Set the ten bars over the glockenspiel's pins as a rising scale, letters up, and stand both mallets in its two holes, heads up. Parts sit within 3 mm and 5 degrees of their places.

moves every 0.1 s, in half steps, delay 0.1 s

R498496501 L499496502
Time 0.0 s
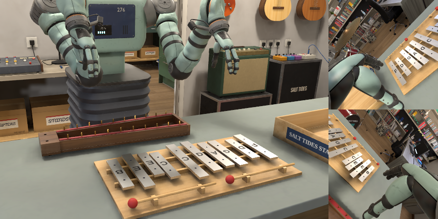C518 R449543475500600500543500410081t513490603i518589604m503590605e436559535 L547547508500600500457500590081t513510603i518411604m503410605e518560569

B500500502
R499498502 B498499508
B496498517
B495498526
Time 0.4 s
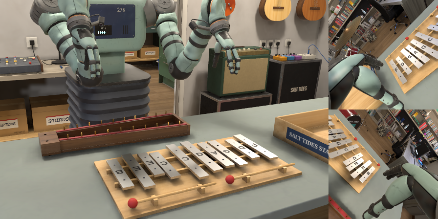C518 R451544475500600500545500411081t513490603i518589604m503590605e436559535 L549547510500600500455499589081t513510603i518411604m503410605e518560570

B493498533
B491497541
R499496504 B490495549
B488495555
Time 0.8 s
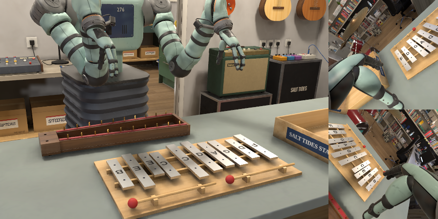C518 R462544479500600500555500416081t513490603i518589604m503590605e441559537 L556547525500600500445500584081t513510603i518411604m503410605e518560580

L496496501 B487495561
B486494566
B485493570
B485493574
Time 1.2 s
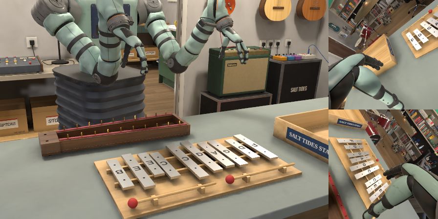C518 R478544488500600500568500426081t513490603i518589604m503590605e448559542 L563547549500600500432500574081t513510603i518411604m503410605e517560598

B484493578
B483492580
B483492581
B483492581
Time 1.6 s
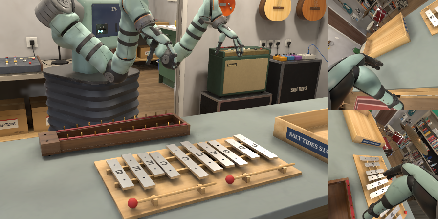C518 R501544507500600500585500447081t513490603i518589604m503590605e457559550 L566547588500600500415500553081t513510603i518411604m503410605e510560620

B483493580
B484493579
B484493576
B485493573
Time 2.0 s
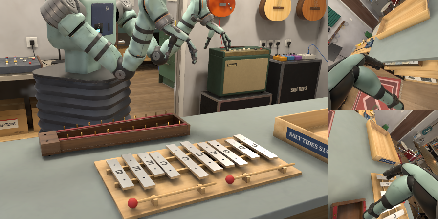C518 R516543529500600500595500469081t513490603i518589604m503590605e463559560 L560547624500600500405500531081t513510603i518411604m503410605e497560642

B486493569
B486494564
B487495558
B489495552
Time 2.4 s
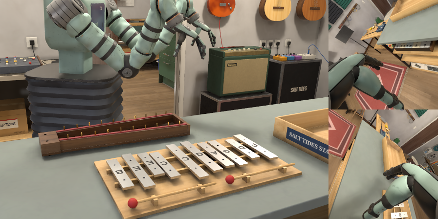C518 R524544550500600500599500490081t513490603i518589604m503590605e466559569 L548547652500600500401500510081t513510603i518411604m503410605e482560657

B491496546
B492497538
B494497530
B496498522
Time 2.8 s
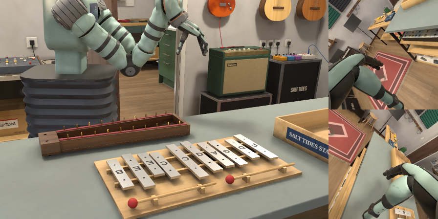C518 R528543564500600500600500503081t513490603i518589604m503590605e467559576 L537547668500600500400500497081t513510603i518411604m503410605e471560665

B497499514
hold
hold
hold
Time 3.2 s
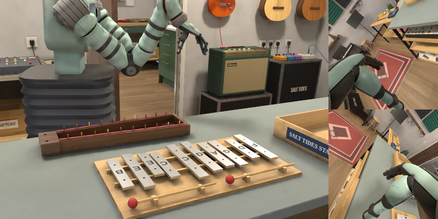C518 R528543568500600500600500506081t513490603i518589604m503590605e468559578 L534547672500600500400500494081t513510603i518411604m503410605e467560667

hold
hold
hold
hold
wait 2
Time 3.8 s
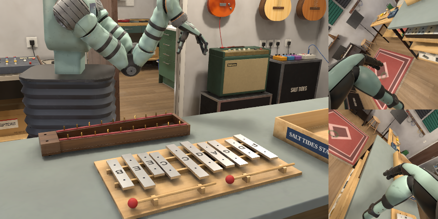C518 R528543568500600500600500506081t513490603i518589604m503590605e468559579 L534547672500600500400500494081t513510603i518411604m503410605e467560667

R500498492
R504502470495502503500e513500491
R510508432488506507500e523496477
R515514390484510512500e530492456
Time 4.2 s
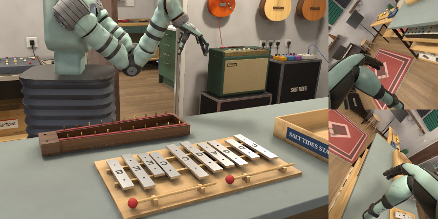C518 R529545563498600497600502505081t513490603i518589604m503590605e469559578 L534547672500600500400500494081t513510603i518411604m503410605e467560667

R514514348481512516500e536486437
R501516312480512520500e542480420
R481514286482512522500e544474406
R458512271487510524500e543464396
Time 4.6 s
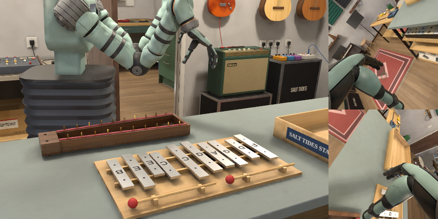C518 R531549527483598485599516496081t513490603i518589604m503590605e477556566 L534547672500600500400500494081t513510603i518411604m503410605e467560667

R432510270494506523500e536452390
R408514282503502519500e527444385
R391518307511494513500e516438386
R386526339517486507500e507434392
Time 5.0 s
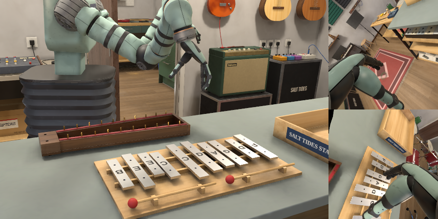C518 R515553479467594487595532493081t513490603i518589604m503590605e486545543 L534547672500600500400500494081t513510603i518411604m503410605e467560667

R396532372520480495500e497432398
R414536406519474484500e487434410
R433534434516470478500e482438422
R456530457512468472500e477444432
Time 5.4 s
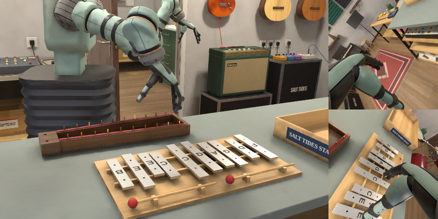C518 R495561453475597498596525515081t513490603i518589604m503590605e485529520 L534546671500600500400500494081t513510603i518411604m503410605e467560667

R476522473508470469500e476454444
R490512483503474472500e479462457
R497506489500480477500e482472468
R500500494498488483500e487482478
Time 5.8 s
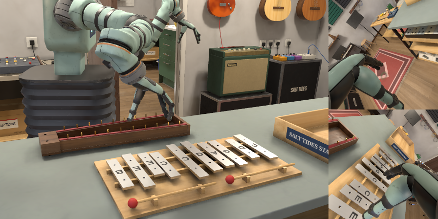C518 R491567447496600501593503536081t513490603i518589604m503590605e480518507 L534547672500600500400500494081t513510603i518411604m503410605e467560667

R500498500498494491500
hold
hold
R498496501
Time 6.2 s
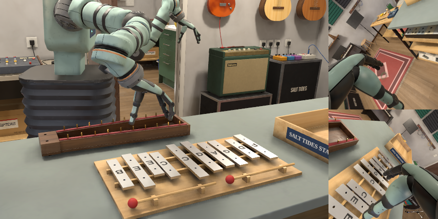C518 R492567446502600501591498540081t513490603i518589604m503590605e479516505 L534547672500600500400500494081t513510603i518411604m503410605e467560667

hold
R498494501 L498496501
Re501500498 L498494501e508502494
R498494501e505502497 Le514506485
Re507508498 Le521510477
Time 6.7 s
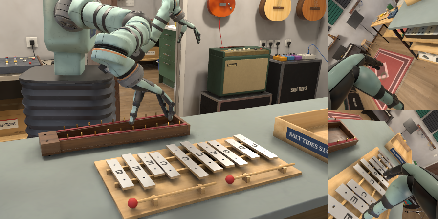C518 R492567446502600501592498540081t513490603i518589604m503590605e479516504 L534546671500600500400500494081t513510603i518411604m503410605e468560666

Re509510498 Le525510469
R497494503501500498500e509510498 Le528508464
Re509510498 Le529506462
R498496501e507508498 Le526502459
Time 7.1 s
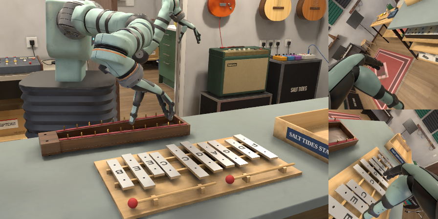C518 R492567446502600501592498540081t513490603i518589604m503590605e481517504 L534547672500600500400500494081t513510603i518411604m503410605e473562660

Re505508497 L495496503e519498460
Re504508499 L495498503e513498468
Le506500485
hold
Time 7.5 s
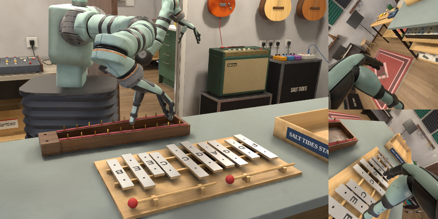C518 R492567446503600501592497540081t513490603i518589604m503590605e483519504 L534547672500600500400500494081t513510603i518411604m503410605e477562651

hold
R497498503
hold
hold
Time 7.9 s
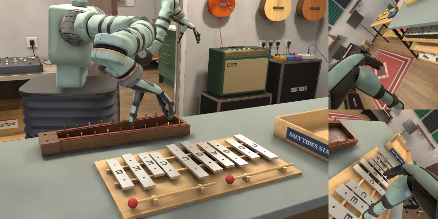C518 R492567446503600501592497540081t513490603i518589604m503590605e483519504 L534546672500600500400500494081t513510603i518411604m503410605e477562650

Re499494498
Re497478497
Re495466496
Re493462496
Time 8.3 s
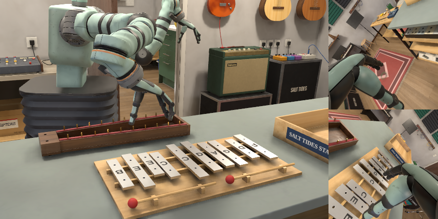C518 R492567446503600501592497540081t513490603i518589604m503590605e482516504 L534547672500600500400500494081t513510603i518411604m503410605e477562650

Re491462495
hold
hold
hold
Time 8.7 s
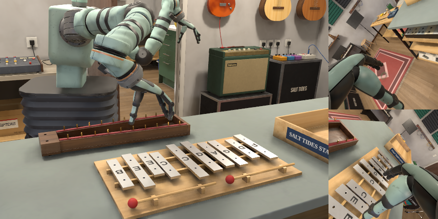C518 R492567446503600501592497540081t513490603i518589604m503590605e481509503 L534547672500600500400500494081t513510603i518411604m503410605e478562650

R498510501t500502501i500498501m500497500
R497522503t500508501i500492501m500492500
R497526503t500511501i500489501m500488500
R498526501t500513500i500488500m500488500
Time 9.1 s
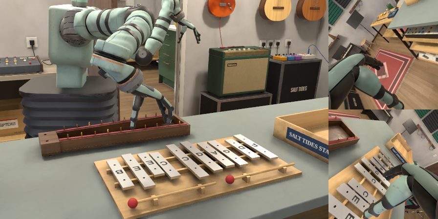C518 R492571446503600501592497540076t513495604i518583606m503584605e481511503 L534547672500600500400500494081t513510603i518411604m503410605e477562650

R498526501t500511500i500489500m500488500
R497528503499500502500t500512500i500489500m500488500
R497528503t500514500i500489500m500488500
R498526501t500508500i500492500
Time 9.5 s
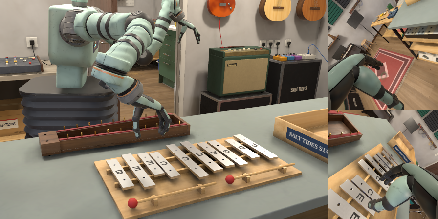C518 R492578446502600501592498540046t513510605i518568606m504568605e481516502 L534547672500600500400500494081t513510603i518411604m503410605e477562650

R499526502t500508499i500495499m500498499
R497526503t500499500i500498500m500498500
R497526503t500501500i500499500
R497526503t501511498i500492499m500495499
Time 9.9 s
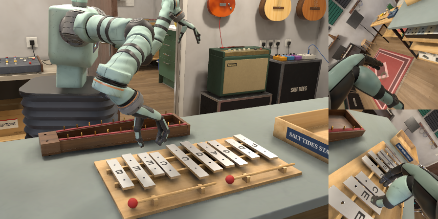C518 R492584446502600501592498540033t513517604i518562605m504563605e481521502 L534547672500600500400500494081t513510603i518411604m503410605e477562650

R498526501t500501500i500498500m500498500
R498526501t500505499i500496499m500498499
R497526503t499497501i500502501m500500501
R497522503
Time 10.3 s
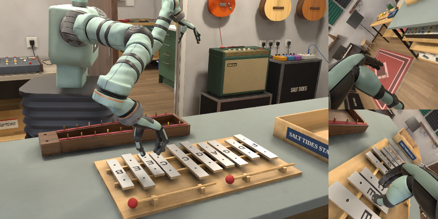C518 R491591446502600501592498540024t513522604i518557605m504560604e480526502 L534547672500600500400500494081t513510603i518411604m503410605e477562650

R498512501
hold
hold
hold
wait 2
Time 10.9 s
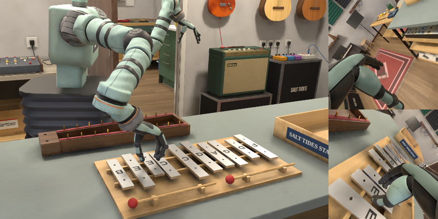C518 R491594447502600501592498540028t513519605i518560606m504560606e480528501 L534547672500600500400500494081t513510603i518411604m503410605e477562650

R499492504
R498492506
hold
hold
R496502499
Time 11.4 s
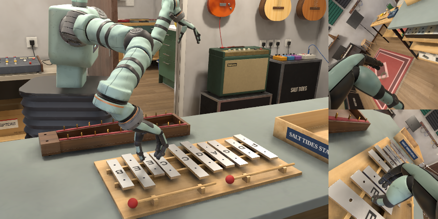C518 R491594447502600501592498540028t513519605i518560606m504560606e480528502 L534547672500600500400500494081t513510603i518411604m503410605e477562650

R494506498e492502492
R494508500
R498506501t500498500i500502500m500501500
R501502502t500495500i500504500m500504500
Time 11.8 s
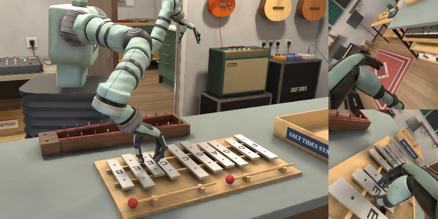C518 R491595447502600501592498540028t513519605i518560606m504560606e479528501 L534547672500600500400500494081t513510603i518411604m503410605e477562650

R505496505
R507496506i500504500
R507498506
hold
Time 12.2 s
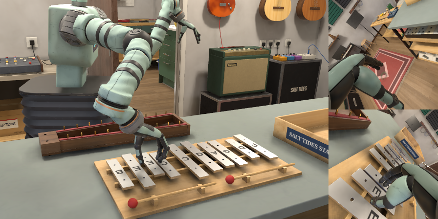C518 R492596447502600501592498540036t512515605i518563606m504564606e480529502 L534547672500600500400500494081t513510603i518411604m503410605e477562651

hold
R492496500m500501500
R486496496
R488504497
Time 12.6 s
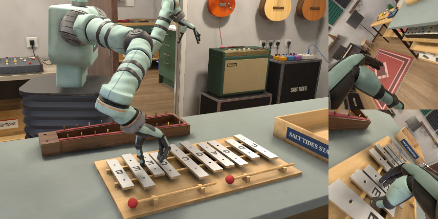C518 R492596447502600501592498540037t512515605i518564606m504564605e480529502 L534547672500600500400500494081t513510603i518411604m503410605e477562650

R496512501
R498514501500500500500i500499500
R498514501
hold
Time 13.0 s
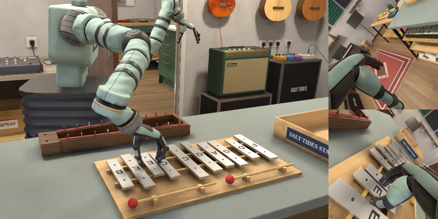C518 R491596447503600501592497540037t513515605i517564605m503564605e479529500 L534547672500600500400500494081t513510603i518411604m503410605e477562651

Rt500503500i501497500m500498500
R499514502t500505500i501496500m500496500
R501514502
Rt500504500i501496501m500496501
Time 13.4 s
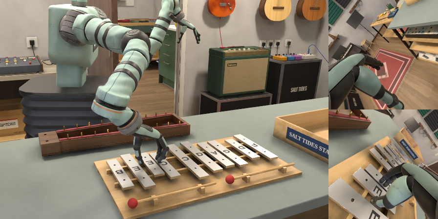C518 R492596447504600501592496540033t513517605i517563605m503563605e479529500 L534547672500600500400500494081t513510603i518411604m503410605e477562651

Rt500504500m500496501
Rt500504500i501497501m500496501
R496514499t500505500i501496500m500495500
Ri501495500m500495500
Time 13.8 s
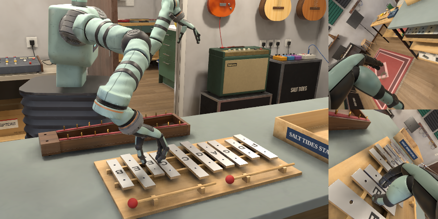C518 R492596447504600501592496540026t513522605i517560605m503560605e479529501 L534547672500600500400500494081t513510603i518411604m503410605e477562651

Rt500504500m500495500
Rt500505500i500495500m500495500
Rt500505500m500498500
Rt500506500i500494500m500500499
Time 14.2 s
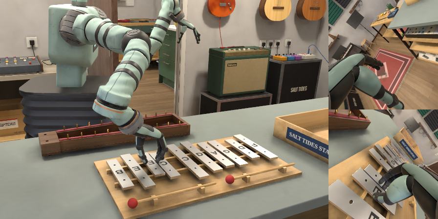C518 R492596447504600501592496540020t513525605i517560606m503555606e479529501 L534547672500600500400500494081t513510603i518411604m503410605e477562651

Rt500504500
Rt500501499
Ri501492499
Rm500501500
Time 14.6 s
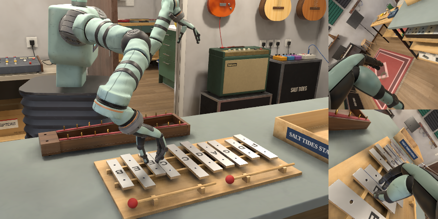C518 R492596447504600501592496540017t512528605i517560606m503555605e479529501 L534547672500600500400500494081t513510603i518411604m503410605e477562651

Rm500501501
R496512499t500499500
R494492500
R491468502
R481444509i500495500
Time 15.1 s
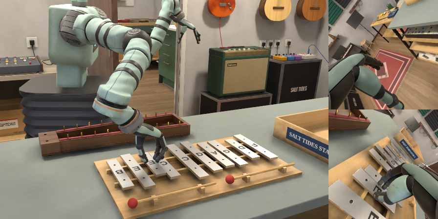C518 R492595447503600501592497540015t512527604i518554605m503556606e479529501 L534547672500600500400500494081t513510603i518411604m503410605e477562650

R463434523i500496500
R440450540500500500500i500495500 L496498507
R422474549i500495500
R414490549i500495500
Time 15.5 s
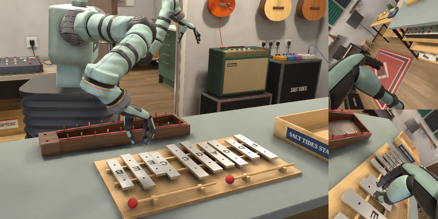C518 R482584453503600500592497540013t512527604i518549605m503556606e482519504 L534547672500600500400500494081t513510603i518411604m503410605e477562650

R412496549i500495500
R412496551502500501500t500501500m500499500
R411494553t501505499i499497499m500497499
R411492553t500501500i500499500m500498500
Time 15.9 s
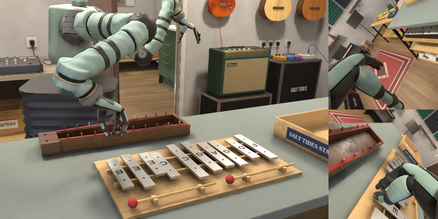C518 R463584463503600500592497539010t512527604i518544606m503555605e483516504 L534547671500600500400500494081t513510603i518411604m503410605e477562650

R411494553t500504500i500498500m500495500
R412494551m500495500
R410494550502500499500t500504500m500495500
R412496551t500504500m500495500e460494462
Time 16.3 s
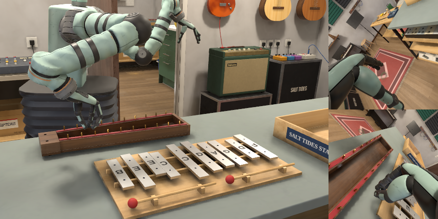C518 R444583474503600500592497539002t513531604i518542605m503550605e479517500 L534547672500600500400500494081t513510603i518411604m503410605e477562650

R419498548t500504500m500495500e458494464
R436504539t500505500m500495500
R456508525t500503499i500498499m500499499
R477506515t501505498i499496499m500499499
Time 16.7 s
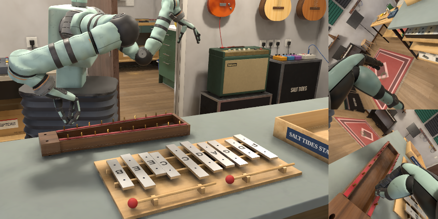C518 R429584483504600501592496539000t512534605i518543606m503544605e471517492 L534546672500600500400500494081t513510603i518411604m503410605e478562650

Rt501505498m500499499
R498498501m500499500
hold
hold
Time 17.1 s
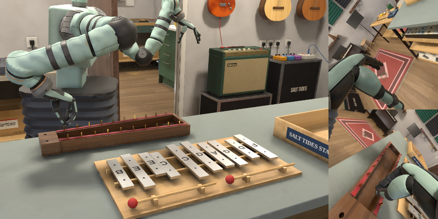C518 R427585484504600501592496539000t512535604i517543606m503543604e469519491 L534547672500600500400500494081t513510603i518411604m503410605e478562650

hold
R498498501
R496500501
hold
Rt501504499i500497499
hold
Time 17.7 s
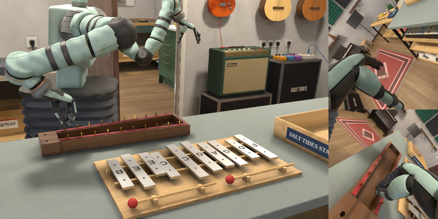C518 R427585484504600502592496539000t512535604i518543606m503543605e469519491 L534547672500600500400500494081t513510603i518411604m503410605e478562650

Rt501503499
R509498496t501502499i500498499m500501500
R531498484t500494500i501506501m500508501
R553498471t500485500i501515501m500512500
R573500460500498500500t500482500i500516500m500515500
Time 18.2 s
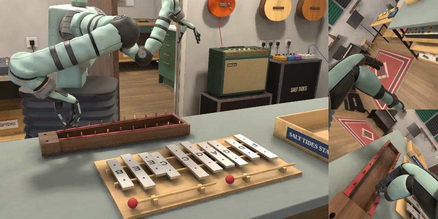C518 R432585481504600502592496540002t512532604i518546606m503548605e471518493 L534547672500600500400500494081t513510603i518411604m503410605e478562650

R583502452i499514499m500512500
R588502451498500499500
R587500453498500499500
R585500453
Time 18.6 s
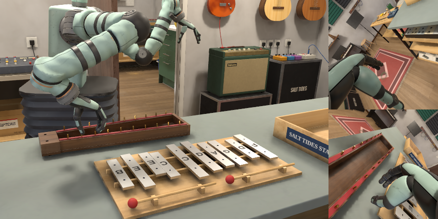C518 R450586470503600502591497540032t512517604i518562605m503562605e478515499 L534547672500600500400500494081t513510603i518411604m503410605e478562650

R586500451498498499500
R586500451
R585504453
R583508454
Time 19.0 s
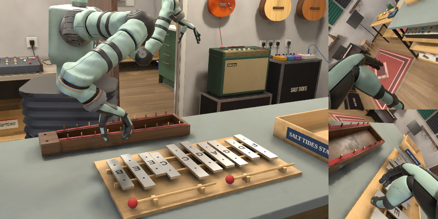C518 R470587459502600502591497542034t512516604i517562605m503562605e481515503 L534547672500600500400500494081t513510603i518411604m503410605e478562650

R578512457
R571520461
R558524468496500499500
R542522474
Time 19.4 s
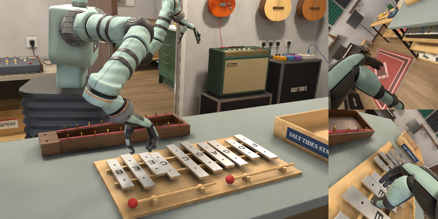C518 R487591450502600502591498542034t512516604i517562605m503562605e481519502 L534547672500600500400500494081t513510603i518411604m503410605e478562650

R525514484
R510504494
hold
hold
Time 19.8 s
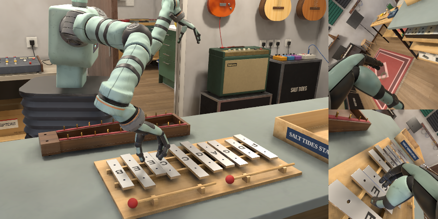C518 R492594447502600501591498542034t512516604i517562605m503562605e479524500 L534547671500600500400500494081t513510603i518411604m503410605e478562650

hold
hold
R492500498
R486504496500502500500
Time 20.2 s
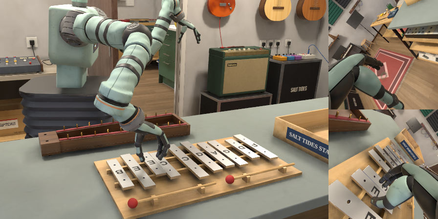C518 R492594447502600501591498542034t512516604i517562605m503562605e479524500 L534547672500600500400500494081t513510603i518411604m503410605e478562650

R488506497
R496504501500500500500t500498500i500502500m500503500
R503502505
R509500506t501498501i500502500
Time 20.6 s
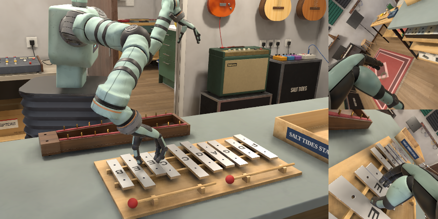C518 R491596446502600501591498541036t512515604i517563605m503564605e478525499 L534547672500600500400500494081t513510603i518411604m503410605e478562650

R512500508t501499501
R514500508
R511500507
hold
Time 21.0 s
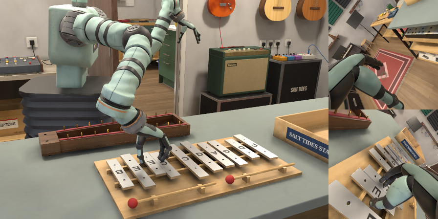C518 R493596447502600501591498541039t512512605i517564605m503565605e480526501 L534547672500600500400500494081t513510603i518411604m503410605e478562650

R492498500
R483498495i500502500
R486506496e495518496
R492512500e498528501
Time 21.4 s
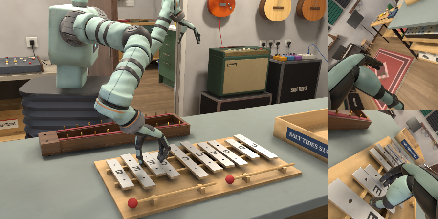C518 R492596447502600501591498541040t513513605i517566605m503565605e479526500 L534547672500600500400500494081t513510603i518411604m503410605e478562650

R496514501e499526504
R498516501m501499501e501522504
Ri501498501
Rt500504500m501498501
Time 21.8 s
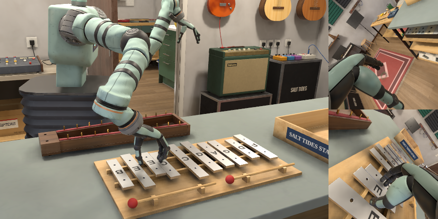C518 R492596447504600501591496541040t513514605i517567605m503565605e478529500 L534547672500600500400500494081t513510603i518411604m503410605e477562651

R499514502t500506500i501495501m500496501
R503514503m500495500
Rt500506499i501495500m500495500
Rt500505499i501495500m500495500
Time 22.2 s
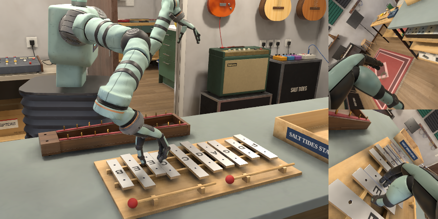C518 R493596447504600501591496541031t513519605i517563605m503562605e479529500 L534547672500600500400500494081t513510603i518411604m503410605e477562651

Rt500505500i501495500m500495500
hold
Rt500503500m500496500
Rt500504500m500496500
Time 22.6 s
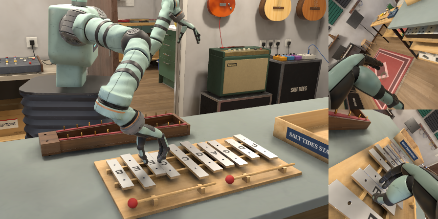C518 R493596447504600501591496541024t513523605i517563605m503557605e479529500 L534547672500600500400500494081t513510603i518411604m503410605e477562651

Rt500505499m500496500
Rt500505499i500498500m500496500
Rt500505500i501500500m500501501
Rt500501500i500498500m500501501
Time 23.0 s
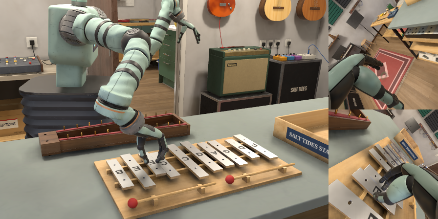C518 R493596447504600501591496541019t513526604i517563605m504552605e479529500 L534547672500600500400500494081t513510603i518411604m503410605e477562651

Rt501505499i500495500m500499500
Rt501508497i500492499m500498499
Rt501509497i500491499
R498514499
R498496499m500499500
R498470501
R495464503m500499500
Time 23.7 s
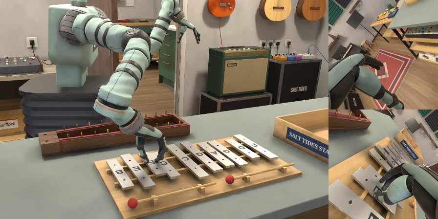C518 R492596447503600501591497541013t513530603i517560605m504551604e479528501 L534547672500600500400500494081t513510603i518411604m503410605e477562651

Rt500503499i500498500m500498500
Rt499493502i501501501m500500501
Rt499496503i501498501m500497501
Rm500497501
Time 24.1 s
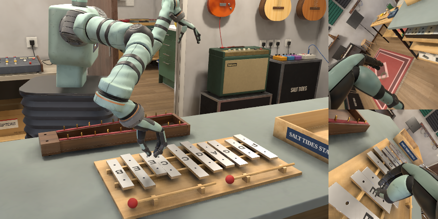C518 R492592447502600501591498541005t513535602i517555605m504550604e480525502 L534547672500600500400500494081t513510603i518411604m503410605e477562650

Rt500502501i500496500m500496500
Ri500496500
Rt500491500i500503500m500509500
R499498502t500485500i500510500m500512500
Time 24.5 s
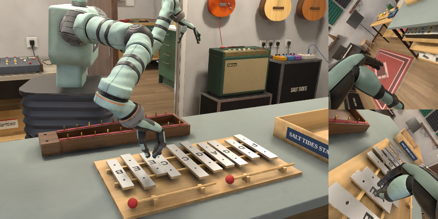C518 R492592447502600501591498541004t513533605i518552605m504546605e480525502 L534547671500600500400500494081t513510603i518411604m503410605e477562650

R499502502t500485500i500510500m500513500
R499504502501502498500m500509500
R500502500
R500502500i500501500
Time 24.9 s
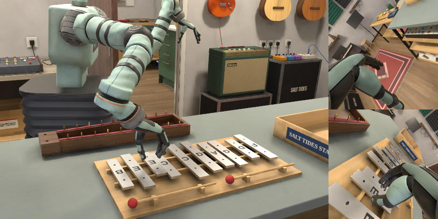C518 R492593447503600501591497541030t513518605i518561605m503560605e480526502 L534547672500600500400500494081t513510603i518411604m503410605e477562650

R499502502
hold
hold
hold
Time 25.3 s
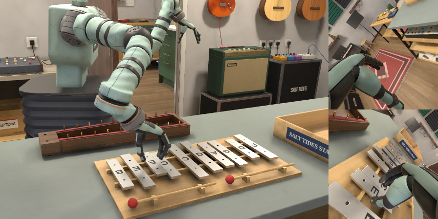C518 R493594447503600501591497540033t513516605i518562605m503562605e480527501 L534547672500600500400500494081t513510603i518411604m503410605e477562650

R492502500
R488508497
R492508498
R496504501t500498500i500503500m500502500
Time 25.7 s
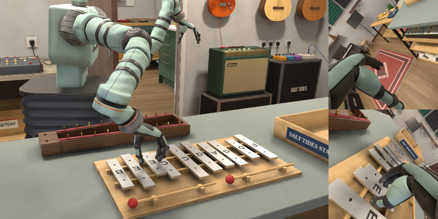C518 R492596446503600501591497540034t513516605i518562605m503562605e479528501 L534547672500600500400500494081t513510603i518411604m503410605e477562650

R501500504m500503500
R509500506t500498500
R514498508
R514498508i500503500
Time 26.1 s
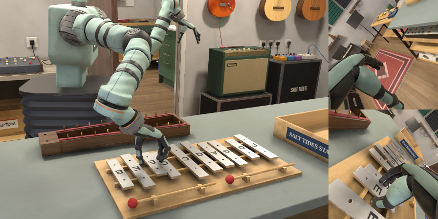C518 R493596447503600501591497540037t512514605i518563605m503565605e479528501 L534547672500600500400500494081t513510603i518411604m503410605e477562651

R509498506
R501498504
R490498499
R483498495
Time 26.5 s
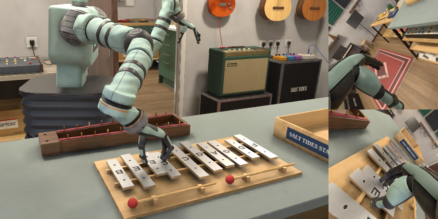C518 R494596448503600501591497540039t512514605i518565605m503565605e480528502 L534547672500600500400500494081t513510603i518411604m503410605e477562651

R486506496
R494512500
R498514501m500499501
R498516501i500499501
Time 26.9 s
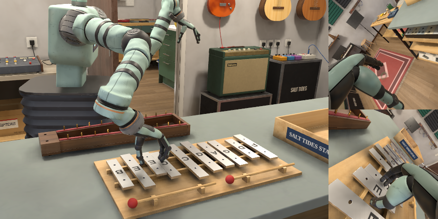C518 R493596447504600501591496540040t512514605i517567605m503566605e479529501 L534547672500600500400500494081t513510603i518411604m503410605e477562651

Ri500498501
Rt500503500m500498501
R502516501t500505500i501495501m500495501
R504514501t500505500i501495500
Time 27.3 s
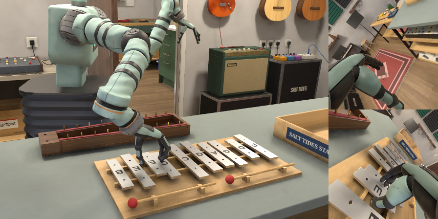C518 R493596447505600502591495540038t513515605i517566605m503565605e479529500 L534547672500600500400500494081t513510603i518411604m503410605e477562651

R504516501t500505500i501495500m501495500
R500516500t500504500i501495500m500495500
Rt500504500
Rt500499500m500496501
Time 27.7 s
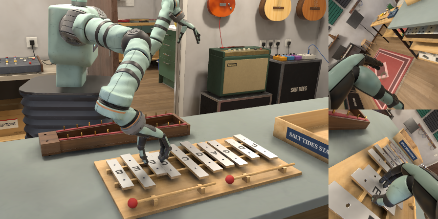C518 R494596448505600501591495540029t513520605i518562605m503561605e479529501 L534547672500600500400500494081t513510603i518411604m503410605e477562651

Ri500496500m500496500
Rm500495500
Ri500496500
Rm500496500
Rm500496501
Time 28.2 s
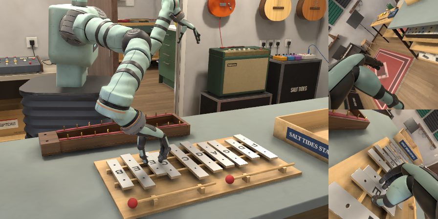C518 R494596448505600502591495540027t512519605i517562605m503556605e479529501 L534547672500600500400500494081t513510603i518411604m503410605e477562651

Rm500496501
Rm500496501
Ri501496500m500496500
Ri501496500m500496500
R494514498m500501500
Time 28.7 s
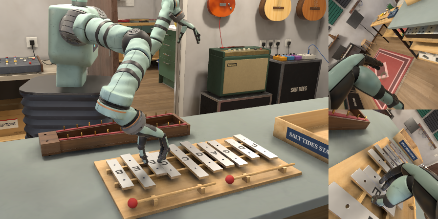C518 R494596448505600501591495540025t512518605i517561605m503552605e479529501 L534547672500600500400500494081t513510603i518411604m503410605e477562651

R494496498
R494472500
R483446508t500504499i500500499m500499500
R465432524t501508499i500499500m500497500
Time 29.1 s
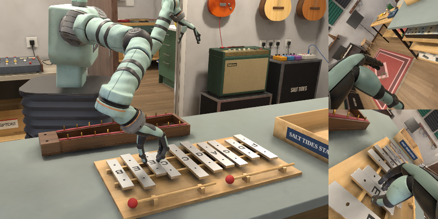C518 R493594447503600501591496540024t512519605i518558605m503552605e480527502 L534547671500600500400500494081t513510603i518411604m503410605e477562650

R440448538t500505500i500497500
R419474546t500504500m500496500
R412490549t500503500i500496500m500496500
R410496548t500504500i500496500m500496500
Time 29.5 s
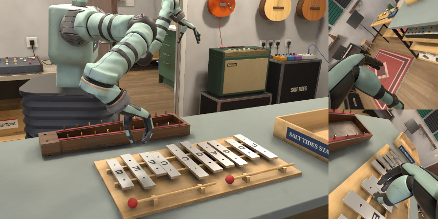C518 R481585454503600500592497540015t513525604i518555605m503549605e483518505 L534547672500600500400500494081t513510603i518411604m503410605e477562650

R410496550t500504500i500496500m500496500
R410494550t500504500i500496500m500496500
R409494552502500501500t500504500i500496500m500496500
R407494552t500504500i500496500
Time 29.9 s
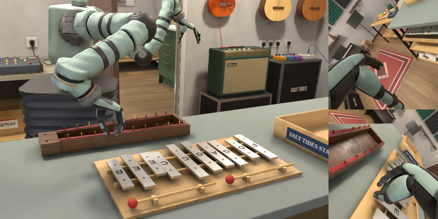C518 R464584463504600500592497540007t513529604i518551605m503545605e482516504 L534547671500600500400500494081t513510603i518411604m503410605e477562650

R410494550t500504500i500496500
R410494550502498501500t500504500i500495500
R410496550t500504500i500495500e464504465
R415498547t500501500i500498500e458498464
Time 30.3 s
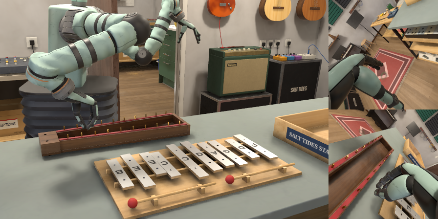C518 R443583475504600500592496540000t513534604i518546605m503541605e477517498 L534547672500600500400500494081t513510603i518411604m503410605e477562651

R432504537502500501500t500505498i499497498m501498499e463504469
R453512527t501509497i499494498m501497499e473512478
R473510515t501509497i499494498e490518491
Rt500503499i500498499m500499500e500510500
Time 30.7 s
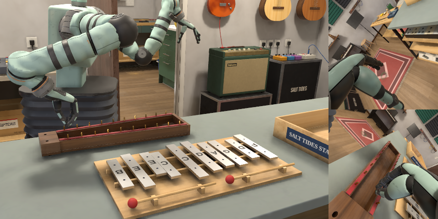C518 R428585483505600501592496540000t513536604i518544605m504541605e469518491 L534547672500600500400500494081t513510603i518411604m503410605e477562650

hold
hold
R520490487m500500499
R545482471t500499500i500501500m500504500
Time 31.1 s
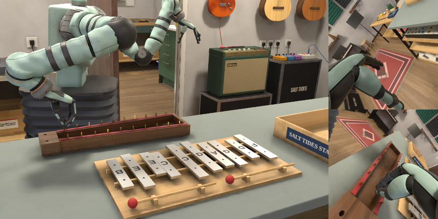C518 R427586483504600501591496540000t513536604i518544605m504541605e469519491 L534547672500600500400500494081t513510603i518411604m503410605e477562651

R567480460t500489501i500510501m500511501
R579484453t500481501i501516501m500518501
R584492450t500482500i500516500m500514500
R586500449m500512499
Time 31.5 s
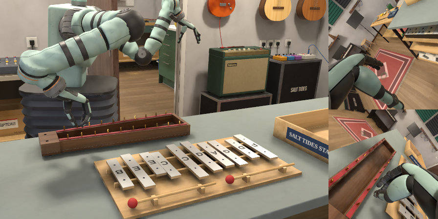C518 R441582475503600502591496540013t513527605i518553606m504551606e475513497 L534547672500600500400500494081t513510603i518411604m503410605e477562651

R587504447
R589504447498500499500m500504500
R589504447
R589504447
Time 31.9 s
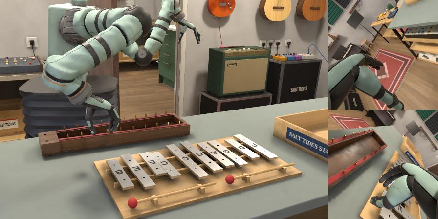C518 R461583463503600502591497541035t513516604i518563605m504563605e479512501 L534547671500600500400500494081t513510603i518411604m503410605e477562651

R589504447
R589504447
R587504447
R587504447
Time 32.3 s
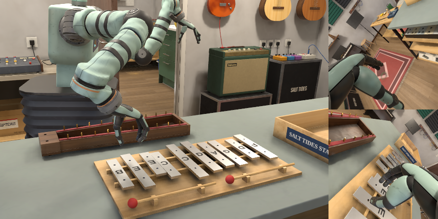C518 R481585451502600502591497541035t513515604i518563605m504563605e480515501 L534547672500600500400500494081t513510603i518411604m503410605e477562651

R585504446496502499500
R582502450e470556471
R564502461e466560472
R542502474e464546474
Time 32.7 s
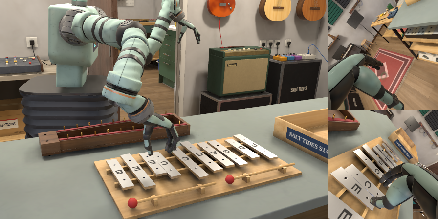C518 R500586439502600501591498541035t513515604i518563605m504563605e474524496 L534547672500600500400500494081t513510603i518411604m503410605e477562651

R520498489
hold
hold
R497496503500500500500
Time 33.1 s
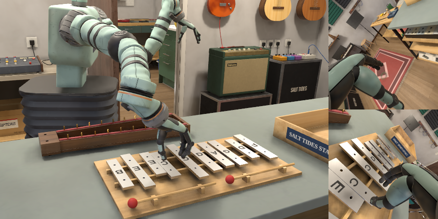C518 R506587436502600501591498540035t513515604i518563605m504563605e470529492 L534547671500600500400500494081t513510603i518411604m503410605e477562651

hold
hold
hold
hold
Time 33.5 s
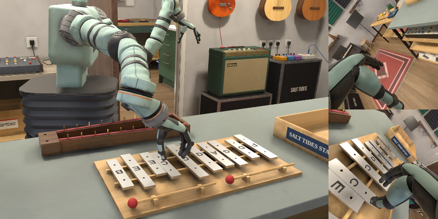C518 R506587436502600501591498540035t513515604i518563605m504563605e470529492 L534547672500600500400500494081t513510603i518411604m503410605e477562651

hold
R497494503
hold
hold
R497496503
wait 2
R497494503 L497502503
Re506504502 L498508501e502510499
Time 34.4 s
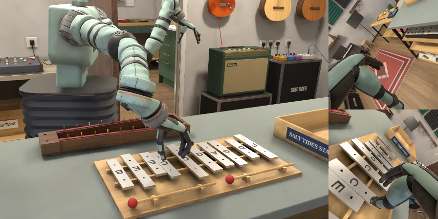C518 R506587436502600501591498540035t513515604i518563605m504563605e470529492 L534547672500600500400500494081t513510603i518411604m503410605e477562651

Re510506503 L498512501e506514493
Re510508503 L499516502e506518491
Re510508503 L499518502e507518489
R497494503e512510503 L498524501e508524488
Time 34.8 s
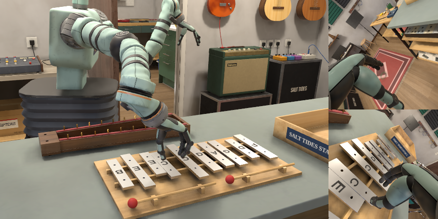C518 R506587436502600501591498540035t513515604i518563605m504563605e472530493 L534550672500600500400500494081t513510603i518411604m503410605e478565649

R497492503e514510502 L497528503e508526486
Re514512502 L497530503e511528484
Re514514502 L499540502499500502500e509538488
Re514514502 L504554501500500506500e509548496
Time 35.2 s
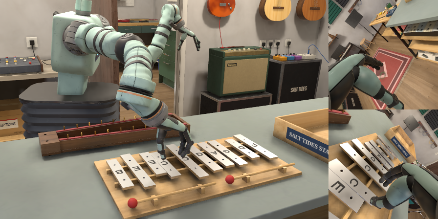C518 R506587436502600501591498540035t513515604i518563605m504563605e475531494 L535557672500600500400500494081t513510603i518411604m503410605e479571646

Re514514502 L508562502500500506500e508554502
Re512516501 L509568505500500506500e507560506
Re512516501 L510572503498500506500e506564508
Re510518501 L508574502498500506500e505566505
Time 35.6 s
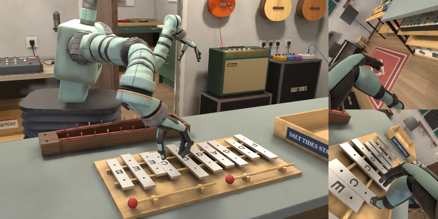C518 R506587436502600501592498540035t513515604i518563605m504563605e479534495 L536569672496600500400496494081t513510603i518411604m503410605e481583646

R498494501501500498500e511518499 L508576502500500506500e505566505
Re510518501 L510578503500500508500e507568506
R497496503e510520501 L508578502498500508500e507566504
Re508522500 L508578502498500508500e507566504
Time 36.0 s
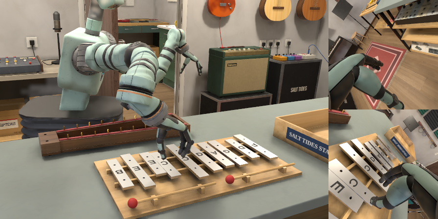C518 R506586436503600501592497540035t513515604i518563605m504563605e481537495 L539589672489599500401489494081t513510603i518411604m503410605e482598646

Re507522498 L508574502500500506500e508564502
Re505524497 L505570504500500506500e510562501
R498498501e504524499 L504566501498500506500e513558497
Re502524499 L504562501498500506500e511554497
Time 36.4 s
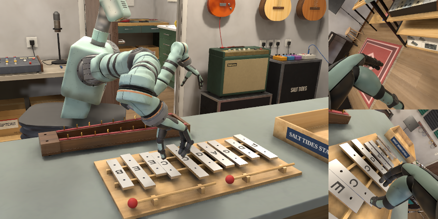C518 R506586436503600501591497540035t513515604i518563605m504563605e483542495 L541607672484599499402484494081t513510603i518411604m503410605e484612646

Re502520499 L503554503500500506500e508548500
Re502518499 L503548503500500506500e505540505
R497498503e502516499 L501540502e502536507
R497500503500500500500e502514499 L499532502499500502500e502532507
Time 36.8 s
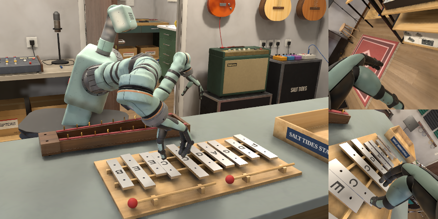C518 R506587436503600501591497540035t513515604i518563605m504563605e484545495 L542620672479598499402479494081t513510603i518411604m503410605e485622645

Re502512499 L499524502499500502500e502524507
L499514502499500502500e500514506
hold
hold
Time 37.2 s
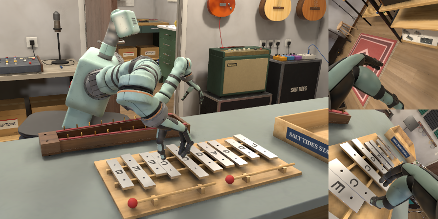C518 R506587436502600501591497540035t513515604i518563605m504563605e484547495 L542625672478597498403478494081t513510603i518411604m503410605e486627645

L498500501
hold
hold
R501514496t500502500i500499500
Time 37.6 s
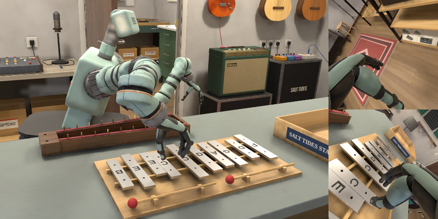C518 R506587436503600501591497540035t513515604i518563605m504563605e484547495 L542625672478597498403477494081t513510603i518411604m503410605e486627645

R503530488t500501500m500499500
R503536488
R502534494
R500528500
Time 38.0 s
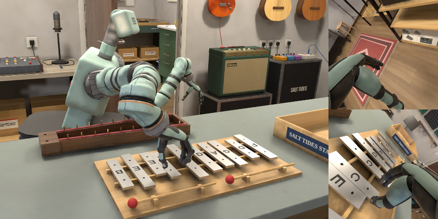C518 R507593434502600501591497540033t513516604i518562605m504563605e483551493 L542625672477597498403477494081t513510603i518411604m503410605e486627645

R499522502
R497512503
R497502503
R499498502
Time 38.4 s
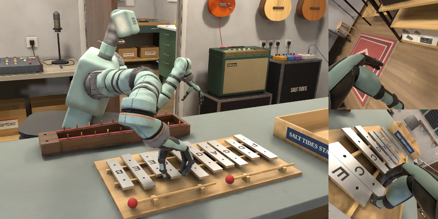C518 R507599433503600501591497540033t513516604i518562605m504562605e484554493 L542626672477597498403477494081t513510603i518411604m503410605e486627645

hold
hold
R497496503t500502500i500497500m500498500
Rt500505500i500495500m500495500
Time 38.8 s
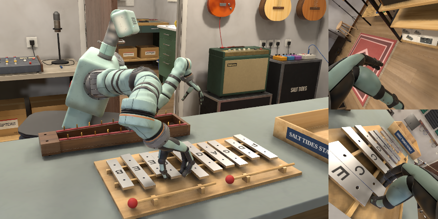C518 R507599433503600501591497540033t513516604i518562605m504562605e484555493 L542626672477597498403477494081t513510603i518411604m503410605e486627645

Ri500495500
Rt500504500i500495500m500495500
Rt500499500i500499500m500495500
Rt500503499i500498499m500500499
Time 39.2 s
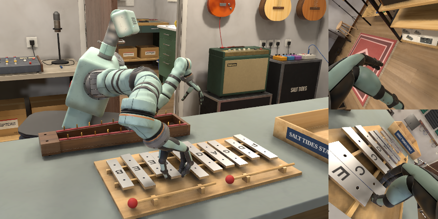C518 R507599433503600501591497540025t513519605i518557606m504557605e484555493 L542626672477597498403477494081t513510603i518411604m503410605e486627645

Rt500509498i500496499m500500499
Rt501513497i500494498m500499499
Rt501511498
Ri499493498m500496499
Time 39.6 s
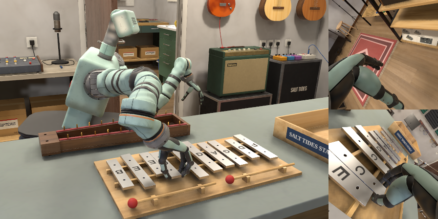C518 R507599433502600501591497540024t513521604i518557605m504558605e484555493 L542626672477597498403477494081t513510603i518411604m503410605e486627645

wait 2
R501496504
R503494505500498500500
R507494506
R508496508
R508496508
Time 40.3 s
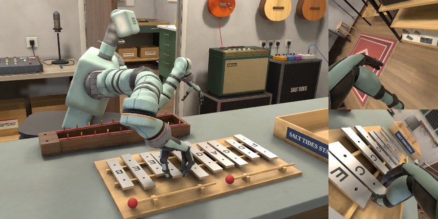C518 R508599434502600501591497541024t513521604i517557605m504557605e485555493 L542626672477597498403477494081t513510603i518411604m503410605e486627645

R509496506
R507496506
R503494505t500508498i500495499m500498499
R501494504t500503500i500498500m500499500
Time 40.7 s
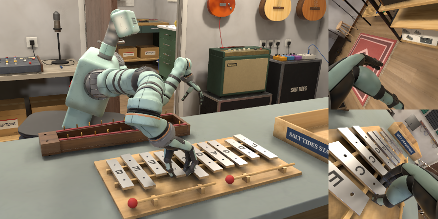C518 R511599435502600501591497541024t513521604i517557605m504557605e486555494 L542626672477597498403477494081t513510603i518411604m503410605e486627645

Rt500499500i500501500m500501500
Rt500499500i500501500m500501500
Rt500498500i500502500m500502500
Rm500502500
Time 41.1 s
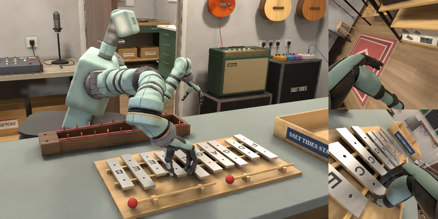C518 R511599435502600501591497541027t513519605i518558605m504558605e486555494 L542626672477597498403477494081t513510603i518411604m503410605e486627645

hold
hold
R497494503m500501500
R495476503
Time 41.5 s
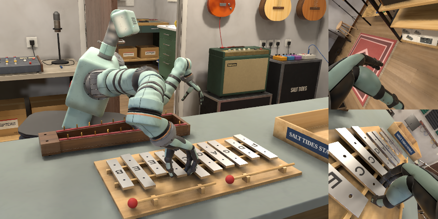C518 R511599435502600501591497541029t512518605i518559605m504560605e486555494 L542626672477597498403477494081t513510603i518411604m503410605e486627645

R490460508i500501500
R469468523
R450486538t500499500i500502500m500502500
R442496544i500502500
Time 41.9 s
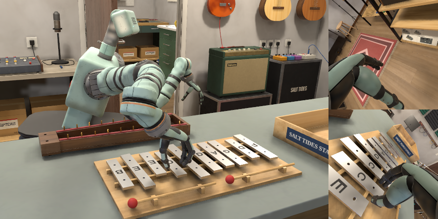C518 R506593438503600501591497541030t513518605i518560605m504561605e487550496 L542626672477597498403477494081t513510603i518411604m503410605e485627645

R440500544
R448502538501500502500t500499500
R461500529
R477498517
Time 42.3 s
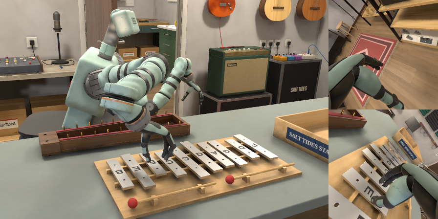C518 R495594446503600500591497540033t512517605i518562605m503563605e492546502 L542626672477597498403477494081t513510603i518411604m503410605e485627645

hold
R497496503500500500500
hold
hold
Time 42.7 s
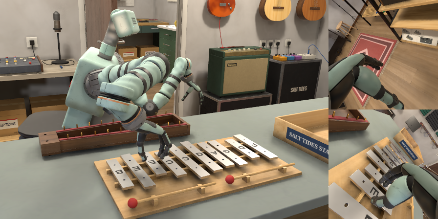C518 R493594448502600501591498540033t512517605i518562605m503563605e493545503 L542626672477597498403477494081t513510603i518411604m503410605e485627645

R496506501
R494514500
R496516501
R498514501
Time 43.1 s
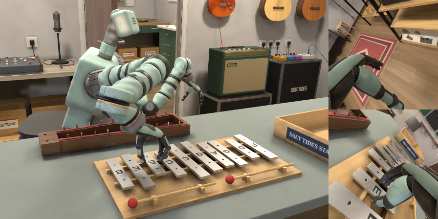C518 R493597447502600501591498540033t512517605i518562605m503563605e493546502 L542626672477597498403477494081t513510603i518411604m503410605e486627645

R498508501
R499502502t500503500i500497500m500499501
R501500502t500506500i500495500m500496501
R503500503i500495500
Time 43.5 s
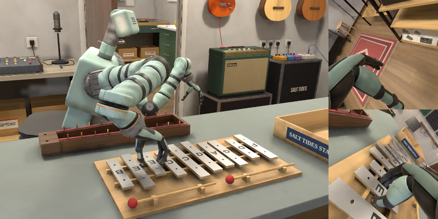C518 R493598447503600501591497540030t512518605i518561605m503560605e493548502 L542626672478597498403477494081t513510603i518411604m503410605e485627645

Rt500505500i500495500m500496500
Rt500500499i500495500m500502500
Rt500504499i500498500m500499500
Rt501509498i500497499
Rt501513497i500494498m500497499
Rt501513497
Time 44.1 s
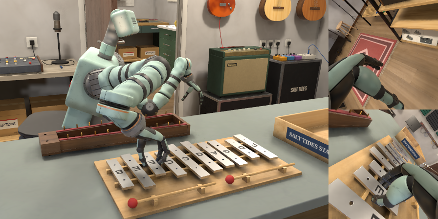C518 R493598448503600501591497540024t513520604i518557606m504557605e494548502 L542626672477597498403477494081t513510603i518411604m503410605e485627645

R499494502
R498472501
R495448503
R477434515
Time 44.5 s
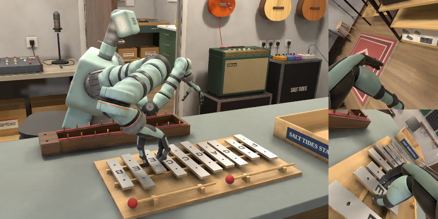C518 R493596447502600501591497540024t513521604i518557605m503557605e493546503 L542626672477597498403477494081t513510603i518411604m503410605e486627645

R456436525e483448516
R434458538e481446518
R417480546e482456514
R410490548e483466510
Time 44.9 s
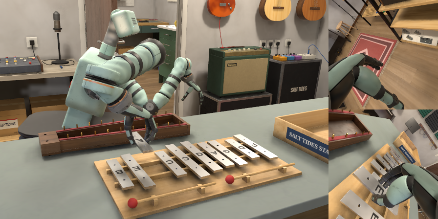C518 R485585452503600500591498540024t513521604i518557605m503557605e489535506 L542626672477597498403477494081t513510603i518411604m503410605e486627645

R410494550e482474505
R409494552
R407494552e480486497
R407494552e478490490
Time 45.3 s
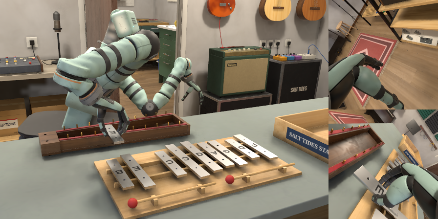C518 R463584464503600500592497540024t513521604i518557605m503557605e485529507 L542626672477597498403477494081t513510603i518411604m503410605e486627645

R407494552e475492487
R407494552e471494484
R409496552
R412500549
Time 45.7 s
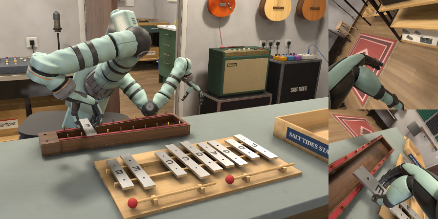C518 R443583475503600500592497540024t513521604i518557605m503557605e478526504 L542626672477597498403477494081t513510603i518411604m503410605e486627645

R420506544e468512473
R439516533
R461520523
R480512511
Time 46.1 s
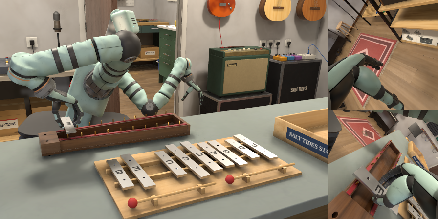C518 R428586483503600500591497540024t513521604i518557605m503557605e471529498 L542626672477597498403477494081t513510603i518411604m503410605e486627645

hold
hold
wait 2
Rt501511498i499493498m500496499
R498498499
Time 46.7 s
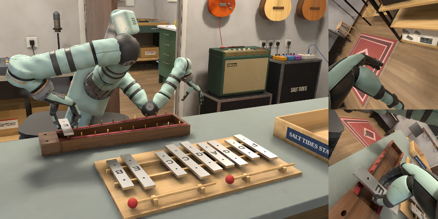C518 R427587484502600501591498540024t513521604i518557605m503557605e470531496 L542626672477597498403477494081t513510603i518411604m503410605e486627645

hold
hold
hold
R498498501
R498502501499498498500
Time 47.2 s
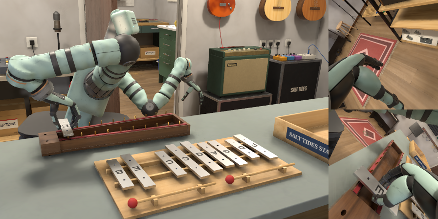C518 R427588483502600501591498540024t513521605i517557605m503557605e470532496 L542626672477597498403477494081t513510603i518411604m503410605e486627645

R498504501
R498502501498498499500
R498500501
R498500501
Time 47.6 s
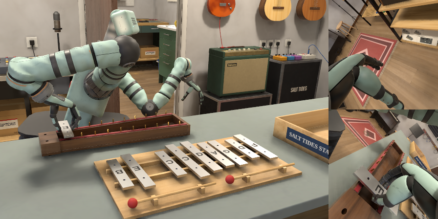C518 R427589483503600500591497542024t513521605i517557605m503557605e470532495 L542626672477597498403477494081t513510603i518411604m503410605e486627645

R498500501
R498502501
R498502501
hold
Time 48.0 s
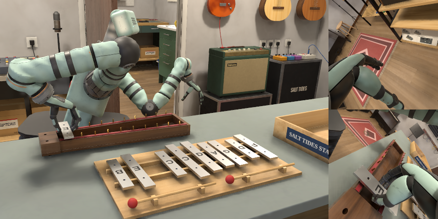C518 R427590483503600500591497542024t513521605i517557605m503557605e470533495 L542626672477597498403477494081t513510603i518411604m503410605e486627645

hold
R498502501
R498506501
R498506501502500501500
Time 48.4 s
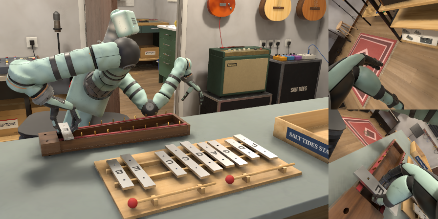C518 R427591483503600500591497542024t513521605i517557605m503557605e470534494 L542626672477597498403477494081t513510603i518411604m503410605e486627645

R498506501t500508498i500495498m500497499
Rt500503500i500498500m500499500
R499498502t500499500i500501500m500501500
Rt500499500i500501500
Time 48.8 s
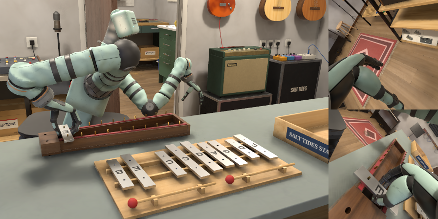C518 R427592483503600501591497542025t513519605i517557605m503557605e471535494 L542626672477597498403477494081t513510603i518411604m503410605e486627645

Rt500499500i500502500m500502500
Rt500498500i500503500m500503500
Rm500502500
hold
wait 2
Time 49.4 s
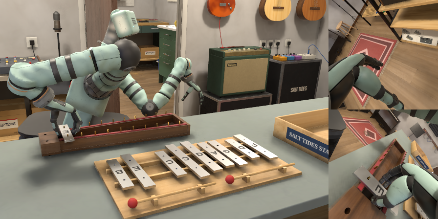C518 R427593483503600501591497542030t512517605i517561605m503560605e471535494 L542626672477597498403477494081t513510603i518411604m503410605e486627645

R499496502
hold
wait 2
R502470501
R515446500
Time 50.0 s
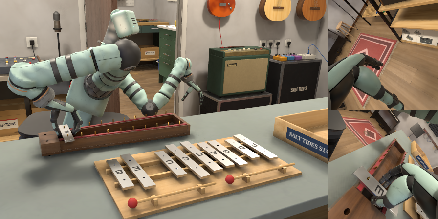C518 R427593483503600501591497542031t512517605i517561605m503560605e471535494 L542626672477597498403477494081t513510603i518411604m503410605e486627645

R548456499t500501500m500501500
R582476495t500499500i500502500m500502500
R600490492
R604498491t500499500
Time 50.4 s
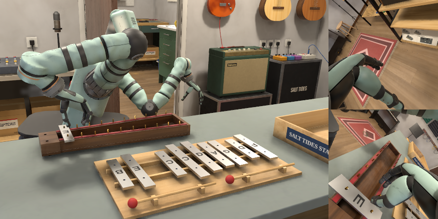C518 R438584483502600500591498542032t512517605i517561605m503561605e478527503 L542626672478597498403477494081t513510603i518411604m503410605e486627645

R603500493501502498500
R603500493
R604500491
R604500491
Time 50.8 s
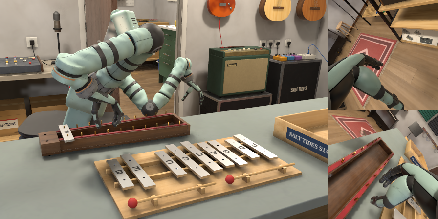C518 R461585480502600501591498542034t512516605i517563605m503562605e489524516 L542626672477597498403477494081t513510603i518411604m503410605e486627645

R606500491
R606500491
R604500491
R604502491
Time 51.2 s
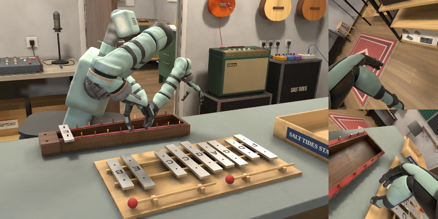C518 R485585478502600501591498542034t512516605i517563605m503562605e496524526 L542626672477597498403477494081t513510603i518411604m503410605e486627645

R605502493
R605500493
R604500491
R606500491
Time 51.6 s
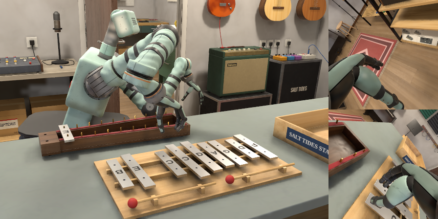C518 R505586477502600501591498542034t512516605i517563605m503562605e501527532 L542626672477597498403477494081t513510603i518411604m503410605e486627645

R606500491499502498500
R604502491
R602506492
R598510491
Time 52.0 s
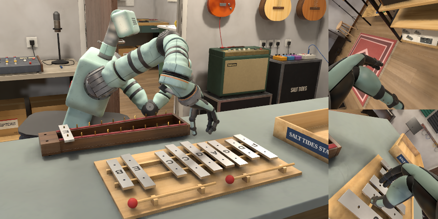C518 R532587474501600501591498541034t512516605i517563605m503562605e505532532 L542626672477597498403477494081t513510603i518411604m503410605e486627645

R591516492
R581524493
R561524496
R542520497
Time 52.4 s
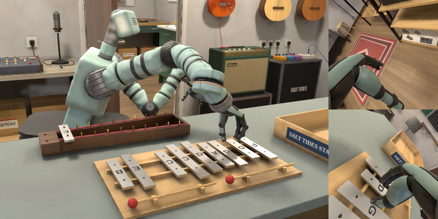C518 R552591473501600501591498541034t512516605i517563605m503562605e508541528 L542626672477597498403477494081t513510603i518411604m503410605e486627645

R521510499
hold
R499496502
hold
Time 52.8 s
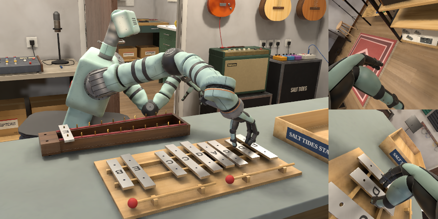C518 R558595472502600501591498541034t512516605i517563605m503562605e509545526 L542626672477597498403477494081t513510603i518411604m503410605e486627645

R498498501
R496504499
R498510499500502500500
R498512501
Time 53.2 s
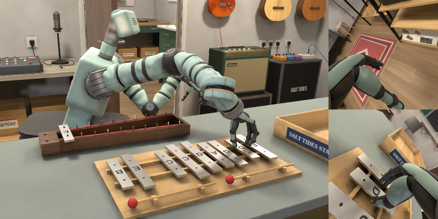C518 R559595472503600501591497541034t512516605i517563605m503562605e509545526 L542626672477597498403477494081t513510603i518411604m503410605e486627645

R498512501
R498508501
Rt500504500i500497500m500498500
R499498504t500506500i500495500m500496500
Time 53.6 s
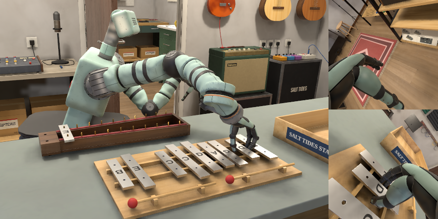C518 R559598472502600501592497540033t512516605i517563605m503562605e510547526 L542626672477597498403477494081t513510603i518411604m503410605e486627645

R501498504t500506500i500495500
Rt500506500i500495500m500496500
Rt500500499i501500500m500496500
Rt501505499i500498500m500499500
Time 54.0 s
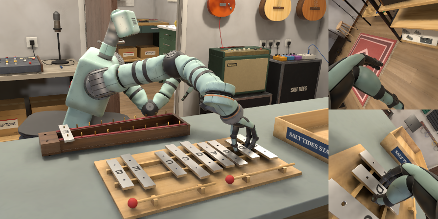C518 R559598472503600501592497540025t512520605i518558606m503558605e510547526 L542626672477597498403477494081t513510603i518411604m503410605e486627645

Rt501509498i500495499
Rt501513497i500493498m500498499
hold
R499494502t501512497i500492498m500496499
R499472502i499492498
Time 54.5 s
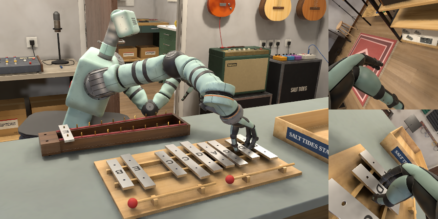C518 R559598472503600501592497540024t513522604i518558605m503558605e510547526 L542626672477597498403477494081t513510603i518411604m503410605e486627645

R493446502
R471434507
R445436510
R422456514
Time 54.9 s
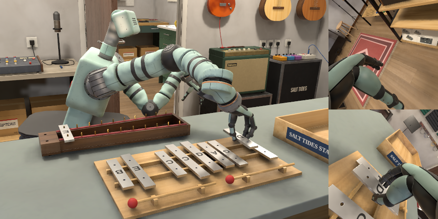C518 R557590472503600501592497540024t513522604i517558605m503558605e508542527 L542626672477597498403477494081t513510603i518411604m503410605e486627645

R403482515
R396494515
R396494515
R394494515
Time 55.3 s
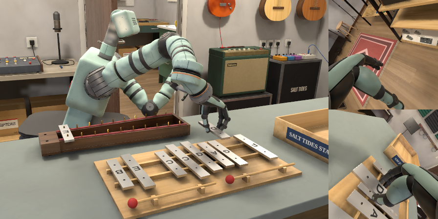C518 R535585475503600500592497540024t513522604i517558605m503558605e506533533 L542626672477597498403477494081t513510603i518411604m503410605e486627645

R392494514
R394494515
R394494515e483480493
R394496515e480480488
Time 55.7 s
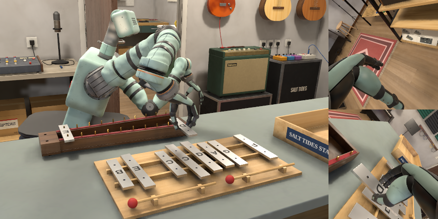C518 R512584478504600500592497540024t513522604i517558605m503558605e503527535 L542626672477597498403477494081t513510603i518411604m503410605e486627645

R394496515e484488483
R394494515
R394494515
R392496514
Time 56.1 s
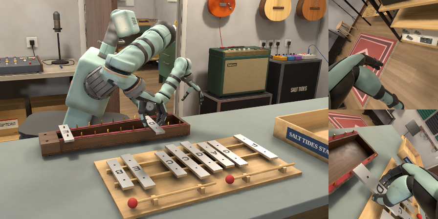C518 R489584481503600500592497540024t513522604i517558605m503558605e498523531 L542626672477597498403477494081t513510603i518411604m503410605e486627645

R392496514
R394494515
R394494515
R394494515
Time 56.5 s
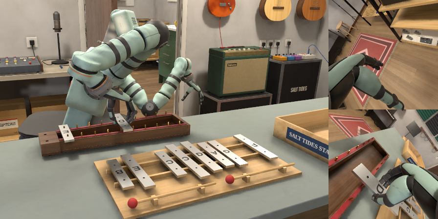C518 R466583483503600500592497540024t513522604i517558605m503558605e492522522 L542626672477597498403477494081t513510603i518411604m503410605e486627645

R394496515
R399500514
R407506514t500511497
R429516510
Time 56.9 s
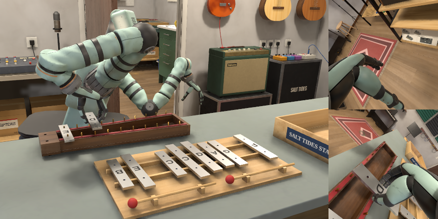C518 R444584486503600501592497540024t513522604i517558605m503558605e483524510 L542626672477597498403477494081t513510603i518411604m503410605e486627645

R455522506
R478514504
hold
hold
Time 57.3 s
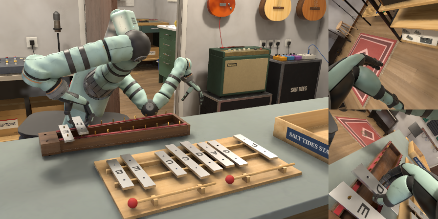C518 R436588487503600501592497540024t512522604i517558605m503558605e478529502 L542626672477597498403477494081t513510603i518411604m503410605e486627645

hold
hold
R495500503499500498500
R495504505497500497500
R495502503
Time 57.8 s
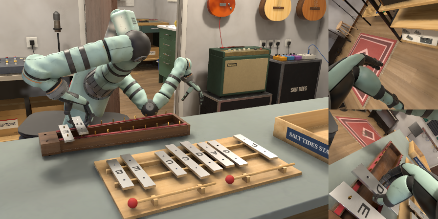C518 R436588487503600501592497540024t512522604i517558605m503558605e478529501 L542626672477597498403477494081t513510603i518411604m503410605e486627645

R498500501
R498500501
R498502501
R498502501
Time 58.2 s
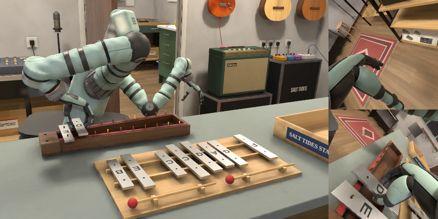C518 R436589487504600499592497540024t512522604i517558605m503558605e478530501 L542626672477597498403477494081t513510603i518411604m503410605e486627645

R497502503
hold
R498496501
hold
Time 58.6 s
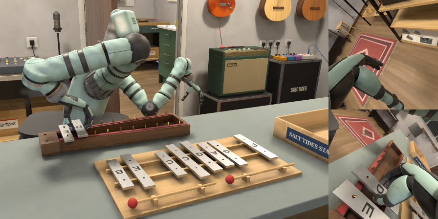C518 R436590487504600500592497540024t512522604i517558605m503558605e478531500 L542626672477597498403477494081t513510603i518411604m503410605e486627645

hold
R498502501499500498500
R498506501
R498508501
R498506501t500508499i500494499
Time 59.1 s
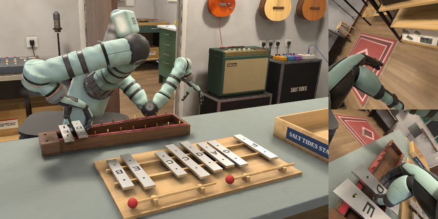C518 R436591487505600499592496540024t512522604i517558605m503558605e477531500 L542626672477597498403477494081t513510603i518411604m503410605e486627645

R499502502t500503500i500498500m500499500
Rt500499500i500501500m500501500
Rt500499500i500501500m500501500
Rt500498500i500502500m500502500
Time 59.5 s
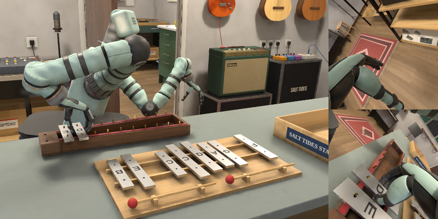C518 R436592487505600499592496540025t512521605i517559606m503559605e478532499 L542626672477597498403477494081t513510603i518411604m503410605e486627645

Rt500497500i500502500m500502500
hold
Rt500496500
hold
Rt500495500i500499500
hold
Rt500495500
R497496503t500494500
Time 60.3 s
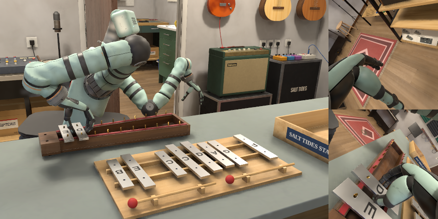C518 R436592487505600499592496540028t512521604i517560606m503561605e478532499 L542626672477597498403477494081t513510603i518411604m503410605e486627645

hold
R498496501
Rt501494501
hold
R496492501
R498472499
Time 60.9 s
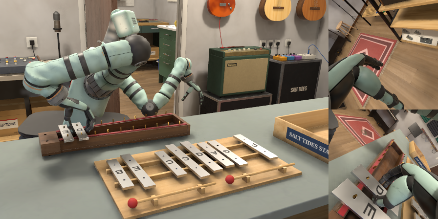C518 R437592487505600499592496540029t512519604i517560606m503561605e478532499 L542626672477597498403477494081t513510603i518411604m503410605e486627645

R508452494t500494501
R537458479t500498500
R566474464t500501500i500502500m500501500
R580490456502498501500t500502500
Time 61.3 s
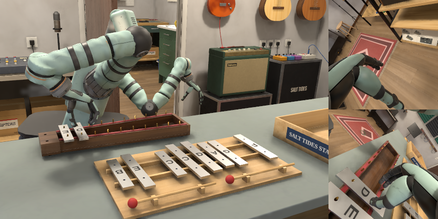C518 R442585484504600499592496540034t513514605i517560606m503562605e479526505 L542626672478597498403477494081t513510603i518411604m503410605e486627645

R586498451t500502500
R586502449500500500500m501500500
R586502449
R586502451498500499500
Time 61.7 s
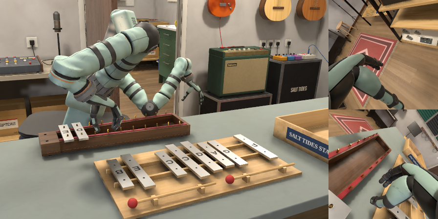C518 R461585473503600501591497541034t513516605i517562606m503562606e484524511 L542626672477597498403477494081t513510603i518411604m503410605e486627645

R586502451
R586502451
R586504451501500498500
R584508450
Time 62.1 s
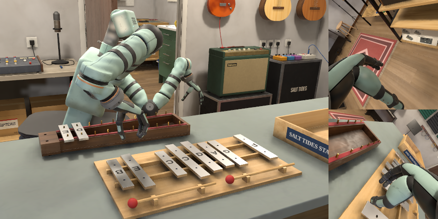C518 R481586462502600501591498542034t513516605i517562606m504562606e487525512 L542626672477597498403477494081t513510603i518411604m503410605e486627645

R579512453498500499500
R574518458
R566522464
R549522472
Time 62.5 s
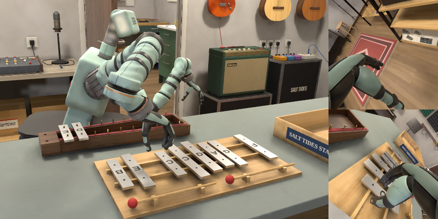C518 R496589453501600502591498542034t513516605i517562606m504562606e488531508 L542626672477597498403477494081t513510603i518411604m503410605e486627645

R534518480
R517510490
R503500497
hold
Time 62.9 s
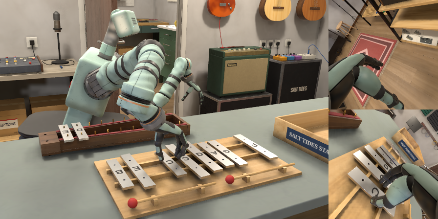C518 R505594448502600501591498542034t513516605i517562606m504562606e489536505 L542626672477597498403477494081t513510603i518411604m503410605e486627645

hold
R498506501
R498514501501500498500
R498516501
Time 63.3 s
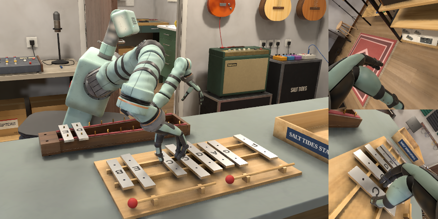C518 R505595448502600501591498542034t513516605i517562606m504562606e489536505 L542626672477597498403477494081t513510603i518411604m503410605e486627645

R498514501
R498508501
Rt500504500i500496500m500497500
R499496504t500506500i500494500m500495500
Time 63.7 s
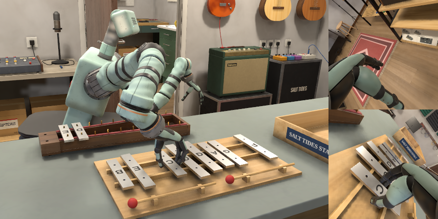C518 R505599448503600501591497542033t513516605i517562606m504562606e489538504 L542626672477597498403477494081t513510603i518411604m503410605e486627645

Rt500506500i500494500m500494500
R499496502t500505500i500494500m500494500
Rt500502499i500497499m500499499
Rt500507498i500496499m500499499
Rt501512497i500494498m500498499
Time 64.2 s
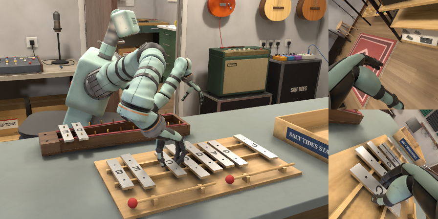C518 R505598448503600501591497542025t513519605i518557606m504557606e490538504 L542626672477597498403477494081t513510603i518411604m503410605e486627645

Rt501513497i500493498m500497499
Ri500492498m500496499
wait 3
R497494503
hold
hold
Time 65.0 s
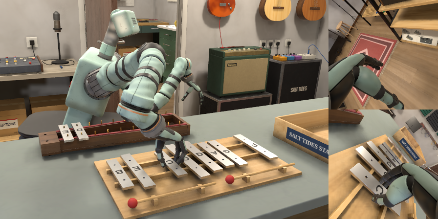C518 R505598448503600501591497542024t513521604i518557605m504557605e490538504 L542626672477597498403477494081t513510603i518411604m503410605e486627645

hold
R499472502
R495446505
R481434518
R463436529
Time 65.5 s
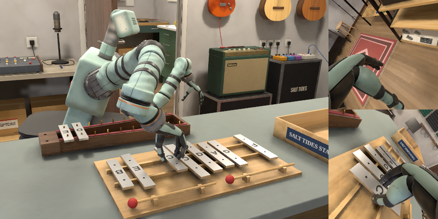C518 R505593448503600501591497542024t513521604i518557605m504557605e489535505 L542626672477597498403477494081t513510603i518411604m503410605e486627645

R440458544
R425480554
R420490559
R417494560
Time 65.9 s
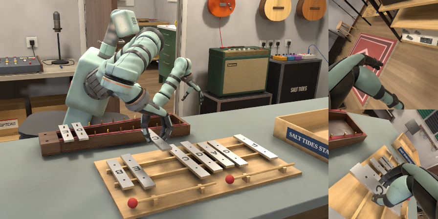C518 R493584457503600500591497542024t513521604i518557605m504557605e488526512 L542626672477597498403477494081t513510603i518411604m503410605e486627645

R417494562502500501500
R417494562502502501500
R417494560
R417494560
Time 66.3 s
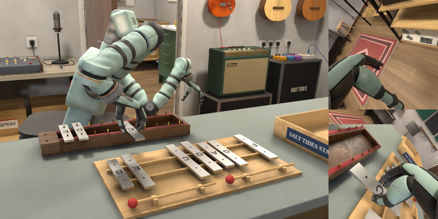C518 R475584470504600500591496541024t513521604i518557605m504557605e488523517 L542626672477597498403477494081t513510603i518411604m503410605e486627645

R417494560
R417494560
R420500557
R428508553503500503500
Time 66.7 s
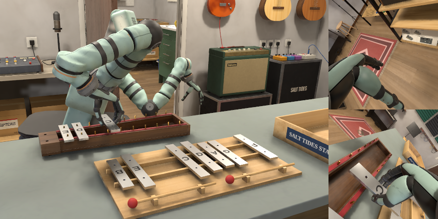C518 R458583483504600500591496540024t513521604i518557605m504557605e487522516 L542626672477597498403477494081t513510603i518411604m503410605e486627645

R446516539
R466520526502500501500
R482512514
R492502506
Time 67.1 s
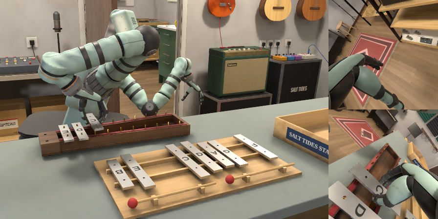C518 R446587491504600501592496540024t513521604i518557605m504557605e485526509 L542626672477597498403477494081t513510603i518411604m503410605e486627645

hold
R498496501
hold
Rt502512497i499492498
R498498501
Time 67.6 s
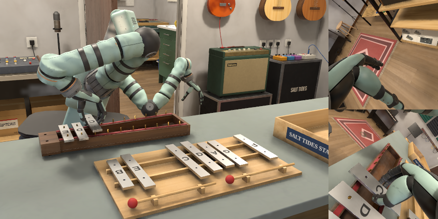C518 R445587491503600502592496540024t513521604i518557605m504557605e485527508 L542626672477597498403477494081t513510603i518411604m503410605e486627645

hold
R498498499
hold
R498496501
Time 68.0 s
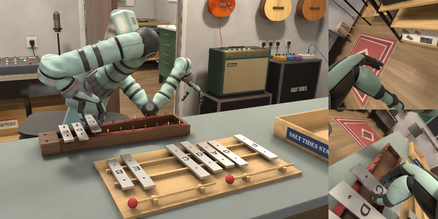C518 R445588491503600502592496540023t513521604i517557606m504557605e485527508 L542626672477597498403477494081t513510603i518411604m503410605e486627645

hold
R498498501
R498502501498498499500
R498504501
R498502501501498498500
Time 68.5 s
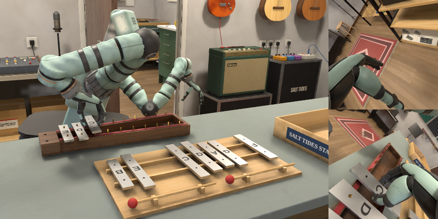C518 R445588491503600501591497541023t513521604i517557606m504557605e485528508 L542626672477597498403477494081t513510603i518411604m503410605e486627645

R498500501
R498500501500500500500
R498502501
R498502501
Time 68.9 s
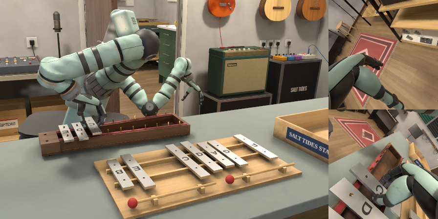C518 R445589491504600501591496541023t513521604i517557606m504557605e485529507 L542626672477597498403477494081t513510603i518411604m503410605e486627645

R498500501
hold
hold
R497502503
R498506501
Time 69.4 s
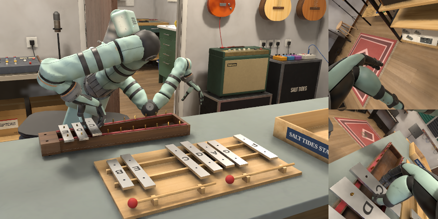C518 R445590491504600501591496541023t513521604i517557606m504557605e485529507 L542626672477597498403477494081t513510603i518411604m503410605e486627645

R498508501
R498506501t500508499i500494499m500497499
R499502502t500503500i500498500m500499500
Rt500499500i500500499m500501500
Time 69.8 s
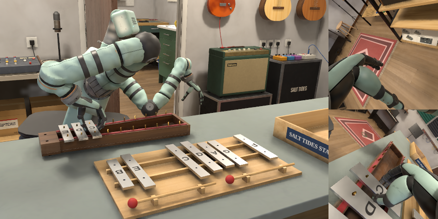C518 R445592491504600502591496541023t513521604i517557606m504557605e485531506 L542626672477597498403477494081t513510603i518411604m503410605e486627645

Rt500498500i500501500m500501500
Rt500498500i500502500m500502500
Rt500496500i500502500m500502500
Rm500502500
Rt500495500
Rt500495500i500501500
Rt500494500
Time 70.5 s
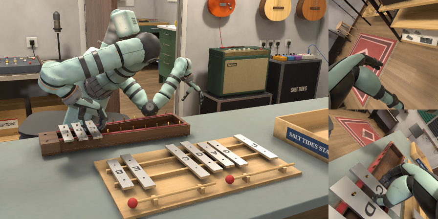C518 R446593491504600501591496541028t513520604i518560606m504561606e486531506 L542626672477597498403477494081t513510603i518411604m503410605e486627645

hold
R498498501t500493500
hold
Rt500492501
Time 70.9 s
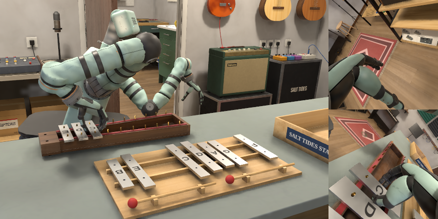C518 R446593491504600501591496541029t513519604i518561606m504561606e486531506 L542626672477597498403477494081t513510603i518411604m503410605e486627645

Rt500492501
hold
Rt500492501
hold
R496498501t500491501
R496496501
R496478499
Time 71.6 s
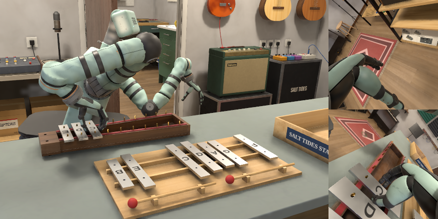C518 R446593491503600501591496541030t513518604i518561606m504561606e486531506 L542626672477597498403477494081t513510603i518411604m503410605e485627645

R497456495t500491500
R510454472
R526468443t500501500i500502500m500502500
R535486425t500505500
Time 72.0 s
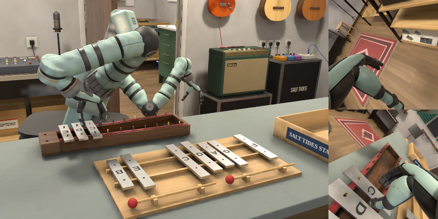C518 R447586488504600501591496541038t513510605i518561606m504561606e484526509 L542626672478597498403477494081t513510603i518411604m503410605e486627645

R538498415t500506500i500501500
R538502413498502499500
R538502413
R538502413
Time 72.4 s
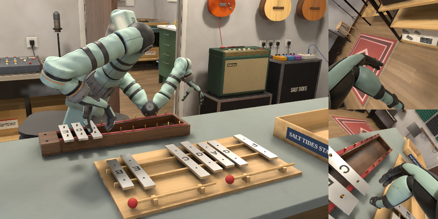C518 R455585470503600502591496541035t513515605i518563606m504563606e480524507 L542626672477597498403477494081t513510603i518411604m503410605e486627645

R540504413496500501500
R539508417
R536512421e479538461
R533518426e480546459
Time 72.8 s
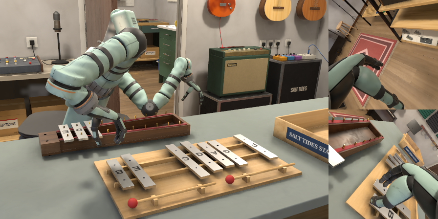C518 R464587451502600502591498542034t513516605i518563606m504563606e474528500 L542626672477597498403477494081t513510603i518411604m503410605e486627645

R528524433
R520522448
R514518462
R507510481
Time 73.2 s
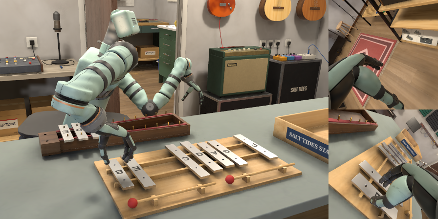C518 R471592437502600502591498541034t513516605i518563606m504563606e468537492 L542626672477597498403477494081t513510603i518411604m503410605e486627645

R502502494
hold
hold
R498504501500502500500
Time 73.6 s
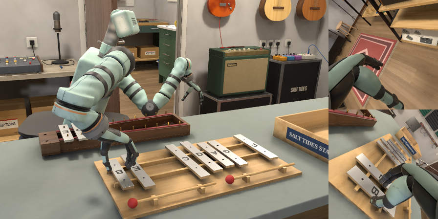C518 R472594434502600501591498541034t513516605i518563606m504563606e467539490 L542626672477597498403477494081t513510603i518411604m503410605e486627645

R498512501
R498516501
R498514501
R498508501
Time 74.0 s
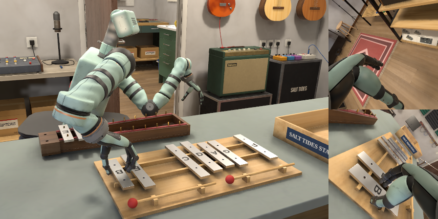C518 R472597434502600501591498540034t513516605i518563606m504563606e467540490 L542626672477597498403477494081t513510603i518411604m503410605e486627645

R499500502t499503500i500496500m500496500
Rt499505500i500494500m500494500
R501498502t500505500i500494500
Rt500505500i500494500m500494500
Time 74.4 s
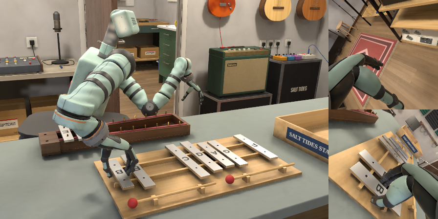C518 R472598434502600501591498540031t513517605i518560606m504561606e467541489 L542626672477597498403477494081t513510603i518411604m503410605e486627645

Rt500501500i500498500m500499500
Rt500506499i500497499m500499499
Rt501510497i500494498m500498498
Rt501513497i500492498m500497499
Rt501512497m500496499
R497492503
R497472503
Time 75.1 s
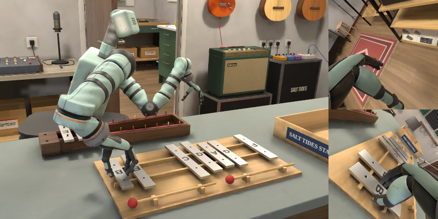C518 R473599434502600501591497540024t513520604i518556606m504557605e468541489 L542626672477597498403477494081t513510603i518411604m503410605e486627645

R498448506
R491434525
R483434547
R479456571
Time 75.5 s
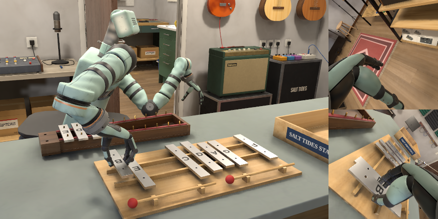C518 R472590436502600501591498540024t513520604i518556606m504557605e468536492 L542626672477597498403477494081t513510603i518411604m503410605e486627645

R473480590
R469492599502500501500
R469494599
R469494599
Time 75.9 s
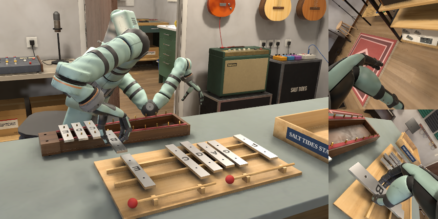C518 R468584451503600500592498540024t513521604i518556606m504557605e478527503 L542626672477597498403477494081t513510603i518411604m503410605e486627645

R468494601
R468494601
R469494599
R470500594
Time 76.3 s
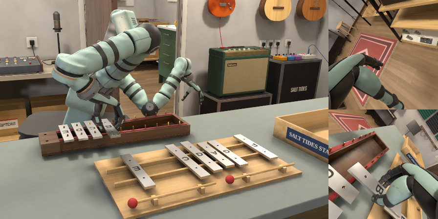C518 R460583475503600499592498540024t513521604i518556606m504557605e487524513 L542626672477597498403477494081t513510603i518411604m503410605e486627645

R473506586e522502525
R478516565e515504512
R485520541e512512501
R492514521e508510500
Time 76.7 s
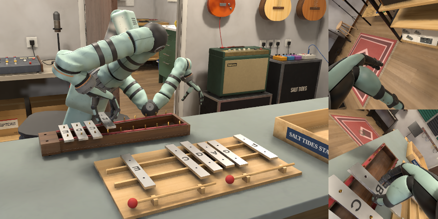C518 R456585492503600500592498540024t513521604i518556606m504557605e491525518 L542626672477597498403477494081t513510603i518411604m503410605e486627645

R496504507502500501500e505502504
hold
hold
hold
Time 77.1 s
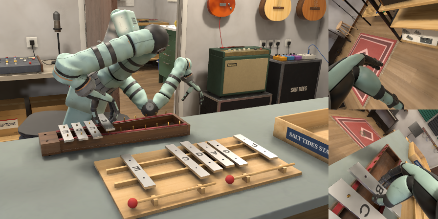C518 R454588495503600501592497540024t513521604i518556606m504557605e492525517 L542626672477597498403477494081t513510603i518411604m503410605e485627645

hold
hold
R498500501502500499500
R498502501
R498502501
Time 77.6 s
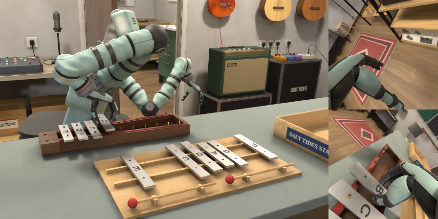C518 R454588495503600502592496540024t513521604i518556606m504557605e491526517 L542626672477597498403477494081t513510603i518411604m503410605e485627645

R498502501
hold
R498500501
R498502501
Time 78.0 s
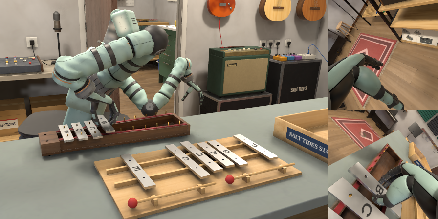C518 R454589495503600502592496540024t513521604i518556606m504557605e491526516 L542626672477597498403477494081t513510603i518411604m503410605e485627645

hold
R498498501
hold
hold
hold
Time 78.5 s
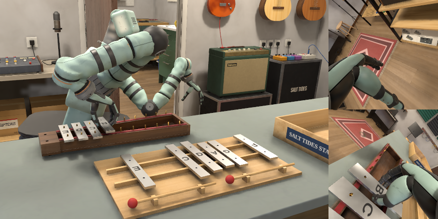C518 R454590495503600502592496540023t513521604i518556606m504557605e491527515 L542626672477597498403477494081t513510603i518411604m503410605e485627645

hold
R498494501500498500500
hold
R498496501
R498498501
R498500501
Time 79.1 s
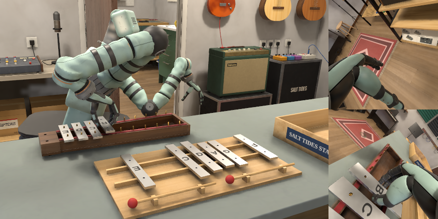C518 R454590495503600502591497541023t513521604i518557606m504557605e491527516 L542626672477597498403477494081t513510603i518411604m503410605e485627645

hold
hold
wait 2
R498496501
R498494501500498500500
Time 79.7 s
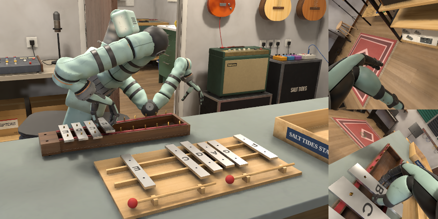C518 R454590495503600502591496541023t513521604i518557606m504557605e492527515 L542626672477597498403477494081t513510603i518411604m503410605e485627645

hold
hold
R498500501
hold
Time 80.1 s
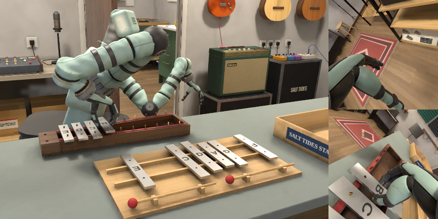C518 R454590495503600502591497541024t513521604i518557606m504557605e492527515 L542626672477597498403477494081t513510603i518411604m503410605e485627645

hold
hold
hold
R498500501
R498504501
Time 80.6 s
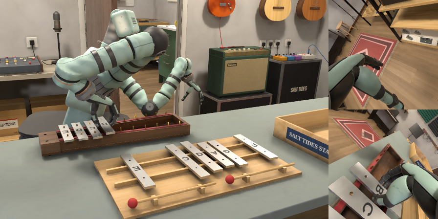C518 R454590495503600502591497541023t513521604i518557606m504557605e492527515 L542626672477597498403477494081t513510603i518411604m503410605e485627645

R498506501
R498506501t501508498i499494498m500497499
Rt500503500i500498500m500499500
Rt500499500i500501500m500501500
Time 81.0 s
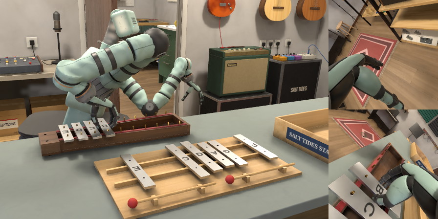C518 R454592495503600502591497541023t513521604i518557606m504557605e492529514 L542626672477597498403477494081t513510603i518411604m503410605e485627645

R497498503501500498500t500498500m500501500
Rt500497500i500501500m500502500
Rt500496500i500502500m500502500
Ri500502500m500502500
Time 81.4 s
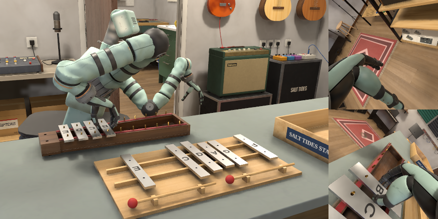C518 R455592495503600502591496541026t512520604i518559606m504559606e492528514 L542626672477597498403477494081t513510603i518411604m503410605e485627645

Rt501495500
Rt501494501
hold
Rt501493501
R498496501t501493500
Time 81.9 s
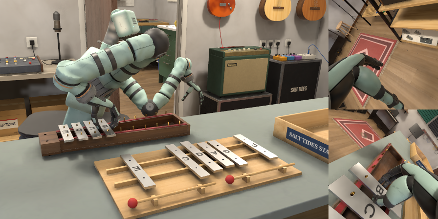C518 R455592495503600502591496541029t512519604i518561606m504561606e492528514 L542626672477597498403477494081t513510603i518411604m503410605e485627645

Rt501492500
R498498501t501492500
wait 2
Rt501492501
R496492501
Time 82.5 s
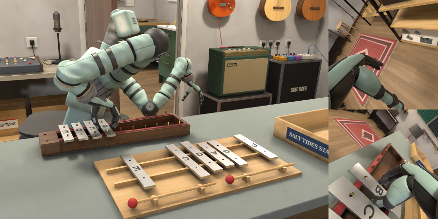C518 R455592496503600503591496541030t513518604i518561606m504561606e492528515 L542626672477597498403477494081t513510603i518411604m503410605e485627645

R498472499
R507454496
R537458485500500500500t500499500i500502500
R569474473t499504499i500499499m500499499
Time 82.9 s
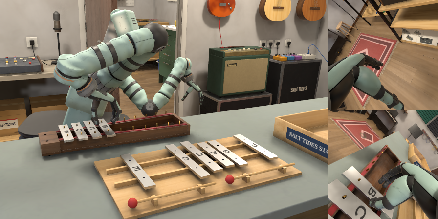C518 R457586494503600503591496541037t513511605i518561606m504561606e491525518 L542625672478597498403477494081t513510603i518411604m503410605e485627645

R586488467t499507499
R590498464t499506500m500499500
R590502464498502499500t500502500i500498500m500499500
R590500464t501505499i500495499m500497499
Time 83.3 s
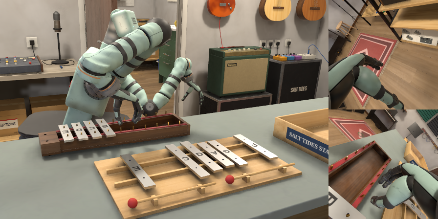C518 R473585488502600503591497541030t513517604i518560605m504560605e494521527 L542626672477597498403477494081t513510603i518411604m503410605e485627645

R590500464t500501500i499500500m500499500
R591502463t500505500i500499500m500499500
R591502463t500500501i500503501m500501501
R592502465497502497500m500501500
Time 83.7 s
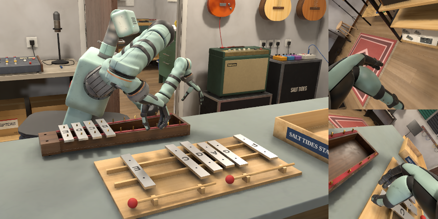C518 R496586479501600503591498541025t513521604i518558605m504558605e497523530 L542626672477597498403477494081t513510603i518411604m503410605e485627645

R592502465t500498500
R590502464
R586506465
R584512467
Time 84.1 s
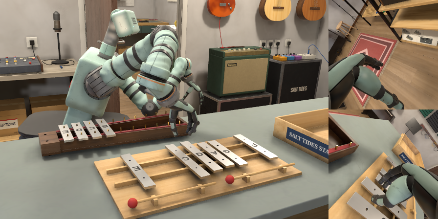C518 R517587471501600502591498541028t513519604i518560606m504559605e499527528 L542626672477597498403477494081t513510603i518411604m503410605e485627645

R577518469
R567524473
R551522479
R535518487
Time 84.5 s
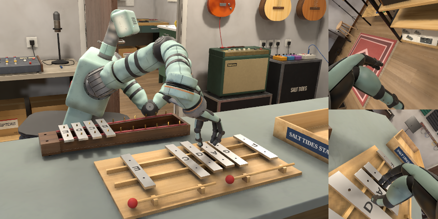C518 R533592464502600502591498541028t513519604i518560606m504559605e502535522 L542626672477597498403477494081t513510603i518411604m503410605e485627645

R516508494
R504500499
R498496501498500499500
R498496501
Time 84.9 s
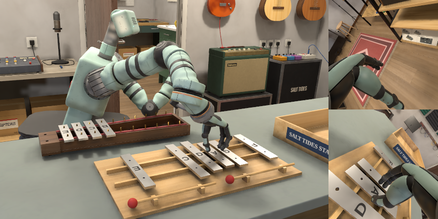C518 R537594462502600502591497540028t513519604i518560606m504559605e502538519 L542626672477597498403477494081t513510603i518411604m503410605e485627645

R498498501
R499504502
R499508502
R499508502
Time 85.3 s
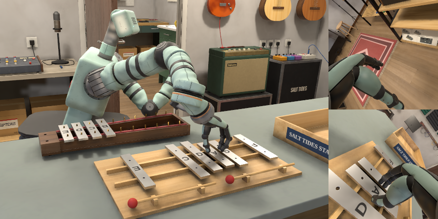C518 R537595462502600501591497540028t513519604i518560606m504559605e503539520 L542626672477597498403477494081t513510603i518411604m503410605e485627645

R498504501t500497500i500503500m500503500
R499500502
R501498504
R503498505i500503500m500502500
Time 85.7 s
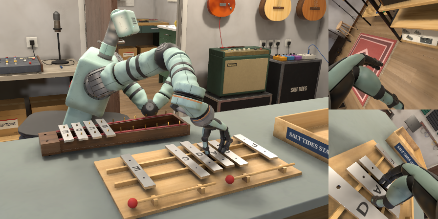C518 R537597462502600501591497540031t513517604i518560605m504561605e503540519 L542626672477597498403477494081t513510603i518411604m503410605e485627645

R503498503i500503500
R501498502m500502501
hold
R494496500
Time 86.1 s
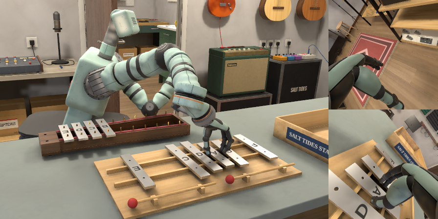C518 R538597463502600501591497540034t513516604i518563605m504562605e504540520 L542626672477597498403477494081t513510603i518411604m503410605e485627645

R490496499
R492502500i500499500
R496506501
R498506501m500499500
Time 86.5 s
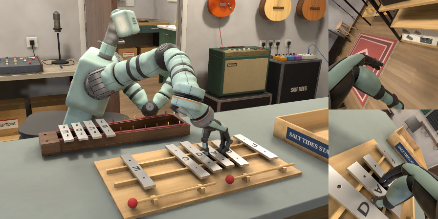C518 R537598462502600501591497541034t513517604i518563605m504563605e503540519 L542626672477597498403477494081t513510603i518411604m503410605e485627645

R499504502
R499502502m500501500
Rt500502500i500497500m500498500
Rt500504500i500495500m500496500
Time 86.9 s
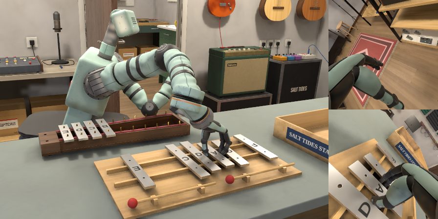C518 R537598462503600501591497540032t513517604i518563605m504561605e504541519 L542626672477597498403477494081t513510603i518411604m503410605e485627645

R501498502t500504500i500495500
Rt500504500i500495500m500496500
Rt500499500i500495500m500495500
Rt500502500i500498500m500499500
Rt500506499i500497499
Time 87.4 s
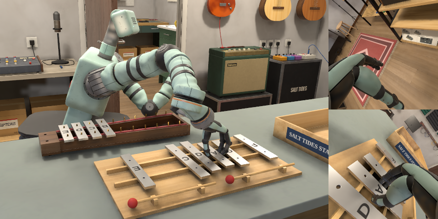C518 R537598463503600501591497540026t513518605i518556606m504557605e504541519 L542626672477597498403477494081t513510603i518411604m503410605e485627645

Rt501512497i500495498m500499499
Rt501512497i500494498m500498499
R498494501t501512497i500493498m500496499
R497470503
R495444505t501510498
R472432517 L497496503500500500500
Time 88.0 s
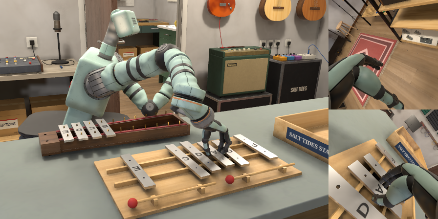C518 R537596462502600501591497540024t513521604i518557605m504557605e503540519 L542626672477597498403477494081t513510603i518411604m503410605e485627645

R445436528
R423458539
R408482548
R401494550
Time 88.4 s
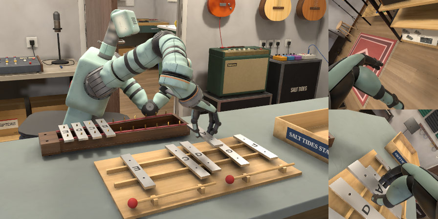C518 R527585468503600501591497540024t513520604i518556605m504557605e501530526 L542626672477597499403477494081t513510603i518411604m503410605e486627645

R401494552
R401494552
R399494551
R400494549501500502500
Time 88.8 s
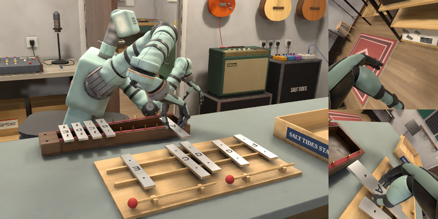C518 R506584478503600500592497540024t513520604i518556605m504557605e499524534 L542626672477597499403477494081t513510603i518411604m503410605e486627645

R400494549
R401494552
R401494552
R403498550
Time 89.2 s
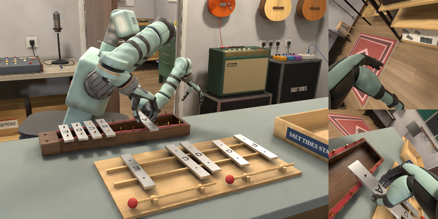C518 R484583489503600500592497540024t513520604i518556605m504557605e497521535 L542626672477597499403477494081t513510603i518411604m503410605e486627645

R411504546
R433516534
R457524521
R478516511
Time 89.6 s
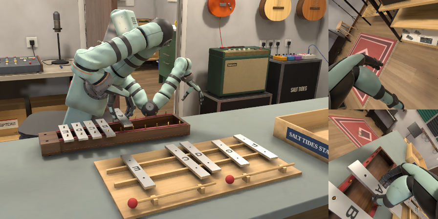C518 R466585498503600500592497540024t513520604i518556605m504557605e496522529 L542626672477597498403477494081t513510603i518411604m503410605e486627645

R491502504
R495496503500500500500
R497496503
hold
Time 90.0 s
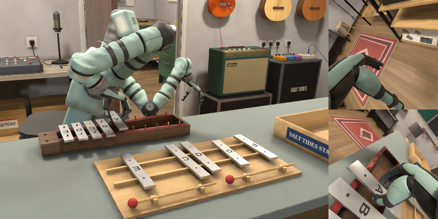C518 R464588499503600501592497540024t513520604i518556605m504557605e497524527 L542626672477597499403477494081t513510603i518411604m503410605e486627645

R497500503498498499500
R497504503496498499500
hold
R498500501
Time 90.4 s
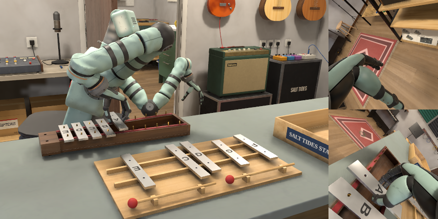C518 R463588499503600500591497541024t513520604i518556605m504557605e497525526 L542626672477597499403477494081t513510603i518411604m503410605e486627645

R498500501
R498500501
R498502501
R498502501
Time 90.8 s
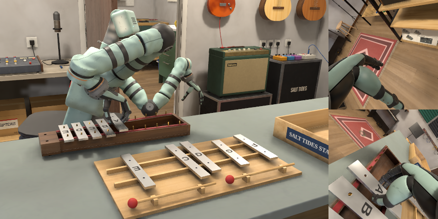C518 R463589499503600499591497541024t513520604i518556605m504557605e497525526 L542626672477597499403477494081t513510603i518411604m503410605e486627645

R498500501499500498500
hold
R497496503500500500500
hold
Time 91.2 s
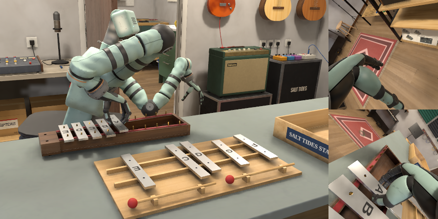C518 R464590499504600499591497541024t513520604i518556605m504557605e497526525 L542626672477597499403477494081t513510603i518411604m503410605e486627645

hold
R498500501
R498506501502500501500
R498508501
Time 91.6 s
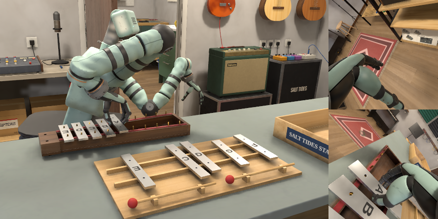C518 R464590499504600499591497541024t513520604i518556605m504557605e497526525 L542626672477597499403477494081t513510603i518411604m503410605e486627645

R498506501502500501500t500508498i499495499m500497499
Rt500503500i500498500m500499500
R498498501t500499500i500501500m500501500
Rt500498500m500501500
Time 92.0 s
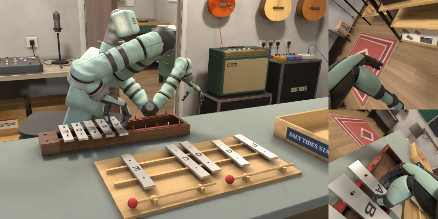C518 R464592499503600501591497541024t513521604i518557605m504557605e498527524 L542626672477597499403477494081t513510603i518411604m503410605e486627645

Rt500497500i500501500m500502500
Ri500501500
Ri500501500
Rt500496500
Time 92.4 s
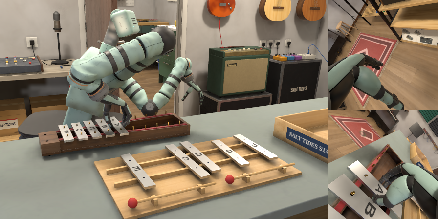C518 R464592499503600500591497541027t513520604i518559606m504560606e498527524 L542626672477597499403477494081t513510603i518411604m503410605e486627645

Rt500495500
hold
R499496502t500494501
R499496502500500500500t500494501
Rt500494501
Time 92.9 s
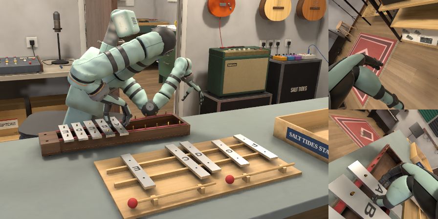C518 R464592500503600500591497541028t513519604i518560606m504560606e498527524 L542626672477597499403477494081t513510603i518411604m503410605e486627645

hold
Rt500494500
R496494501
R500472500
R509452496
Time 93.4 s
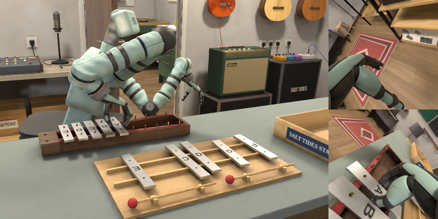C518 R464591500503600501591497541030t513517604i518560606m504560606e498527524 L542626672477597499403477494081t513510603i518411604m503410605e486627645

R539458486t500499501i500501500m500501500
R571474474500502500500t500502500i500502500m500502500 L498498501
R588490466t500503500i500502500
R593498463501504498500
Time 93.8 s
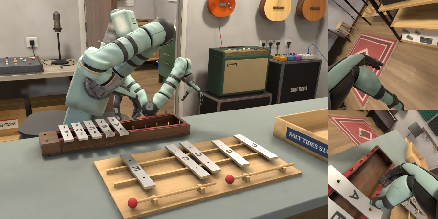C518 R475584495502600501591498540034t513514605i518561606m504561606e497521534 L542626672477597499403477494081t513510603i518411604m503410605e485627645

R593502463499504498500
R593502463
R592500465499502498500
R592502465499504498500
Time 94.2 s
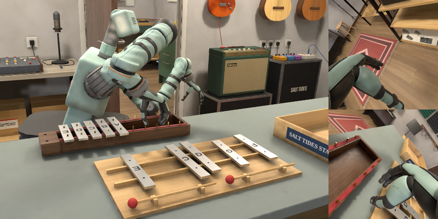C518 R496585487502600501592498539034t513516605i518562606m504562606e500522538 L542626672477597499403477494081t513510603i518411604m503410605e485627645

R593502463499504498500
R593502463499504498500
R593502463499504498500
R593502463
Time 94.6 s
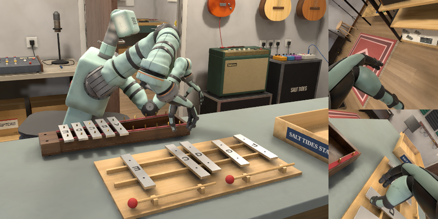C518 R517586478501600501593498537033t513516605i518562606m504562606e502526536 L542626672477597499403477494081t513510603i518411604m503410605e485627645

R590506464499504498500
R586512467
R579518470
R570524471
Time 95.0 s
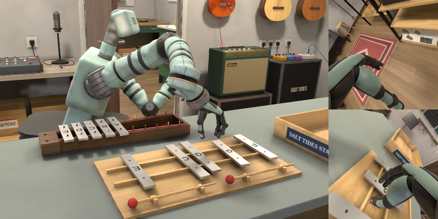C518 R537589471501600502594499535033t513516605i518562606m504562606e505533530 L542626672477597498403477494081t513510603i518411604m503410605e485627645

R554524477
R537518485
R519508493
hold
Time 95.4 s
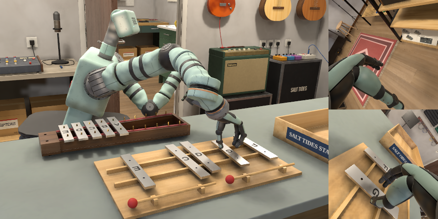C518 R548594466501600501594498535033t513516605i518562606m504562606e506541524 L542626672477597499403477494081t513510603i518411604m503410605e485627645

hold
hold
R496506501
R496514501498502499500
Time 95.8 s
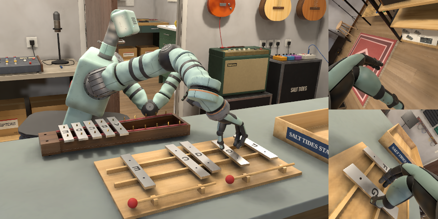C518 R548594466502600501594498535033t513516605i518562606m504562606e506542524 L542626672477597499403477494081t513510603i518411604m503410605e485627645

R498516501
R498514501
R498508501
hold
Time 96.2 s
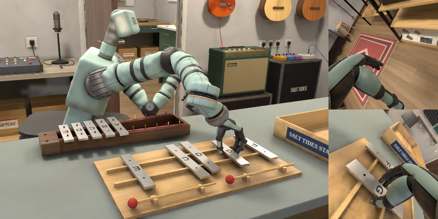C518 R548599466502600500594498534033t513516605i518562606m504562606e508544524 L542626672477597499403477494081t513510603i518411604m503410605e485627645

hold
Rt499503500i500496500m500496500
Rt499505500i500494500m500494500
Rt500505500i500494500m500494500
Rt500505500i500494500m500494500
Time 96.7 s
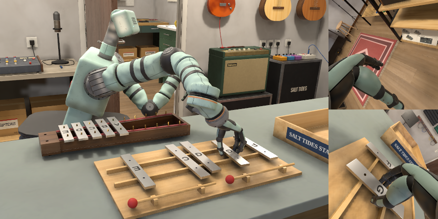C518 R548599466502600500594498534028t513518605i518559606m504559606e508544524 L542626672477597499403477494081t513510603i518411604m503410605e485627645

Rt500502499i500498499m500499499
Rt501507498i499496498m500498498
Rt501512497i499494498m500497498
hold
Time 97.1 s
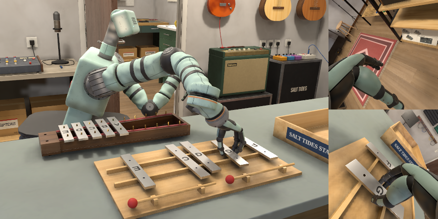C518 R548599466502600500594498534025t512519605i518556606m504557606e508544524 L542626672477597499403477494081t513510603i518411604m503410605e485627645

Ri500493499
Ri500493498
hold
hold
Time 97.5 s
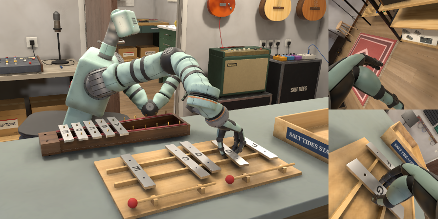C518 R548599466502600500594498534024t513520604i518556605m503557605e508544524 L542626672477597499403477494081t513510603i518411604m503410605e485627645

hold
hold
R499494504
hold
hold
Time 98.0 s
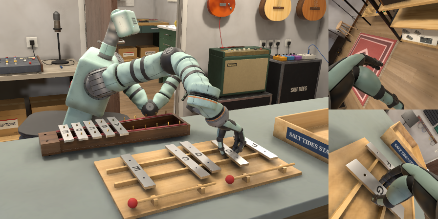C518 R548599466502600500594498534024t513520604i518556605m503557605e508544524 L542626672477597499403477494081t513510603i518411604m503410605e485627645

hold
R497470503
R493446504
R476434512
R459436522501498498500
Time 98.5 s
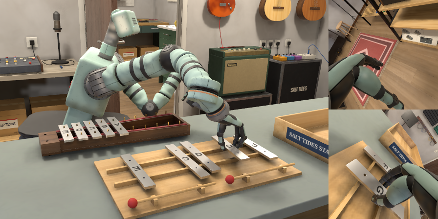C518 R548595466502600500594498534024t513520604i518556605m503557605e507541525 L542626672477597499403477494081t513510603i518411604m503410605e485627645

R437456535
R418480542e491458541
R411490546501498502500
R408492548501496502500
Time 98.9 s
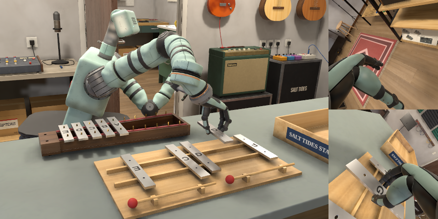C518 R538585471504600500594496534024t513520604i518556605m503557605e504530532 L542626672477597499403477494081t513510603i518411604m503410605e486627645

R406494547499496502500
R406494547
R408494548501496502500
R409494546
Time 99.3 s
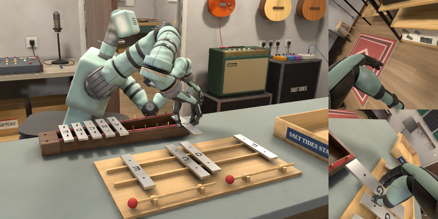C518 R515584482504600499593497536024t513520604i518556605m503557605e502524540 L542626672477597499403477494081t513510603i518411604m503410605e486627645

R409494546
R408494548501498502500
R408494548501496502500
R409494546
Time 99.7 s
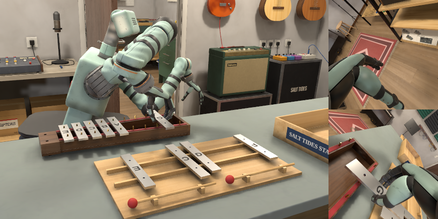C518 R496583492504600500593497537024t513520604i518556605m503557605e500520544 L542626672477597499403477494081t513510603i518411604m503410605e486627645

R411500544501496502500
R421508541
R442516530
R464520519
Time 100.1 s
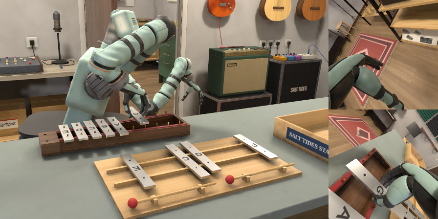C518 R477584501504600500592497539024t513520604i518556605m503557605e498520541 L542626672477597499403477494081t513510603i518411604m503410605e486627645

R481514509
hold
hold
hold
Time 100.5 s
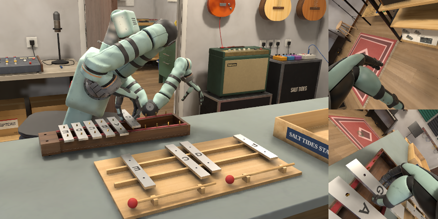C518 R473588503503600500592497539024t513520604i518556605m503557605e500522537 L542626672477597499403477494081t513510603i518411604m503410605e486627645

R498498501t500511498
R499504502499498502500
R499506502
R499504502
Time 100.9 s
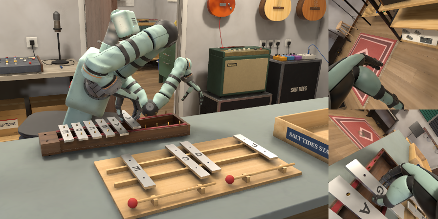C518 R473589504502600500591498540024t512520604i518556605m503557605e500523537 L542626672477597499403477494081t513510603i518411604m503410605e486627645

hold
R497500503
R497500503
R498502501
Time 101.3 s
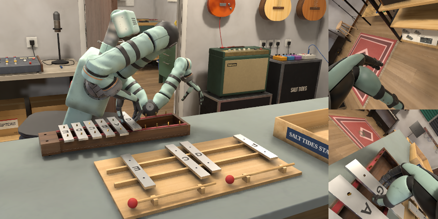C518 R473590504502600500592498540024t512520604i518556605m503557605e501524537 L542626672477597499403477494081t513510603i518411604m503410605e486627645

hold
hold
hold
hold
R498494501
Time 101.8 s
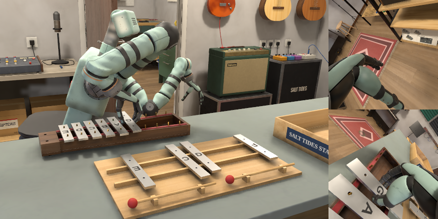C518 R473590504502600500592498540024t512520604i518556605m503557605e501525537 L542626672477597499403477494081t513510603i518411604m503410605e486627645

R498494501500502500500
hold
hold
R499498502
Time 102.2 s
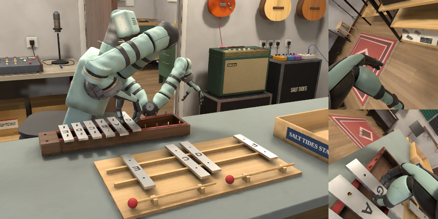C518 R473590504502600500592498539024t512520604i518556605m503557605e501524537 L542626672477597499403477494081t513510603i518411604m503410605e486627645

hold
R498498501
hold
hold
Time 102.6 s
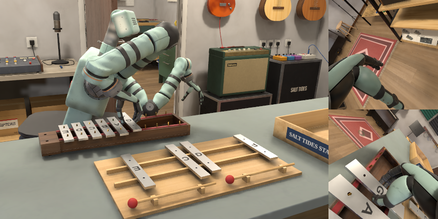C518 R473590504502600500592498539024t512520604i518556605m503557605e501525537 L542626672477597499403477494081t513510603i518411604m503410605e486627645

R498502501
R497508503498500499500
R498508501
R498506501t501508498i500495499m500497499
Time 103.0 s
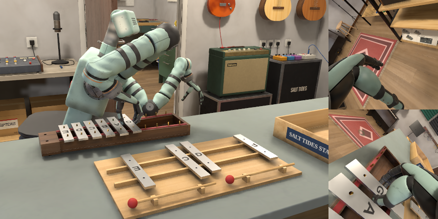C518 R473592504502600500592498539024t512520604i518556605m503557605e502526536 L542626672477597499403477494081t513510603i518411604m503410605e486627645

Rt500503500i500498500m500499500
Rt500499500i500501500m500501500
R498498501500500500500t500498500i500501500m500501500
Rt500497500i500502500m500502500 L498496501
Rt500496500i500502500m500502500
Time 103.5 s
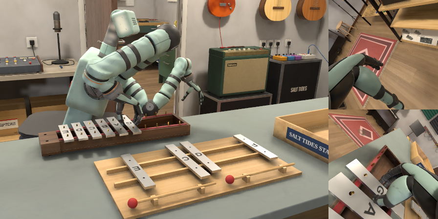C518 R473593504501600500592499539026t512520604i518558605m503558605e502526536 L542626672477597499403477494081t513510603i518411604m503410605e486627645

hold
Rt500496500
Rt500495501
R498498501
R499498502t500494501
Rt501494500
Rt501494500
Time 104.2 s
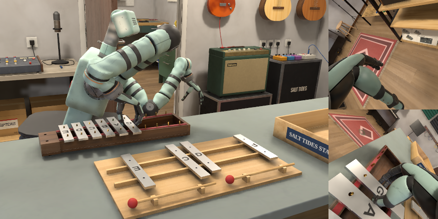C518 R473593504501600500592499539029t512518605i518560605m503560605e502526536 L542626672477597498403477494081t513510603i518411604m503410605e486627645

hold
hold
R498472501t501494500
R507448498
R536452491t500498500m500501500
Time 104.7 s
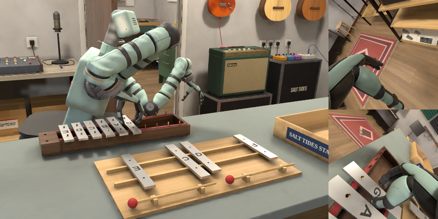C518 R474589504501600500592499539033t512514604i518560605m503560605e502525537 L542626672477597499403477494081t513510603i518411604m503410605e486627645

R567470483t500502500i500502500m500502500
R587486476t500503500
R596496474t500503500i500502500
R596500474
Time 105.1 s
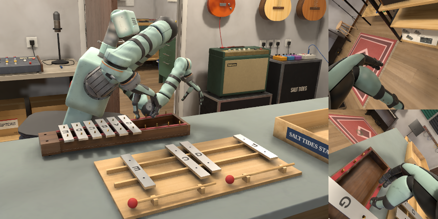C518 R489584499501600500592499540034t513515604i518561605m503562606e500521547 L542626672477597499403477494081t513510603i518411604m503410605e486627645

R594502474
R594502474
R596502474499500496500
R596502474
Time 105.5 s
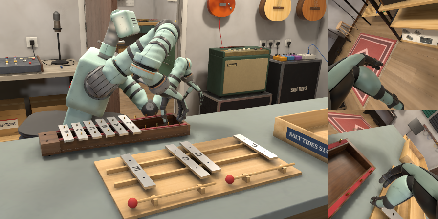C518 R511585493501600500592499540034t513516604i518562605m503562606e503523549 L542626672477597499403477494081t513510603i518411604m503410605e486627645

R596502474
R596500474501500498500
R594502474
R594502474499500496500
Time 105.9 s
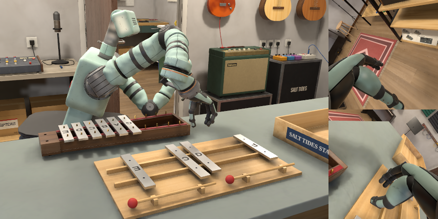C518 R532586487500600501592499540034t513516604i518562605m503562606e506528546 L542626672477597498403477494081t513510603i518411604m503410605e486627645

R594502474
R592506475
R587512476
R580520478
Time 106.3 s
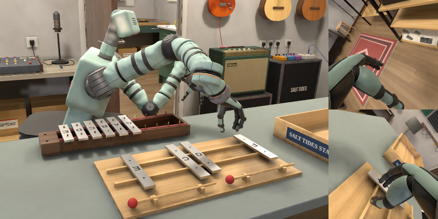C518 R553588482501600501591499540034t513516604i518562605m503562606e509535538 L542626672477597498403477494081t513510603i518411604m503410605e486627645

R570524480
R554522484
R538518490
R518510496
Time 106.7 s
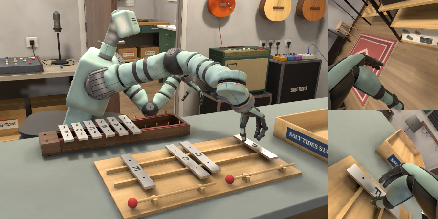C518 R567593478501600501591499540034t513516604i518562605m503562606e510545528 L542626672477597498403477494081t513510603i518411604m503410605e486627645

hold
R498496501
hold
hold
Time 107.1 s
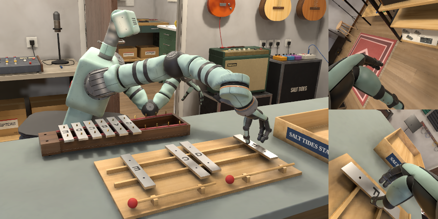C518 R569594477502600501592498540034t513516604i518562605m503562606e511548527 L542626672477597498403477494081t513510603i518411604m503410605e486627645

hold
hold
R498504501
R498512499
R498516499
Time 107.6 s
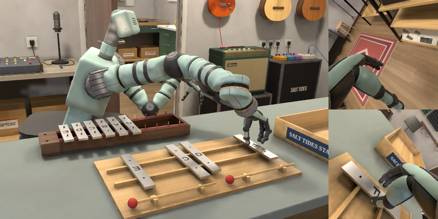C518 R569595477502600501592498540034t513516604i518562605m503562606e511548527 L542626672477597499403477494081t513510603i518411604m503410605e486627645

R498514501
R499508504
R497500503500498500500
hold
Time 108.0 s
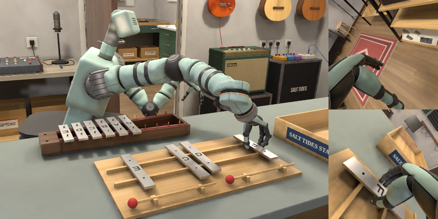C518 R570599477502600501591498540034t513516604i518562605m503562606e511550527 L542626672477597499403477494081t513510603i518411604m503410605e486627645

hold
hold
Rt500505500i500495500m500494500
hold
R499496504t500505500i500494500m500494500
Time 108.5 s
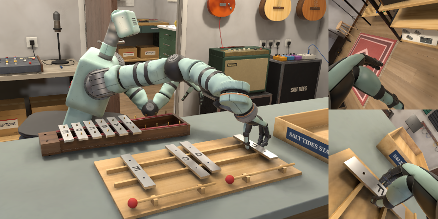C518 R570599477502600501591498541029t513518604i518560606m503559606e511550526 L542626672477597499403477494081t513510603i518411604m503410605e486627645

Rt500499500i500494500m500500499
Rt500501500i500499500m500499500
Rt500506499i499498499m500498499
Rt501512498i499495498m500496499
Rt501513497i500494498
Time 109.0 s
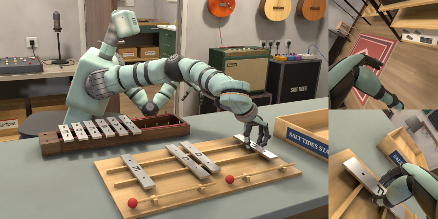C518 R570599477502600501591498541025t513519605i518556605m503557605e511550526 L542626672477597499403477494081t513510603i518411604m503410605e486627645

Rt501511497m500496498
Rt501511497i500493498m500495498
Rm500495499
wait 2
R495468503
R491442504
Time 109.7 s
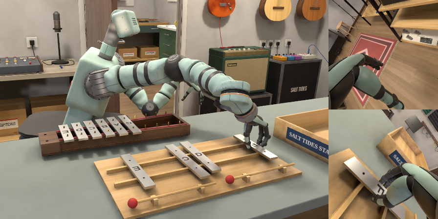C518 R570598477502600501591498541024t513520604i518556605m503556606e511550526 L542626672477597499403477494081t513510603i518411604m503410605e486627645

R470432511
R447436521e487440534
R421456530e492442552
R403480538e494450561
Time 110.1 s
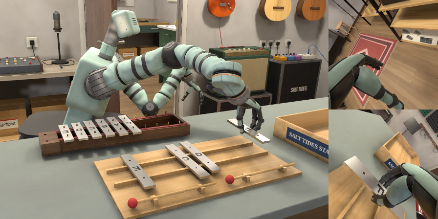C518 R562585479503600501591497541023t513520604i518556605m503556606e509540530 L542626672477597499403477494081t513510603i518411604m503410605e486627645

R398492539e494462559
R396494538e491466549
R394494538
R394494538
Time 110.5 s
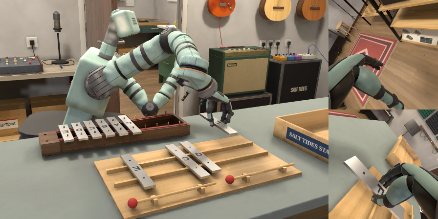C518 R540584487504600500591497540023t513520604i518556605m503556606e507530543 L542626672477597499403477494081t513510603i518411604m503410605e486627645

R394494538
R396494538
R396494538
R394494538
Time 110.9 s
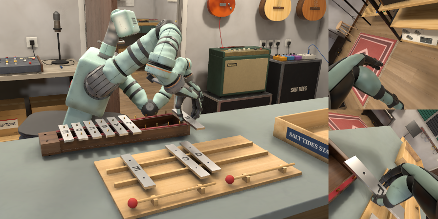C518 R517584495504600500591497541023t513520604i518556605m503556606e503524551 L542626672477597499403477494081t513510603i518411604m503410605e485627645

R395492536
R397494536
R401500535
R408506533
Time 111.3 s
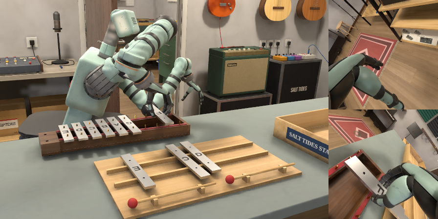C518 R495583503504600500591497541023t513520604i518556605m503556606e500520553 L542626672477597499403477494081t513510603i518411604m503410605e486627645

R431516525
R457524515
R477516508
hold
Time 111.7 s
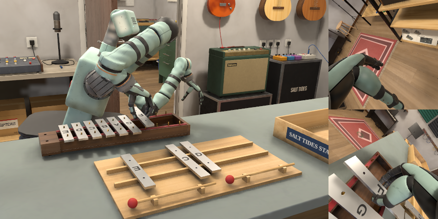C518 R482588507503600501591497541023t513520604i518556605m503556606e501521548 L542626672477597499403477494081t513510603i518411604m503410605e485627645

hold
R498496501t499511498m501495498
hold
hold
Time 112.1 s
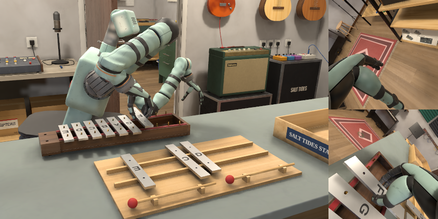C518 R482588507502600501591498541024t512520604i518556605m504556605e502522548 L542626672477597499403477494081t513510603i518411604m503410605e486627645

R498498501
R498500499
R498498499t501512497
hold
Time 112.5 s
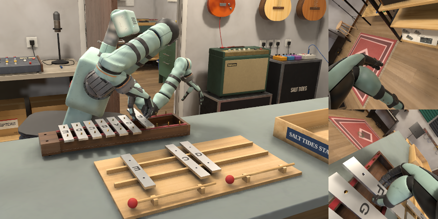C518 R482588507502600501591498541024t512520604i518556605m504556605e502522547 L542626672477597499403477494081t513510603i518411604m503410605e486627645

hold
R497496503498502499500
R498498506496504499500
R498498506496504499500
R497498503
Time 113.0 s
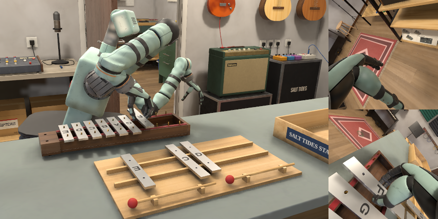C518 R482588507503600499592498540023t512520604i518556605m504556605e502523548 L542626672477597499403477494081t513510603i518411604m503410605e486627645

R498498501498502499500t502512498
R498498501
R498498501
R498500501
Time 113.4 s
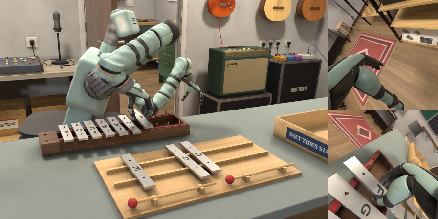C518 R482589507503600498592498538023t513520605i518556605m504556605e502523549 L542626672477597499403477494081t513510603i518411604m503410605e486627645

R498500501
R498500501
R498500501
R497502503
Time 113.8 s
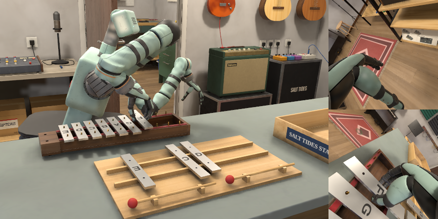C518 R482590507503600498592498538023t513520605i518556605m504556605e503523548 L542626672477597499403477494081t513510603i518411604m503410605e486627645

hold
R498498501
hold
hold
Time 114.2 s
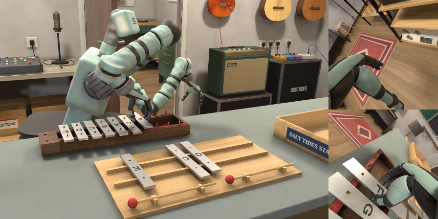C518 R482590507503600498592498538023t513520605i518556605m504556605e503524548 L542626672477597499403477494081t513510603i518411604m503410605e486627645

hold
R499496502500498500500
R499494502500496500500
R499494502500496500500
R498496501
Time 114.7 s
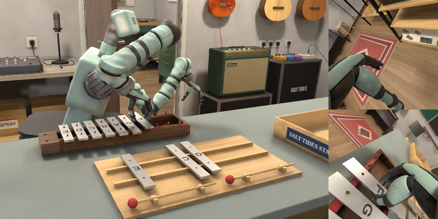C518 R482590507503600498592498540023t513520605i518556605m504556605e503524548 L542626672477597499403477494081t513510603i518411604m503410605e486627645

R498498501502500501500
R498498499505500504500
R498498499505498504500
R498498501505498504500
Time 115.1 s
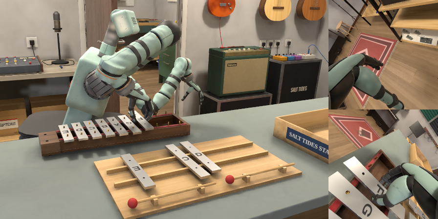C518 R482590507501600500591499540023t513520605i518556605m504556605e503524547 L542626672477597499403477494081t513510603i518411604m503410605e486627645

R498500501505500504500t501512497i500495499
R498500501
hold
R498496501500500500500
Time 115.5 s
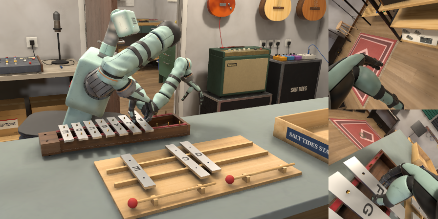C518 R482591507499600504591499541023t513520605i518556605m504556605e503524546 L542626672477597499403477494081t513510603i518411604m503410605e486627645

hold
hold
R498500501498500499500
R498502501497500497500
R498502501497500497500
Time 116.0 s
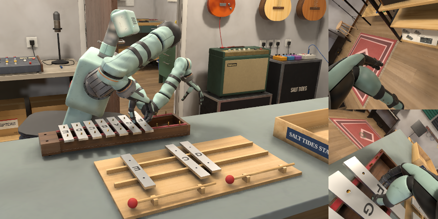C518 R482592507499600503591499541023t513520605i518556605m504556605e504525546 L542626672477597499403477494081t513510603i518411604m503410605e485627645

R497502503497500497500t501509498i500495499m500496499
Rt500503500i500498500m500499500
Rt500499500i500501500m500501500
Rt500499500i500501500
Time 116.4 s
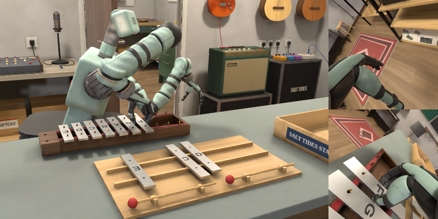C518 R482593507501600501591499541025t513520605i518557606m504557606e504525546 L542626672477597499403477494081t513510603i518411604m503410605e485627645

R498498501t500498500i500502500m500502500
Rt500497500i500503500m500502500
Rt500496500m500503500
Rt500495500
hold
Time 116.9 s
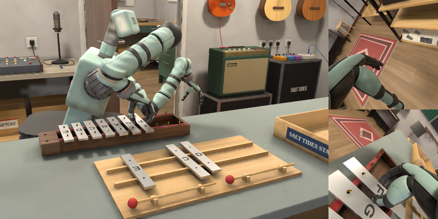C518 R482593508501600501591499541029t513519605i518560606m504560606e504525546 L542626672477597498403477494081t513510603i518411604m503410605e485627645

Rt500495500
Rt500494500
R498496501
Rt501493500
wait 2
R497470497t501493501
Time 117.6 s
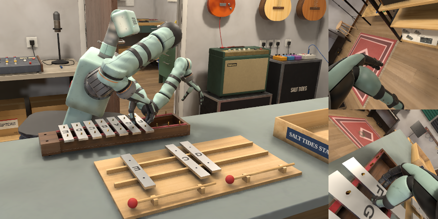C518 R483593508501600501591499541031t513517604i518561606m504561606e504525546 L542626672477597498403477494081t513510603i518411604m503410605e485627645

R497448487
R495456457t500498501
R498476423t499503500i500502500m500502500
R501492403t499504500
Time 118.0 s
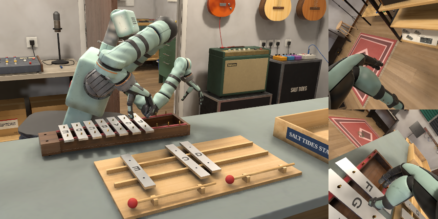C518 R482585501501600501591499541036t514512605i518561606m504561606e500521545 L542626672477597498403477494081t513510603i518411604m503410605e485627645

R499500398499498498500i499501500
R499502398t499502500
R499502398
R498504400
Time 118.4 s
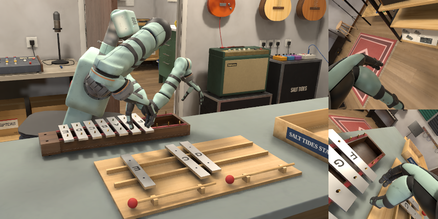C518 R483585478501600502591498542035t513515605i518562606m504563606e494521527 L542626672477597499403477494081t513510603i518411604m503410605e486627645

R498504400
R498506400
R499512404
R499518413497500497500
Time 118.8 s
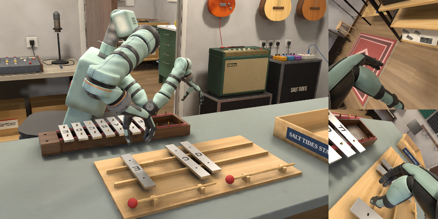C518 R483587456501600502591498542034t512516605i517562606m504563606e485525510 L542626672477597498403477494081t513510603i518411604m503410605e486627645

R498524423
R497522441
R499518458
R498508479
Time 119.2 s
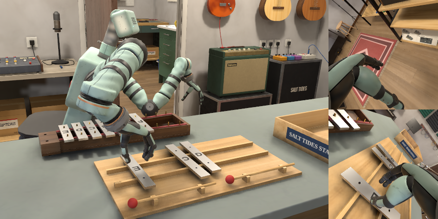C518 R483593440502600502590497543034t512516605i517562606m504563606e476534497 L542626672477597499403477494081t513510603i518411604m503410605e486627645

R497500495
hold
hold
hold
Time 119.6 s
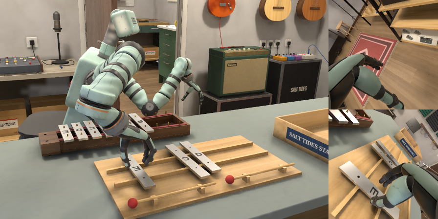C518 R483594438502600501591497542034t512516605i517562606m504563606e474536495 L542626672477597498403477494081t513510603i518411604m503410605e486627645

R498506501
R498514501
R498516501
R498514501
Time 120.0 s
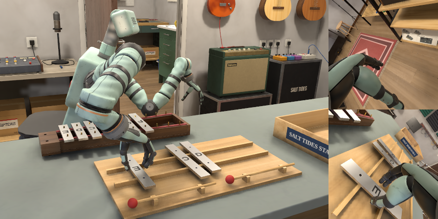C518 R483596438502600501591497542034t512516605i517562606m504563606e474537494 L542626672477597499403477494081t513510603i518411604m503410605e486627645

R497508503
hold
hold
R498496501t500505500i500496500m500496500
Rt500507500i500494500m500494500
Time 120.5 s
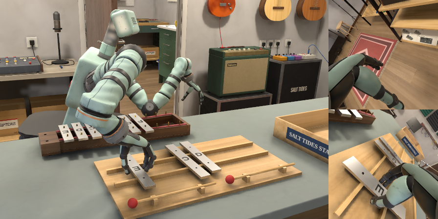C518 R483599439502600501591497542034t512516605i517562606m504563606e475538494 L542626672477597499403477494081t513510603i518411604m503410605e486627645

Ri500494500m500494500
R499496502i500494500m500494500
Rt500504499i500497499m500498499
Rt501509498i500495499
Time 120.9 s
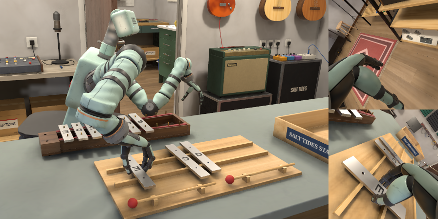C518 R484599438502600501591497542025t512520605i518557606m504557606e475538494 L542626672477597499403477494081t513510603i518411604m503410605e486627645

Rt501514496i500494498m500498498
Ri500493498m500496499
Rm500496499
Ri500492498
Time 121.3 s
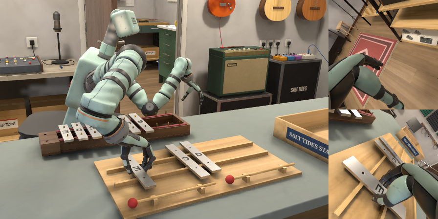C518 R484599438502600501591497542023t512521605i518557606m504558606e475538494 L542626672477597499403477494081t513510603i518411604m503410605e486627645

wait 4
R497494503
hold
hold
R497470503
R498446508
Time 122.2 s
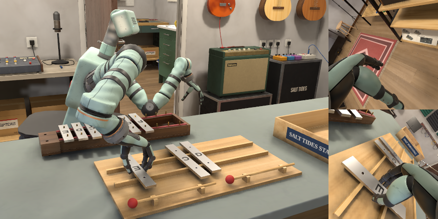C518 R483599439502600501591497542023t512521604i518557606m504558606e475538494 L542626672477597499403477494081t513510603i518411604m503410605e486627645

R500434525
R503436544
R508456571
R508480591
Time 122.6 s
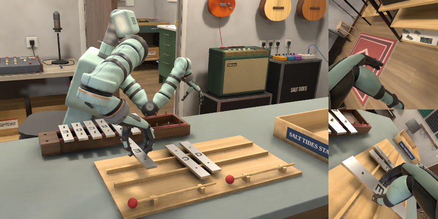C518 R484586443503600500591497542023t512521604i518557606m504558606e477530500 L542626672477597499403477494081t513510603i518411604m503410605e486627645

R510490600502502501500
R508494602
R508494602
R508494602
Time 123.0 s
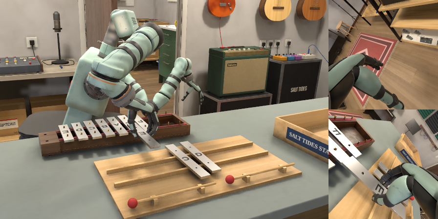C518 R486584461503600500591497541023t512521604i518557606m504558606e489523517 L542626672477597499403477494081t513510603i518411604m503410605e486627645

R508494602
R510494602502500501500t502511497
R510494602
R508496600
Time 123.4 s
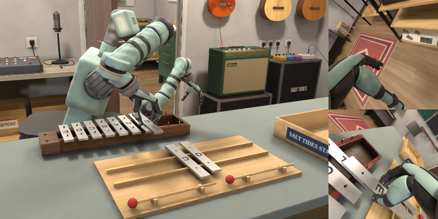C518 R489583486503600500591497540024t512521604i518557606m504558606e497520535 L542626672477597499403477494081t513510603i518411604m503410605e486627645

R507502595504500501500
R505508588
R503516565502500501500
R502522540
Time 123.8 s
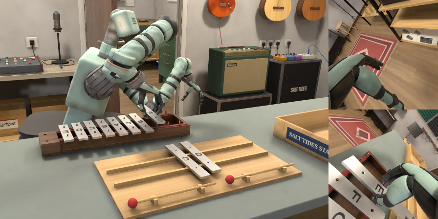C518 R490584504503600500592497540024t513521604i518557606m504558606e501521554 L542626672477597499403477494081t513510603i518411604m503410605e485627645

R499514518
hold
hold
hold
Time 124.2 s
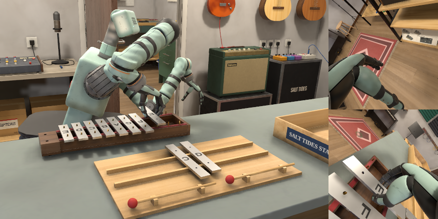C518 R491588512503600501592497540024t513521604i518557606m504558606e503523558 L542626672477597499403477494081t513510603i518411604m503410605e486627645

hold
R498500501501500498500
R498502499501498496500
hold
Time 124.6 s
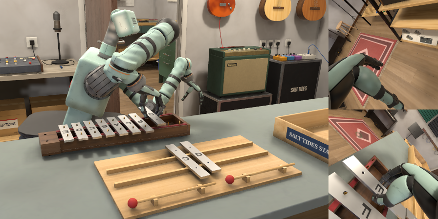C518 R491588512504600501592496540024t513521604i518557606m504558606e503523558 L542626672477597498403477494081t513510603i518411604m503410605e485627645

R496498499
hold
R498498501
R498500501
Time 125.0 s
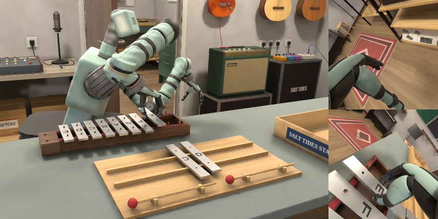C518 R491588511504600501591495541024t513521604i518557606m504558606e503523556 L542626672477597499403477494081t513510603i518411604m503410605e485627645

R498500501
R498500501
R498500501
R498502501
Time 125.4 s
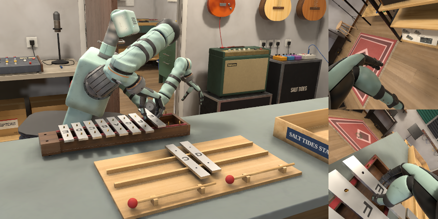C518 R491589511504600502591495541024t513521604i518557606m504558606e503523556 L542626672477597499403477494081t513510603i518411604m503410605e485627645

R498502501
hold
hold
R498496501
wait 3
R498502501
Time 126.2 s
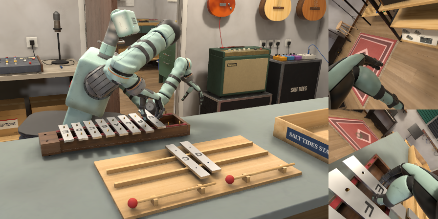C518 R491590511504600502591496541024t513521604i518557606m504558606e503524555 L542626672477597499403477494081t513510603i518411604m503410605e485627645

R498506501501500498500t500511497i499491497m500495498
R498506501
R498506501t500508499i499494499m500497499
Rt500503500i500498500m500499500
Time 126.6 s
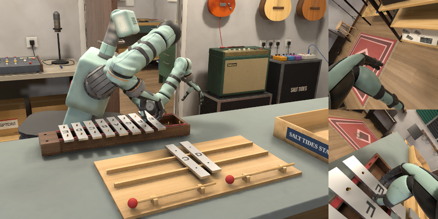C518 R491592511505600502591495541023t513521604i518557605m504557605e504524554 L542626672477597499403477494081t513510603i518411604m503410605e485627645

Rt501500500i501501500m500501500
Rt501499500i501501500m500502500
Rt501498500i500502500m500502500
Rt501496500i500502500m500502500
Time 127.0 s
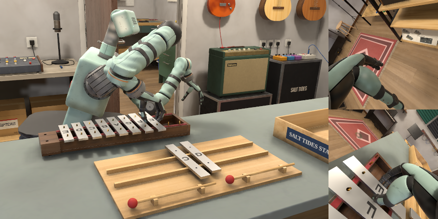C518 R491593511505600502591495541025t513521605i518559606m504559606e504525554 L542626672477597498403477494081t513510603i518411604m503410605e485627645

R498498501i500502500m500502500
Rt501495500
Rt501494500
Rt501494500
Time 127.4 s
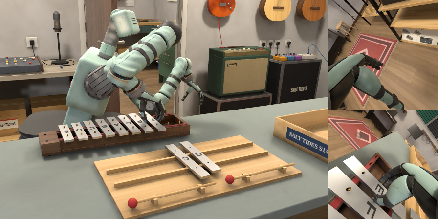C518 R491593511505600502591495541028t513521604i518561606m504562606e504525554 L542626672477597498403477494081t513510603i518411604m503410605e485627645

Rt501493500
Rt501493501
R498498501t501492501
hold
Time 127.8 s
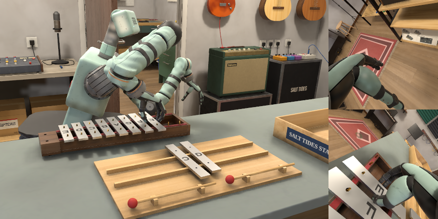C518 R491593511505600502591495541029t513520604i518561606m504562606e504525554 L542626672477597498403477494081t513510603i518411604m503410605e485627645

Rt501492501
hold
Rt502491501
hold
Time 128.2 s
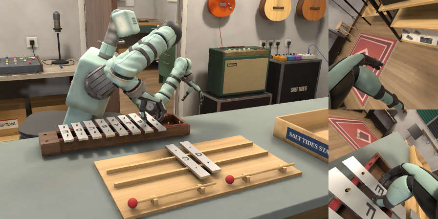C518 R492593512505600502591495541030t513518604i518561606m504562606e504525555 L542626672477597498403477494081t513510603i518411604m503410605e485627645

hold
hold
Rt502491500
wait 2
Rt502490501
hold
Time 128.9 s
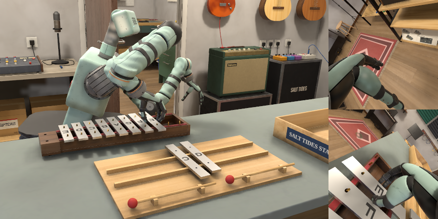C518 R492593511505600502591495541031t513518604i518561606m504562606e504525555 L542626672477597498403477494081t513510603i518411604m503410605e485627645

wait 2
Rt502489501
hold
R494498500t502489500
hold
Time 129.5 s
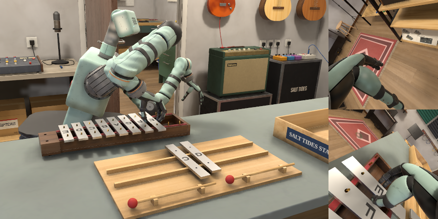C518 R492593512505600502591495541031t513518605i518561606m504562606e504525555 L542626672477597498403477494081t513510603i518411604m503410605e485627645

hold
hold
hold
Rt502488501
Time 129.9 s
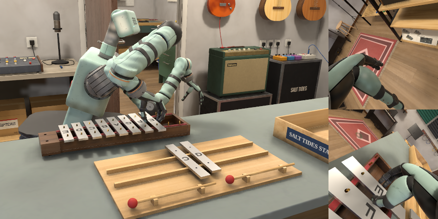C518 R492593512505600502591495541031t513518604i518561606m504562606e504525555 L542626672477597498403477494081t513510603i518411604m503410605e485627645

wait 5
Rt503488500
hold
hold
R495472496501506498500t503487500
R498450493501516498500
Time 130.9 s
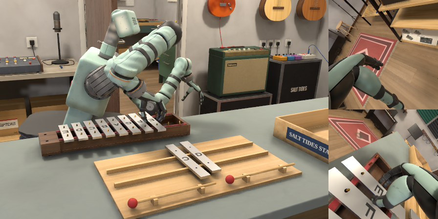C518 R492592511505600502591495540032t514517604i518561606m504562606e504525555 L542626672477597498403477494081t513510603i518411604m503410605e485627645

R504452486500534500500t500491501
R513470481500548500500t498505501
R512486487500534500500t497510500e520528520
R504494495t498510500m500499500e539550502
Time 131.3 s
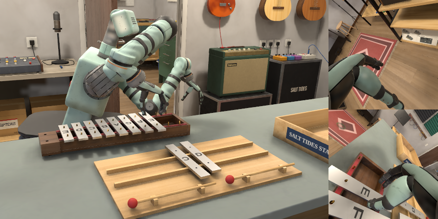C518 R493584508505600501598495518041t515508605i518561606m504562606e501521560 L542625672477597499403477494081t513510603i518411604m503410605e485627645

Rt499506499e542558491
Re537556487
R499496498501506498500t500500499i499501500m500501500e532552490
R508496488500530500500t500499500e527552507
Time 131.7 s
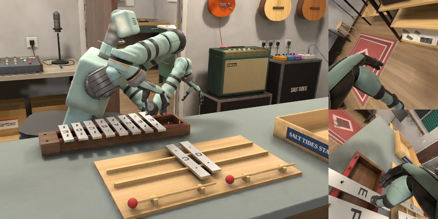C518 R494584507505600500599495512031t513517604i518561606m504561606e509532559 L542626672477597498403477494081t513510603i518411604m503410605e486627645

R515498477500554500500
R518498474500564500500
R518494472500566500500
R518496472500566500500
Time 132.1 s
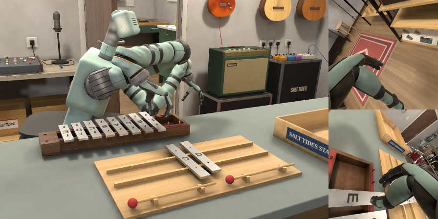C518 R498584502504600499596496473033t513516604i517562606m504562606e514542562 L542626672477597498403477494081t513510603i518411604m503410605e486627645

R518498472498566499500
R518498472498564499500
R518498472500564500500
R518498472500566500500
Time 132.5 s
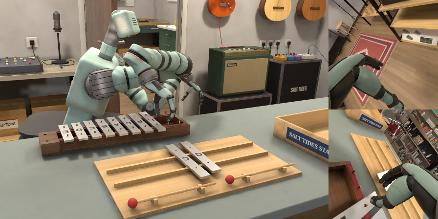C518 R502584496503600498571496430033t513516604i517562606m504562606e517556569 L542626672477597498403477494081t513510603i518411604m503410605e486627645

R518496472498566499500
R518496472498566499500e501570513
R519498470500566500500
R519500470500566500500
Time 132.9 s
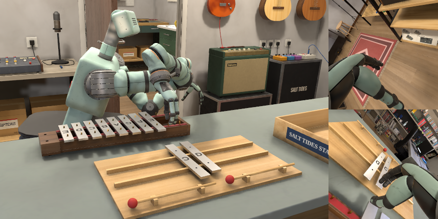C518 R507584489501600497528497404033t513516604i517562606m504562606e518570573 L542626672477597498403477494081t513510603i518411604m503410605e486627645

R518500472498564501500
R518500472498564501500
R519500470500566500500
R519502470501566498500
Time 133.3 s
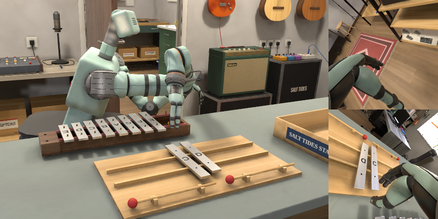C518 R511584482499600497479497402033t513516604i517562606m504562606e519577570 L542626672477597498403477494081t513510603i518411604m503410605e486627645

R519502470499564498500
R518504472498564499500
R519506470498564499500
R520508466499562498500
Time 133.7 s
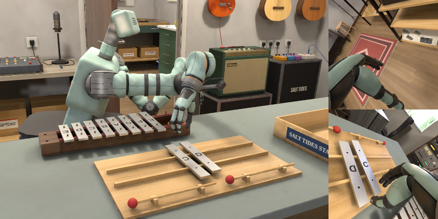C518 R515586476497600498439497420033t513516604i517562606m504562606e520574562 L542626672477597498403477494081t513510603i518411604m503410605e486627645

R523512461499558498500
R529518454499548498500
R532524451499536498500
R528524458499518498500
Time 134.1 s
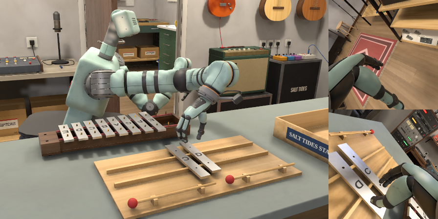C518 R522590466496600499410496456033t513516604i517562606m504562606e520566547 L542626672477597498403477494081t513510603i518411604m503410605e486627645

R519518470
R508508486
hold
hold
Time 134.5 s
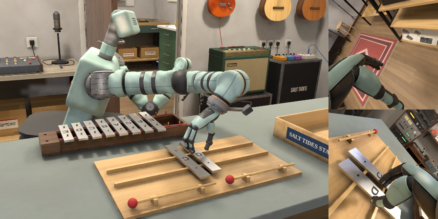C518 R526594460497600499408497461033t513516604i517562606m504562606e518565537 L542626672477597498403477494081t513510603i518411604m503410605e486627645

hold
R498506499
R499514498501502498500
R498516499
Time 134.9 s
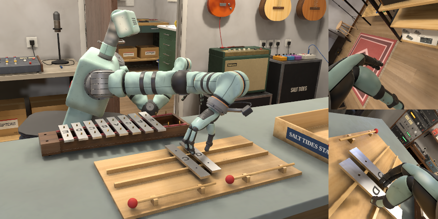C518 R526595460498600499408497461033t513516604i517562606m504562606e518565537 L542626672477597499403477494081t513510603i518411604m503410605e486627645

R498514501500500500500
R497506503
R497500503t500503500i500496500m500496500
R496498501t500505500i500493500m500494500
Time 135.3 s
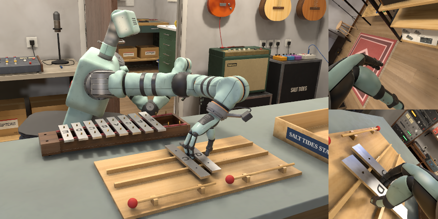C518 R526598460498600499408498461033t513516604i517562606m504562606e518567537 L542626672477597499403477494081t513510603i518411604m503410605e486627645

R494496500t500505500i500493500m500494500
Rt500504500i500493499m500494499
Rt500503499i500497499m500499499
Rt500508498i500496498m500499499
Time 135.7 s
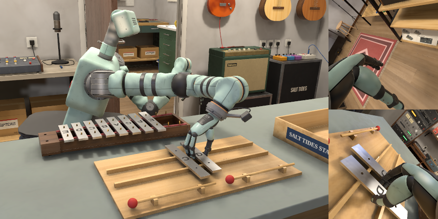C518 R526598459498600499408498461025t513519605i517556606m504556606e518568537 L542626672477597499403477494081t513510603i518411604m503410605e486627645

Rt501512497i500494498m500498499
Ri500493498m500497499
Rm500496499
R497492503
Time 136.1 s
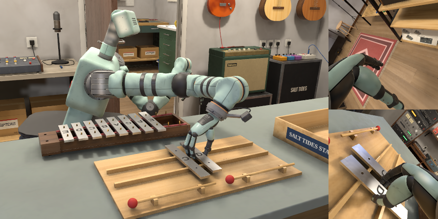C518 R526599459498600499408498461024t513520604i518556605m504557605e518568537 L542626672477597499403477494081t513510603i518411604m503410605e486627645

R497470503
R495448505500496500500
R490438514500478500500
R487440525498460499500
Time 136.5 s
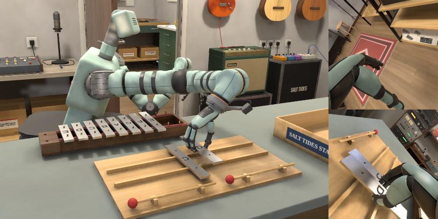C518 R525592460498600499409498458024t513520604i518556605m504557605e518565537 L542626672477597499403477494081t513510603i518411604m503410605e486627645

R484456535500448500500
R483476539500440500500
R481486538499438502500
R479490538499438502500e502526563
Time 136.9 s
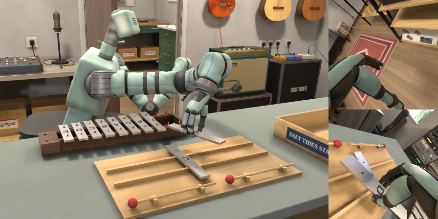C518 R523584467499600498434498425024t513520604i518556605m504557605e520568550 L542626672477597499403477494081t513510603i518411604m503410605e486627645

R479492538501436502500
R481492540501436502500
R481492538500436500500
R479494538500436500500
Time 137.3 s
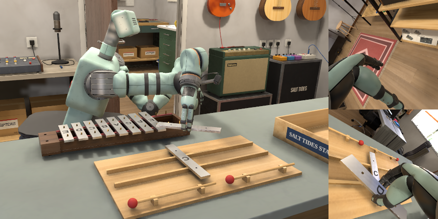C518 R519583475500600497477497403024t513520604i518556605m504557605e520573563 L542626672477597499403477494081t513510603i518411604m503410605e486627645

R479494538501436502500
R481494538501436502500
R481496538500436500500
R481496538500436500500
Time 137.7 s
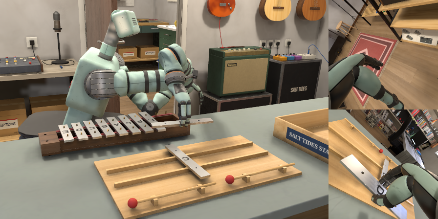C518 R515583484501600497526497403024t513520604i518556605m504557605e519570570 L542626672477597499403477494081t513510603i518411604m503410605e486627645

R479496538501436502500
R479496538501436502500
R482496537502436501500
R482496537502436501500
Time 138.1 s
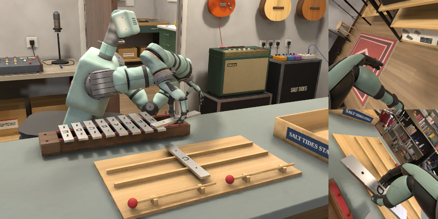C518 R511583492502600497568497427024t513520604i518556605m504557605e517561572 L542626672477597498403477494081t513510603i518411604m503410605e486627645

R481496538502436501500
R479496538502436501500
R479496538501436502500
R481496538501434502500
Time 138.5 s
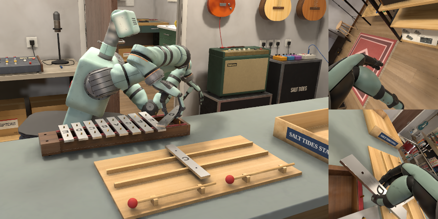C518 R507583500503600498595496468024t513520604i518556605m504557605e515548569 L542626672477597498403477494081t513510603i518411604m503410605e486627645

R481496538502434501500
R480498536502436501500
R479502538501440502500
R481508540501446502500e485472502
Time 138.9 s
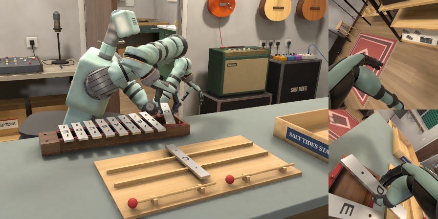C518 R504583508503600499599497516024t513520604i518556605m504557605e511538566 L542626672477597498403477494081t513510603i518411604m503410605e486627645

R482514537501462502500e489482509
R484518529501480502500e499502510
R491512518502492501500
R496502507
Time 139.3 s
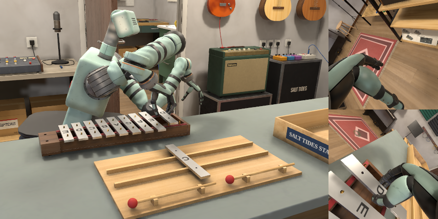C518 R500587515503600500592498539024t513520604i518556605m504557605e509534566 L542626672477597498403477494081t513510603i518411604m503410605e486627645

hold
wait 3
R498498499
hold
hold
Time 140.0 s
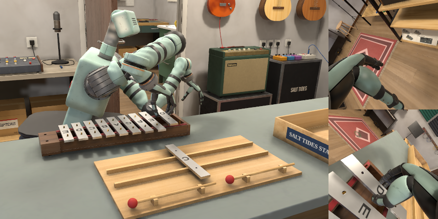C518 R500588515503600500592497539024t513520604i518556605m504557605e510535566 L542626672477597498403477494081t513510603i518411604m503410605e486627645

hold
R498498501
R497500503498498499500
R497502503496498499500
hold
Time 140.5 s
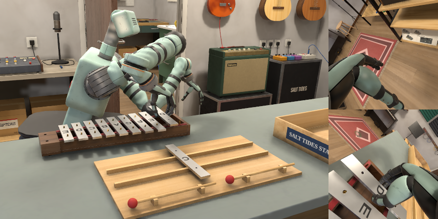C518 R500589516503600499592498540024t513520604i518556605m504557605e510535566 L542626672477597499403477494081t513510603i518411604m503410605e486627645

R498500501
R496500501
R496502501
R498502501
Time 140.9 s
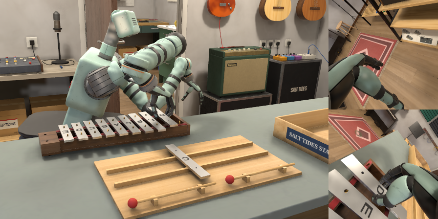C518 R500589516503600499592498540024t513520604i518556605m504557605e510536566 L542626672477597498403477494081t513510603i518411604m503410605e486627645

hold
R498498499
hold
R498496501
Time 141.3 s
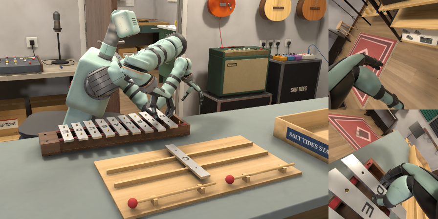C518 R500590515503600499592498540024t513520604i518556605m504557606e511536566 L542626672477597498403477494081t513510603i518411604m503410605e486627645

hold
R498498501
R498504501
R498506501498500499500
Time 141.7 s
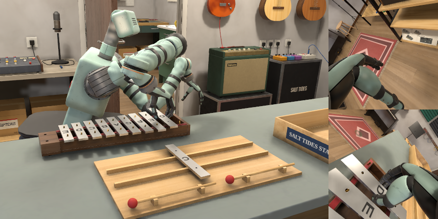C518 R500591516503600499592498540024t513520604i518556605m504557606e511537566 L542626672477597498403477494081t513510603i518411604m503410605e486627645

R498506501
R498504501t501506499i500496499m500498499
R498500501501500498500t500501500i500499500m500499500
Rt500499500i500501500m500501500
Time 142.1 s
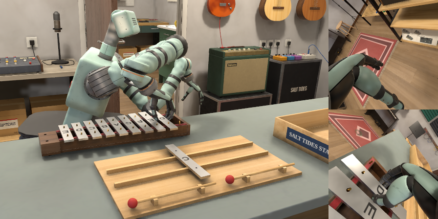C518 R500593516503600498592498540024t513520604i518557605m504557606e511538566 L542626672477597498403477494081t513510603i518411604m503410605e486627645

Rt500498500i500502500m500502500
R498498499t500497500i500502500m500502500
hold
Rt500496500
hold
Rt500496500
R498498501t500495501
hold
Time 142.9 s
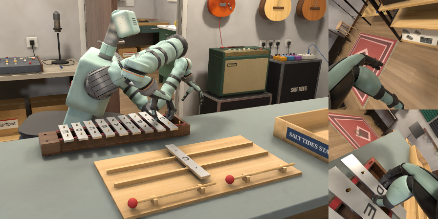C518 R501593516504600498592497540027t513519604i518559606m504560606e511538566 L542626672477597498403477494081t513510603i518411604m503410605e486627645

hold
R498498499t500495500
hold
Rt500495500
R496484499
R497460495t499495500
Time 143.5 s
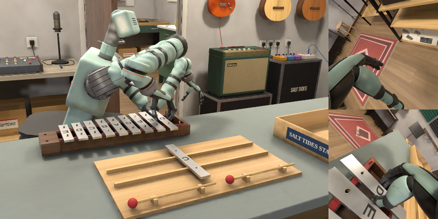C518 R501593516504600498592497540029t513518604i518559606m504560606e511538566 L542626672477597498403477494081t513510603i518411604m503410605e486627645

R502454476t499496500
R511466445500498500500t500502501i500501500m500502500
R518482420i500503500m500503500
R521496406502498501500t500503500
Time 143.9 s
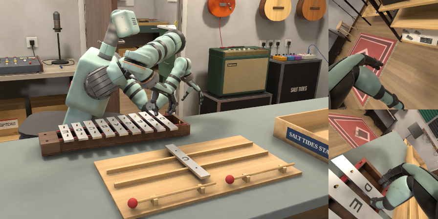C518 R502585510504600498591497541034t513514604i518560606m504560606e509533562 L542626672477597498403477494081t513510603i518411604m503410605e486627645

R522502404
R521504406
R519504408500498500500
R519502406
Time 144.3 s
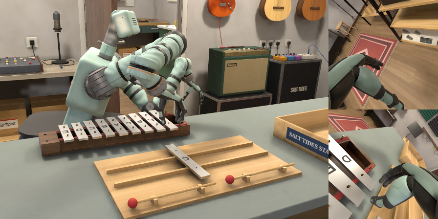C518 R507586489503600500591497542033t513517604i518562606m504562606e508533543 L542626672477597498403477494081t513510603i518411604m503410605e486627645

R521506406
R520510412499500498500
R518516418
R516522426498500499500
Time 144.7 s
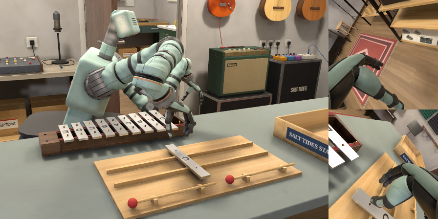C518 R512588468502600502590497543033t513517604i518562606m504563606e504536524 L542626672477597498403477494081t513510603i518411604m503410605e486627645

R514522440
R510520455
R505512472
R501502490
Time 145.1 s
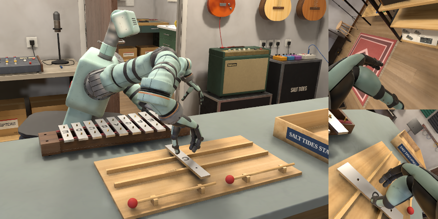C518 R516593454501600502590498544033t513517604i518562606m504563606e500543512 L542626672477597499403477494081t513510603i518411604m503410605e486627645

hold
hold
hold
R498506501
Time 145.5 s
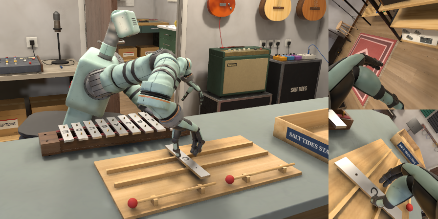C518 R516594453502600501590498543033t513517604i518562606m504563606e499544511 L542626672477597498403477494081t513510603i518411604m503410605e486627645

R499516504
R499518504
R498514501
R498506501
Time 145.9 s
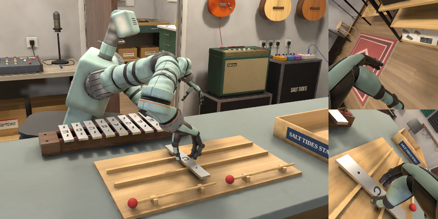C518 R516597453502600501590498543033t513517604i518562606m504563606e500546511 L542626672477597499403477494081t513510603i518411604m503410605e486627645

hold
hold
Rt500503500i500496500m500496499
Rt500505500i500494500m500494499
Ri500494500m500494500
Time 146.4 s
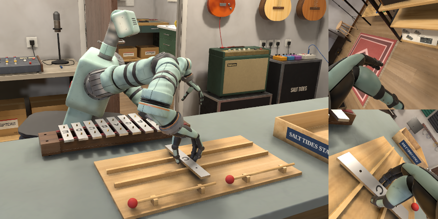C518 R516599453502600501590498543032t513517604i518561606m504562606e500547511 L542626672477597499403477494081t513510603i518411604m503410605e486627645

Rt500501500i500494500m500495500
Rt500502500i500498500m500500499
R498498501t500507499i500496499m500500499
Rt501512497i500494498m500499499
Rm500497499
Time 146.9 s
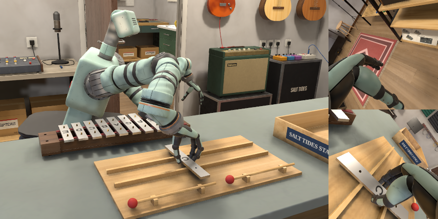C518 R516599453502600501590498543025t513519605i518557606m504558605e500547510 L542626672477597499403477494081t513510603i518411604m503410605e486627645

Rt501512497i499492498m500496499
hold
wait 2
R499470504
R498444508
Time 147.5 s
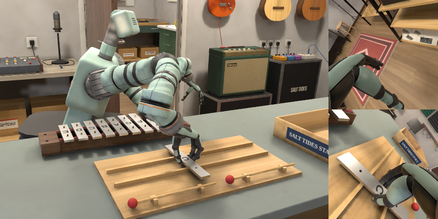C518 R516598453502600501590498543024t513521604i517557606m504557605e500547510 L542626672477597499403477494081t513510603i518411604m503410605e486627645

R495432528
R492436554
R491456580
R490480599500502500500
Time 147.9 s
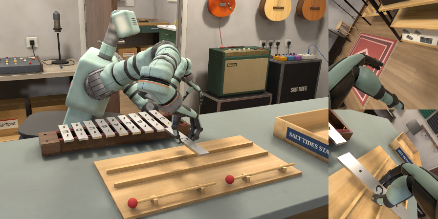C518 R515585461502600501590498543024t513521604i517557606m504557605e501538517 L542626672477597499403477494081t513510603i518411604m503410605e486627645

R490492605
R488494606
R488492605504500501500
R488492606504502501500
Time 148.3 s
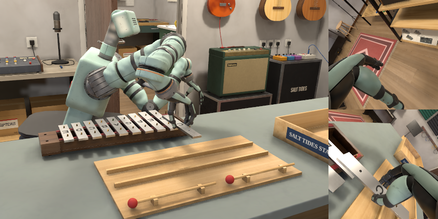C518 R513584483503600500591497542024t513521604i517557606m504557605e507533537 L542626672477597499403477494081t513510603i518411604m503410605e486627645

R486494606
R488496606
R489500603502500501500
R489506592
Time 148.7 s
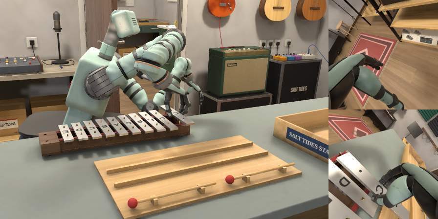C518 R511584506503600500591497541024t513521604i517557606m504557605e509532559 L542626672477597499403477494081t513510603i518411604m503410605e486627645

R490516568
R492522544501500502500
R497516520
R498504506502500501500
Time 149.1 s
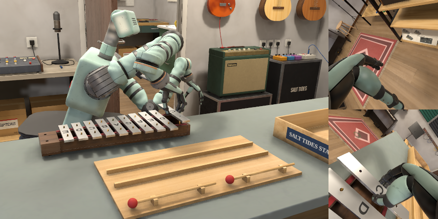C518 R510588519502600500592498540024t513521604i517557606m504557605e508535574 L542626672477597499403477494081t513510603i518411604m503410605e486627645

hold
hold
R496498501502500501500
R498500501504498499500
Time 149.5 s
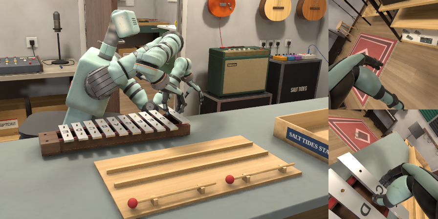C518 R510588519502600501592497540024t513521604i517557606m504557605e508535574 L542626672477597499403477494081t513510603i518411604m503410605e486627645

R498500499
R498500499
R498500501
R498500501
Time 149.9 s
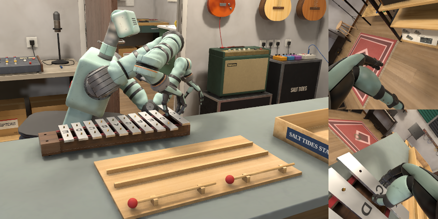C518 R509589519503600503591496541024t513521604i517557606m504557605e508535573 L542626672477597499403477494081t513510603i518411604m503410605e486627645

R498502501t500511498
R498502501
R498500501
hold
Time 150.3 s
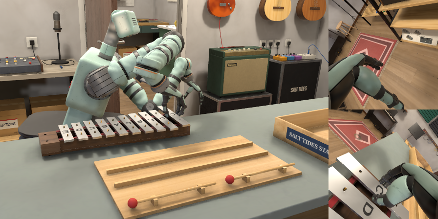C518 R509590519503600503591496541024t512521605i517556606m504557605e509535572 L542626672477597498403477494081t513510603i518411604m503410605e486627645

hold
R498502501
R498506501
R498506499498500501500
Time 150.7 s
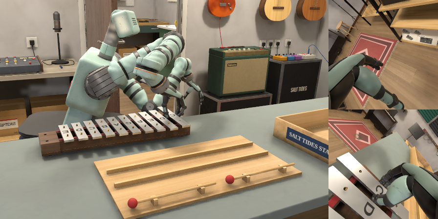C518 R509591519503600503591496541024t512521605i517556606m504557605e509536572 L542626672477597498403477494081t513510603i518411604m503410605e486627645

R498506499t500509498i500494498m500497499
R498502501t500503500i500498500m500499500
Rt500499500i500501500m500501500
R498498501t500498500i500501500m500501500
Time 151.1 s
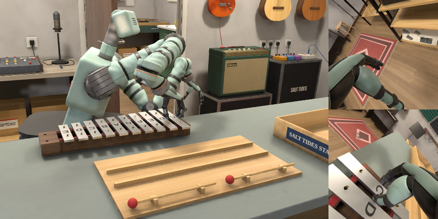C518 R510593519502600502591497541024t512520605i517557606m504558605e510538573 L542626672477597498403477494081t513510603i518411604m503410605e486627645

Rt500497500i500501500m500502500
Rt500496500i500502500m500503500
Ri500502500m500502500
Rt501495500
Rt501495500
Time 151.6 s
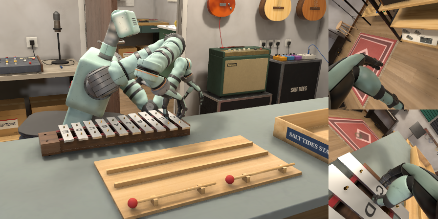C518 R510593519502600502591497541028t512520604i517560606m503561605e510538573 L542626672477597498403477494081t513510603i518411604m503410605e486627645

Rt501494500
hold
Rt501493501
R498496501t501492501
hold
Rt501492501i500501500
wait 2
R496476499t501492500i500501500
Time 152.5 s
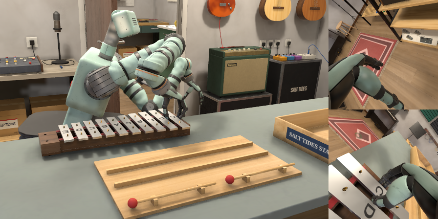C518 R510593520502600502591497541030t512518605i517560606m503561605e510538573 L542626672477597498403477494081t513510603i518411604m503410605e486627645

R496452499
R496428501t500495500
R498414501t500503500i500501500
R499412502t500506500
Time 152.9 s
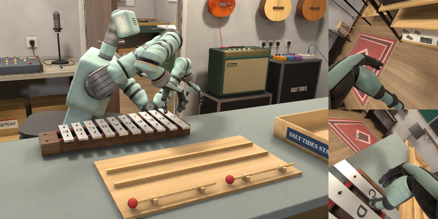C518 R510583519502600502591497541038t513511605i518561606m503561605e506532575 L542626672477597499403477494081t513510603i518411604m503410605e486627645

R499418502i500500499
R498436501t500504500i500499500
R498456501
R498476499
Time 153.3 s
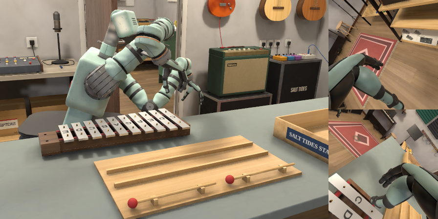C518 R510567520502600502591497541032t513516605i518561605m503561605e498522577 L542626672477597498403477494081t513510603i518411604m503410605e486627645

hold
hold
hold
B503500501
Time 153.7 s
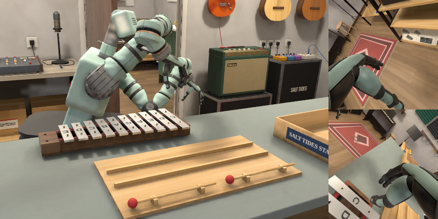C518 R510564519502600502591497541031t513517605i517561606m503561605e497521577 L542626672477597498403477494081t513510603i518411604m503410605e486627645

B510499504
B520497508
B531495512
B540495516
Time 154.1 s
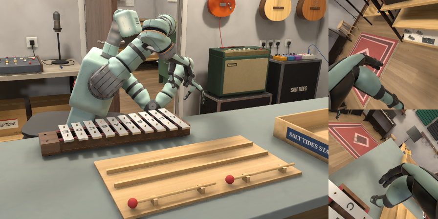C518 R517564521502600502590497543031t513517605i517561606m503561605e502521578 L547625674478597498403478492081t513510603i518411604m503410605e490627646

B547494518
B553493520
B556493522
B557493522
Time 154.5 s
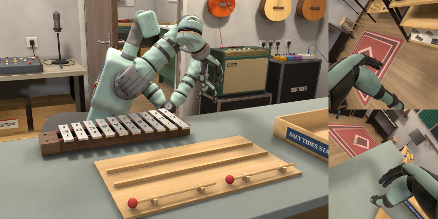C518 R545564526502600502588497548031t513517605i517561606m503561605e524521582 L565626681477597497404477486081t513510603i518411604m503410605e508627649

B556493522
B553494521
B547494518
B539495515
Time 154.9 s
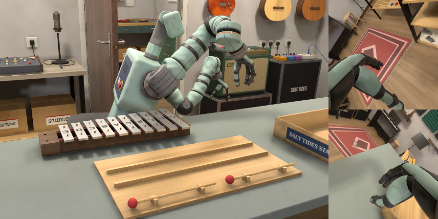C518 R574564534501600502585498553031t513517605i517561606m503561605e550521589 L585626690477597495405477480081t513510603i518411604m503410605e530627654

B530496512
B520497508
B509499504
hold
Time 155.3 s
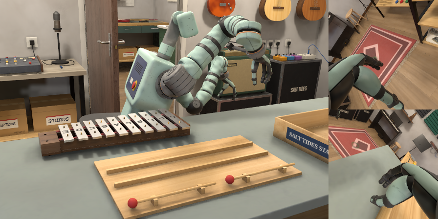C518 R588564539501600502583498556031t513517605i517561606m503561605e564521593 L594626695478597495405477477081t513510603i518411604m503410605e542627658

hold
hold
hold
hold
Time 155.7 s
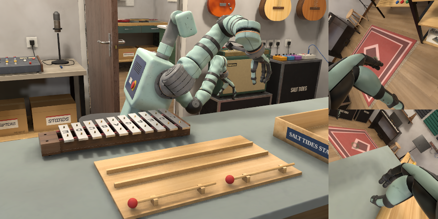C518 R588564539502600503583497556031t513517605i517561606m503561605e565521593 L593625695478597495405477477081t513510603i518411604m503410605e542627658

hold
hold
hold
hold
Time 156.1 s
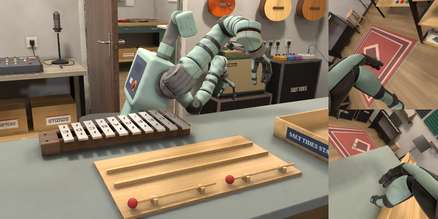C518 R588564539502600502583497556031t513517605i517561606m503561605e565521594 L593626695478597495405477477081t513510603i518411604m503410605e542627658

R493500481500510500500
R484504458500522500500
R479506438500530500500
R476506427500536500500t499503500i500496500m500497500
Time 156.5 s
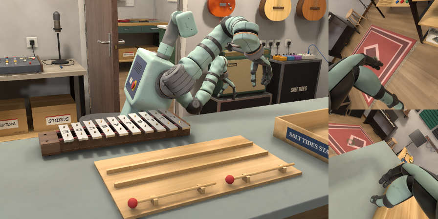C518 R586565533502600503588497547031t513517605i517561606m503561605e567521591 L593626695478597494405477477081t513510603i518411604m503410605e542627659

R475508425499538502500t499505500i500494500m500495500
R475508425498540501500t500505500m500495500
R475508423498540501500t500503499i500497499m500499500
R475508425498538501500t500507498i500495498m500498499
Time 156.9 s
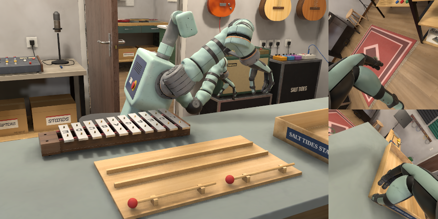C518 R582567518502600502597498523022t513522605i517556606m504557605e573523579 L593626695478597495405477477081t513510603i518411604m503410605e542627658

R475508425498540501500t500501500i500499500m500499500
R475506425498540499500t500503500i500498500m500498500
R475506423498540499500t501506498i500496499m500498499
R473508422499540502500t500499500i500501500m500499500
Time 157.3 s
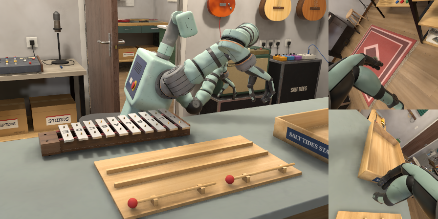C518 R576570499502600502599498489015t513526604i517552605m504555605e578526566 L593626695478597495405477477081t513510603i518411604m503410605e542627658

R475508425499540502500i500503501
R475508425498538501500
R475508425498538501500t500498501
R475506425498540499500
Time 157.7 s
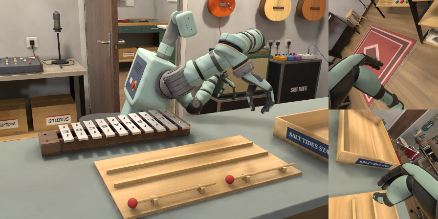C518 R572572484501600502593500464016t513525604i517554605m504554605e580530553 L593626695478597495405477477081t513510603i518411604m503410605e542627659

R475506425496540499500
R475508425498540501500
R477508425498540501500
R477508425498540501500
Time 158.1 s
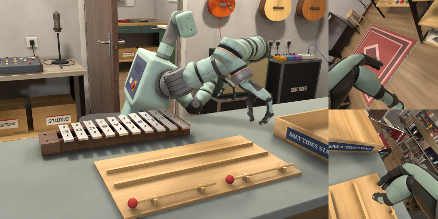C518 R566575465500600501576501435017t513524605i517554605m504554605e580535541 L593626695478597495405477477081t513510603i518411604m503410605e542627659

R475508425498540501500
R475510425498538499500
R476522427498534499500
R477534432496532501500
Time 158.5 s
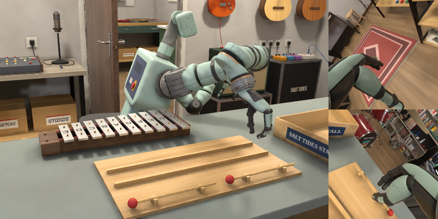C518 R561578448500600501555501416017t513524605i517554605m504554605e578541530 L593626695478597495405477477081t513510603i518411604m503410605e542627659

R480546443496524501500
R487552457498514499500
R491548471498508499500
R492538483
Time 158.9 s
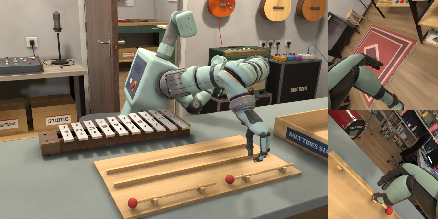C518 R558589436500600501541501409017t513524605i517554605m504554605e577549521 L593626695478597495405477477081t513510603i518411604m503410605e542627659

R495518495
R498502499
hold
hold
R501508502
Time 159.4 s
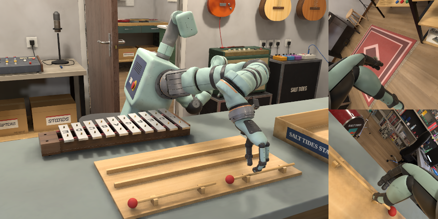C518 R557593435500600500540500408017t513524605i517554605m504554605e576552520 L593626695478597495405477477081t513510603i518411604m503410605e542627659

R503520505
R501520504
R499516502501498498500
R498508501
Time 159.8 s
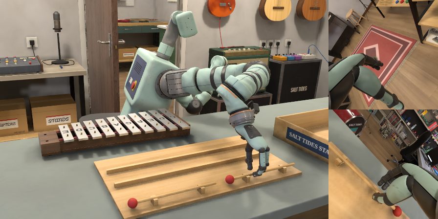C518 R558597435500600500540500408017t513524605i517554605m504554605e577554520 L593626695478597495405477477081t513510603i518411604m503410605e542627659

R498502501500500500500
hold
hold
Rt500503500i500497500m500498500
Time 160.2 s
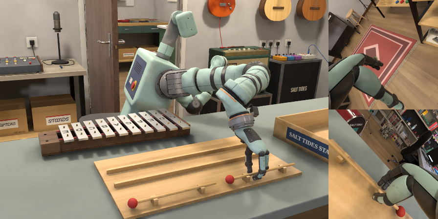C518 R558599435500600500541500409017t513524605i517554605m504554605e577554520 L593626695478597495405477477081t513510603i518411604m503410605e542627659

Rt500506500i500494500m500496500
Ri500494500m500496500
Rt500505500i500494500m500496500
Rt500505500i500494500m500496500
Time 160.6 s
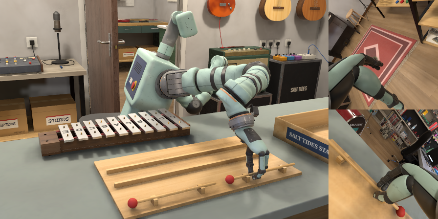C518 R558599435500600500541500409009t513529605i517549606m504551605e577554520 L593626695478597495405477477081t513510603i518411604m503410605e542627659

Rt500505500i500494500m500495501
Rt500500499i500498499m500495500
Rt500504498i500495498m500500499
Rt500506498i500495498m500500499
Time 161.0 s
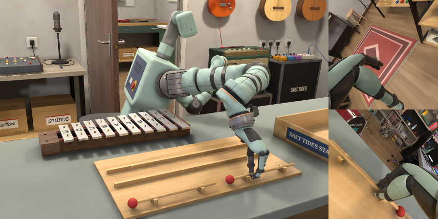C518 R558599435500600500541500409004t513530605i518546607m503547606e577554520 L593626695478597495405477477081t513510603i518411604m503410605e542627659

hold
hold
R497468503
R493440504499500502500
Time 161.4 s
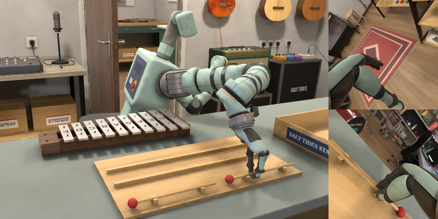C518 R558599435500600500541500409004t513529605i518544606m503547605e577554520 L593626695478597495405477477081t513510603i518411604m503410605e542627659

R477424510496500505500
R456422517495500511500t502507499i500499500m500498499
R435432524493500519500
R419446530491502525500
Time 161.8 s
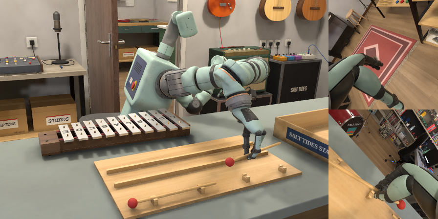C518 R553584437495600498541500409004t511529605i518543606m503547606e576549521 L593626695478597495405477477081t513510603i518411604m503410605e542627659

R412454534489502526500
R408458535488500528500
R407460537490502528500
R406462535490502528500
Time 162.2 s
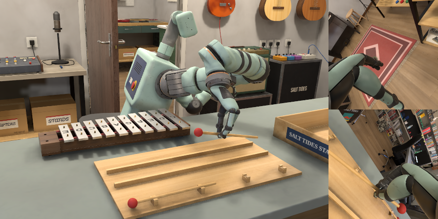C518 R534574444476597490540500408004t513530606i518545606m503547605e576550521 L593626695478597495405477477081t513510603i518411604m503410605e542627659

R406464535490502528500
R405466536490502530500
R405468536490502530500
R403470536490502528500
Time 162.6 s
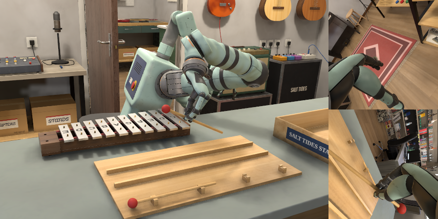C518 R514566451456588482539501408004t513530606i518545606m503547605e575552517 L593626695478597495405477477081t513510603i518411604m503410605e542627659

R401472535490502528500
R401474537490502530500
R403474538488502530500
R403474536488502530500
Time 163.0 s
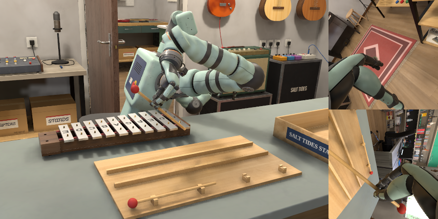C518 R492560458438575476538501408004t513530606i518545606m503547605e569554510 L593626695478597495405477477081t513510603i518411604m503410605e542627659

R403476536490502530500
R401480537490502530500
R401484537488502530500
R401488535488502528500
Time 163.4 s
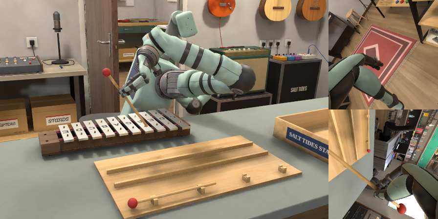C518 R470555466423557470537502407004t513530606i518545606m503547605e559553502 L593626695478597495405477477081t513510603i518411604m503410605e542627659

R401490537488502528500
R401494537488502530500
R401496537488502530500
R401498537488502530500
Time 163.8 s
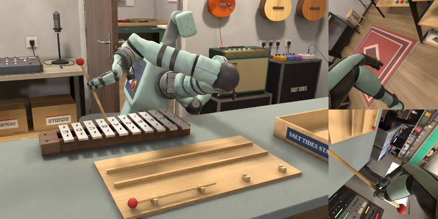C518 R451553472414539467536501407004t513530606i518545606m503547605e544551495 L593626695478597495405477477081t513510603i518411604m503410605e542627659

R399498537488502530500
R399500537488502530500
R406508533489502526500
R417518525492502523500
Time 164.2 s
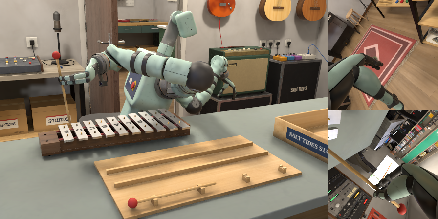C518 R426552481407513465535500406004t513530606i518545606m503547605e523550491 L593626695478597495405477477081t513510603i518411604m503410605e542627659

R442526513494502515500
R468530504
R485520500499500502500
hold
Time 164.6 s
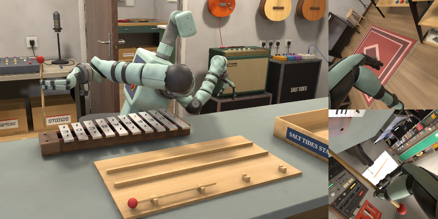C518 R413557484406500466534500406004t513530606i518545606m503547605e510552490 L593626695478597495405477477081t513510603i518411604m503410605e542627659

hold
hold
R498500499497500497500
R496502499494500492500
R496504499492500492500
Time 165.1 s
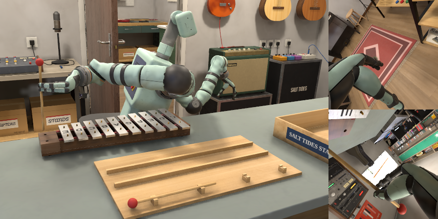C518 R413559484406500466534499406004t513530606i518545606m503547605e509552490 L593626695478597495405477477081t513510603i518411604m503410605e542627659

R498504499492500492500
R498502499
hold
hold
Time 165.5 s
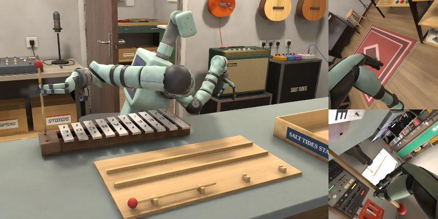C518 R413560483406504466534493406004t513530606i518545606m503547605e509553490 L593626695478597495405477477081t513510603i518411604m503410605e542627659

R497500503
R495502503
R496502501
Rt501506498i499496499
R498502501
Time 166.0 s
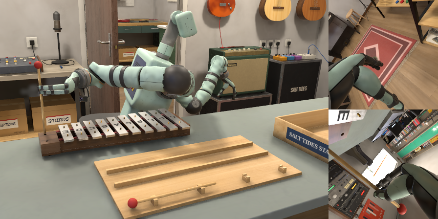C518 R412561483406504466534493406004t513530606i518545606m503547605e509553490 L593626695478597495405477477081t513510603i518411604m503410605e542627659

R498502501
R498502501
R498502501
R498502501
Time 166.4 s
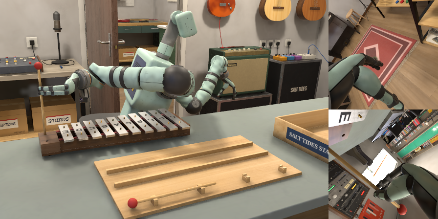C518 R412561483406504466534493406004t513530605i518545606m503547605e509553490 L593626695478597495405477477081t513510603i518411604m503410605e542627659

hold
hold
R498498499
R498496499
R498494501
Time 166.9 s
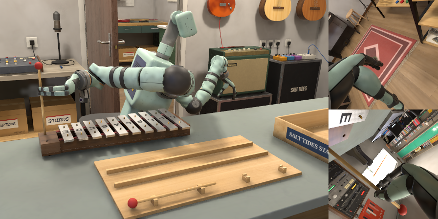C518 R412561483406504466534493406003t512530605i518545606m503547605e509553490 L593626695478597495405477477081t513510603i518411604m503410605e542627659

hold
R497496503
R496496505
hold
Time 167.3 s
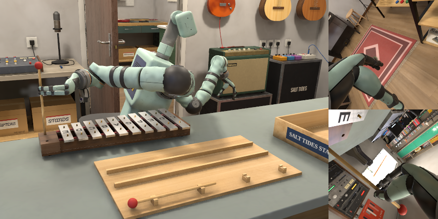C518 R412561483406504466534493406003t512530605i518545606m503547605e509553490 L593626695478597495405477477081t513510603i518411604m503410605e542627659

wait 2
R498496501
R497496503
hold
R498500501
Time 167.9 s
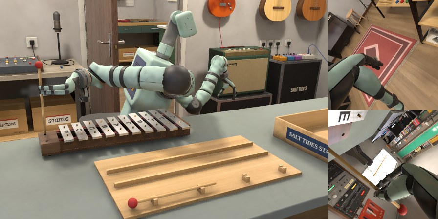C518 R412561484406504466534493406003t512530605i518545606m503547605e509553490 L593626695478597495405477477081t513510603i518411604m503410605e542627659

R498502501
R498502501
R498502501
R498502501
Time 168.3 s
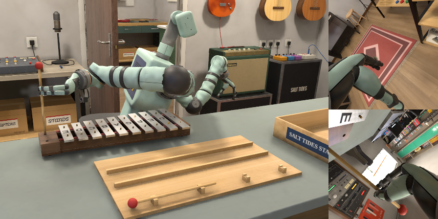C518 R412561484406504466534493406003t512530605i518545606m503547605e509553490 L593626695478597495405477477081t513510603i518411604m503410605e542627659

hold
hold
hold
R498508501m500499500
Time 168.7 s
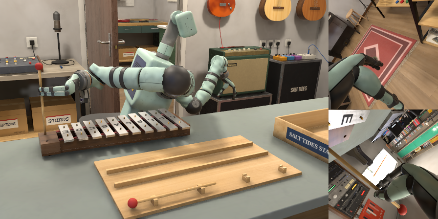C518 R412562484406504466534493406003t512530605i518545606m503547605e509553490 L593626695478597495405477477081t513510603i518411604m503410605e542627659

R496518499t501505499
R496522499502500501500i500497499
R498522499m500499499
R498516501
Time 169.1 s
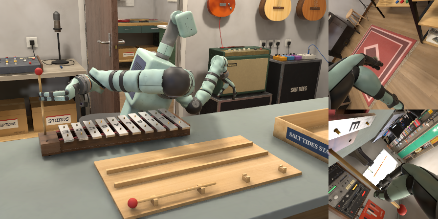C518 R412566484406504466534493406004t512529605i518545606m503547606e508554490 L593626695478597495405477477081t513510603i518411604m503410605e542627659

R498510501
R498508501501500498500
R498506501t501505499
hold
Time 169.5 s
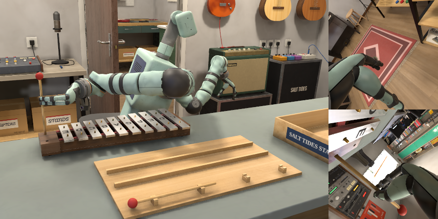C518 R412569483406504466534494406004t512529605i518544606m503547605e508555490 L593626695478597495405477477081t513510603i518411604m503410605e542627659

Rt501504499
Rt501501500i500499500
Rt500499500i500501500m500501500
Ri500502501m500502500
Rt501498499m500503500
Ri500504500m500503500
Rt501495500i500507500m500506500
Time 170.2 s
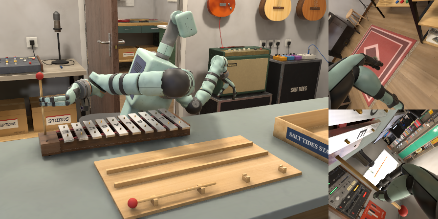C518 R412569483406504466534494406007t512527605i518546606m503548605e508555490 L593626695478597495405477477081t513510603i518411604m503410605e542627659

Rt500493499i500514500m500510500
Rt500495499i500510499m500507500
Rt500498500i500505499m500502501
Ri500500499
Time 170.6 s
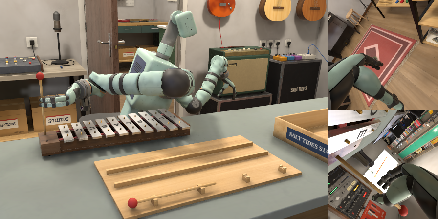C518 R412569483406504466534494406021t512522605i518555606m503556605e508555490 L593626695478597495405477477081t513510603i518411604m503410605e542627659

Rt500501500m500499500
hold
hold
hold
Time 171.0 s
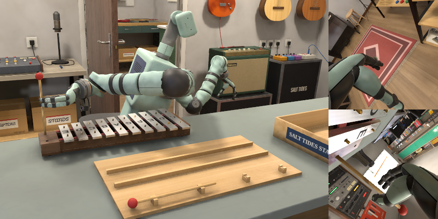C518 R412569483406504466534494406022t512522605i518557605m503556605e508555490 L593626695478597495405477477081t513510603i518411604m503410605e542627659

hold
R522492510
R549488517
R569486513504500495500
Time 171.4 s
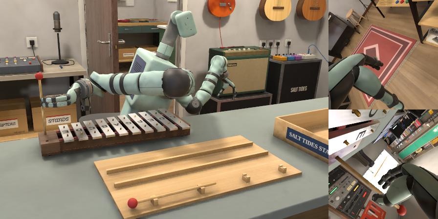C518 R414569484406505466534494406022t512522604i518557605m503556605e510554490 L593625695478597495405477477081t513510603i518411604m503410605e542627659

R579486499506500487500t500502500i500498500m500498500
R574490472508498477500t500501500i499500500m501500500
R563496451512496470500i499500500m501500500
R557498441515498467500t500501500i500499500m500499500
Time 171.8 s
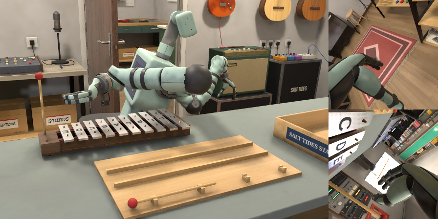C518 R431567483407515466534494406020t512523604i518556605m504555605e527552490 L593626695478597495405477477081t513510603i518411604m503410605e542627659

R554498440515498467500i501499500m499499500
R554498440513496466500
R554498440513496466500t500501500
R554498438515498467500
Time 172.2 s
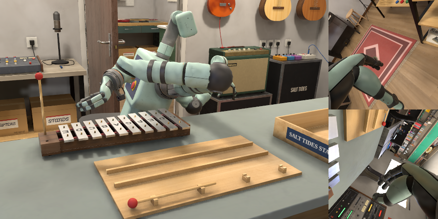C518 R444568470415541467534496406019t512524604i518555605m503555605e541551494 L593626695478597495405477477081t513510603i518411604m503410605e542627659

R552498437515498467500i500499500e527506509
R552498439513496466500
R552500439513496466500
R552500439513496466500
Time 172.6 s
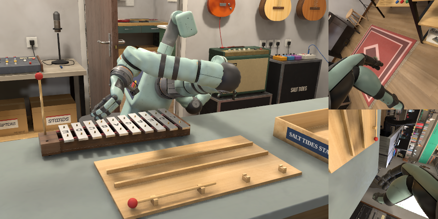C518 R457569456429564472535498406018t513524604i518555605m503555605e547551496 L593626695478597495405477477081t513510603i518411604m503410605e542627659

R552500439514498464500
R550500439512498464500
R550500437511496466500
R550500437513496466500
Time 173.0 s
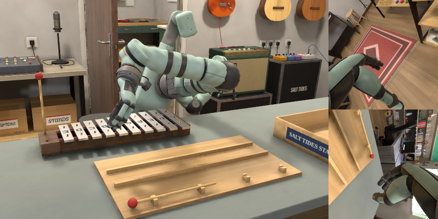C518 R470571442448583480536500407018t513524604i518554605m503555605e546550496 L593626695478597495405477477081t513510603i518411604m503410605e542627659

R550500439513496466500
R550500439511496466500
R550502437511496466500
R550508437511496466500
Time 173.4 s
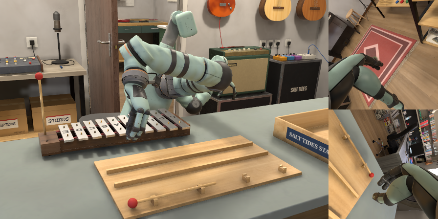C518 R481571430468594488538501407017t513524604i518554605m503555605e539550494 L593626695478597495405477477081t513510603i518411604m503410605e542627659

R550518439509498467500
R544532446507498473500
R537546454506498479500
R526556466502498484500
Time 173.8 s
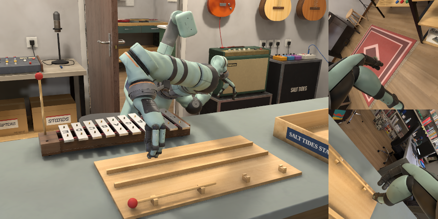C518 R494577416492600499540502408017t513525604i518554605m503555605e528552491 L593626695478597495405477477081t513510603i518411604m503410605e542627659

R516558478
R510552486
R508540492499500498500
R503520497
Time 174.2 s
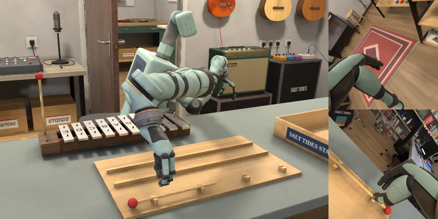C518 R500590410499600500540501409017t513524604i518554605m503555605e526554490 L593626695478597495405477477081t513510603i518411604m503410605e542627659

R498504501
hold
hold
R498508501
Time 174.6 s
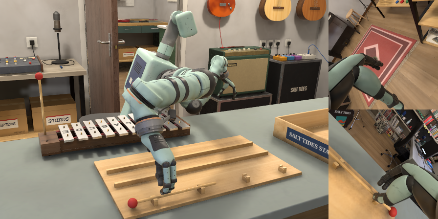C518 R500593409500600500540500408017t513524604i518554605m503555605e527554490 L593626695478597495405477477081t513510603i518411604m503410605e542627659

R497518503
R497520503
R498516501
R498508501
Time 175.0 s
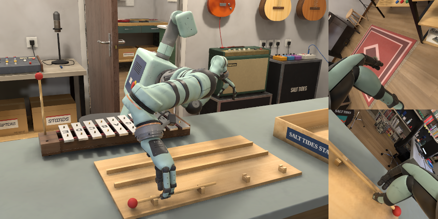C518 R500597410500600500540500408017t513524604i518554605m503555605e528555490 L593626695478597495405477477081t513510603i518411604m503410605e542627659

R498502501
hold
hold
Rt500502500i500498500m500498500
Rt500505500i500496500m500495500
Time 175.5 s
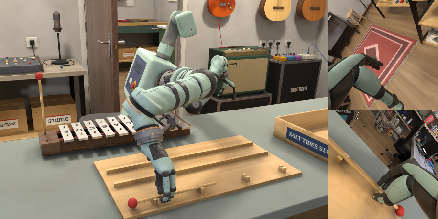C518 R500598410500600500540500408017t513525604i518554605m503555605e528555490 L593626695478597495405477477081t513510603i518411604m503410605e542627659

Ri500496500
Rt500505500i500495500m500495500
Rt500504500i500495500m500495500
Rt500504500i500495500m500495500
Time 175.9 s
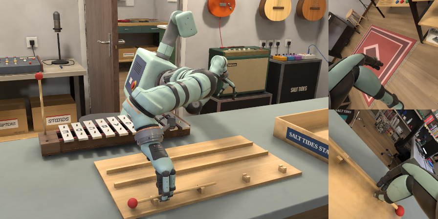C518 R500598410500600500540500408008t513529604i518550605m503550605e528555490 L593626695478597495405477477081t513510603i518411604m503410605e542627659

Rt500501500i500495500
Rt500504499i499498499m501500499
hold
hold
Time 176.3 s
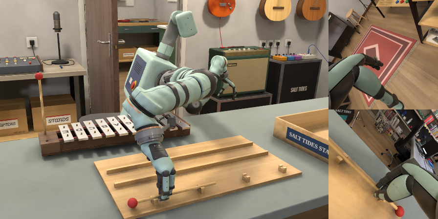C518 R500598410500600500540500408004t513530605i518547606m503547605e528555490 L593626695478597495405477477081t513510603i518411604m503410605e542627659

hold
hold
R497470503
R495440505499500502500
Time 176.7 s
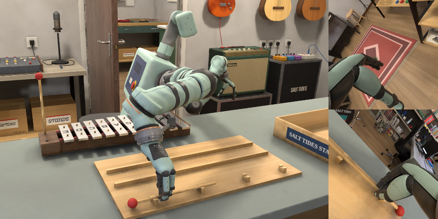C518 R500598410500600500540500408004t512531605i517547605m504548605e528555490 L593626695478597495405477477081t513510603i518411604m503410605e542627659

R483424516495500509500
R471418530493500517500
R459424543489502524500
R451438551488502530500
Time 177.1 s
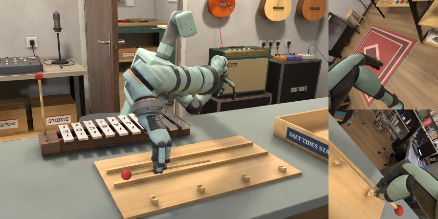C518 R496581414491599496540500408004t512531605i517547605m504548605e530552491 L593626695478597495405477477081t513510603i518411604m503410605e542627659

R446446556489502534500
R444452555489502534500
R444456555489502534500
R443458557489502534500
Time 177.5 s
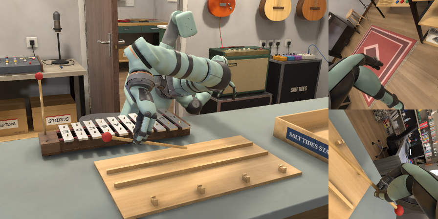C518 R484570425467593486539500408004t512531605i517547605m504548605e539549494 L593626695478597495405477477081t513510603i518411604m503410605e542627659

R443462559489502534500
R443464559489502534500
R443468557489502534500
R441470557488502536500
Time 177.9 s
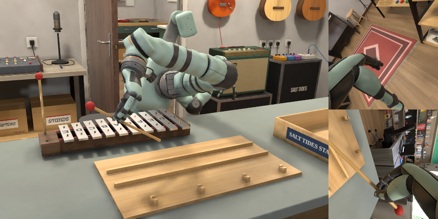C518 R471562437444580477538500407004t512531605i517547605m504548605e544549496 L593626695478597495405477477081t513510603i518411604m503410605e542627659

R441474557488502536500t502503499
R443476557489502534500
R443478557489502534500
R441482557489504534500
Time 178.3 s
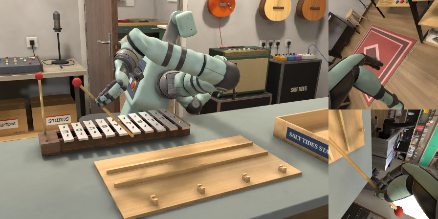C518 R459556449426560471537501407004t513531605i517548605m504548605e546550496 L593626695478597495405477477081t513510603i518411604m503410605e542627659

R441488557487504534500
R441492557487502534500
R441494557487502534500
R442496555487502534500
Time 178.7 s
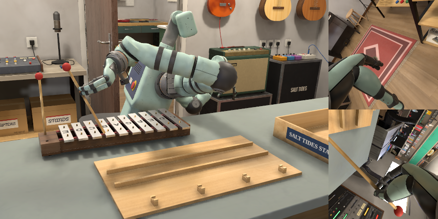C518 R446553461413536467536500407004t514531605i517548605m504548605e544551495 L593626695478597495405477477081t513510603i518411604m503410605e542627659

R440498554487502534500
R440500552489502532500t499503499
R437506543490502528500
R433514527492502523500
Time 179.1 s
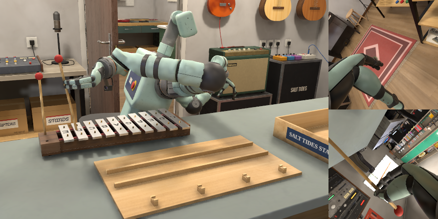C518 R433553472407510466535500406004t513531604i517548605m504548605e535551492 L593626695478597495405477477081t513510603i518411604m503410605e542627659

R440518509494502513500
R449520497496502505500
R459520491
R467516491
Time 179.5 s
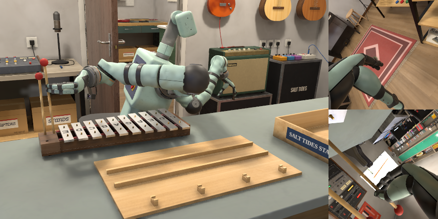C518 R420557473406500467533500406004t513531604i517548605m504548605e523552490 L593626695478597495405477477081t513510603i518411604m503410605e542627659

R481508495
R492500500500500500500
R498498501
hold
hold
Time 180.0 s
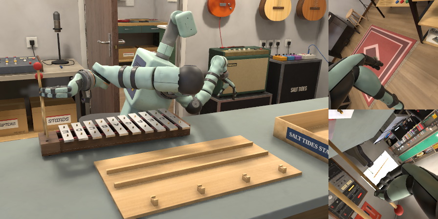C518 R417559472406500467533500406004t513531604i517548605m504548605e519552490 L593626695478597495405477477081t513510603i518411604m503410605e542627659

hold
R500502500495500503500
R502504501492500506500
R502504501
R499502502
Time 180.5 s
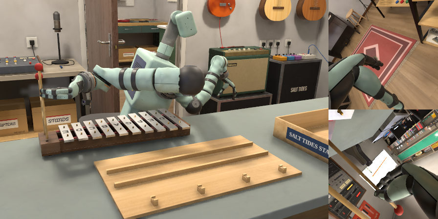C518 R418559472406497467533498406004t513531604i517548605m504548605e519553490 L593626695478597495405477477081t513510603i518411604m503410605e542627659

R497500503
hold
R498498501
hold
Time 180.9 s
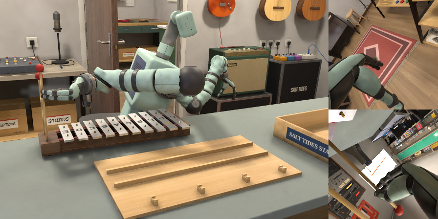C518 R418560472406496467533498406004t513531604i517548605m504548605e519553490 L593626695478597495405477477081t513510603i518411604m503410605e542627659

hold
R496498501
R496500501
R498502501
R498502501
R498502501
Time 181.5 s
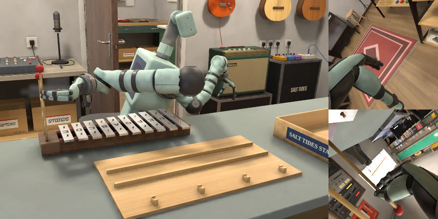C518 R418560472406496467533498406004t513531604i517548605m504548605e519553489 L593626695478597495405477477081t513510603i518411604m503410605e542627659

hold
R498500501
hold
hold
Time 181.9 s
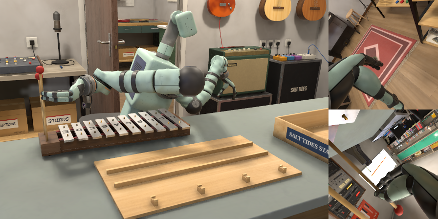C518 R418561472406496467533498406004t513531604i517548605m504548605e519553489 L593626695478597495405477477081t513510603i518411604m503410605e542627659

hold
R498508501t499502499
R498518501i500499500
R498522501t500501500
R498520501
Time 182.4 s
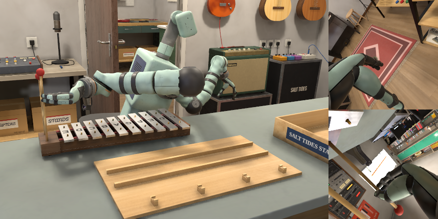C518 R418564472406496467533497406004t512531604i517548605m504548605e519554489 L593626695478597495405477477081t513510603i518411604m503410605e542627659

R498516501
R496512501
R496508501
R498504501
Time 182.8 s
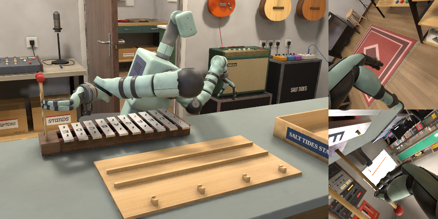C518 R418568472406496467533498406004t512531605i517548606m504548605e518554489 L593626695478597495405477477081t513510603i518411604m503410605e542627659

hold
R498500501498500501500
Rt500501500i500499500
R498498501t500499500i500501500m500501500
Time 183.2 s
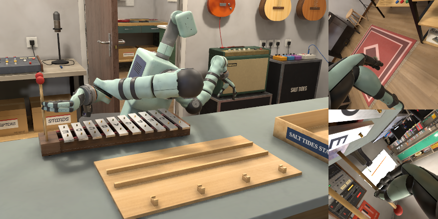C518 R418569472406496467533497406004t512531605i517548606m504548605e518555489 L593626695478597495405477477081t513510603i518411604m503410605e542627659

Rt500494500i500506500m500506500
Rt500490500i500510500m500510501
Rm500507501
hold
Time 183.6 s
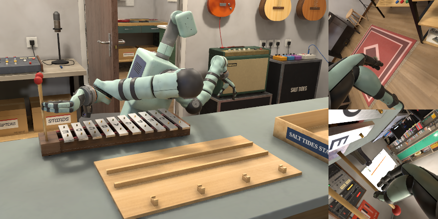C518 R418569472406495467533497406010t512528605i517550605m504551605e518555489 L593626695478597495405477477081t513510603i518411604m503410605e542627659

hold
hold
hold
hold
R488486499502500499500
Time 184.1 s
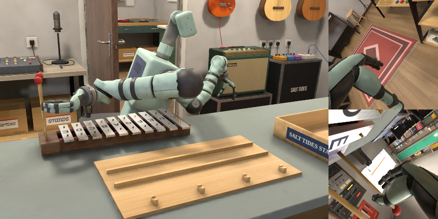C518 R418569472406495467533497406022t512522605i517557606m504556606e518555489 L593626695478597495405477477081t513510603i518411604m503410605e542627659

R481476495503500497500
R477472494503500497500
R475470493505500497500
R477470494503500497500
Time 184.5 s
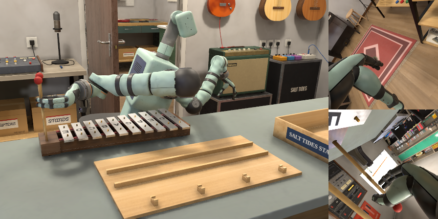C518 R414564471406498467533499406022t512522605i517557606m504556606e516554489 L593626695478597495405477477081t513510603i518411604m503410605e542627659

R481476495503500497500
R488486499
hold
hold
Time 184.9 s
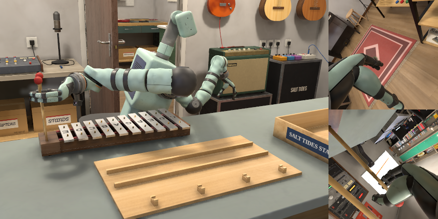C518 R411561469406500467533500406022t512522605i517557606m504556606e513554489 L593626695478597495405477477081t513510603i518411604m503410605e542627659

Rt500504500i500496500m500497500
Rt500506500i500494500m500494500
Ri500494500
Rt500505500i500494500m500494500
Rt500505500i500494500m500494500
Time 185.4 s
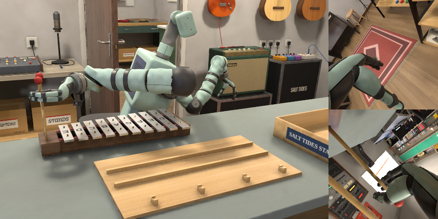C518 R411561469406500467533500406012t512527605i517551606m504551606e513554489 L593626695478597495405477477081t513510603i518411604m503410605e542627659

Rt500505500i500493500m500494500
Rt500505500i500493500m500494500
Rt500505500
Rm500499499
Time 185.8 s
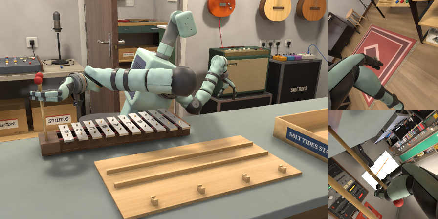C518 R411561469406500467533500406000t513533605i517544606m504544606e513554489 L593626695478597495405477477081t513510603i518411604m503410605e542627659

R499498502t501505498i500496498m500497498
R503498503t501505498i500498499m500498499
R505498504i500498499
Rt501506498i500498499
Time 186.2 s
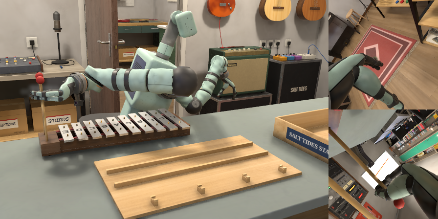C518 R412561470406500466534500406000t512533605i517540605m504541605e514553489 L593626695478597495405477477081t513510603i518411604m503410605e542627659

R501496504
Ri500497499m500498500
R499498504
R499498502i500499500m500499500
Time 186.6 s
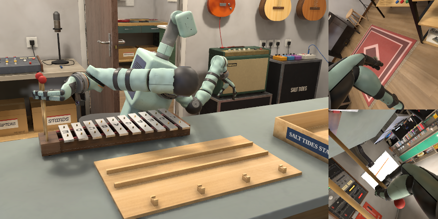C518 R413560470406500467533500406000t512533605i518540605m504541605e515553489 L593626695478597495405477477081t513510603i518411604m503410605e542627659

R499498502t501505499
hold
Rt501505499
Rt501504499i499498499
Rm500500499
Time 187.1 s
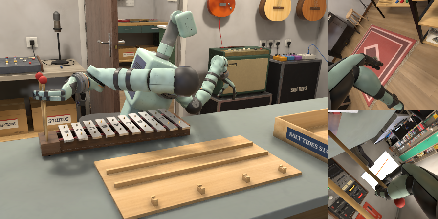C518 R413561470406500467533500406000t512534605i518542605m504541605e515553489 L593626695478597495405477477081t513510603i518411604m503410605e542627659

hold
Rt501505498i500497499m500499499
hold
Rt501500499i500501500m500503500
Rt500492500i500509500m499511501
Rt500488501i500513501m500516502
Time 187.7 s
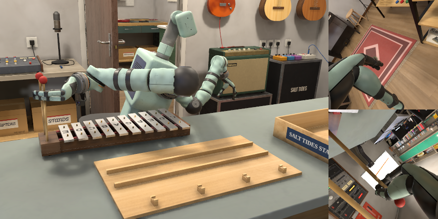C518 R413561470406500467533500406000t512534604i518543606m504542605e515553489 L593626695478597495405477477081t513510603i518411604m503410605e542627659

Rt500489500i500512500m500511500
hold
hold
Rt500499500
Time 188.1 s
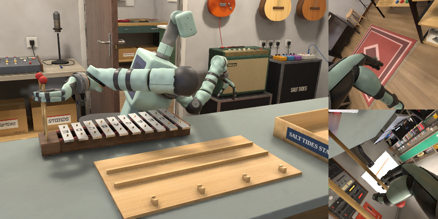C518 R413561470406500467533500406020t512523604i518555606m504556605e515553489 L593626695478597495405477477081t513510603i518411604m503410605e542627659

R499498502
R511498507
R522498510
R525496513
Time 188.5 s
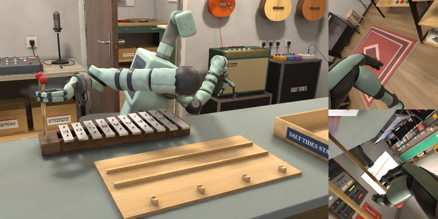C518 R414561471406500467533500406022t512522604i518556606m504556605e516553489 L593626695478597495405477477081t513510603i518411604m503410605e542627659

R525498513
R524498513
R518498509
R509498506
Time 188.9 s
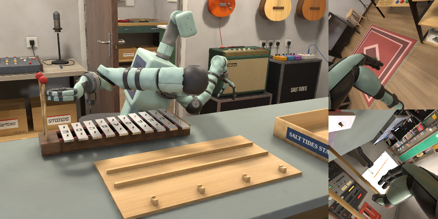C518 R421561473406500467533500406022t512522604i518556606m504556605e522552490 L593626695478597495405477477081t513510603i518411604m503410605e542627659

hold
hold
Rt500503500i500496500m500497500
Rt500505500i500494500m500495500
Ri500494500
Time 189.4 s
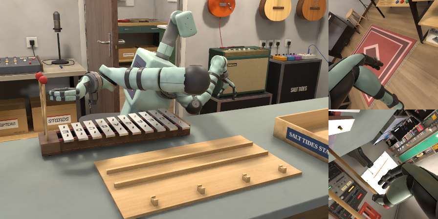C518 R422561474406500467533500406021t512522604i518556606m504556605e523552490 L593626695478597495405477477081t513510603i518411604m503410605e542627659

Rt500504500i500494500m500495500
Rt500504500i500494500m500495500
Rt500504500i500494500m500495500
Rt500504500i500494499m500495500
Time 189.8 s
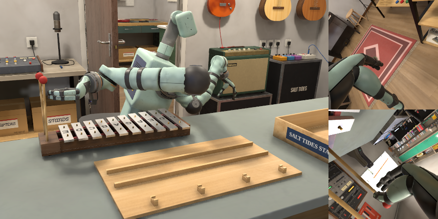C518 R422561474406500467533500406008t513528604i518548606m504549605e523552490 L593626695478597495405477477081t513510603i518411604m503410605e542627659

Rt500504500m500495500
Rt500504500m500495500
R494496498t500504500i500499500m500497500
R490496497t500504500m500499500
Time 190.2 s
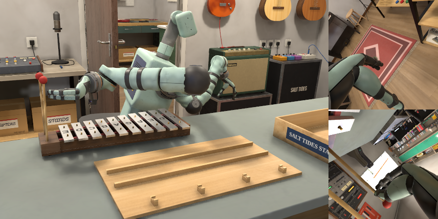C518 R422561474406500467533500406000t513532604i518543605m504543605e523552490 L593626695478597495405477477081t513510603i518411604m503410605e542627659

R490498497t500504498i499497499m500498499
Rt500504498i499496499
R494498498
Rt501504499i500496499
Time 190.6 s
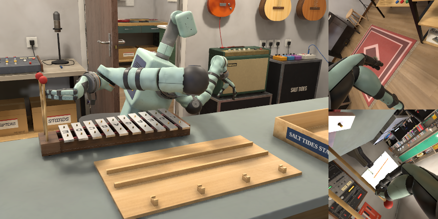C518 R421561473406500467533500406000t512534604i517543606m504541605e522552490 L593626695478597495405477477081t513510603i518411604m503410605e542627659

R494498500
R494498500
R494498500
hold
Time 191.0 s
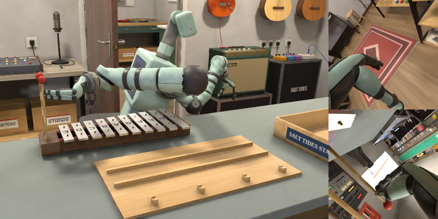C518 R420561473406500466534500406000t512534604i518542605m504541605e521553490 L593626695478597495405477477081t513510603i518411604m503410605e542627659

R496496501
hold
R496498501
hold
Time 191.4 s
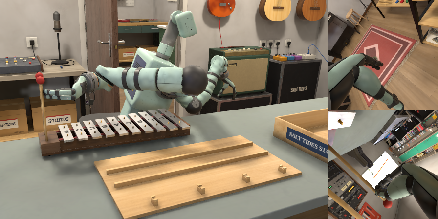C518 R420560472406500467533500406000t512534604i518542605m504541605e521553490 L593626695478597495405477477081t513510603i518411604m503410605e542627659

hold
hold
hold
R522494510
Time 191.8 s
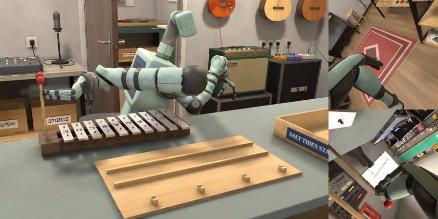C518 R420561472406500467533500406000t512534604i518542605m504541605e521553490 L593626695478597495405477477081t513510603i518411604m503410605e542627659

R547488517
R562476517
R567466514t501504499
R565452505t500497500i500505501m500507501
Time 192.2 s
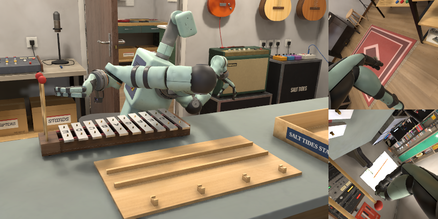C518 R429558475406500467533500406000t512534604i518542605m504541605e530551491 L593626695478597495405477477081t513510603i518411604m503410605e542627659

R559442497t500482501i501522503m500517502
R549448497t501477501i501526501m500526501
R536462497t500477499i500523499m500524499
R517478498t500486499i499515498
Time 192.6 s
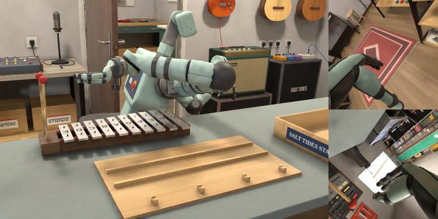C518 R442548475406500467533500406024t512520605i519558609m503557607e544551495 L593626695478597495405477477081t513510603i518411604m503410605e542627659

Ri499508498
hold
hold
R484508504t500506500i500499500m500497500
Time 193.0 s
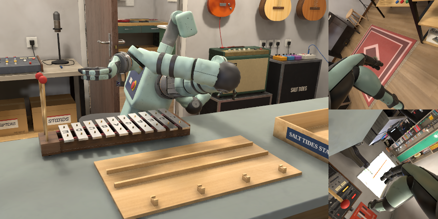C518 R445545475406500467533500406052t512507605i518571606m503572605e547551496 L593626695478597495405477477081t513510603i518411604m503410605e542627659

R473518507t500506500i500496500m500495500
R467522508m500495500
R467524508t500504500i500496500m500495500
R467524506t500504500i500495500m500495500
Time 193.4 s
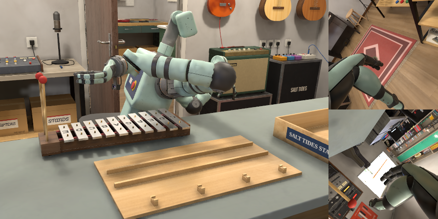C518 R441549475406500467533500406044t513512605i517569605m503568605e542551494 L593626695478597495405477477081t513510603i518411604m503410605e542627659

R467522506t500504500i500495500m500495500
R467522508t500504500i500495500m500495500
R467524506t500504500i500495500m500495500
R468520504t500504500i500494500m500495500
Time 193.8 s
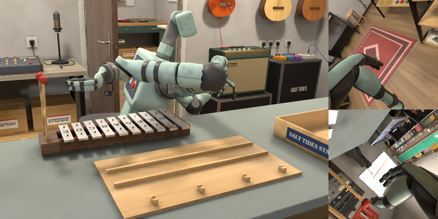C518 R434555477406500466534500406034t513516605i517563606m504562605e534551492 L593626695478597495405477477081t513510603i518411604m503410605e542627659

R471514500t500504500i500494500m500495500
R474510497t500504500i500494500m500495500
R474508495t500504500i500494500m500495500
R476506496t500505500i500494500m500495500
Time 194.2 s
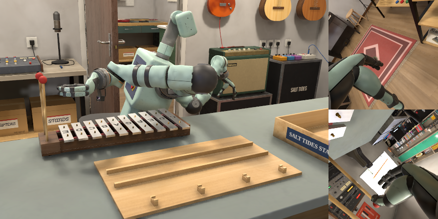C518 R428559476406500466534500406023t513520605i517556606m504556605e528552491 L593626695478597495405477477081t513510603i518411604m503410605e542627659

R479504492t500505500i500494500m500495500
R481502493t500505500i500494500m500495500
R483500493t500505500i500494500m500495500
R485500496t500505500i500493500m500495500
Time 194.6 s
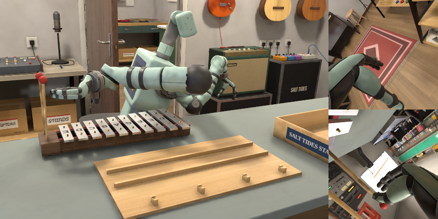C518 R423560474406500466534500406010t513526605i517549606m504549605e524552490 L593626695478597495405477477081t513510603i518411604m503410605e542627659

R488498499t500505500m500495500
R492498500t500505500m500495500
R494498500t500505500m500497500
Rt500503500i500498500m500499500
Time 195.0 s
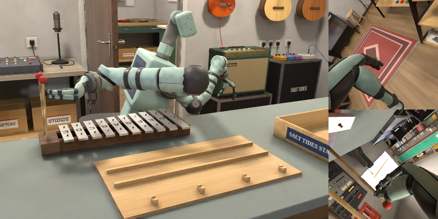C518 R421561473406500467533500406000t513532605i518542605m504543605e522552490 L593626695478597495405477477081t513510603i518411604m503410605e542627659

R496498501t500505498i500496499m500498499
Rt500505498
R496496501i500497499
R494496498t501505499
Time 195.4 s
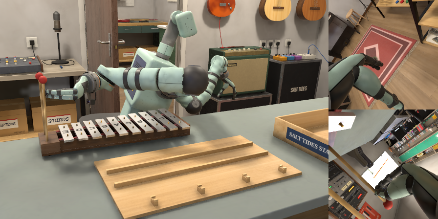C518 R421561473406500467533500406000t513534605i518542605m504541605e522552490 L593626695478597495405477477081t513510603i518411604m503410605e542627659

hold
R496498501
Rt500504499
R496498501i499498499
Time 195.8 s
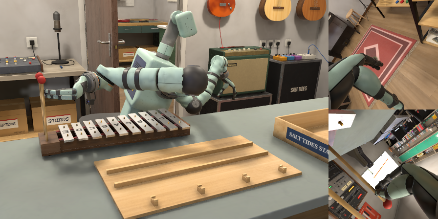C518 R420560473406500467533500406000t513534605i518542605m504541605e521553490 L593626695478597495405477477081t513510603i518411604m503410605e542627659

hold
R496498501
R496498501t501505499i500497499
Ri500496499
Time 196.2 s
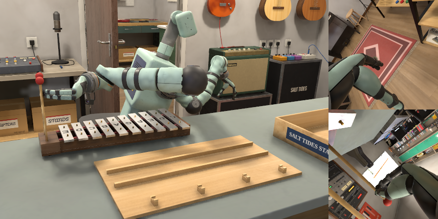C518 R420560473406500467533500406000t512534605i517542605m504541605e521553490 L593626695478597495405477477081t513510603i518411604m503410605e542627659

hold
Rt500503499i500497499
Rt500502499m500500501
Ri500498499m500501500
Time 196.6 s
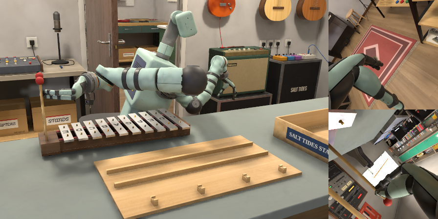C518 R420561473406500467533500406000t512534605i518542605m503541605e521553490 L593626695478597495405477477081t513510603i518411604m503410605e542627659

Rm500500499
Rt501504499
Rm500499500
hold
hold
hold
Rt500503499i500501500
hold
hold
Rt501504499
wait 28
R499498502t500503499i500501500
R501498502t500498499i501505501m500504500
R503498503t500492500i501512502m500509501
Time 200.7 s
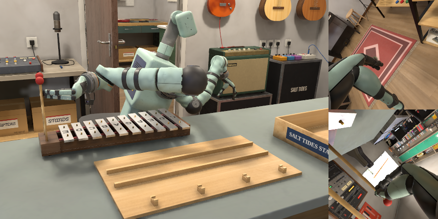C518 R420561473406500467533500406000t512533605i518541605m503541605e521553490 L593626695478597495405477477081t513510603i518411604m503410605e542627659

Rt500488500i501516501m500511500
Rt500490500i500514500m500512500
hold
R496498499
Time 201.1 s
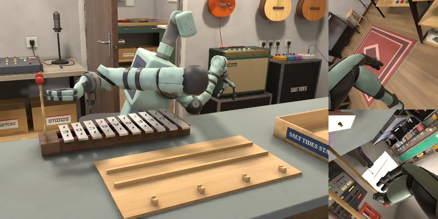C518 R421561473406500467533500406013t512525605i519552607m503550605e522553490 L593626695478597495405477477081t513510603i518411604m503410605e542627659

R494498498t501500500i499501499
R490498499
R485498500
R484498500
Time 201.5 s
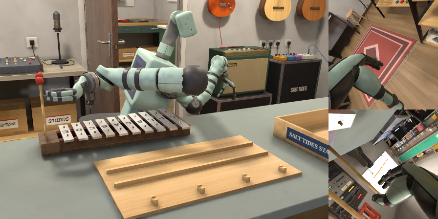C518 R420561472406500466534500406022t512522605i518557605m503557605e521553490 L593626695478597495405477477081t513510603i518411604m503410605e542627659

R484496498
R485496500
R489498503
hold
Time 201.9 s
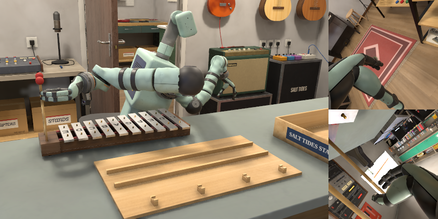C518 R417561472406500467533500406022t513522605i517557605m503557605e518553490 L593626695478597495405477477081t513510603i518411604m503410605e542627659

R497498503
hold
R497496503
hold
R495498503
R495498505
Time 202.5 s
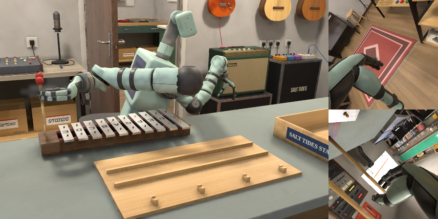C518 R417560473406500467533500406022t513522605i517557605m503557605e518553490 L593626695478597495405477477081t513510603i518411604m503410605e542627659

hold
R497498503
hold
R497498503
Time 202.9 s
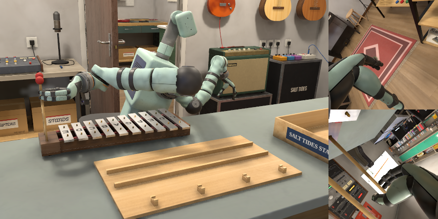C518 R416561473406500467533500406022t513522605i517557605m503557605e517553490 L593626695478597495405477477081t513510603i518411604m503410605e542627659

hold
hold
hold
hold
R506486500t500505500i500496500m500495500
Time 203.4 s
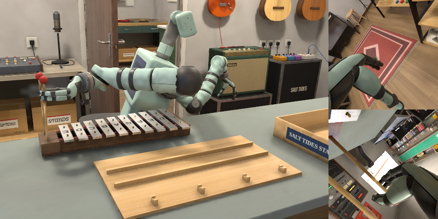C518 R416561473406500467533500406022t513522605i517557605m503557605e517553490 L593626695478597495405477477081t513510603i518411604m503410605e542627659

R513472497
R511468499i500496500
R504472501t500505499
R498480501t500501500
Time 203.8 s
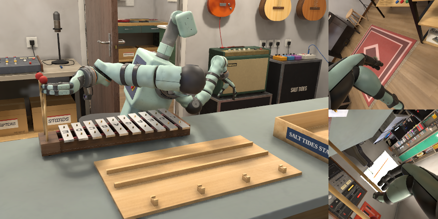C518 R419556473406500467533500406013t513527605i517553605m503552605e520552490 L593626695478597495405477477081t513510603i518411604m503410605e542627659

R496486501t500499500
R498488499
R498490499
R496494499
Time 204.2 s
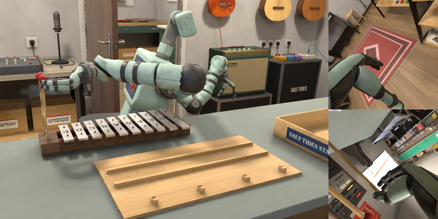C518 R419553473406500467533500406013t513527604i517552605m503552605e520552490 L593626695478597495405477477081t513510603i518411604m503410605e542627659

R492496498
R491498495
R493498496
R494498498
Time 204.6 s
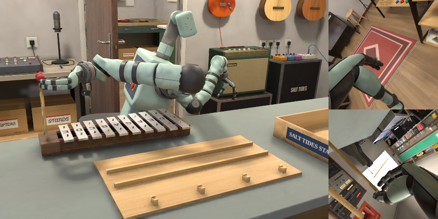C518 R418553472406500467533500406013t513526604i517552605m503552605e519552490 L593626695478597495405477477081t513510603i518411604m503410605e542627659

hold
hold
R499498504
R501500504
hold
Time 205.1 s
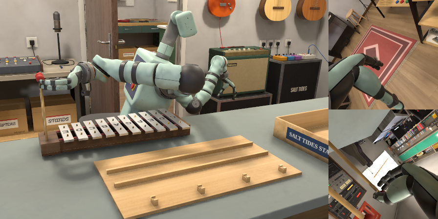C518 R418553472406500467533500406013t513526604i517552605m503552605e519552490 L593626695478597495405477477081t513510603i518411604m503410605e542627659

R499500502
R499502502
hold
R498500501
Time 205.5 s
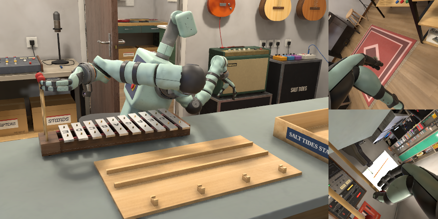C518 R418554472406500467533500406013t513526604i517552605m503552605e520552490 L593626695478597495405477477081t513510603i518411604m503410605e542627659

hold
R498500501
hold
hold
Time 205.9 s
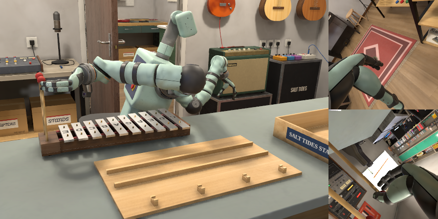C518 R418554472406500467533500406013t513526604i517552605m503552605e520552490 L593626695478597495405477477081t513510603i518411604m503410605e542627659

R498500501
hold
R496500501
R495500503
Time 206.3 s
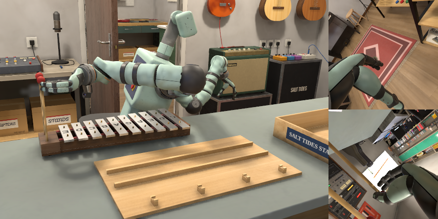C518 R418554472406500467533500406013t513526604i517552605m503552605e520552490 L593626695478597495405477477081t513510603i518411604m503410605e542627659

R497502503t500497500i500503500m500503500
R497502503t500496500i500504500m500505500
R498504501i500504500
R498506501
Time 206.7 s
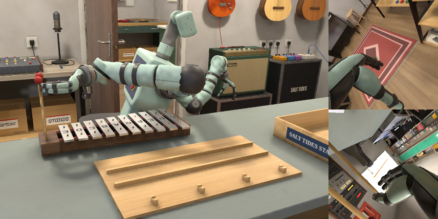C518 R418555472406500467533500406019t513524604i517555605m503555605e520552490 L593626695478597495405477477081t513510603i518411604m503410605e542627659

R497504503t500499500
hold
R498500501
hold
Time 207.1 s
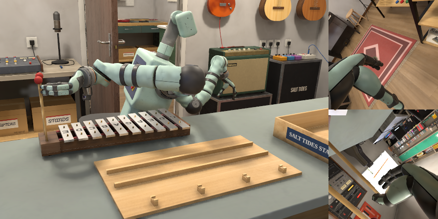C518 R418556472406500467533500406022t513522604i517557605m503557605e520552490 L593626695478597495405477477081t513510603i518411604m503410605e542627659

hold
hold
R493500502t500504500i500496500m500495500
R489504501
R485506500t500501500i501500500m500499500
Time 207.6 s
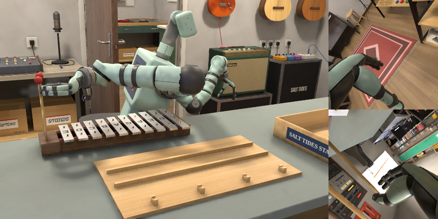C518 R418557472406500467533500406018t513524605i517555605m503554605e519552490 L593626695478597495405477477081t513510603i518411604m503410605e542627659

R482506499t500505499i500498500m500499500
R480504499t500501500
R480502499t500503500i500498500
R484498504t500504499i500497499m500498499
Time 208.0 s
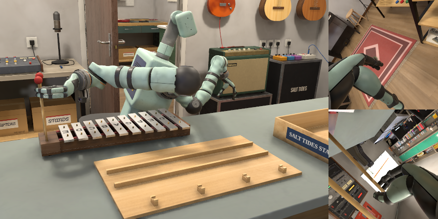C518 R414559471406500467533500406013t513527604i518552605m503553605e516553490 L593626695478597495405477477081t513510603i518411604m503410605e542627659

R490498508t500499500i500500501m500499500
Ri500501500
R499496504i500501500m500501500
R501496504
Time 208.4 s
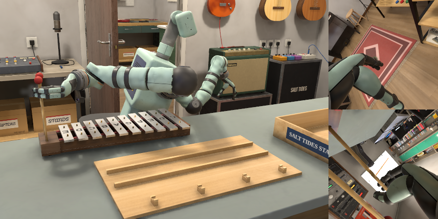C518 R413559472406500467533500406012t513527604i518552605m503552605e514553490 L593626695478597495405477477081t513510603i518411604m503410605e542627659

R501498504
R501498502
R501498502
hold
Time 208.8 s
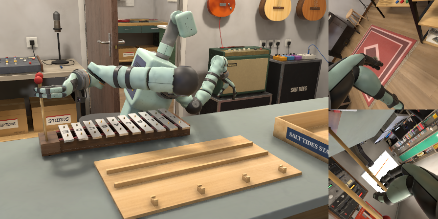C518 R414559473406500467533500406013t513527604i518552605m503552605e515553490 L593626695478597495405477477081t513510603i518411604m503410605e542627659

R499498502
hold
R499498502
hold
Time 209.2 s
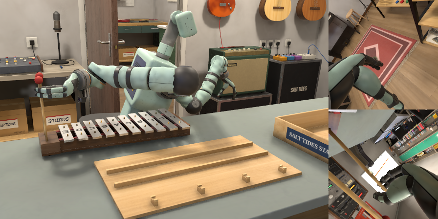C518 R414559473406500467533500406013t513527604i518552605m503552605e515553490 L593626695478597495405477477081t513510603i518411604m503410605e542627659

R499498502
hold
hold
hold
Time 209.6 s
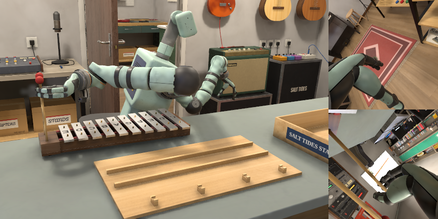C518 R414559473406500467533500406013t513527604i518552605m503552605e515553490 L593626695478597495405477477081t513510603i518411604m503410605e542627659

hold
R499496504
hold
R499498502
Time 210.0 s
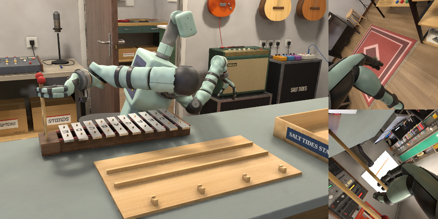C518 R414559473406500467533500406013t513527604i518552605m503552605e515553490 L593626695478597495405477477081t513510603i518411604m503410605e542627659

R499498502
R499498502
hold
R499498504
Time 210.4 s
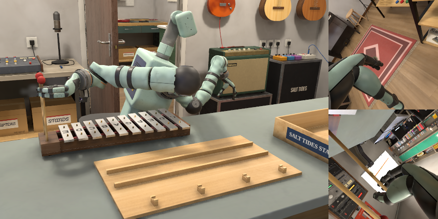C518 R415559473406500467533500406013t513527604i518552605m503552605e516553490 L593626695478597495405477477081t513510603i518411604m503410605e542627659

hold
hold
R498498501
hold
R499498502
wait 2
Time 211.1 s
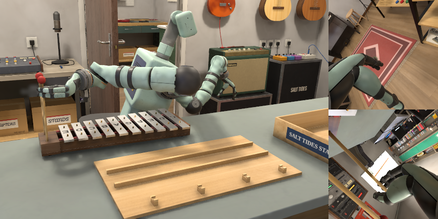C518 R415559473406500467533500406013t513527604i518552605m503552605e516553490 L593626695478597495405477477081t513510603i518411604m503410605e542627659

hold
R496498499t500494500i500506500m500506500
R499498498
R499498496
R503496497
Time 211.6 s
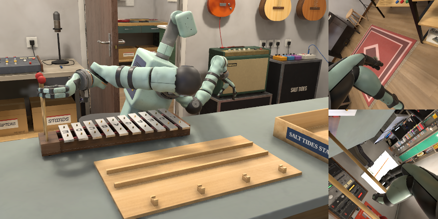C518 R415559473406500467533500406021t512523604i518556605m503557605e517553490 L593626695478597495405477477081t513510603i518411604m503410605e542627659

R515494504
R530494512t500497500i500503500m500503500
R543490516t500492500i500508500m500508500
R552482514t500486500i500513500m500513500
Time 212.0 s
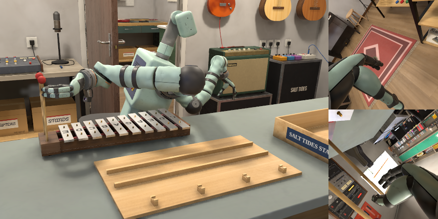C518 R419558474406500467533500406026t512520604i518559605m503559605e521552490 L593626695478597495405477477081t513510603i518411604m503410605e542627659

R554470508
R551458503
R548450499
R547452496
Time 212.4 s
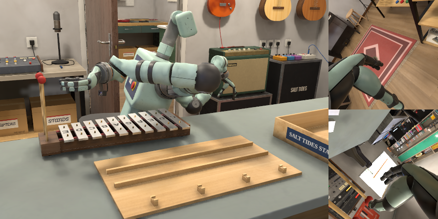C518 R432552476406500467533500406051t512507604i518571605m503571605e533551492 L593626695478597495405477477081t513510603i518411604m503410605e542627659

R536460497
R523470500
R510484501
hold
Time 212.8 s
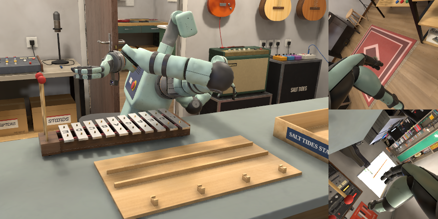C518 R440544475406500467533500406053t512506604i518572605m503572605e541550494 L593626695478597495405477477081t513510603i518411604m503410605e542627659

hold
hold
hold
hold
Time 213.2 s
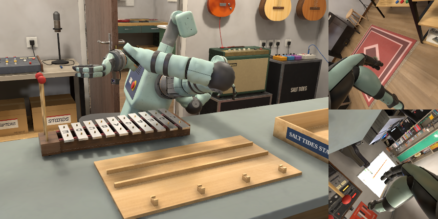C518 R441544475406500467533500406053t512506604i518572605m503572605e542550495 L593626695478597495405477477081t513510603i518411604m503410605e542627659

hold
hold
hold
hold
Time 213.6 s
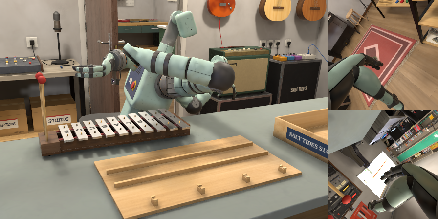C518 R441544475406500467533500406053t512506604i518572605m503572605e542550495 L593626695478597495405477477081t513510603i518411604m503410605e542627659

done
